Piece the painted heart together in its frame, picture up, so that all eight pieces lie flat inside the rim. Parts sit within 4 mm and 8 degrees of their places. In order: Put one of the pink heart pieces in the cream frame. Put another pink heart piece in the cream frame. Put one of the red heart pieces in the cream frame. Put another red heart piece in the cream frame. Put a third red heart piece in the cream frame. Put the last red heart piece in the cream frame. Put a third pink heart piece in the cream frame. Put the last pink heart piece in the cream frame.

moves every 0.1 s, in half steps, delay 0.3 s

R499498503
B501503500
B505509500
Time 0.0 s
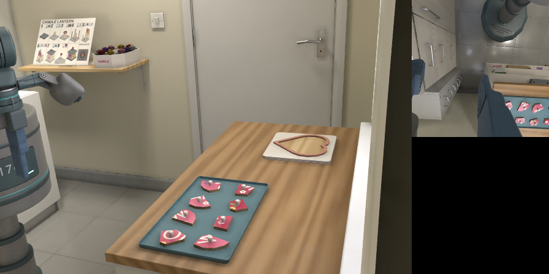C519 R402584445500600501557500582090e365447495

B509518501
B514528501
B518537501
B521544501
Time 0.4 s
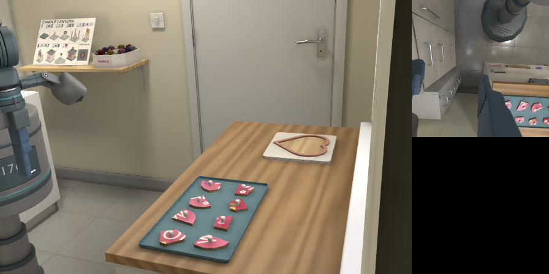C519 R404584447500600501557499582090e366447496

B524549501
B527554501
B528558502
B529561502
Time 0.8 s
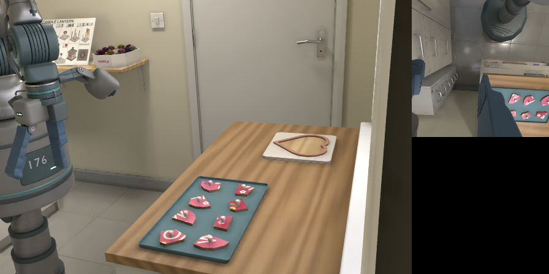C519 R421584456500600501557500583090e381447505

B530561502
B530560502
B528557502
B526553501
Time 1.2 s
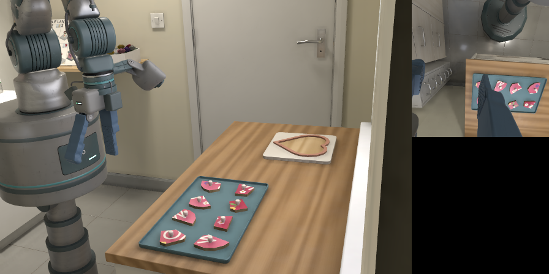C519 R446584471500600501556500583090e405447518

B524548501
B521542501
B517535501
B512526501
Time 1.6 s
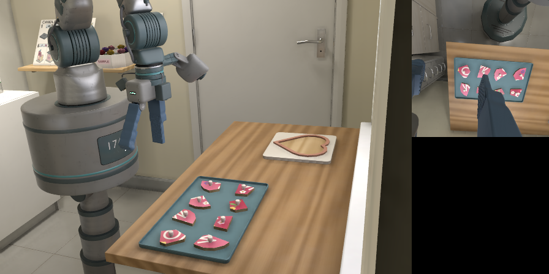C519 R468584483500600501556500583090e430447532

B508517501
B504508500
hold
hold
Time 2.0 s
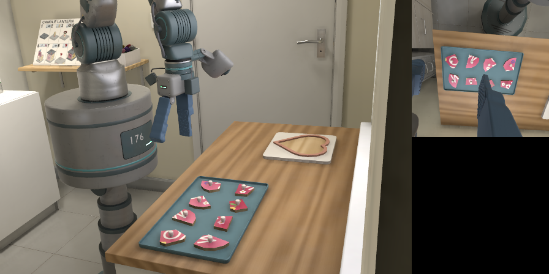C519 R484584493499600500556500583090e445446541

hold
hold
hold
hold
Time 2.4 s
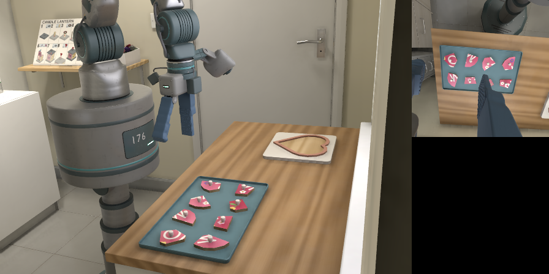C519 R485584493500600501556500583090e447447542

hold
R499492503
R499482503e503486498
R499468503e504470495
R498456501e502460496
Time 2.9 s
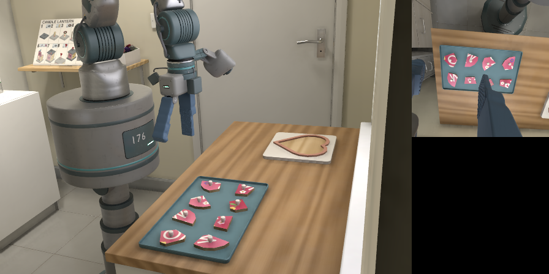C519 R485584493500600501556500583090e447447542

R498448501e500458500
R499446503e499456503
R499450503e501458502
R499458503e503462498
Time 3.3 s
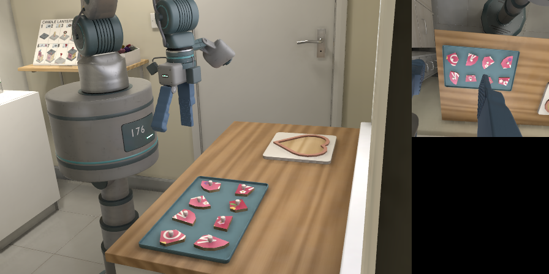C519 R485576493500600501556500583090e447441542

R499460503e503462498
R498458504e503462498
R498456504e503460498
R499454503e503460498
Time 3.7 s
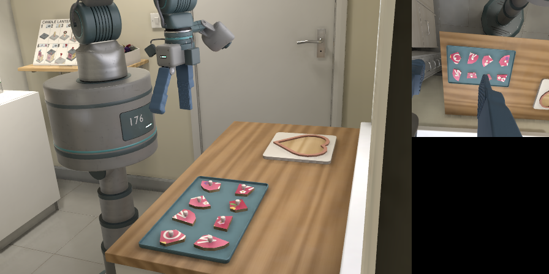C519 R485567493500600501556500583090e446431543

R499456503e503460498
R499458503e502462496
R499458503e502462496
R499458503e502462496
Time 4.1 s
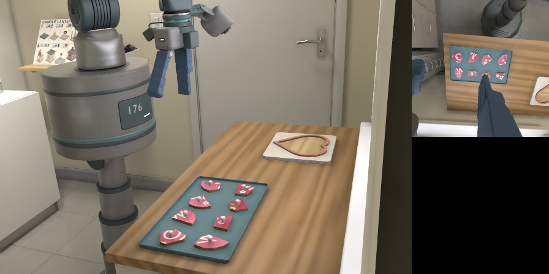C519 R485558493500600501556500583090e446422543

R499464503e506464494
R498476504e508472490
R498488501
R498496501
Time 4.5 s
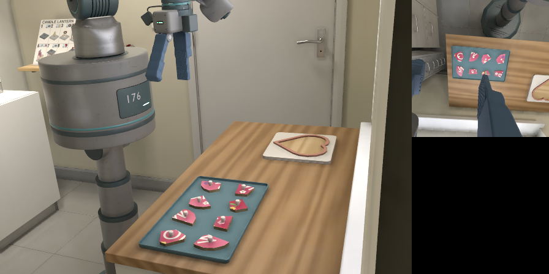C519 R485549493500600501556500583090e446413543

hold
hold
hold
E502502
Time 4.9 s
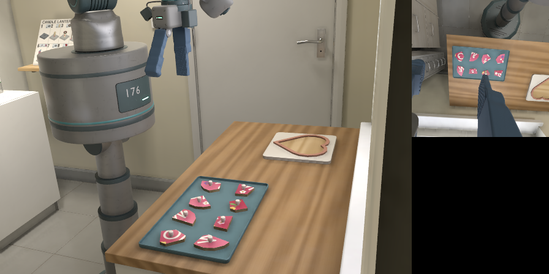C519 R485547493500600501556500583090e447409542

E514518
E536547
E562581
E583608
E593621
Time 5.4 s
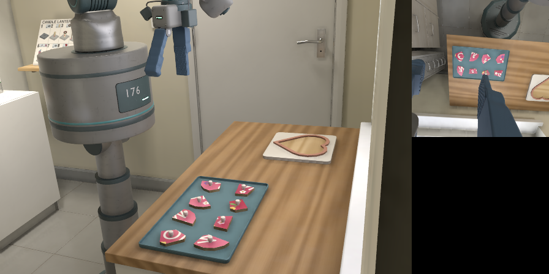C519 R485546493500600501556500583090e447409542

E589616
E573595
E546560
hold
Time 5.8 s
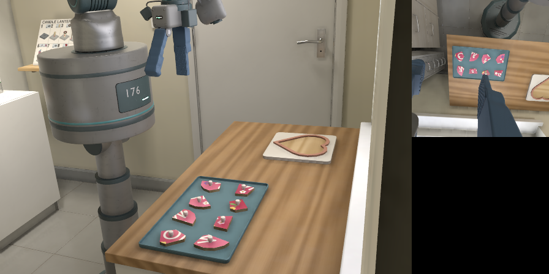C519 R485546493500600501556500583090e447409542

hold
hold
hold
hold
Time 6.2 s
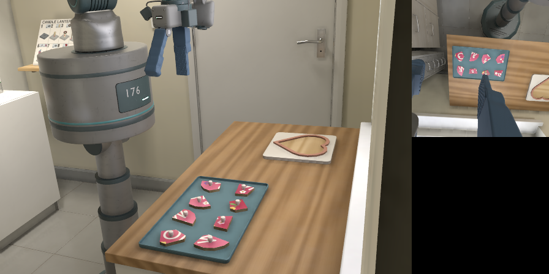C519 R485546493500600501556500583090e447409542

hold
R502504496493512493460
R504512488485526488460
R505522479483530487460
R507530474486530486460
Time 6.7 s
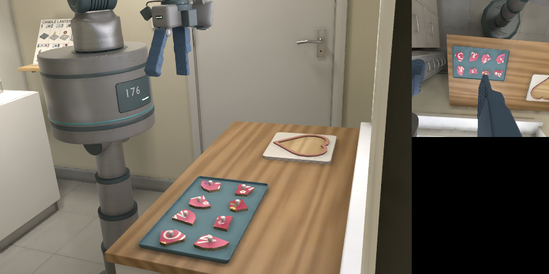C519 R485547493500600500556500583090e447409542

R506540468487532485460
R504548462487532485465
R502554457489532485500
R502560454491534486500
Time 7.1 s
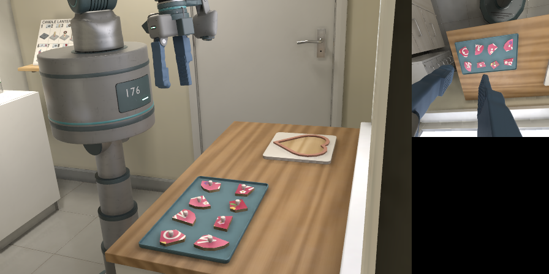C519 R487553487509599488574502567050e447410540

R504566454491534485500
R501568457491532483500
R501566461491530482500
R502564462493528480500
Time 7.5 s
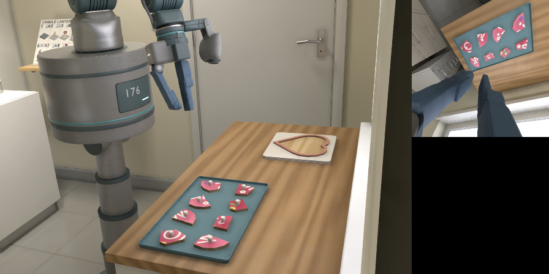C519 R488566477515596478588497547015e452418531

R505560466497528478500
R505558470502526476500
R504558474506524479500
R505558476512524485500
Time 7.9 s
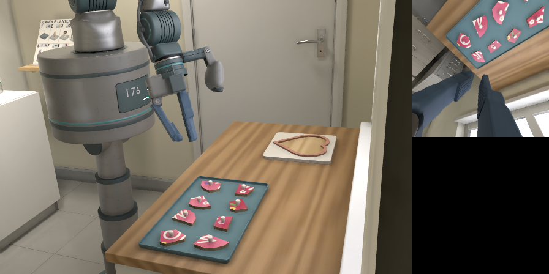C519 R488581468522593469596486526015e456430518

R507558478515524487500
R508560478516524488500
R507562480515522491500
R508560481515522492500
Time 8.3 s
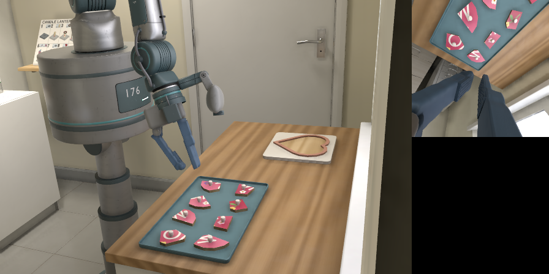C519 R490594462528591470596472506015e457443508

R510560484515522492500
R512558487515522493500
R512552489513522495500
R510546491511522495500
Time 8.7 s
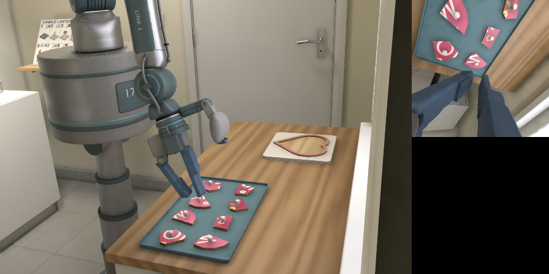C519 R492609457530592477593466486015e457457501

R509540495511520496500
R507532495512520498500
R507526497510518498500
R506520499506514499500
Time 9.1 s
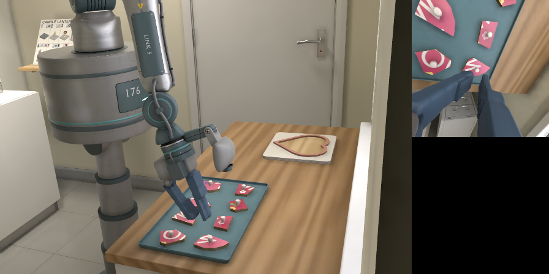C519 R494619455531593481588465469015e459469496

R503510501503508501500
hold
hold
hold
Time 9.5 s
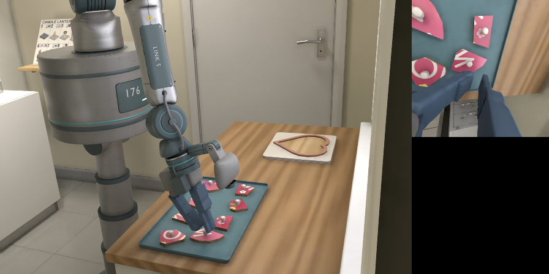C519 R496627453529594485583467455015e460476495

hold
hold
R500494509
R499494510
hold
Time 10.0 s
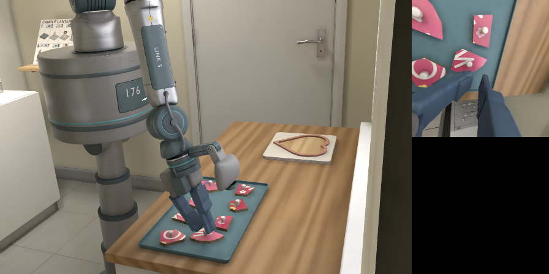C519 R496627453529595485583467455015e460477495

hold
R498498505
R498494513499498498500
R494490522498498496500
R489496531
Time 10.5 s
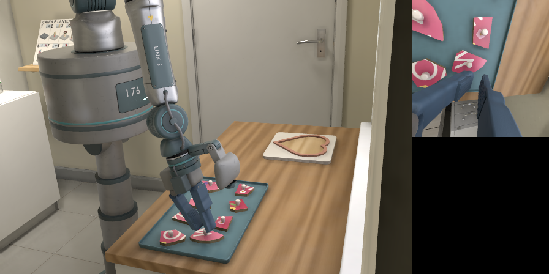C519 R496626454529595485583467455015e460476495

R488508536501498502500
R494514531
R499516519
R501510511
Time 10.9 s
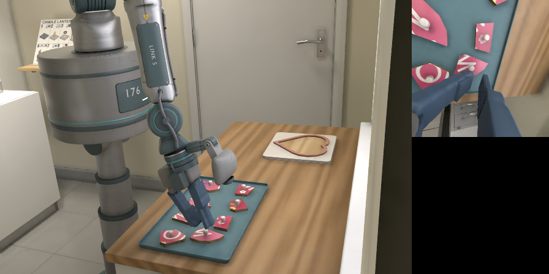C519 R495626457530594484583466456015e460474495

hold
hold
hold
R499502503
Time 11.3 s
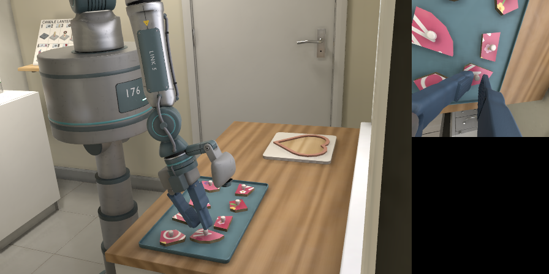C519 R494629461529594485584467456015e461476496

R501510502499500503500
R503518501
R506520499500500500500
R503518501
R501512502
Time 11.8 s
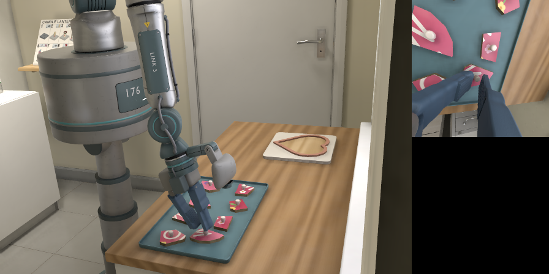C519 R494630461529595485584468456015e462478496

R499506503
hold
hold
R500502504500500500495
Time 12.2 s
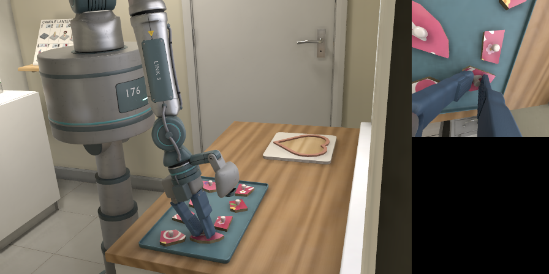C519 R495634460529595485584468456015e463482495

hold
R498502505500500500495
hold
hold
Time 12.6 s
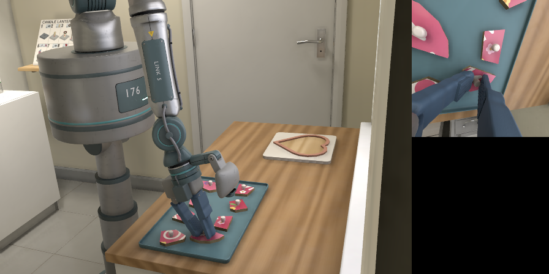C519 R495634460529595485584468456015e463482495

hold
R498496505
R498486505
R499472503
R497462504
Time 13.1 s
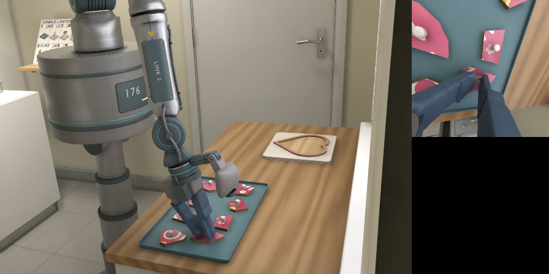C519 R495635460529595485584468456011e463482495

R498466505
hold
hold
hold
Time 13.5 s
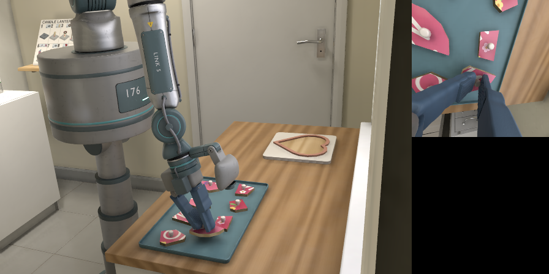C519 R496630460529595485584468456011e462478496

hold
R503488510496504497500
R512478519495506496500
R523474535496506493500
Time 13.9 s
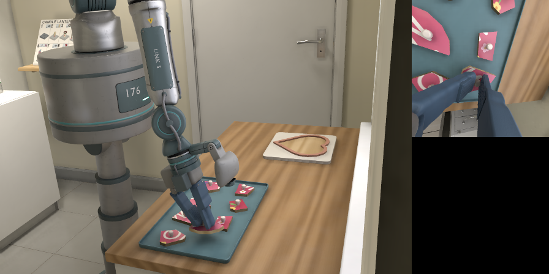C519 R496628460528595486584468456011e462476496

R537476550495506491500
R547480566495506491500
R556482576493506492500
R561484582493506492500
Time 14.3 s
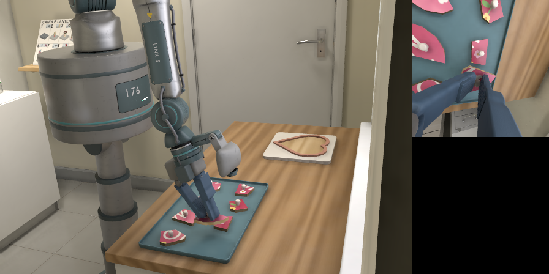C519 R499624465532593482581464454011e464472498

R561488584496508493500
R562488584496508493500
R563490585496506493500
R563492585496506493500
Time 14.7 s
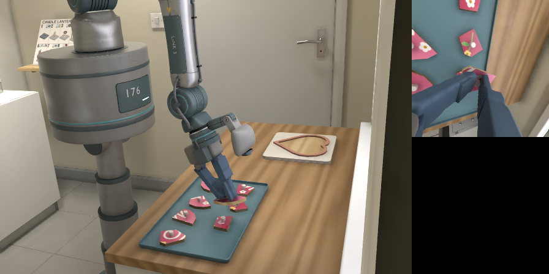C519 R512621481536590476576457452011e476469507

R562494586497506495500
R562494586499506496500
R563494585500506497500
R562496586500506500500
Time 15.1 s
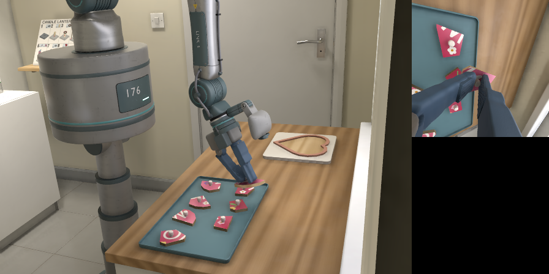C519 R524620497538588471572452449011e491468522

R562498586500506500500
R560498585501506502500
R560498583503506503500
R559500583504506505500
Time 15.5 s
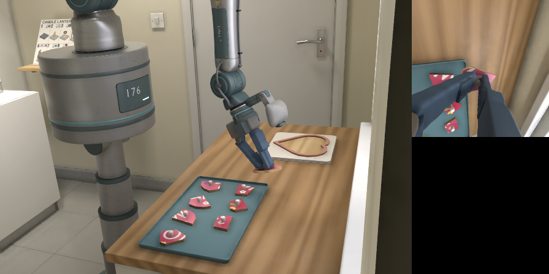C519 R539619518537587468568451446011e503468541

R559502584505506503500
R556502581505506503500
R553502576505506506500
R547502568505504506500
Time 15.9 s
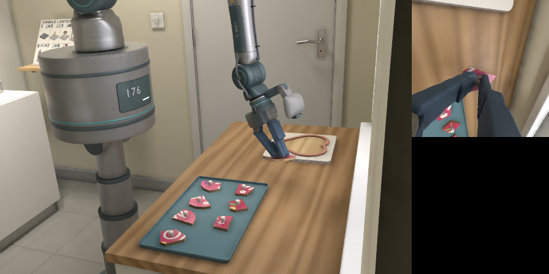C519 R553620536533589468567454442011e510469559

R541502561506504503500
R534502553506504503500
R532504550504504504500
R532506547504504504500
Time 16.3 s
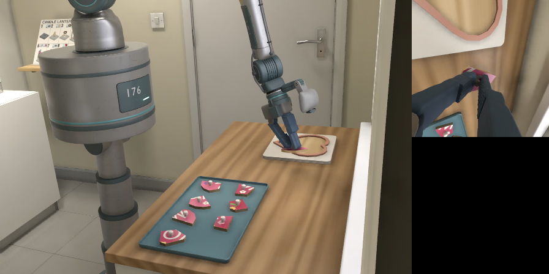C519 R564621553528591470566459438011e514471574

R531506548504504504500
R530508546504506504500
R528512543504506504500
R519514532506504503500
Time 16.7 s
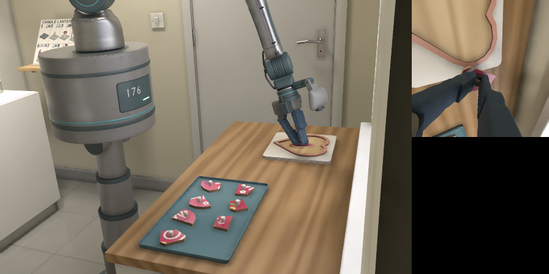C519 R572623564524593472566463434011e515475581

R509514519504504501500
R503506508
hold
hold
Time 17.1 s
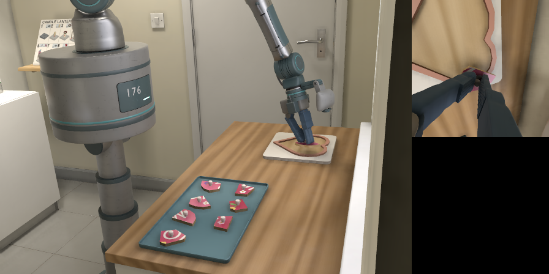C519 R578626572521594474564467431011e516481587

hold
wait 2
R496496496
R494496495
hold
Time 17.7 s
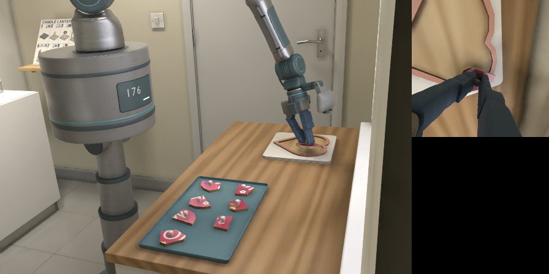C519 R579627573520595474564467430011e516483587

hold
hold
R493508502
R490518502
R490518502
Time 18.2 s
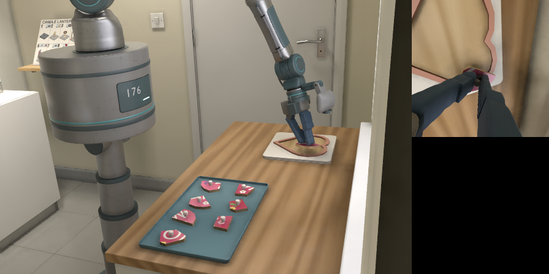C519 R578627572520595474564467430011e516483587

R494510500500500500500
R496508499
R496506499
R496504499
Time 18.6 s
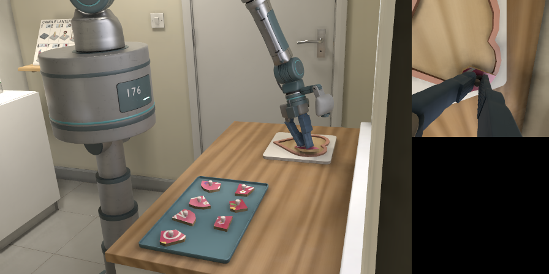C519 R577630573520595474564467430011e517485587

R497502497
R497502497
R497500497500500500504
hold
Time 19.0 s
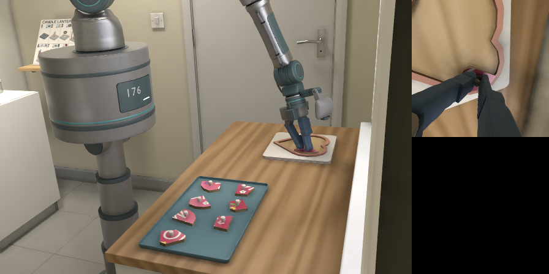C519 R577632573520595474564468430011e517487587

hold
hold
hold
hold
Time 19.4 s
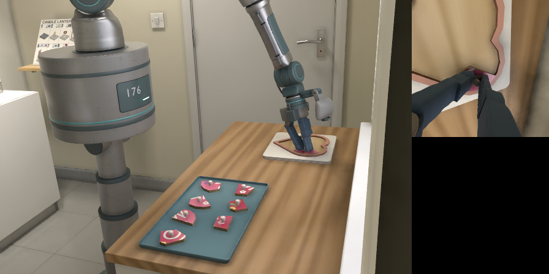C519 R577632572520595474564468430014e517488587

R497484500
R493472499500502500500
R480462493497510497500
R458464481496518496500
R441468464494524495500
R428476447492528494500
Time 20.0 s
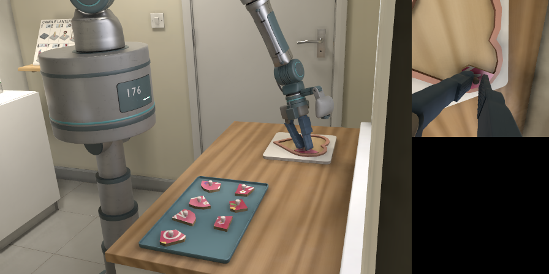C519 R577630572520595474563468430015e517485587

R418484436490530493500
R415488433490530494500
R415490434489530496500
R416490434490530498500
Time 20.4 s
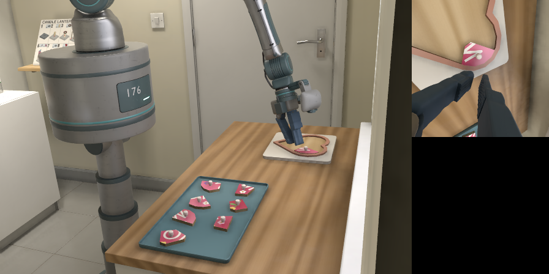C519 R566624565518593467550462422015e515476585

R415494433493528497500
R414494430492528497500
R416496432494530498500
R417498434498530501500
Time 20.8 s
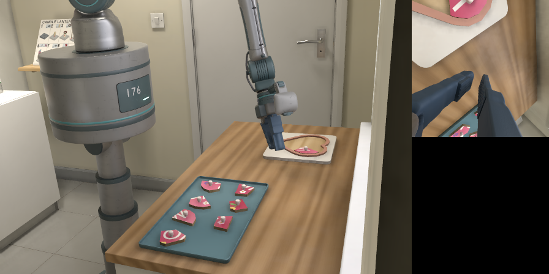C519 R548622550513589457530455416015e514472579

R416500433500528502500
R415500432502528500500
R414502434504530500500
R415502435506530500500
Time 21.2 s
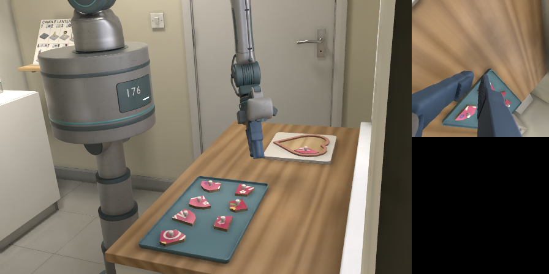C519 R533621537506588452513452413015e513470569

R417504434510528500500
R419508434510528499500
R421510438510528496500
R426512442511528496500
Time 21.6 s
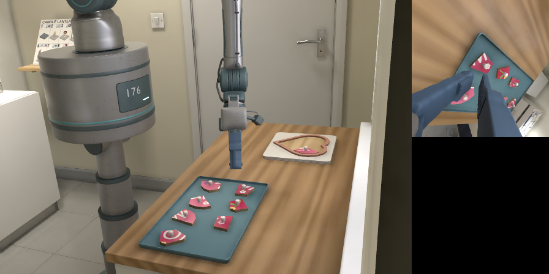C519 R513622521494589455491455411015e508469552

R437514451512528497500
R450514462509528497500
R465516475506522498500
R480514485504516498500
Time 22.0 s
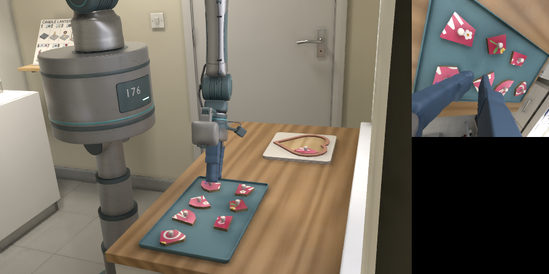C519 R496625507488593465471463412015e499469532

R490508494
hold
hold
hold
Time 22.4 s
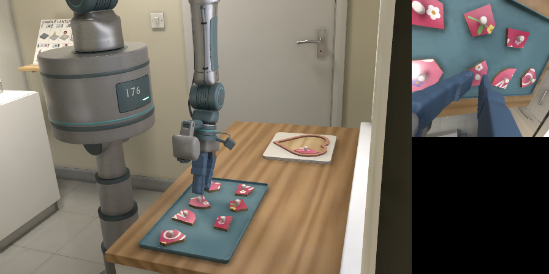C519 R488628500485595473456469416015e492472522

hold
hold
R499498503
R500498504
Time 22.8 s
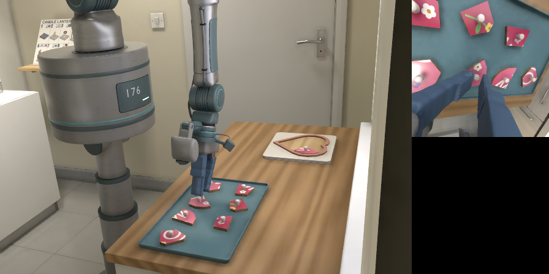C519 R488629500484595473455469416015e492472522

hold
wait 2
R496504500499500498500
R496510497
R495518496
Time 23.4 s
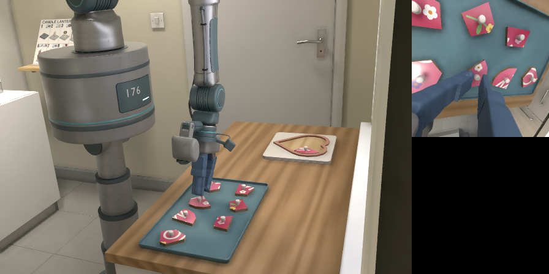C519 R488629500484595473455469416015e492472522

R494522494
R494520497
R496514500
hold
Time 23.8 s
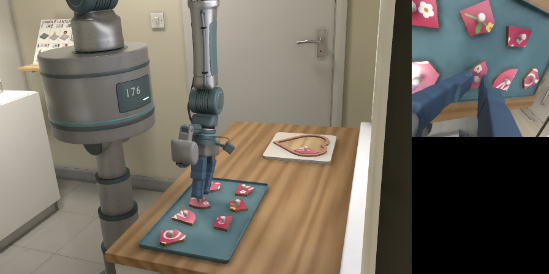C519 R488631500485595473455469416015e492475521

R500502500500500500495
hold
hold
hold
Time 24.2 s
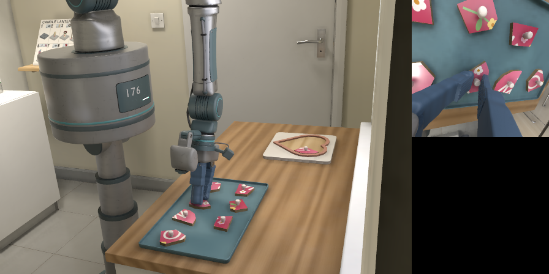C519 R487634499485595473455469416014e492478520

R498500501
R498492501
R498480501
R496466502
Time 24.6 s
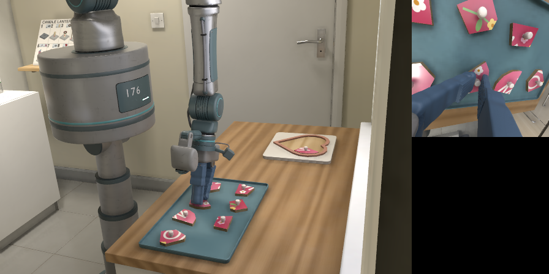C519 R488634499485595473455469416011e492478520

R497462504
R497476504
hold
hold
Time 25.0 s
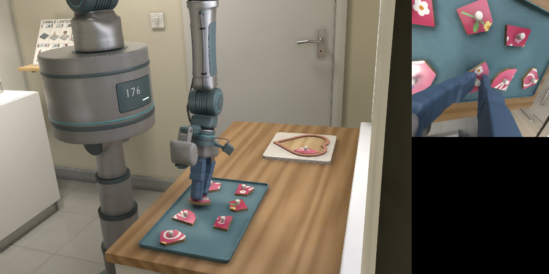C519 R487630499485595473455469416010e492474521

R507488508498490501500
R515478515494478501500
R530474529490474503500
R545478543491474504500
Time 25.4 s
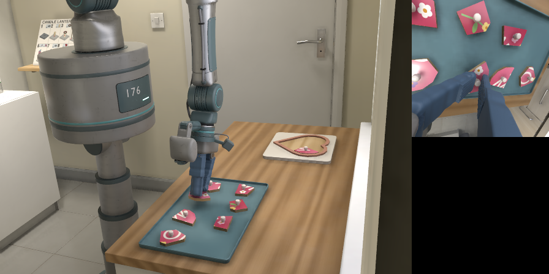C519 R488628499485595473456469416010e491471521

R562480556491474504500
R574482564490474503500
R577484570490474501500
R579486571490474500500
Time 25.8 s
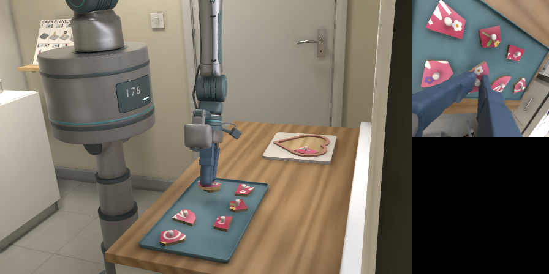C519 R496623506489593464474463411010e497468530

R581490572492474501500
R581492571494474501500
R581492573496474498500
R581492572496472498500
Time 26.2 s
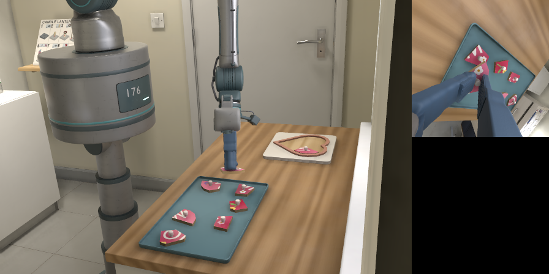C519 R513620521496590456492455411010e507467550

R582494570498472498500
R580496571500474500500
R581498572502474500500
R580498572502474498500
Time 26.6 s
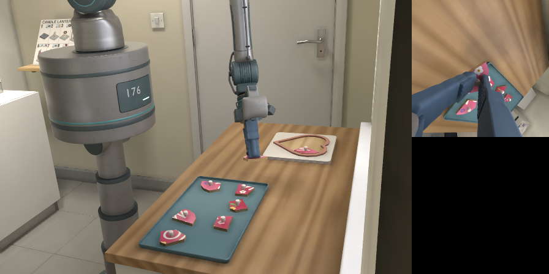C519 R532619537505588452510452413010e512468568

R579498572504474499500
R581500573506472500500
R580500574508472501500
R580502574507474503500
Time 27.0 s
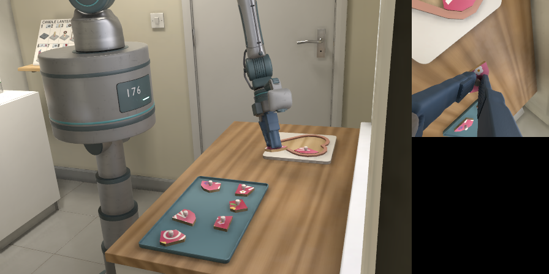C519 R548619551513588454525452416010e514470581

R581504573507474503500
R579506573510472503500
R576506572510472503500
R573508567508474506500
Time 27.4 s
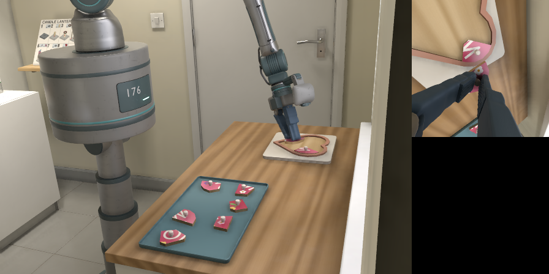C519 R568620569520590462545457421010e515474590

R562510561508474506500
R551512549509474505500
R533514532506478503500
R519514518504484501500
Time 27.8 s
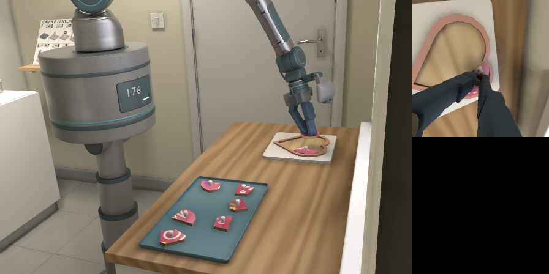C519 R585623585522593472561465429010e516482596

R505508509503490500500
hold
hold
hold
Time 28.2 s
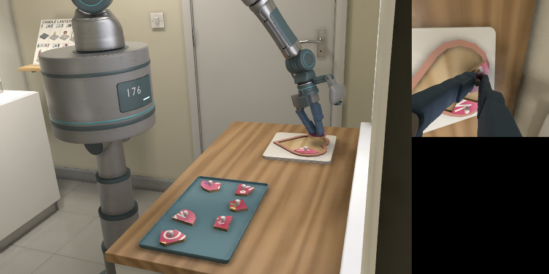C519 R591626591523595478571469437010e516490597

hold
hold
R495496497
hold
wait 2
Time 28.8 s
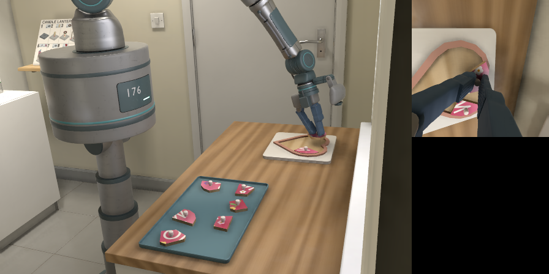C519 R592627592523595480572469438010e516491597

R496506498
R496516498499500498500
R496518498
R497512500
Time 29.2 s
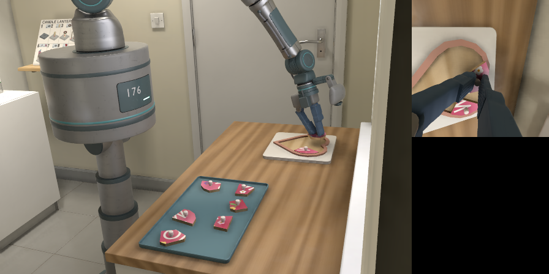C519 R591627591523595480572469438010e516490597

R499506498
R499504498
R499506498
R499504498
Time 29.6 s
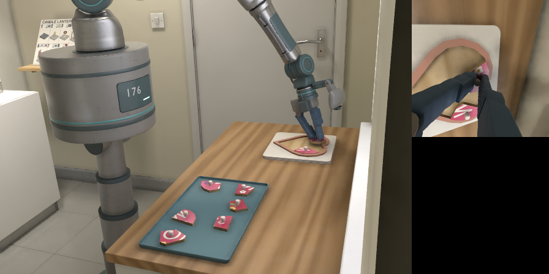C519 R591630591524595479572468438010e516494597

R499502498
R499498498500500500504
R500498497
R500496497
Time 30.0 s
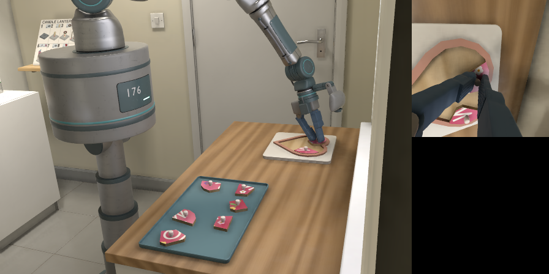C519 R592632591524595479572468438010e517496597

hold
hold
hold
hold
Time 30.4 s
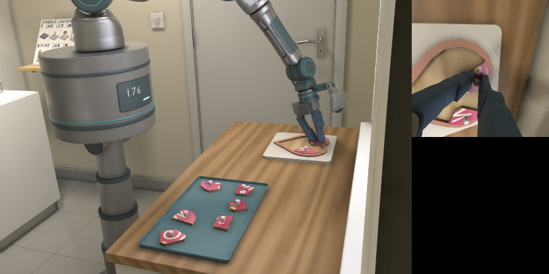C519 R592633591523595479572469438014e517497596

hold
R496482501
R492468499
R478462484499512496500
R460466463496526495500
R446472441495532494500
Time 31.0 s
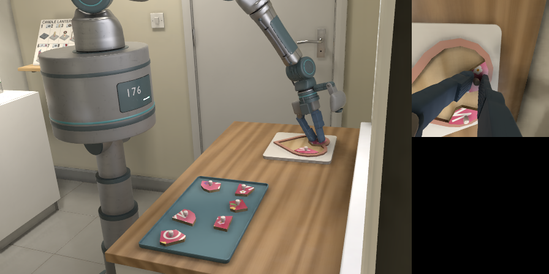C519 R592632591523595479572469438014e517496597

R436478422493534496500
R431484412491534495500
R431486409491536496500
R430490409491536496500
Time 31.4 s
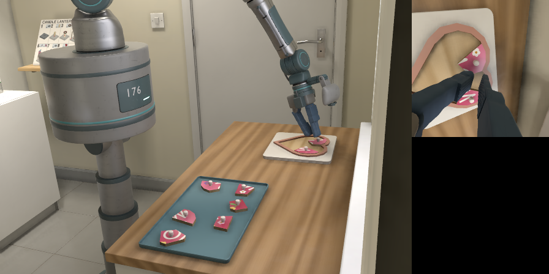C519 R585625584523594473561465429014e516485595

R432492409490536497500
R430492409490536498500
R430492410493536497500
R430494410492534498500
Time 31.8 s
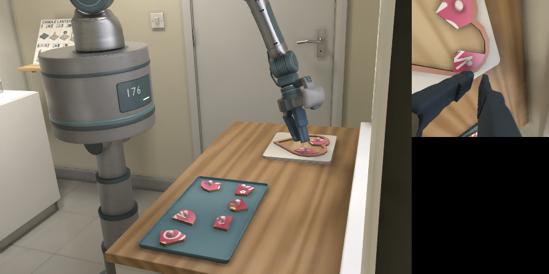C519 R571622564518591462539458418014e516478587

R429496410494534501500
R429496410496536501500
R430498409498536500500
R432498411500534500500
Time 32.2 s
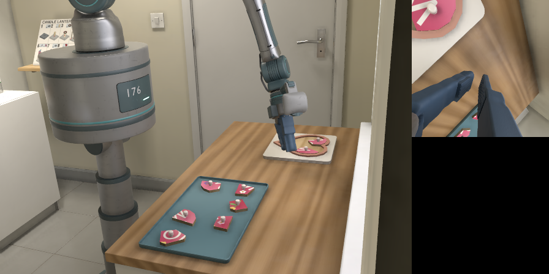C519 R556621545509588454516453413014e515475577

R430498412500534500500
R430500414502534500500
R430502414504534499500
R432502413506534499500
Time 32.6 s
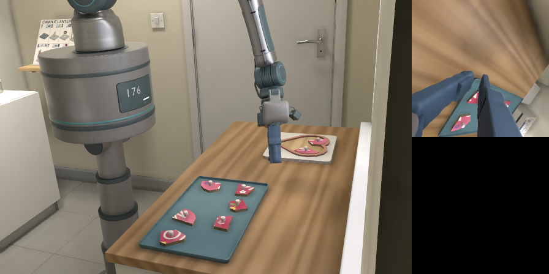C519 R542621525496588452492452413014e512474562

R431502414506534498500
R433504414508534497500
R433506416507534497500
R434508417506536495500
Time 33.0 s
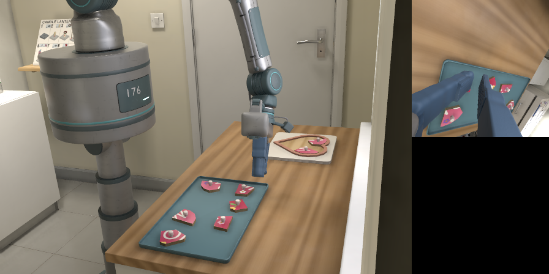C519 R527622506485589458470455416014e507474545

R437512423508534493500
R446514433508534494500
R456514448506532495500
R470512465503526497500
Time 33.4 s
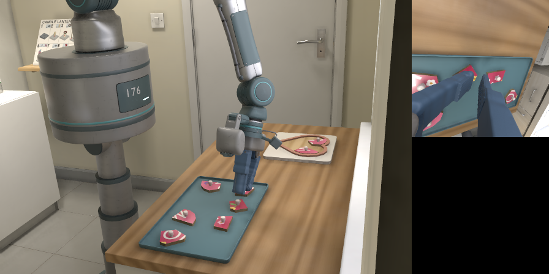C519 R515624489478592467450460423014e498476528

R480512481501520499500
R490508494
R497500500498502499500
hold
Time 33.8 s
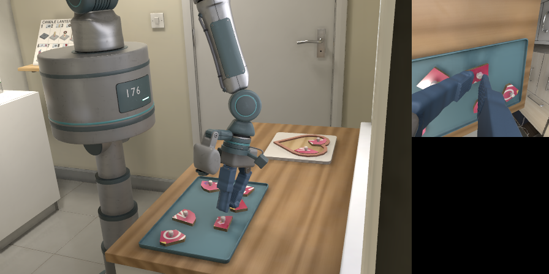C519 R504627475475594478431467436014e489480516

R499496502
hold
hold
R500498503
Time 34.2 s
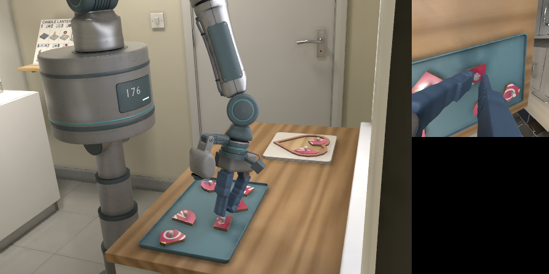C519 R503629474475595480426468441014e488481515

R502498504
hold
hold
hold
R499502502
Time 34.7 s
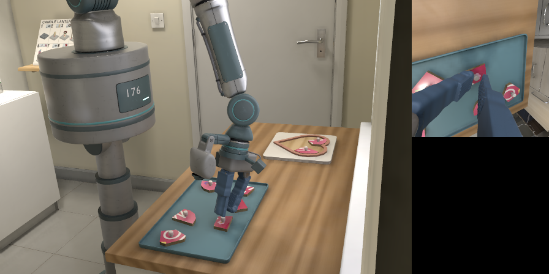C519 R503629474475595480426468441014e488481515

R499510502
R496518499
R491522498
R493518499
R496512499500500500500
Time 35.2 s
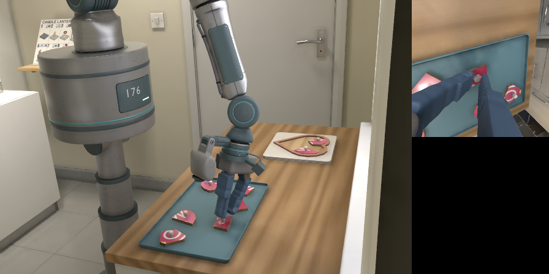C519 R503631474475595480426468441014e489483515

R497506500
hold
hold
R499500502500500500495
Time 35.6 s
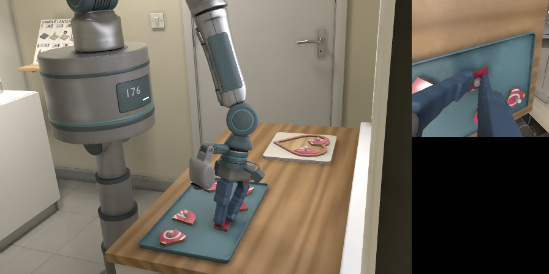C519 R502635473475595480426468441014e488487514

hold
hold
hold
R498496503
R498486503
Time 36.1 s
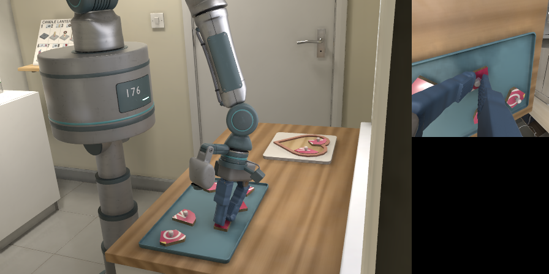C519 R502635473475595480426468441011e488487514

R499472502
R499462502
R497468503
R497482503
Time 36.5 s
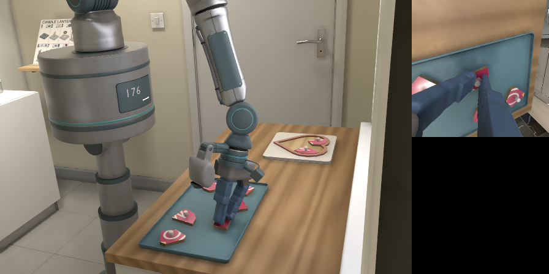C519 R502633473475595480426468441010e488486514

hold
hold
R500492503499484502500
R502488504499468502500
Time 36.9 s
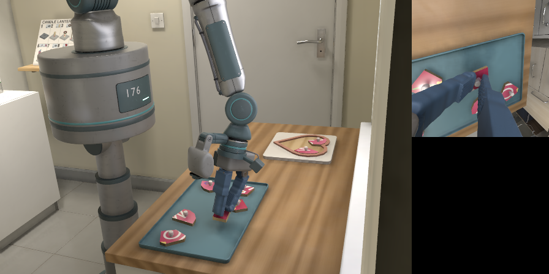C519 R502628473475595480426468441010e488480514

R506486508497462503500
R507486513497462503500
R513486518496462501500
R514486522494462502500
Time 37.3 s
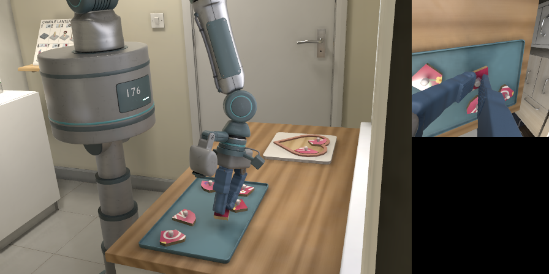C519 R502627473477594476436467430010e488479515

R515488528495462503500
R519486531495462503500
R522488536494462501500
R523490541496462499500
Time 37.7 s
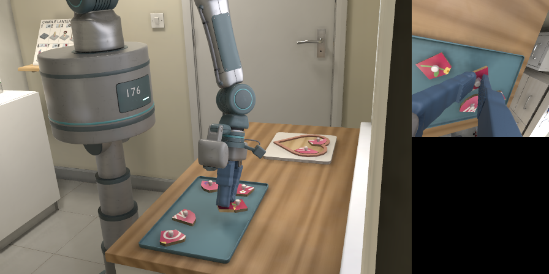C519 R504625476483593468457464417010e490475519

R524490543496462501500
R527490544494462501500
R528492545494462499500
R528492547496462498500
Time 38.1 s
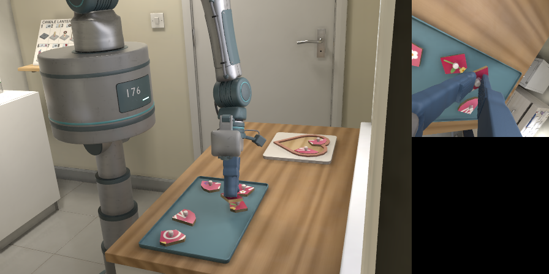C519 R509623484492592461482460410010e494471524

R527492547496462500500
R526492547496462500500
R529494545496462497500
R528494546497462497500
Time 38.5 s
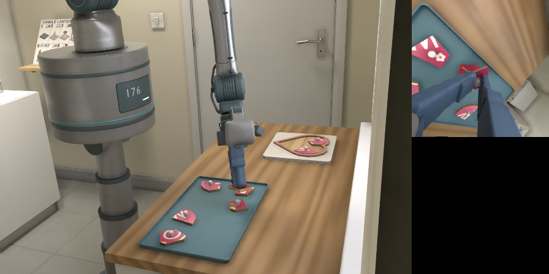C519 R517621494505590456512456411010e498469531

R527494546498462499500
R528494548498462499500
R528494547499462497500
R527496548499462497500
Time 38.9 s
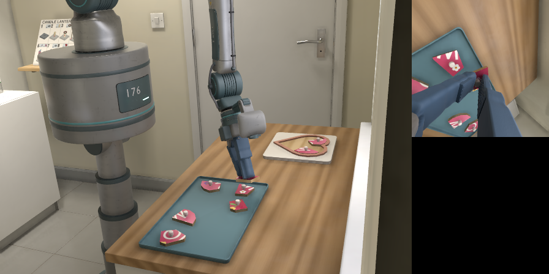C519 R523620505519588457536453419010e501468537

R528496548499462497500
R527496550498462499500
R527496547499462499500
R525498547501462499500
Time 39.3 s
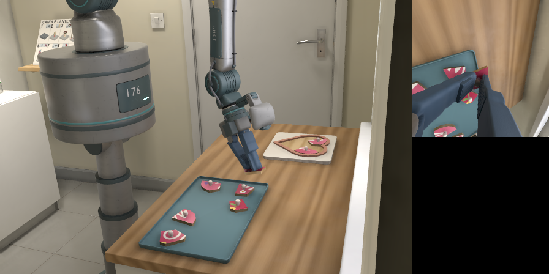C519 R529619515531588463557452434010e503467541

R525498549502462499500
R524496549502462499500
R527496549500462500500
R527498549500462500500
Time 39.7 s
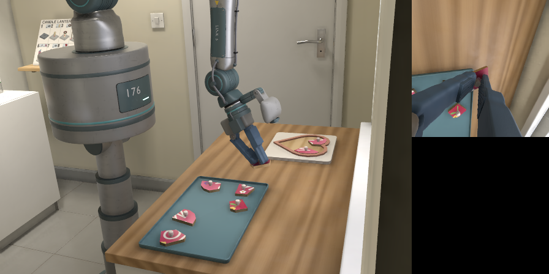C519 R535619525541587473574451453010e504467544

R525498550503460501500
R523498549503460501500
R524498548500462502500
R524500549500462502500
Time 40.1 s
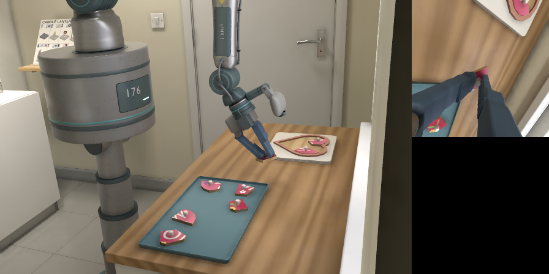C519 R541619535546587484583451473010e506467547

R525498550502462502500
R523498547502462504500
R522498547500462504500
R522500549500462502500
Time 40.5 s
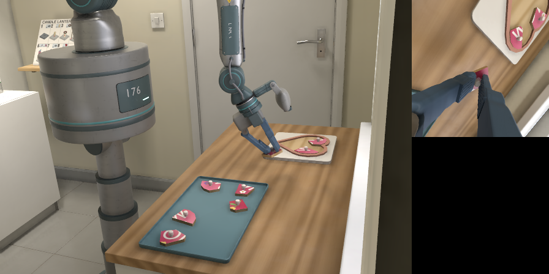C519 R547619547547588500588453502010e507467550

R521500549499462504500
R522500548499462504500
R521500548499462504500
R520502548500462504500
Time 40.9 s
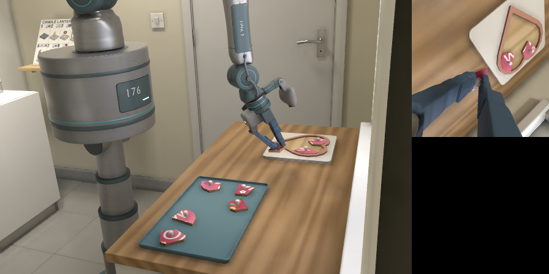C519 R552620556543590511586456524010e508468554

R521502547498462504500
R518502547498462503500
R518502547498462503500
R518504544497462503500
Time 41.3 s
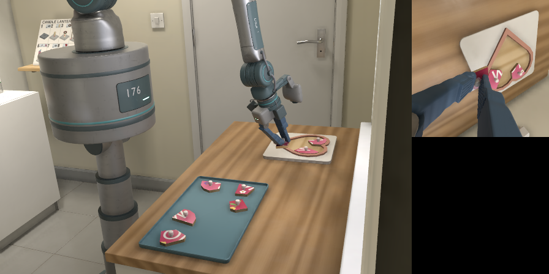C519 R558621568534591522576460551010e510469559

R516504541496462504500
R514504536496462504500
R511506534497462502500
R510506529497462502500
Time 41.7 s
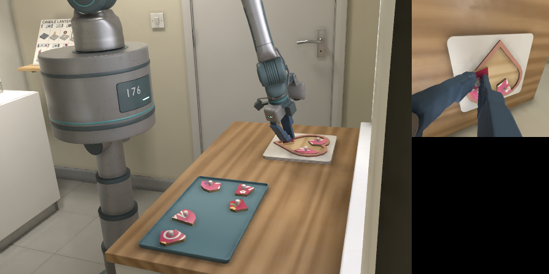C519 R563622578524593528559463572010e513472565

R507506524497460502500
R505506520498462501500
R506508515498470501500
R503510511498478501500
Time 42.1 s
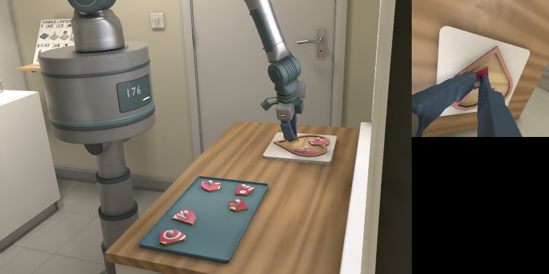C519 R566624585513594530537467587010e514477570

R499504506500488498500
hold
hold
hold
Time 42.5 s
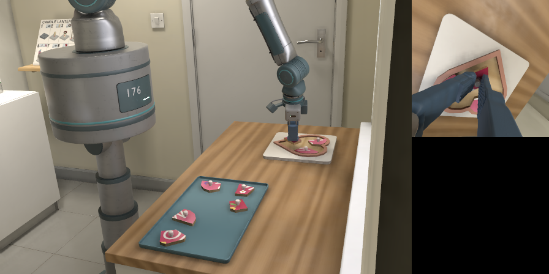C519 R568626588506595531518468593010e516482573

hold
hold
R496498499
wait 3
R498506498
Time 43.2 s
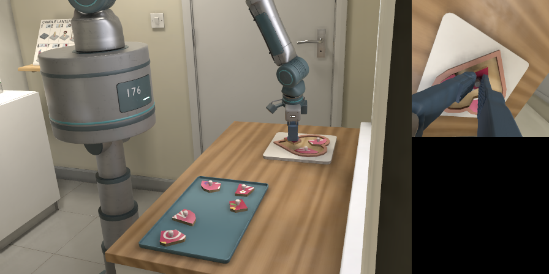C519 R568626588507595531518468593010e516482573

R497516496
R498518498
R500512500
R498508500
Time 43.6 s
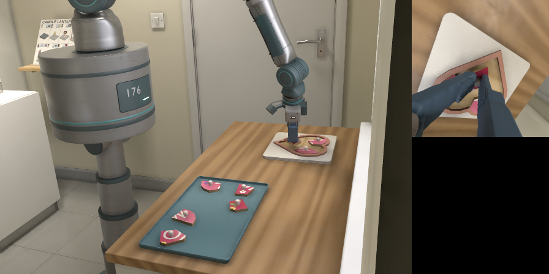C519 R568628588506595531518468593010e516483573

R496506499
R497504496
R497502493
R495502495
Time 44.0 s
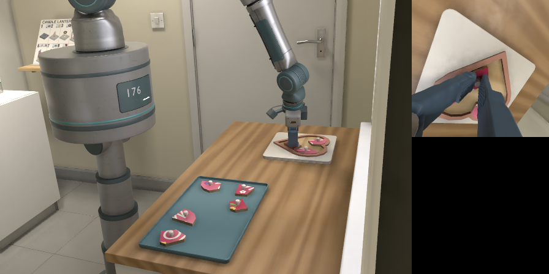C519 R568631588506595531518468593010e516486573

R496500499500500498504
hold
R496498503
hold
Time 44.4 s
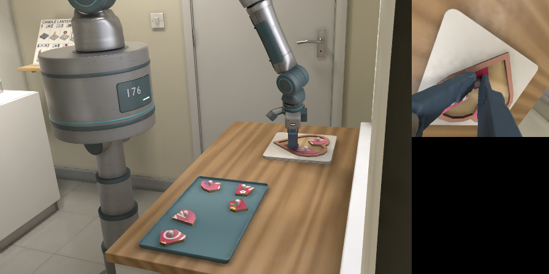C519 R568632587507595531517468593010e516487572

hold
R498498500
hold
hold
hold
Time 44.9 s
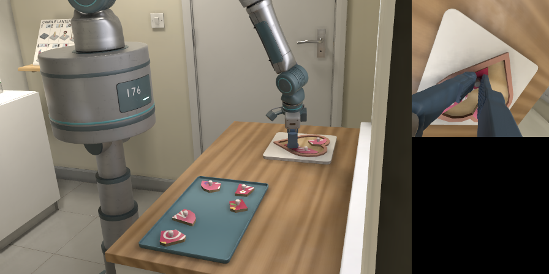C519 R567632587507595531517468593010e516487572

R496484499
R495470493500502500500
R483462477502506500500
R469466457504512499500
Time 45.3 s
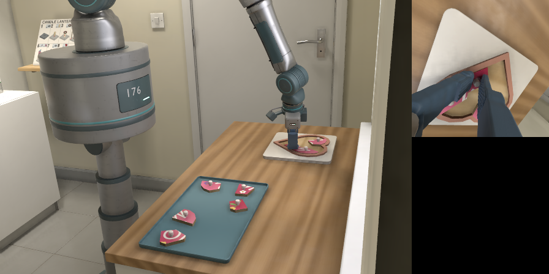C519 R567632587507595531517468593014e516487572

R454472436508516498500
R441480426510516498500
R434486419510516497500
R433488418510518497500
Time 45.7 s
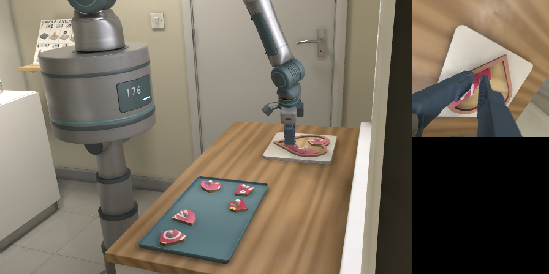C519 R564626582509594532522467592014e515480568

R431490418508518499500
R433490417508516499500
R431492416507516497500
R433494417507516497500
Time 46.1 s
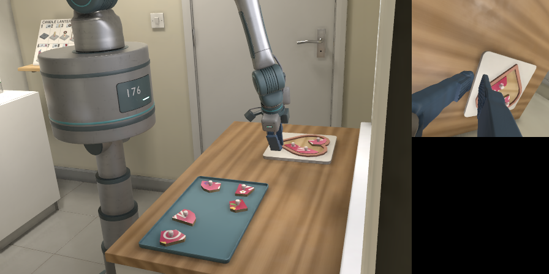C519 R551623565516592537533460586014e509474552

R432494418505518497500
R432496416504518498500
R432496417502516499500
R434498416502516499500
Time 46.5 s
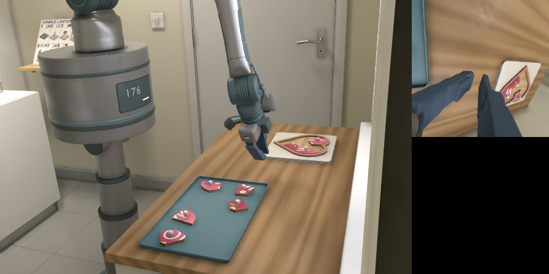C519 R536621544524588541543453577014e500472533

R434498417500516500500
R432500416500518503500
R432500416498518504500
R432500416497516503500
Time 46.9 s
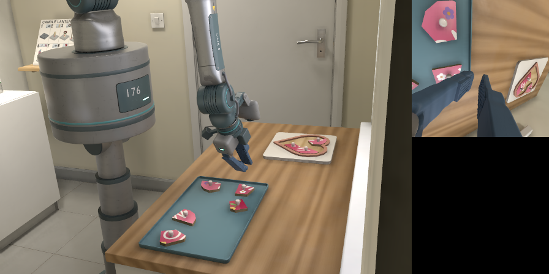C519 R521621526530587539552451570014e488471517

R434500417496516504500
R434502416494518506500
R434504416494518506500
R433504417495516506500
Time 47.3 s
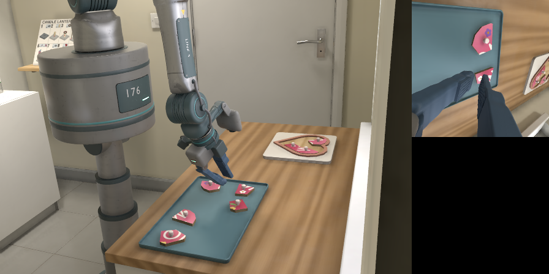C519 R507621507534588534561452563014e473472504

R434506417493516508500
R434506416492518509500
R436508419493518510500
R438510422494518508500
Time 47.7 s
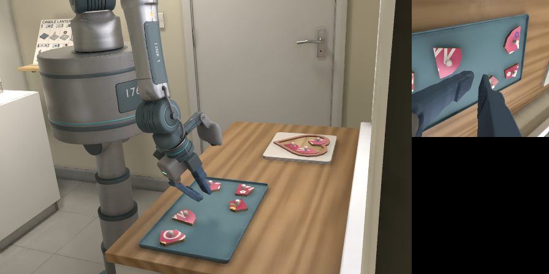C519 R492623487534590527571457556014e459472496

R446512433496518509500
R458514446495516509500
R474516465496512507500
R486514479498510504500
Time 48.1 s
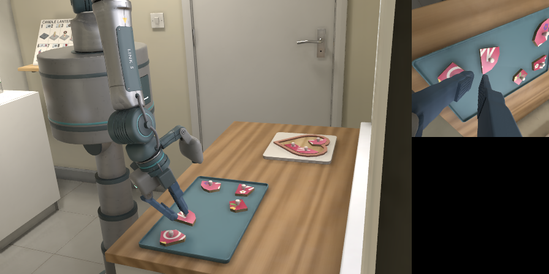C519 R480625471532593520579462548014e448475490

R495508493
R497502501497502501500
hold
hold
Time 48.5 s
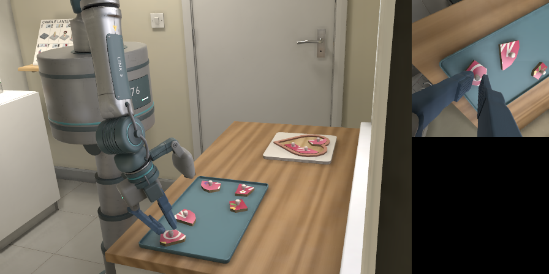C519 R474628462530594515585467540014e443479488

hold
hold
R502496505
hold
hold
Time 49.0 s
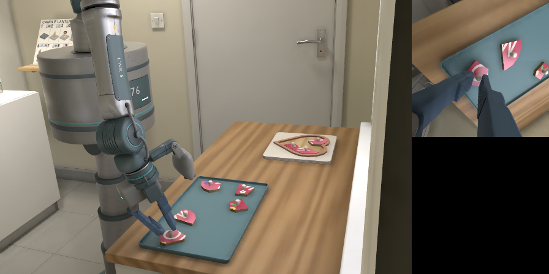C519 R473629462529595514586468540014e443479488

hold
R503502504
R506508505
R508518506
R506522505
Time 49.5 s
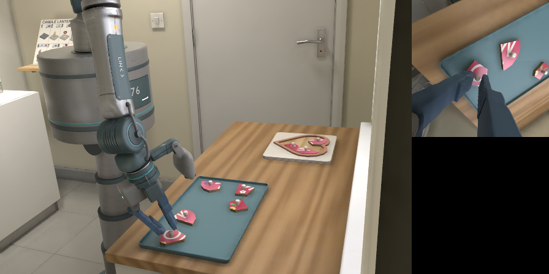C519 R474629462529595514586468540014e444479488

R505518504
R503512504
hold
R498500504
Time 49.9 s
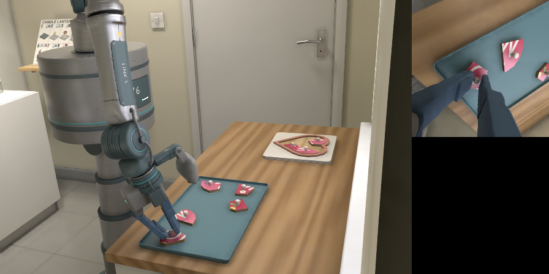C519 R475632463529595514586468540014e445483488

R498500504500500500495
hold
hold
hold
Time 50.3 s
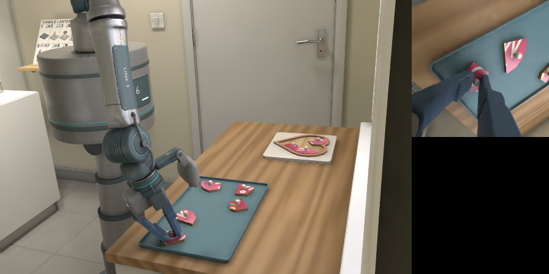C519 R476634463529595514586468540014e445484488

hold
R500492504
R500480504
R499466502
R499462502
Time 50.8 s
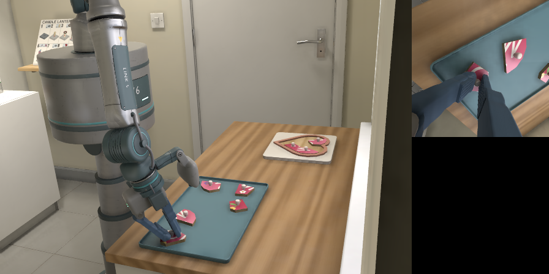C519 R476634463529595514586468540010e445484488

R499474502
hold
hold
R505488509501510498500
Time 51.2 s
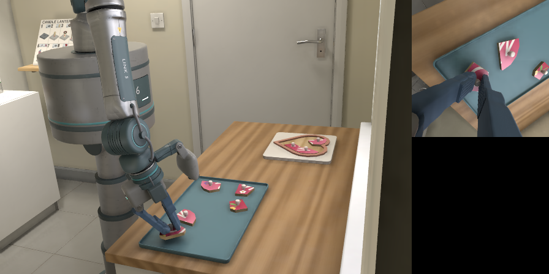C519 R476629463529595514586468540010e445479488

R513480519502520496500
R526476535501524494500
R539478549501524492500
R548480558502522492500
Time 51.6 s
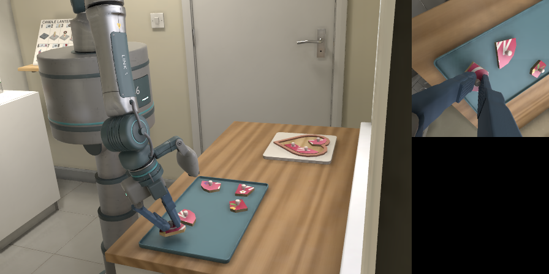C519 R476627463530594514587467537010e445477489

R553484564502522492500
R556486569502520492500
R556488570500520492500
R556490569499520492500
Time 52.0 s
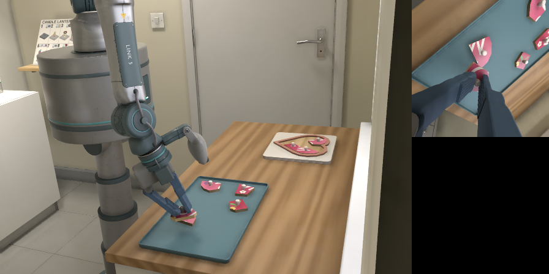C519 R484623472536593509590463521010e450471492

R558490573501522492500
R564490577501524492500
R565492580500524494500
R565494581500524494500
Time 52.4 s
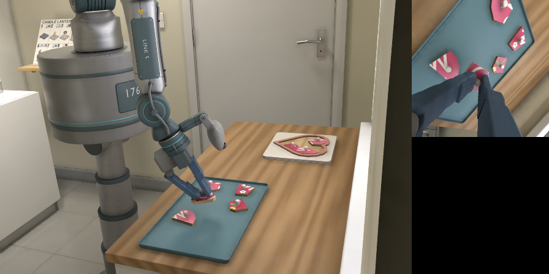C519 R495621485541591504591458509010e461468498

R567494582500524494500
R567494582500524496500
R565494581499524496500
R565496583500524498500
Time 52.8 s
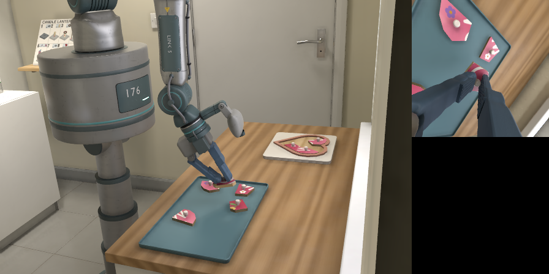C519 R510620504546589495588454491010e478467509

R564496583500524498500
R566496581500524500500
R564498581501524502500
R563498582501524502500
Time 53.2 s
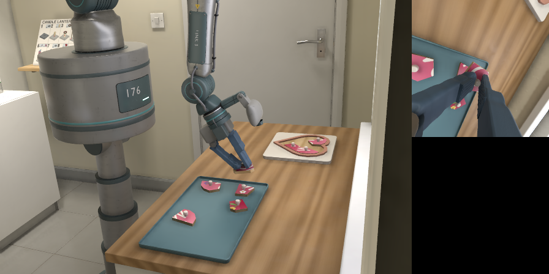C519 R523619519546588487585452477010e496467529

R563500581502524504500
R562500578503524505500
R561500578503524505500
R556500573503522505500
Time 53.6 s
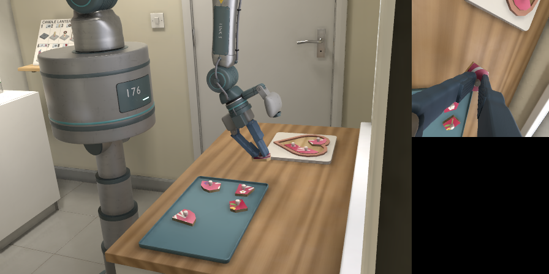C519 R539619539542588478579453460010e508467554

R549500566503520505500
R544500557505518504500
R537500552504516502500
R534502545503514503500
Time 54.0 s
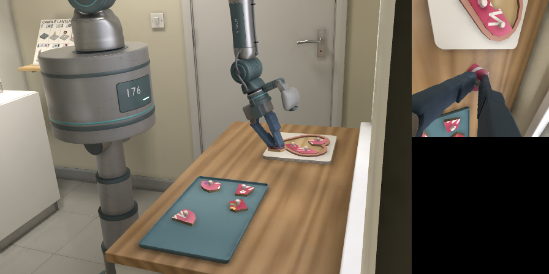C519 R551620555534590474573457447010e513468575

R531502542503512503500
R531502543504512501500
R530502544504514501500
R533504544504516504500
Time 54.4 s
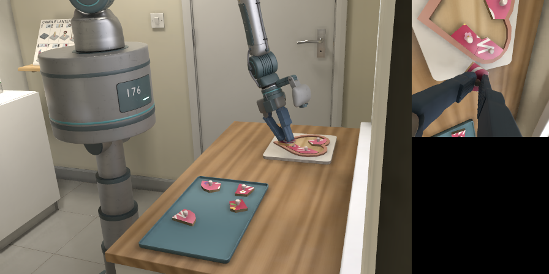C519 R562621569527592472566461436010e514471586

R534506546504516504500
R533508548506518502500
R530512546508522503500
R524512535506520502500
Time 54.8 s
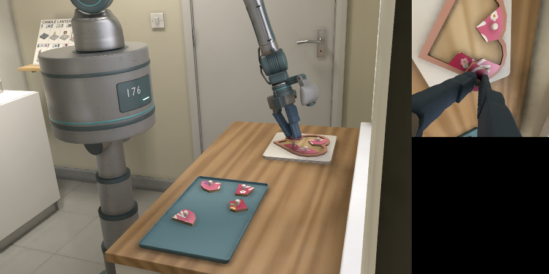C519 R570622578522593472560464429010e515475593

R513512523503512502500
R503506511502506501500
R499500502
hold
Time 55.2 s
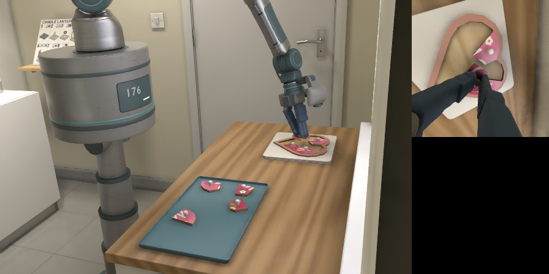C519 R576625587516595473551468420010e515483598

hold
hold
hold
R495496497
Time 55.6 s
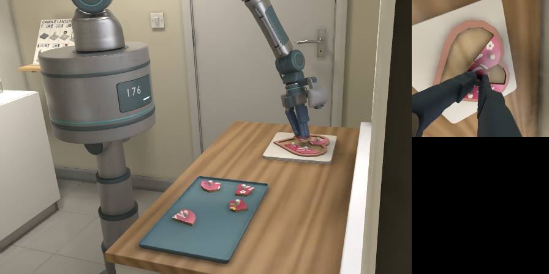C519 R578627589514595473548469418010e516485599

R493496496
hold
hold
hold
R498506499501502498500
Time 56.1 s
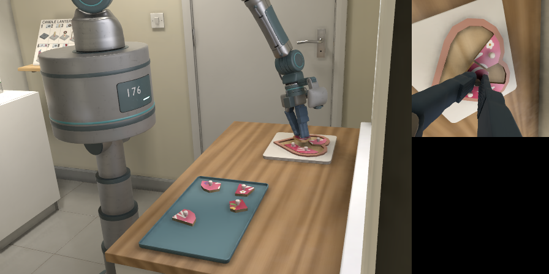C519 R577627589514595473548469418010e516485598

R499516497503502499500
R499518497
R498512499
R497506501
R496506500
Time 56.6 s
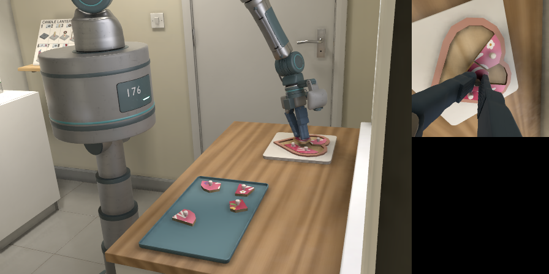C519 R577628589514595473547470417010e516487598

R497504496
R498504492
hold
R499500497500500500505
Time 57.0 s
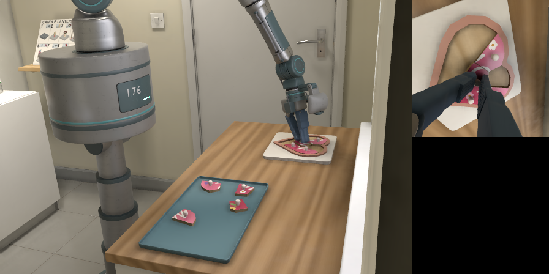C519 R578631589514595474547470417010e516489598

hold
R497496498
R497496498
hold
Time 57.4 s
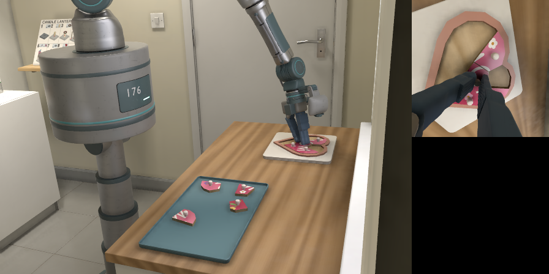C519 R578633588514596474547470417010e516491597

hold
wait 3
R497484501
R494470499
R480460486497498496500
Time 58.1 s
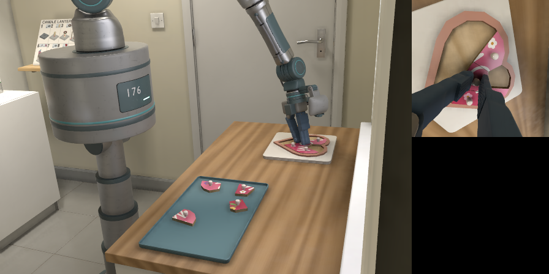C519 R578632587514596474547470417015e516491597

R464462466493494496500
R455470446491494495500
R449480433491494495500
R448486428491494495500
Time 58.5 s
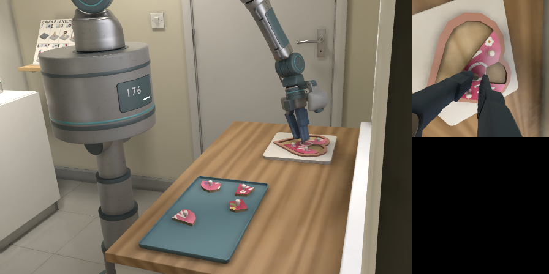C519 R577629587514595474547470417015e516485597

R449488431492494495500
R449490432492494495500
R447490427492494495500
R444494419492494494500
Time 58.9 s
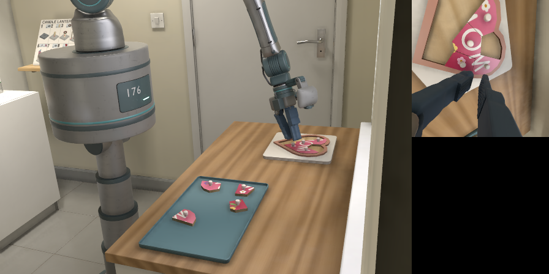C519 R567623573520593468550462422015e515475591

R439494412492492494500
R438494412493492495500
R438496412497492498500
R438498410498492499500
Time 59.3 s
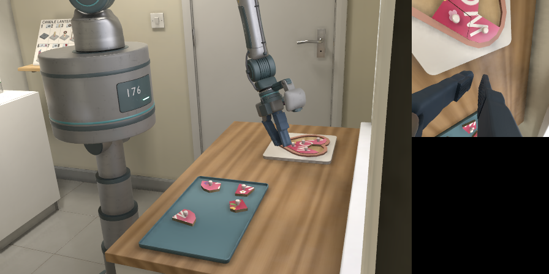C519 R557622559525590465552457426015e514471581

R436500410500492500500
R436502410500492503500
R439502410502492504500
R439504411506494505500
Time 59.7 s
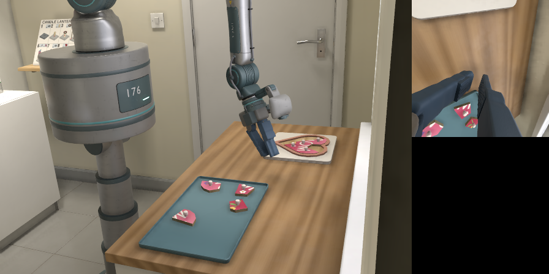C519 R543621537530588464555453431015e511469563

R438506410507494507500
R439510412507492507500
R443512417507492507500
R454514427507492510500
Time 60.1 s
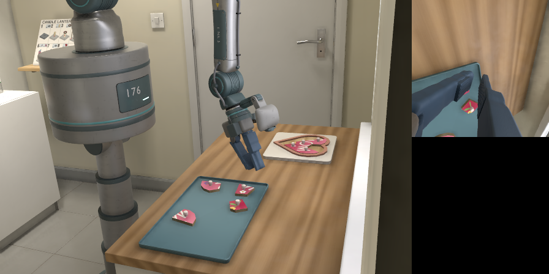C519 R530622518529590468561456433015e504469541

R462516442507494510500
R477516461506496506500
R488514476503496503500
R496508490
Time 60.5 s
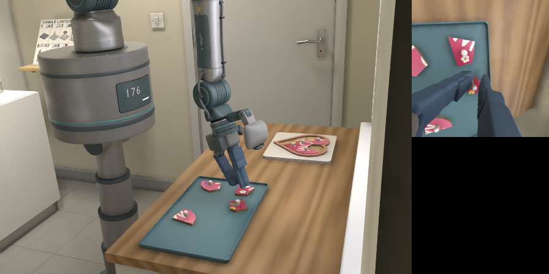C519 R518625500526593475567464435015e492470523

hold
hold
hold
hold
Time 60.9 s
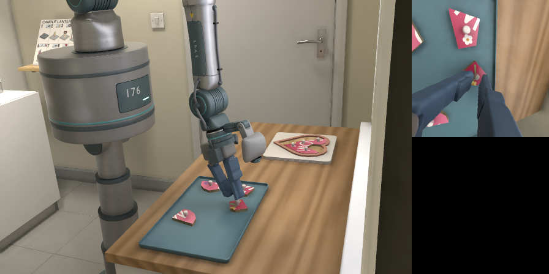C519 R515629493523595479570468436015e488473517

hold
R500498503
R501498504
hold
hold
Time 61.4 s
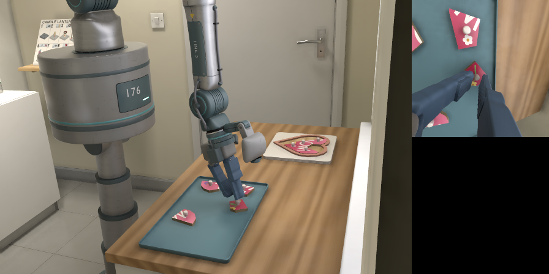C519 R515629493523595479570468436015e488473517

hold
R500502500
R501508499
R503516497
R504522496
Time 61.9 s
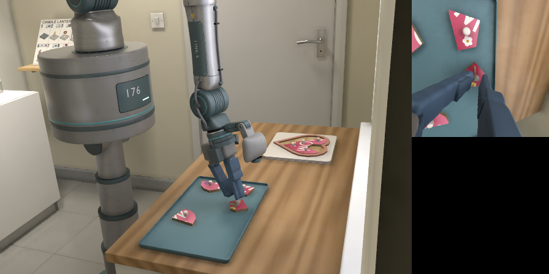C519 R515629494523595479570468436015e488473517

R503520497
R500512500
R499504501
hold
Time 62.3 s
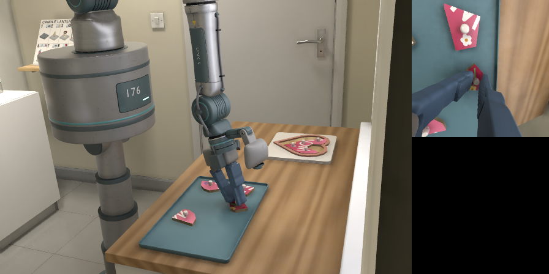C519 R516634493523595479570469436015e489477517

R499502501500500500495
hold
R499502501500500500495
hold
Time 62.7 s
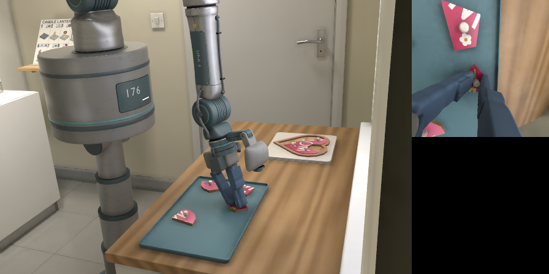C519 R516634492524595479570468436015e489479516

R499500501
R499492501
R499480501
R499466501
R497462503
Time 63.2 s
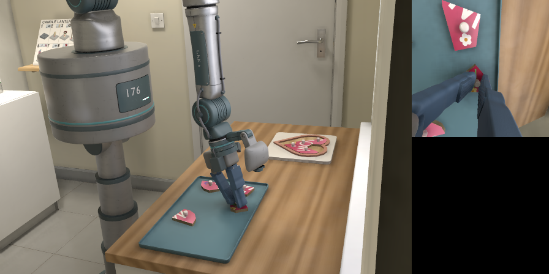C519 R516634492523595479570468436011e489479516

R500474503
hold
R499498501
hold
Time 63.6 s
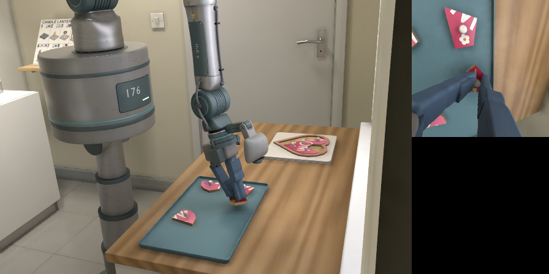C519 R516628493524595479570468436011e488473517

hold
hold
R504488507497484497500
R509478516496470496500
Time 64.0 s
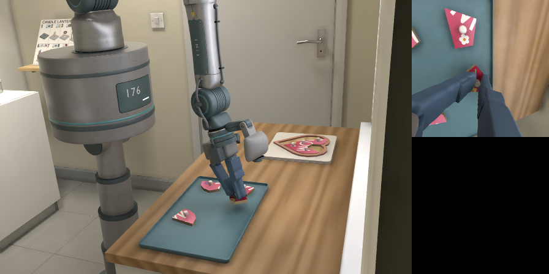C519 R516628492523595479570468436010e488472517

R516474531496464493500
R523476548496464491500
R531478565496464490500
R539480577499464489500
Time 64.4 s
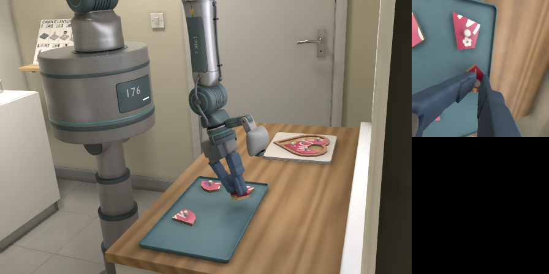C519 R517625495528594481578466447010e487471517

R540484585500464489500
R541486589501464491500
R544488591500464492500
R543490593501464494500
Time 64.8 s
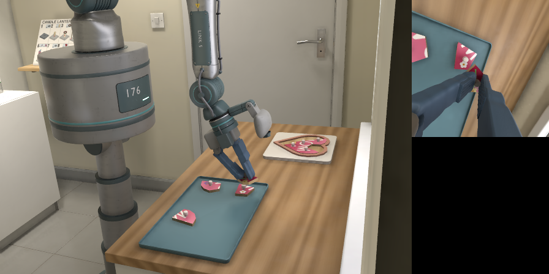C519 R525621509540591488586459471010e490467522

R542492593503464493500
R542492593504464496500
R541494593504464498500
R541496592502462500500
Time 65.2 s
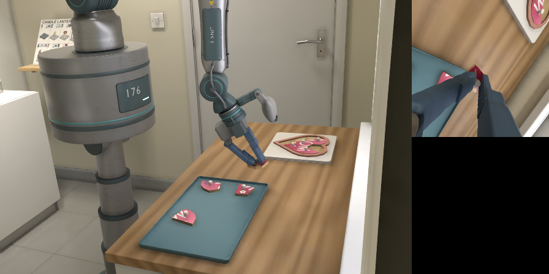C519 R534619529546589499589454495010e497467531

R539498592502462502500
R539498591502464502500
R539500592501464504500
R538502592500464506500
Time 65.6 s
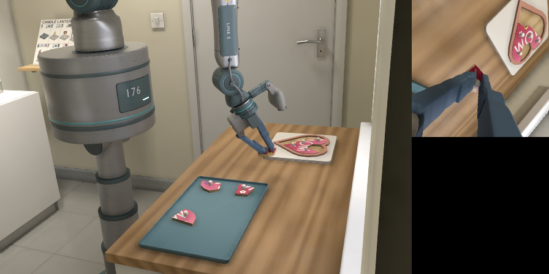C519 R543619549545589514586454519010e503466543

R536502589499464508500
R537502586498464508500
R534504583498464508500
R532506580497466508500
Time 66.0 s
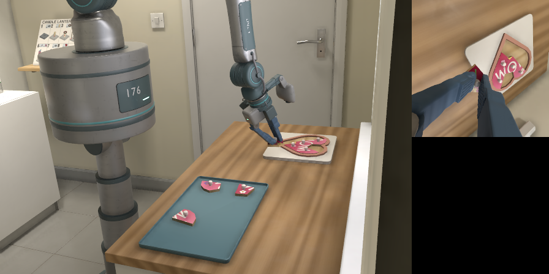C519 R552619569535590524580457542010e509467556

R528508571497470508500
R521508560496470507500
R518508550496470507500
R515512541496470504500
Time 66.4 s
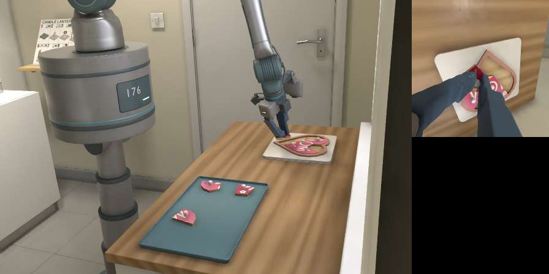C519 R560621585524593529570463561010e513470570

R510514528497476502500
R503514518498482504500
R500508507498490501500
hold
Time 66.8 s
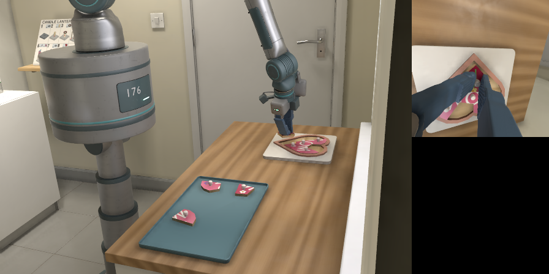C519 R565624596512595529556469576010e515476579

hold
hold
hold
hold
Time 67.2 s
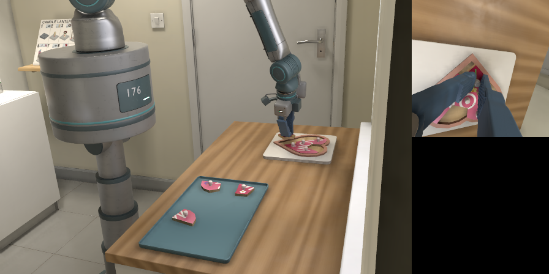C519 R566626599508595529550471581010e516479581

R495496499
hold
R496496498
hold
hold
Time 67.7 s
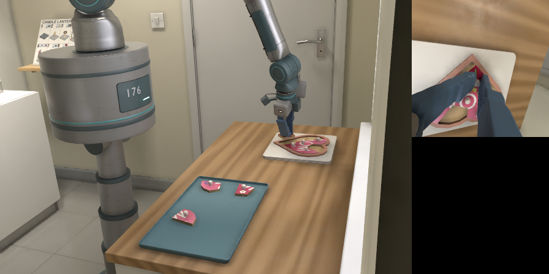C519 R565626599509595529550471581010e516479581

hold
R497506499501500502500
R497516499
R497518499
R498512501502500499500
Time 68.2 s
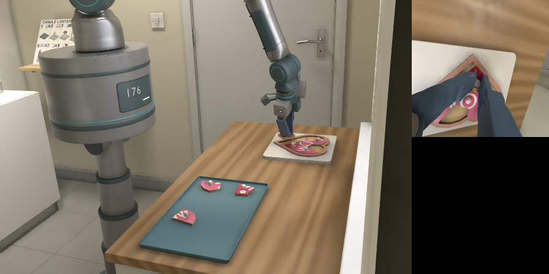C519 R565626599509595529550471581010e516479581

R497506499
R497502499
R499500498
hold
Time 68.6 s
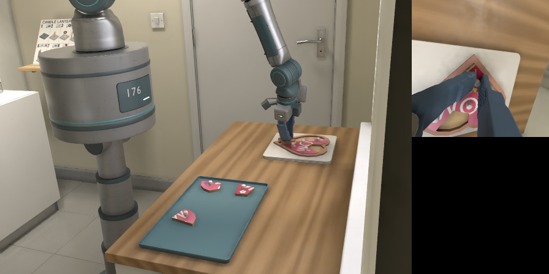C519 R565630599508595530550470581010e516483580

R499498498
R497500499
R497504499498500497500
R497504499496500493500
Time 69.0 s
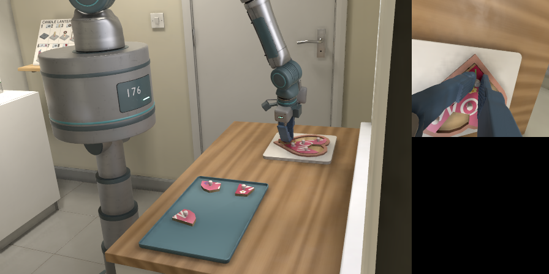C519 R566631599508595530550470581010e516484580

R496502500494500490500
R494500501493500488500
R494500501
R496498500499500498504
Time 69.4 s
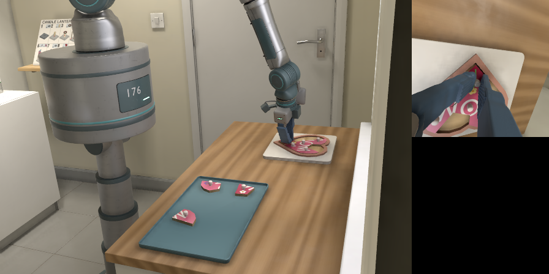C519 R566632598511595528549470582010e517484581

hold
hold
hold
hold
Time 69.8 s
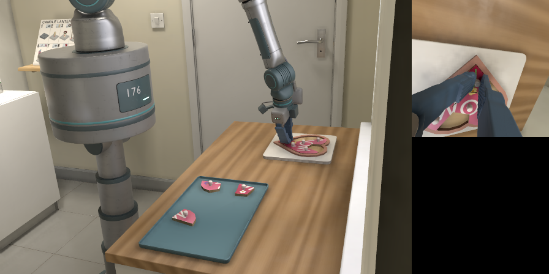C519 R565632599515595526548470583011e516483582

hold
R496484500
R493470495500502500500
R486462480502512496500
R479462464506520494500
R467470448508524495500
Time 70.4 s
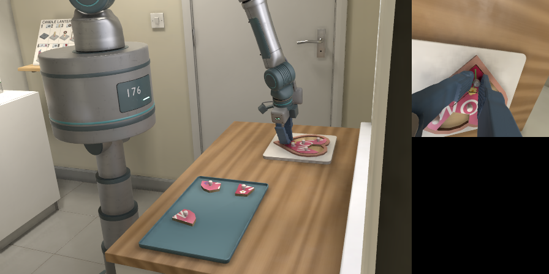C519 R565632599515595526548470582014e516482582

R461478437510524493500
R454484424511528491500
R449486415511530491500
R446488408507530490500
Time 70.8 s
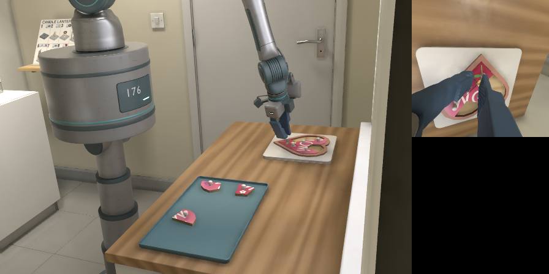C519 R561624591521594527557466575014e514474576

R446492406505532491500
R446496405505532494500
R445498405504532495500
R443498404500532500500
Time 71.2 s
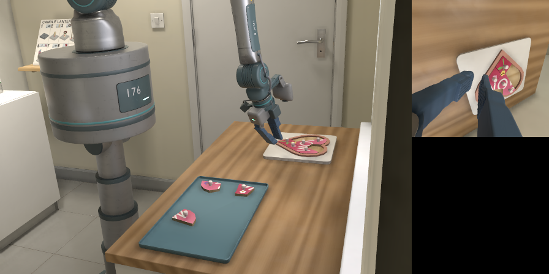C519 R553622576532590529568457560014e511470559

R444500404498532503500
R445504402497532505500
R445506402496532509500
R446510405495532513500
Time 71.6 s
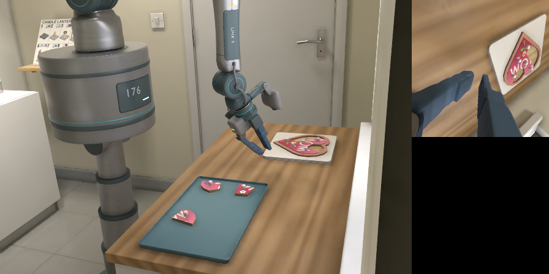C519 R540621552542588521579453538014e504469542

R448512409494532513500
R455516421495532515500
R467518436498532516500
R482520458499526512500
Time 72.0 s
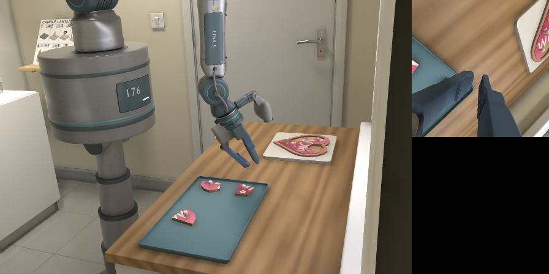C519 R528623531541591510589458518014e496469528

R491518476498518506500
R498510490498510502500
hold
hold
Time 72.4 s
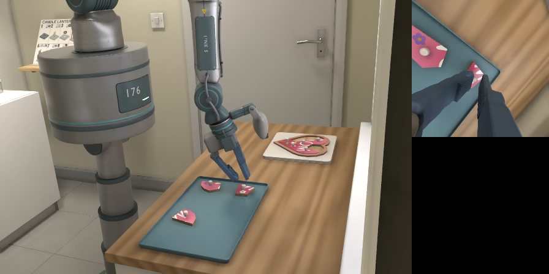C519 R521627517533594501594467500014e492471522

hold
hold
hold
R500498502
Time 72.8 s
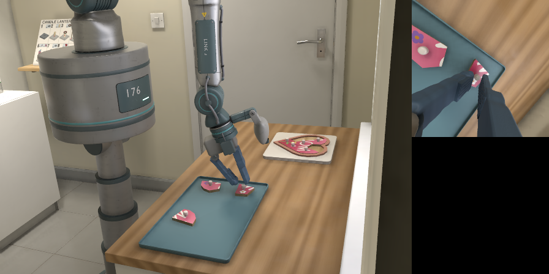C519 R520629515532595498595468494014e492473522

R500498504
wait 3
R500504500
R502510500
R504516502
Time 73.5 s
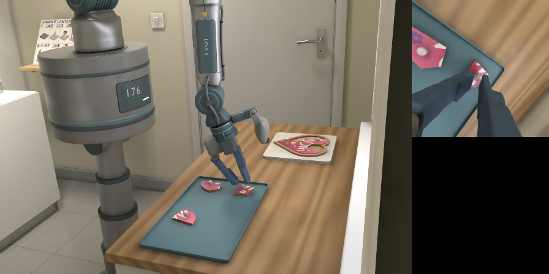C519 R521629515532595498595468494014e493473522

R506520502
R504520502
R502514500
R500504500498500500500
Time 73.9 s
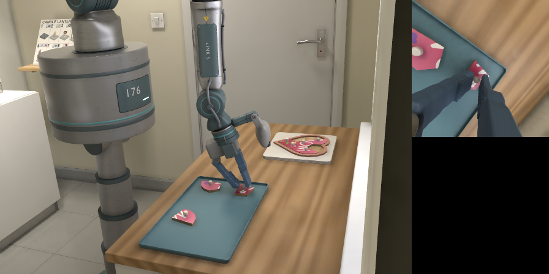C519 R522632515532595498595468494014e493475522

hold
R498502502
R498502502500500500495
hold
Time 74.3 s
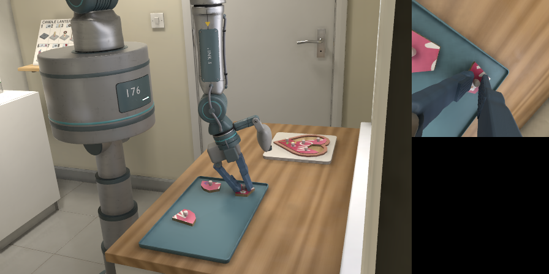C519 R522634515531595498595468495014e494478522

hold
hold
R498500502
R498492502
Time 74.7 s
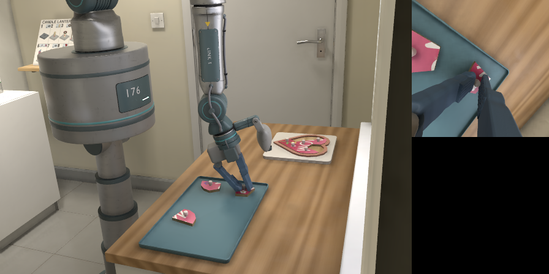C519 R522634515531595498595468495011e494478522

R498480502
R498468502
R498462502
R498474502
hold
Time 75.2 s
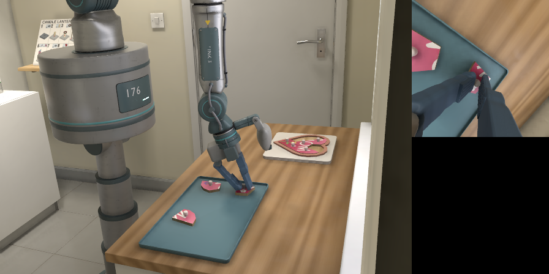C519 R522633515531595498595469495010e494476522

hold
R504488508500508498500
R509476515500518494500
R521472532499522490500
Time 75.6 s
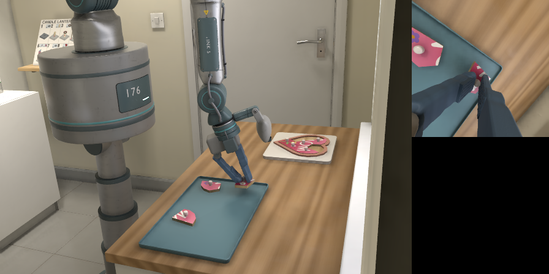C519 R522628515531595498595469495010e493472523

R533474550499520490500
R546476567498520490500
R553478579498520490500
R557484587498520492500
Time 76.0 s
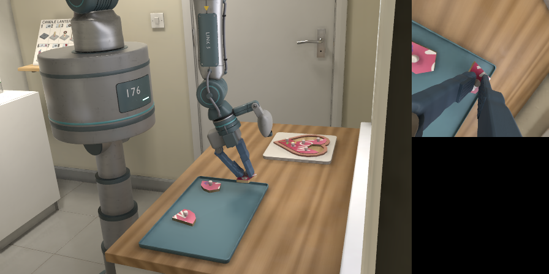C519 R525624519535594494592465484010e495469527

R557486590500522492500
R557488589500522494500
R557492587499520496500
R558494588499520498500
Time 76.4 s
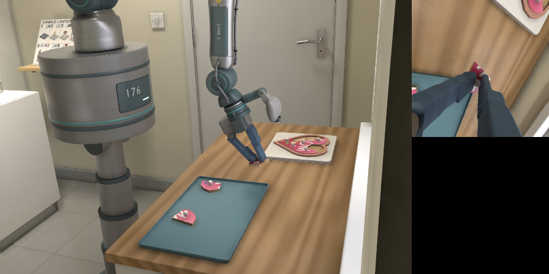C519 R536620535539591487586459471010e505466545

R555496587503520501500
R554496585504520503500
R552498581505518504500
R544500574506516506500
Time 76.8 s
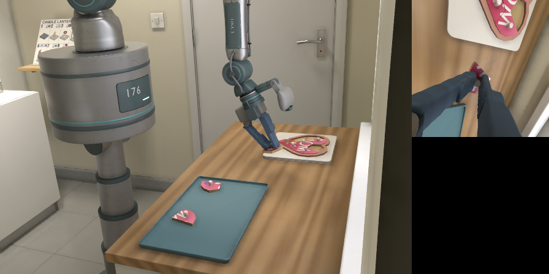C519 R549619554539590480579456458010e511466569

R539500565506516505500
R535500559506514505500
R532502554506512505500
R528504550507512505500
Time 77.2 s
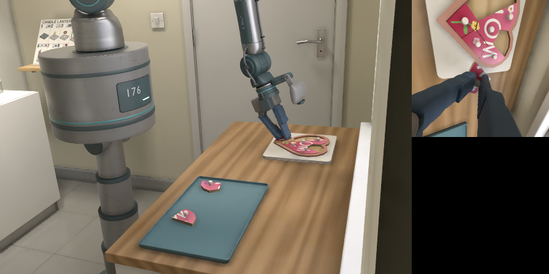C519 R560619572533592477574460446010e513468586

R526504546507512505500
R526504547507512505500
R525506548507514504500
R525510548508516506500
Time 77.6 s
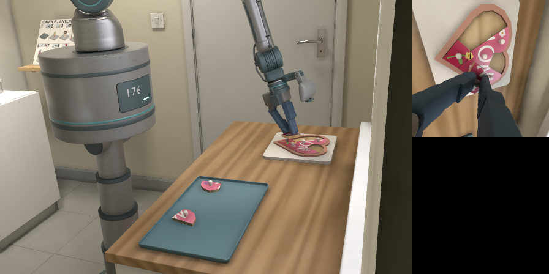C519 R568621584527594478570466437010e514471594

R525514546510518507500
R516516536509516505500
R509516523506510502500
R503508510504506501500
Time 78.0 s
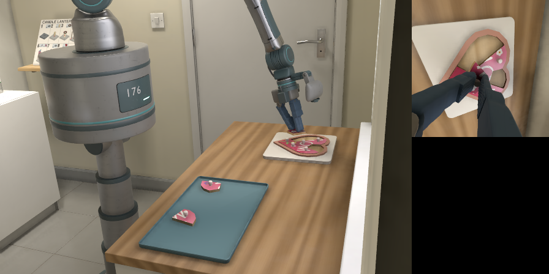C519 R574622594522596480565471430010e514477600

hold
R498496499
hold
R497498500
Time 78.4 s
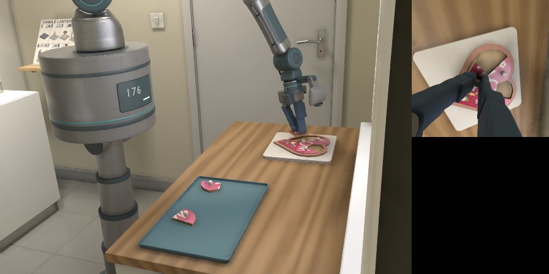C519 R578626601516597484558477422010e515484602

R495506504499500502500
R492516507
R494518505
R496514502
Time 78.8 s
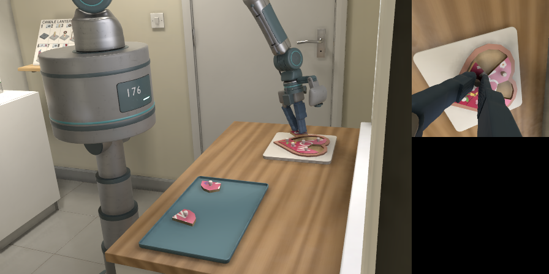C519 R578627601516597484558478422010e515484601

R498506499
R499502494
R499500492
R497500490
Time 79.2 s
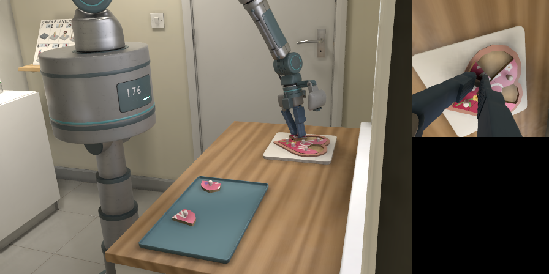C519 R577631602515597483558478422010e515487602

R498498493
R498500496
R498502499496498499500
R497502500491498498500
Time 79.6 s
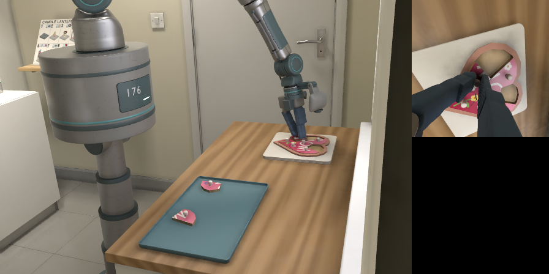C519 R578631600515597483558478422010e516488602

R495500504488500496500
R495498504489502494500
R496498502492500497500
R497498500498500499505
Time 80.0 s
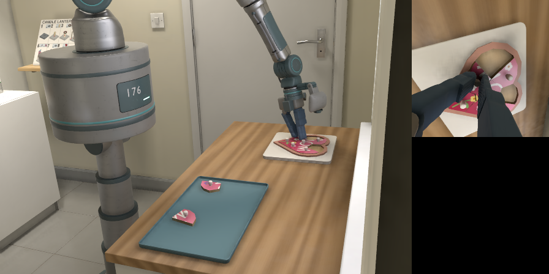C519 R578632600516597479559474423010e515490603

R497498498500500500500
hold
hold
hold
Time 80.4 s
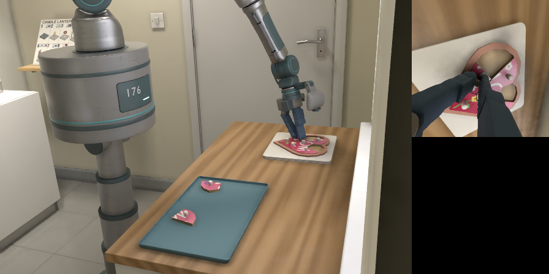C519 R577632600518595475558470424010e515490605

hold
hold
hold
R497496498
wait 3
R496484499
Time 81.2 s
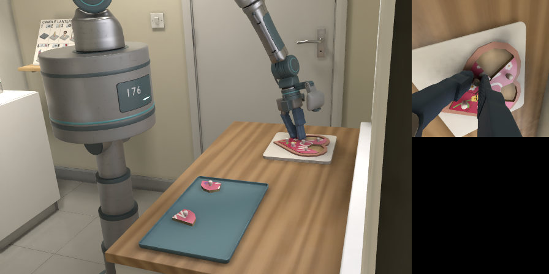C519 R577632600517595475558470424015e515490605

R491470498
R480462487498502499500
R463466472497506498500
R446472449494508495500
R436478431492508494500
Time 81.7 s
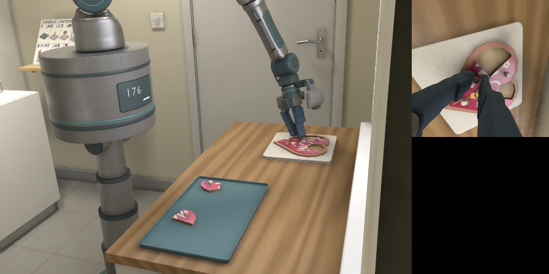C519 R577630600518595475558470424015e515487605

R432484423492508494500
R430488418492508494500
R427490418491508496500
R429490419491508496500
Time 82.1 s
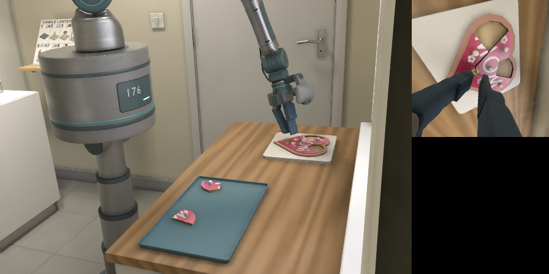C519 R567624590519594471553465423015e514477601

R430492416493508496500
R431494417493508496500
R428496417493508496500
R429496419495508497500
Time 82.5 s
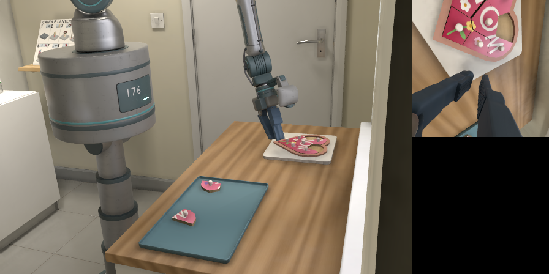C519 R552622572521591464547458422015e514471593

R431496417496508498500
R431496416496508500500
R430498417496508500500
R429498418498508499500
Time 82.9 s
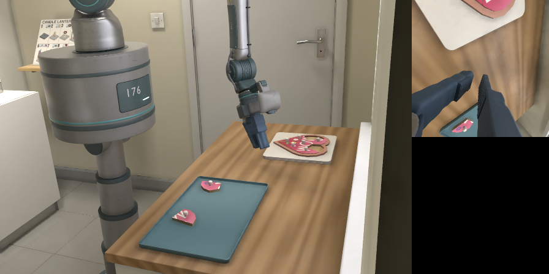C519 R537621554521589459541454421015e513469580

R430500418502508501500
R430500418502508501500
R429500417504508502500
R430502419504510502500
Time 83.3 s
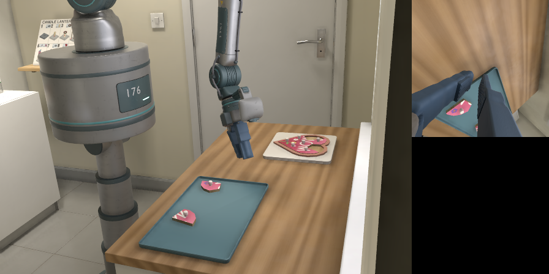C519 R523621536519588457537453420015e511469563

R431504419506508502500
R431504418507508505500
R430504417507508505500
R433506419508508503500
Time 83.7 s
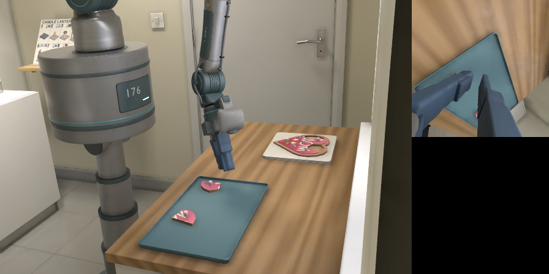C519 R508622518516590459532456416015e504469542

R435508422508508503500
R437510426508508502500
R448512436508508502500
R458512449506508502500
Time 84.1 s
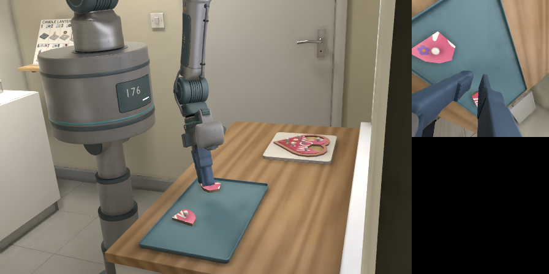C519 R494624500511592463528462412015e490469520

R474514466504506501500
R485512480501504502500
R494506492
R499500498500502500500
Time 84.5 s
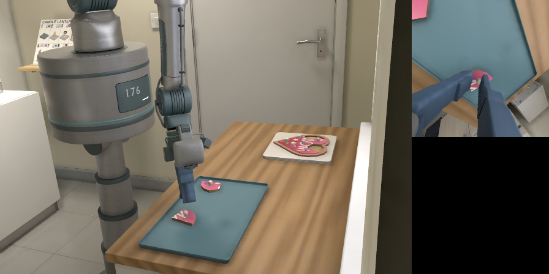C519 R482627485508595469523468408015e476470507

hold
hold
hold
hold
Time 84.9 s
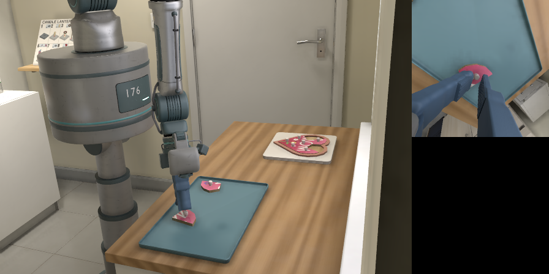C519 R480629482506595470522469407015e474472504

R501498504
R503498507
hold
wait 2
R500502500498500500500
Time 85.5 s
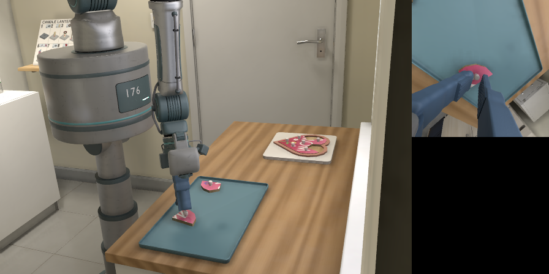C519 R480629482507595470521469407015e474472505

R502508498
R503518497498500502500
R501522494
R501518496
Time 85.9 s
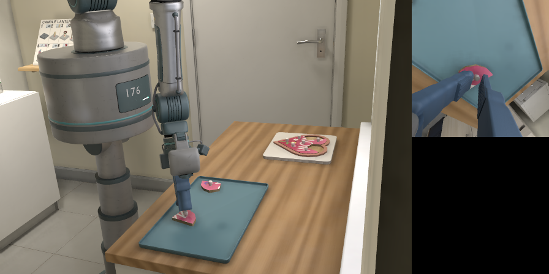C519 R481630482507595469521469408015e474472505

R498512500
R500506502
hold
R500502502500500500495
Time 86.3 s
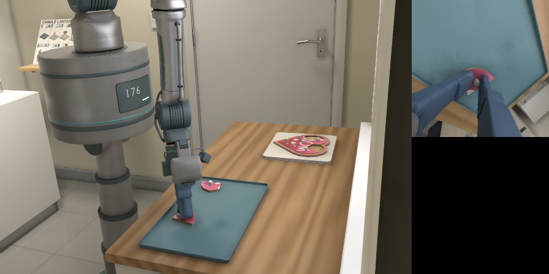C519 R481634481506595469522468408015e475477504

hold
R500502502500500500495
hold
R500502502500500500497
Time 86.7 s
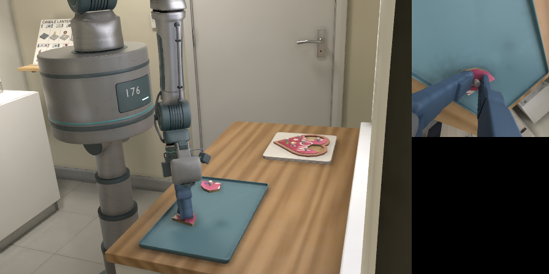C519 R481634481506595469522468408015e475478504

hold
hold
hold
R500496502
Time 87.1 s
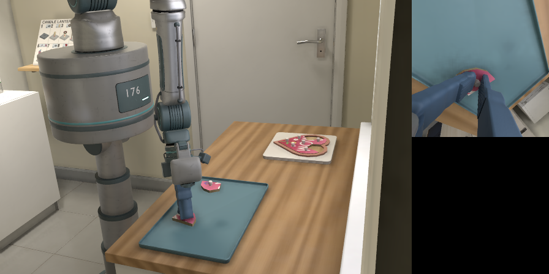C519 R481634481506595469522468408011e475478504

R500486502
R500472502
R499462504
R497468503
hold
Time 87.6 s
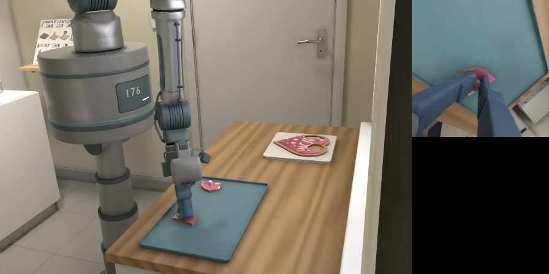C519 R481634481506595469522469408010e475477504

R500494502
hold
hold
R506488510496496499500
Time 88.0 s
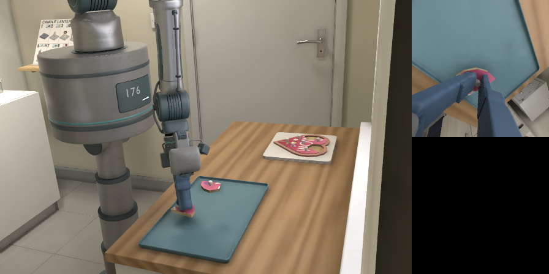C519 R481628481506595469522468408010e474471505

R514480518495490497500
R527478531495488497500
R538478543494488498500
R552480559492488498500
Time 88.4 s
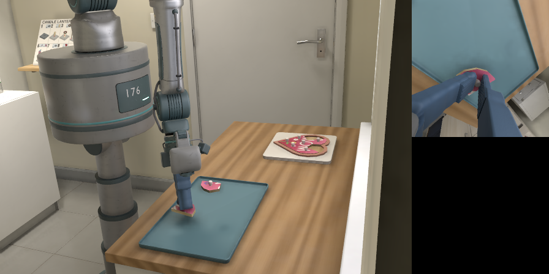C519 R482627482507595468523468408010e474471505

R562482570491488495500
R568484574493490496500
R570486577493490495500
R571488579493488495500
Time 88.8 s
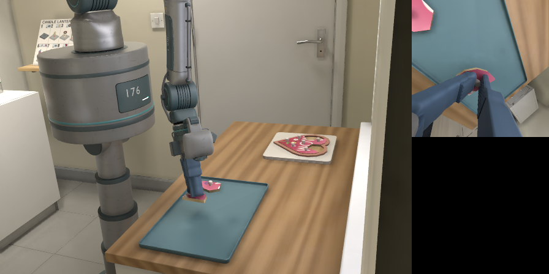C519 R490623490512593465530463412010e482467513

R572492579495488496500
R571492579495488496500
R570492578497488497500
R569494578497488496500
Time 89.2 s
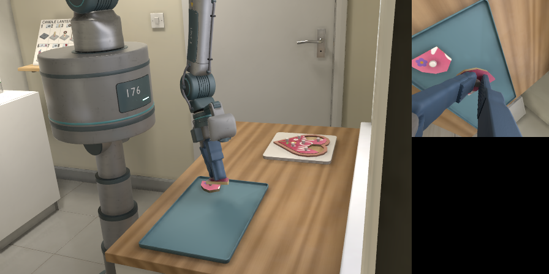C519 R505620507518590461536457417010e496467530

R571494577498488495500
R570494577500486496500
R569496576501486498500
R570496578501488498500
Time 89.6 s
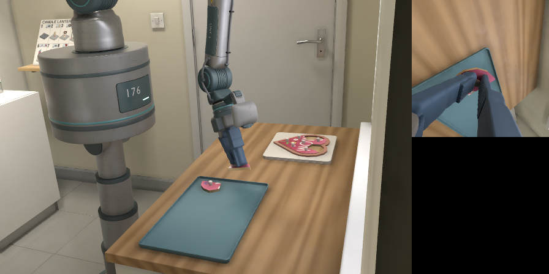C519 R519619522522589460541454421010e506467549

R569496578503488499500
R567498579504488501500
R568498577504488501500
R567498577504488501500
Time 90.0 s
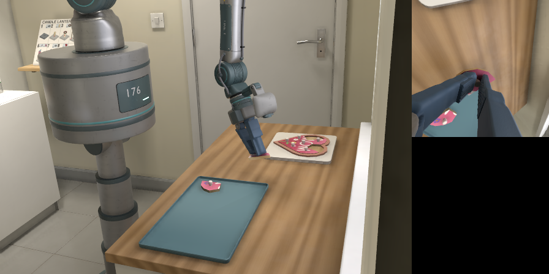C519 R534619539528588461547452426010e511467567

R569500578506488499500
R568500578507488501500
R568500578507488504500
R566500576507488504500
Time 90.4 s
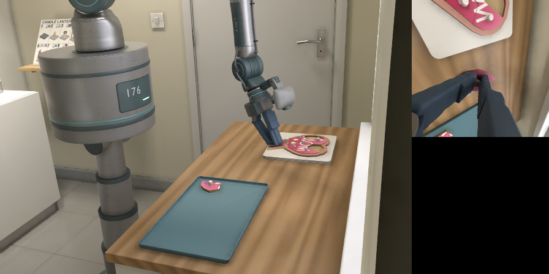C519 R552619558530589466555455430010e513468580

R563502574507488504500
R561504569509490503500
R560504568508490503500
R557506567507488504500
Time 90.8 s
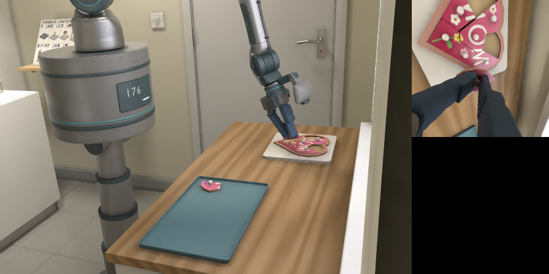C519 R567620575531591473562459433010e514471590

R556508568507488504500
R548510559507488505500
R537512550505488503500
R525512534504490502500
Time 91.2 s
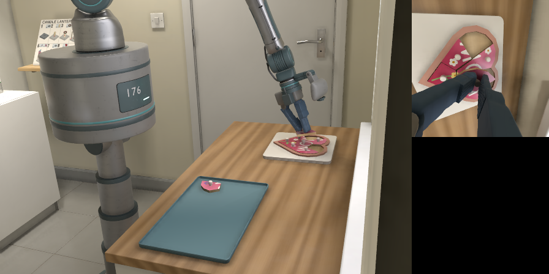C519 R581622591529594480568465436010e515478597

R513512520506494501500
R503506508
hold
hold
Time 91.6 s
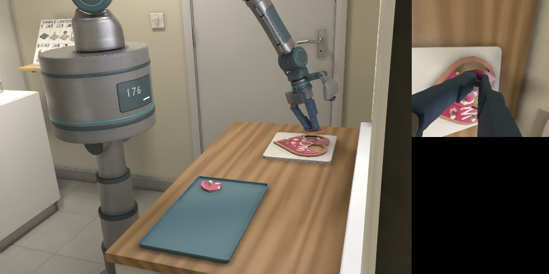C519 R590625602528595486575470441010e515486601

hold
hold
hold
R495496496
hold
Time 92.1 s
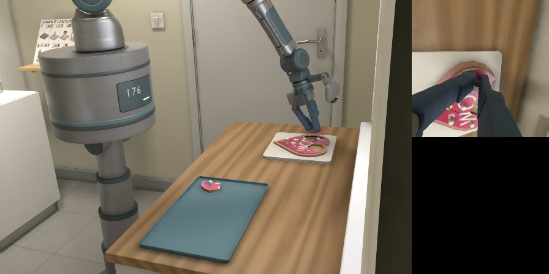C519 R591626603528595488575471441010e516488601

hold
hold
R497506500
R498516497
R496518498
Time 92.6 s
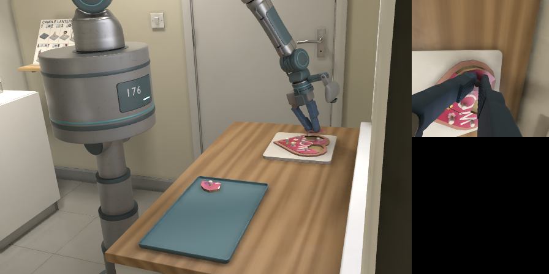C519 R591626602528595488575471441010e516488600

R497512500
R497506500
hold
R493500498
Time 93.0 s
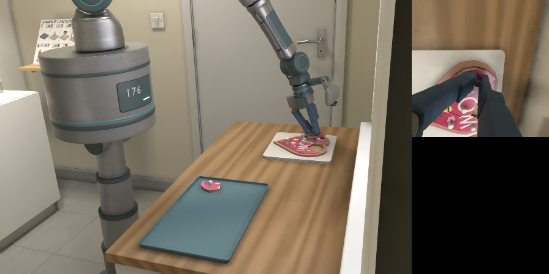C519 R591629602527595488575471441010e516491600

hold
R495498496
R496500498
R496502498497500502500
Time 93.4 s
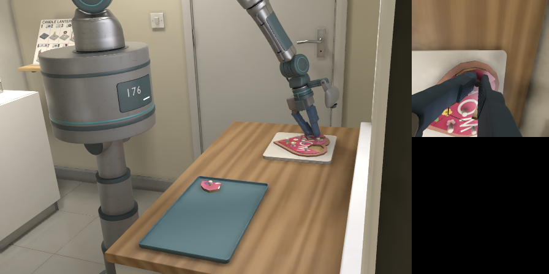C519 R591631602528595488575471441010e516492600

R497504500492500503500
R498502501491500504500
R500500503489500506500
R498500501
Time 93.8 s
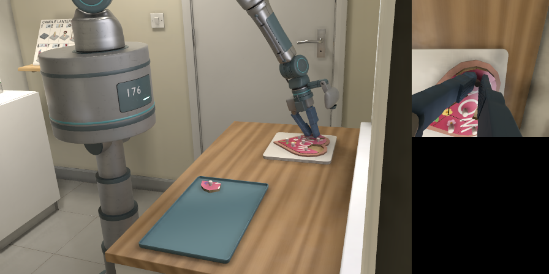C519 R590632602527595487575471441010e516493600

R497500500498500501505
hold
R499498498
hold
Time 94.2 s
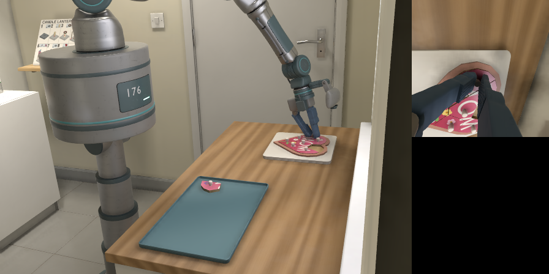C519 R591633602524595481576470443009e516496603

hold
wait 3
R494484499
R492470499
R477460490498502497500
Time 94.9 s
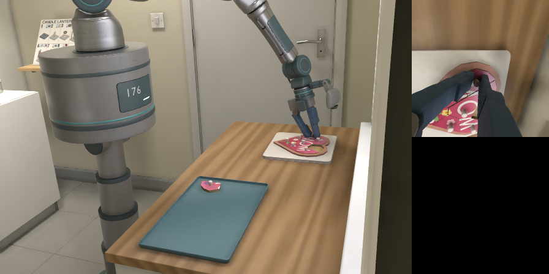C519 R591633602523595481577470443015e516497603

R455462476496506495500
R445470464495506494500
R440480456494506492500
R441488455495506494500
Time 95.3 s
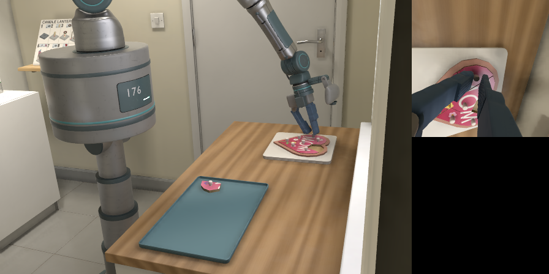C519 R589628601524595480576469443015e515490603

R442490457493506495500
R440490453493506495500
R436490449495506494500
R428492441495508494500
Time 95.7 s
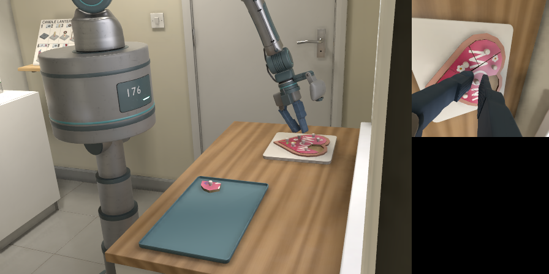C519 R577623593528593476572463441015e514479600

R420492434493508493500
R415494431495508494500
R414494430496508496500
R415496429496508499500
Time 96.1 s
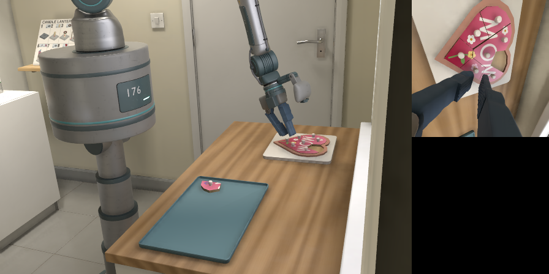C519 R564622581531591471567458439015e514472596

R414500431497508500500
R413500429500508500500
R413500429501508501500
R414502429503508503500
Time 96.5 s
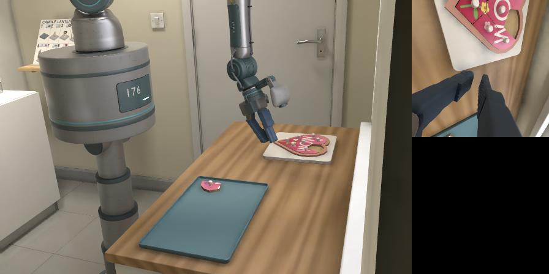C519 R546621566532588466562453437015e514469587

R413504430503508505500
R413504430505508507500
R416506429508510506500
R418510430509510508500
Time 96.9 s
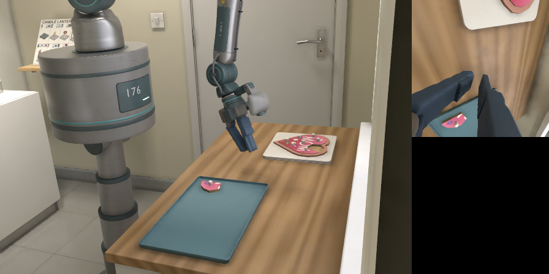C519 R530621553530589466559454434015e513469572

R421512432509508507500
R431514442508508506500
R443516453508508506500
R464516467505506506500
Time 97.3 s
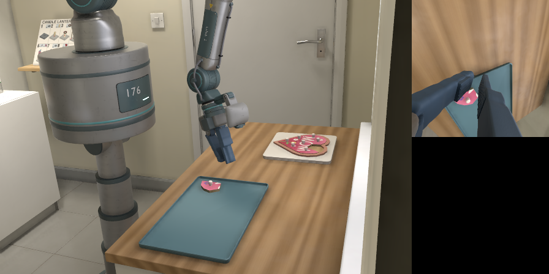C519 R509624535523592469556462427015e508470550

R482514477502504504500
R492508490
hold
R499498502
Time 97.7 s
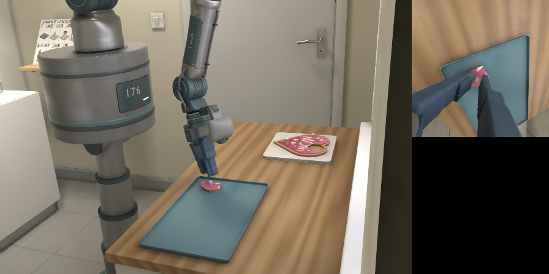C519 R498627525518595474554468422015e500472533

hold
hold
hold
R501498503
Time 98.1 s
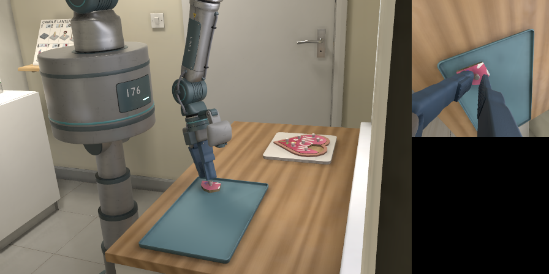C519 R497629523516595474553469421015e499473531

hold
hold
R499498502
hold
hold
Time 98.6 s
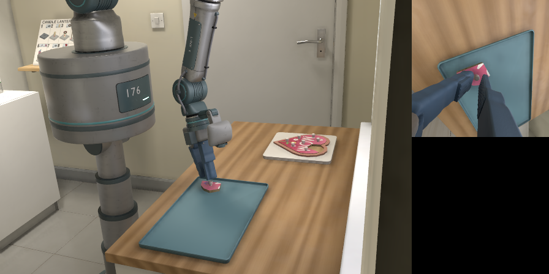C519 R497629524516595474553469421015e500473532

R498504499
R499510497
R502518497
R503522495
R502520497
R499512497
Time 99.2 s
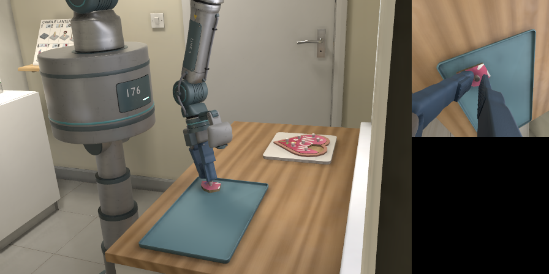C519 R497630523516595474553469421015e500475531

R498506499
hold
hold
R499502502500500500495
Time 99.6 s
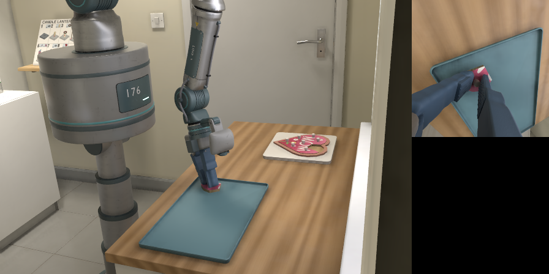C519 R498634522516595474553469421015e500479531

hold
hold
hold
R497496501
R497488501
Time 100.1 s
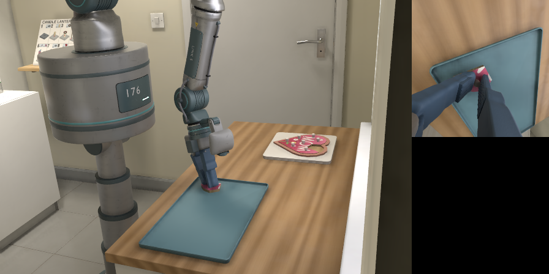C519 R498634522517595474553469421011e500479531

R499474502
R499462502
R499466502
hold
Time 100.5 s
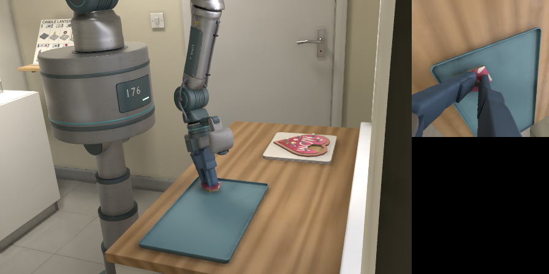C519 R498633522517595474553469421010e500478530

R497496501
hold
hold
R501492503498486499500
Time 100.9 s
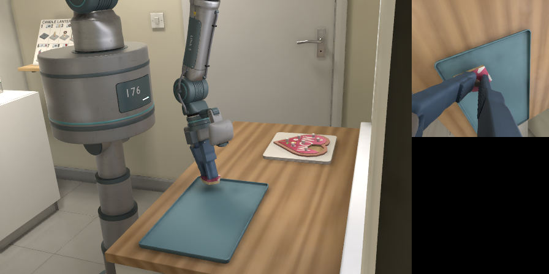C519 R498628522517595474553469421010e499472531

R506486506497470498500
R511482508495464496500
R518482510494464498500
R526482517493464496500
R533484522495464494500
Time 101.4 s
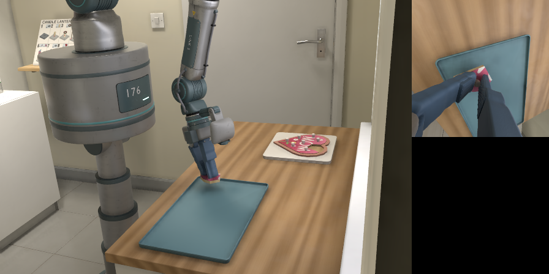C519 R498627523519595474559468426010e498472530

R540484525497464492500
R543486529496464493500
R549486532497464495500
R553486536497464495500
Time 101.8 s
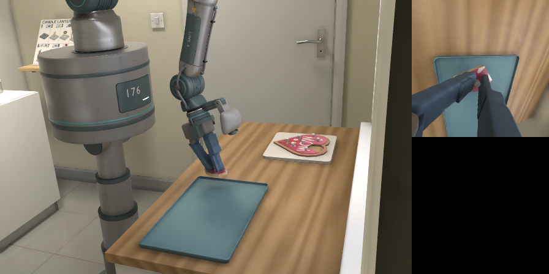C519 R504623526529593477578463449010e499470532

R556488536498464494500
R554490537498464494500
R555492535500464494500
R552492537501464494500
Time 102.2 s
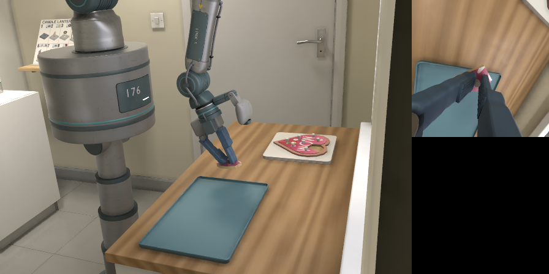C519 R515621533538591484587459473010e501468537

R553492538499464494500
R554494537500464496500
R553494537500464498500
R553494537500464498500
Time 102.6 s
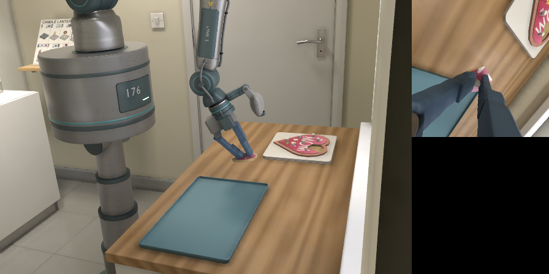C519 R526620540544590493589456494010e503467541

R551494536500464498500
R551496536500462500500
R552498537499462502500
R552498537497464501500
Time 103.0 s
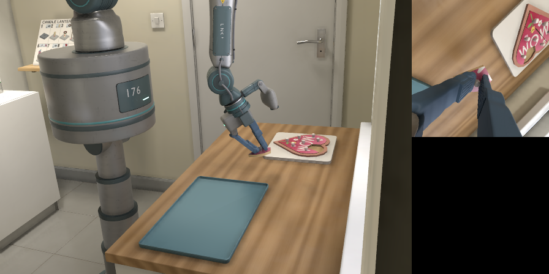C519 R539619549546588507586454522010e505466546

R549498537497464501500
R548498536499464502500
R547498533498466503500
R546500532496466502500
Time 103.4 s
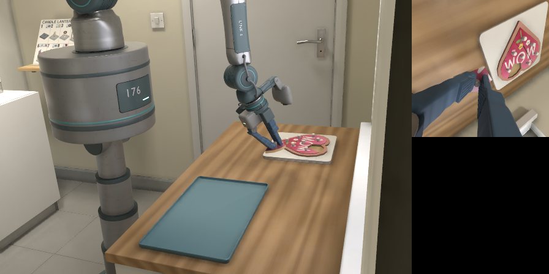C519 R550619556542589517578455543010e507467551

R547500535496466502500
R546502533494466503500
R546502534494464503500
R544504534494464502500
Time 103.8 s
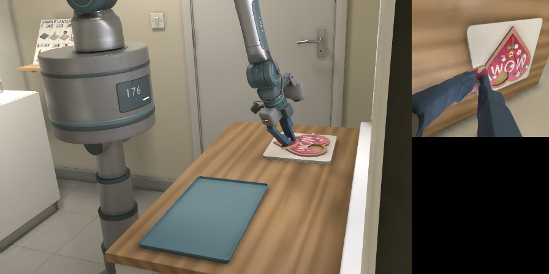C519 R563619565534590526563458565010e510470556

R546504532494464502500
R542504529492464502500
R536506524492464502500
R531508522494464500500
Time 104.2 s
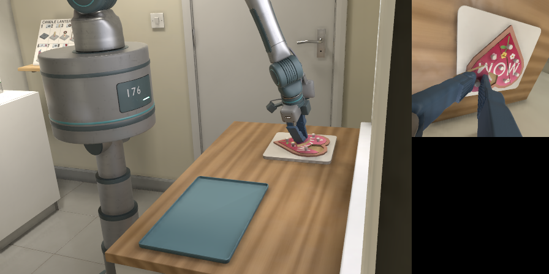C519 R574621572524592530544462581010e513476562

R525508519494464500500
R520508514493466498500
R514510510496472499500
R509512507498480498500
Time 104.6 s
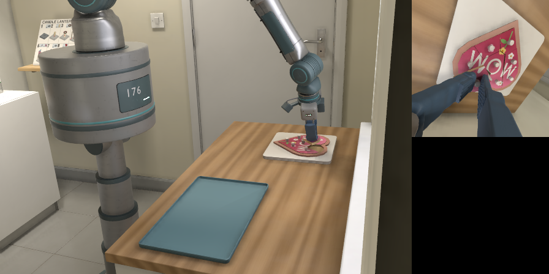C519 R582623578514594530521468592010e515485568

R504506504498490498500
hold
hold
hold
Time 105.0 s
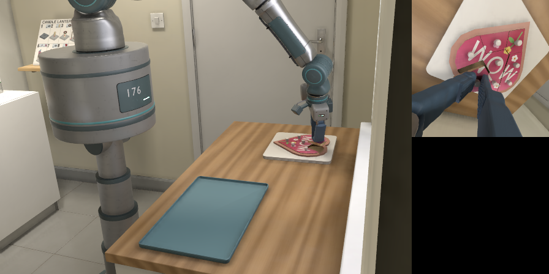C519 R586626580508595529500471596010e516493570

hold
hold
R496496498
R494496498
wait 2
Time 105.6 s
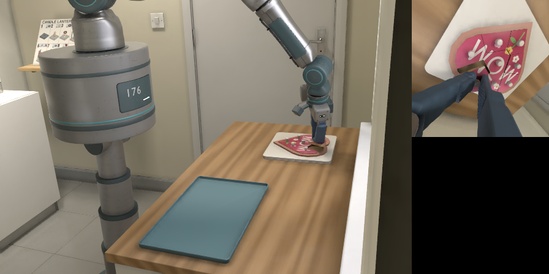C519 R587626581508596528499472596010e516494570

hold
R498506500
R498516500
R496518500
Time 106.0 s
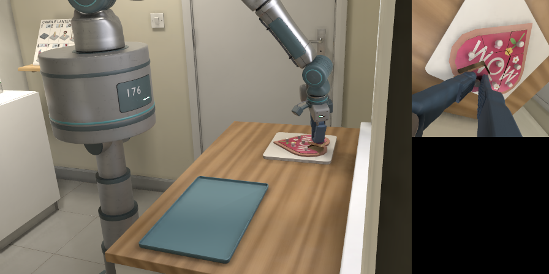C519 R586626581508596528499472596010e516493570

R496514500
R496506502
R494502504
R492500504
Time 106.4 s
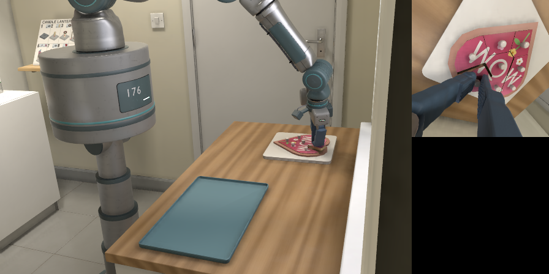C519 R586630581508596528499472596010e516497570

R490498506
R492498504
R494498502
R496502500500500504500
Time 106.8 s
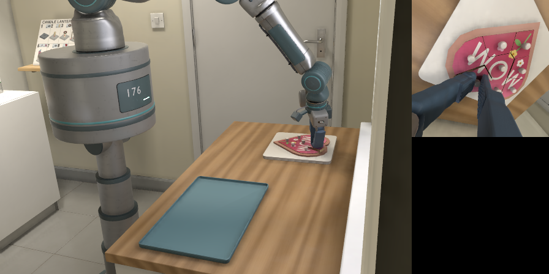C519 R586631581508596528499472596010e516498571

R498502500502500508500
R500502500504498510500
R500500498504498510500
R498500496504500506500
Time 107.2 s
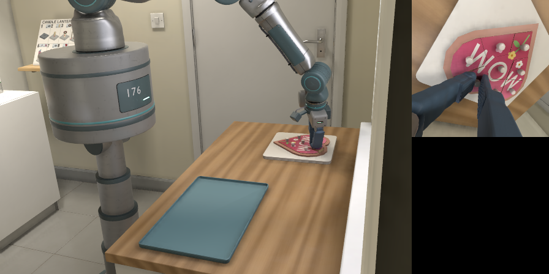C519 R585631582507596528499472596010e516498571

R496498498502500502504
hold
R496496502
hold
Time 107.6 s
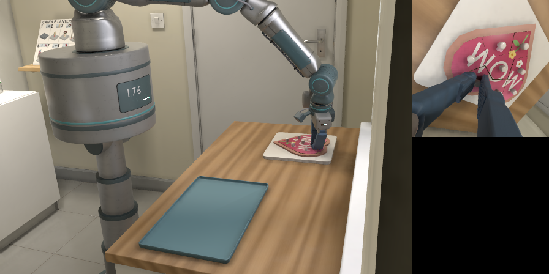C519 R585632582500595531501469595010e516505570

hold
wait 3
R498484498
R496472496500502500500
R494460492502508500500
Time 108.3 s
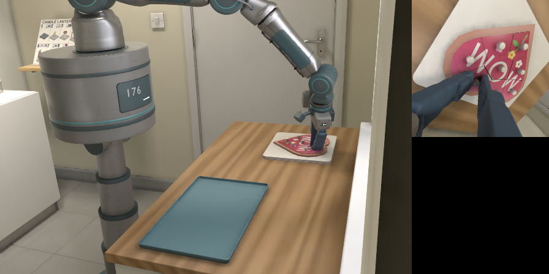C519 R585632582500595531501469595014e516505570

R488450486506514498522
R475442481510518498500
R458438479510522497500
R447442477510524497500
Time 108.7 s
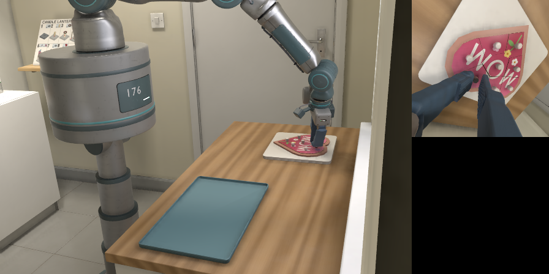C519 R585629581501595531502469595014e516499570

R444448480512524498500
R447460482512524500500
R457468484510524499500
R467478487510524499500
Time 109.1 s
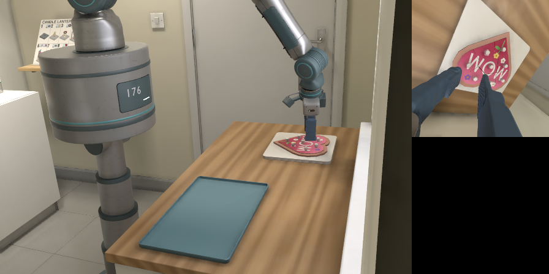C519 R578616577509592537517461591036e514480564

R476486492510522499500
R485492495506512498500
R495494498502504499500
hold
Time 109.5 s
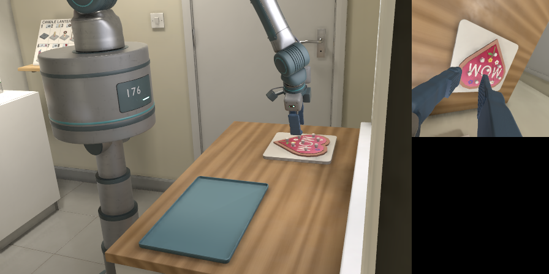C519 R569609573518589542533454582036e510469558

hold
hold
hold
hold
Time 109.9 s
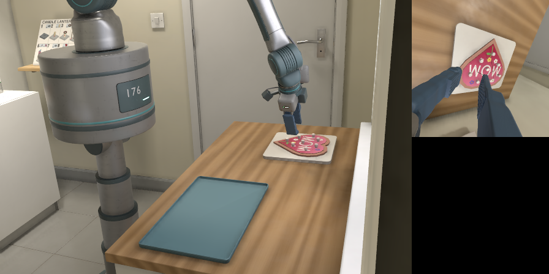C519 R567608572521588543538452579036e509467557

hold
hold
hold
hold
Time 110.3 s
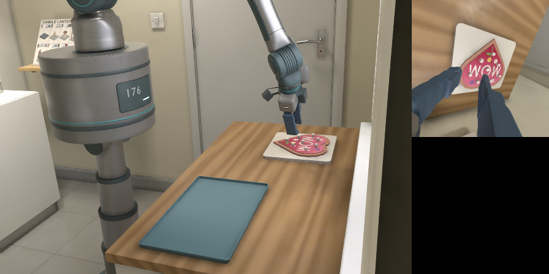C519 R567608572521588543538452579036e509467557

hold
hold
hold
hold
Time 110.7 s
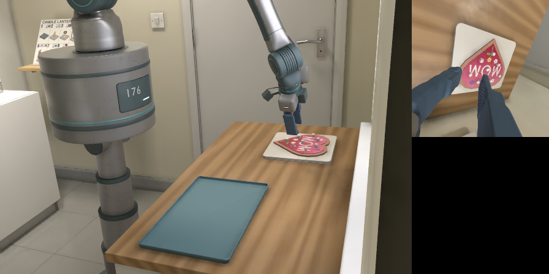C519 R567608572521588543538452579036e509467557

done
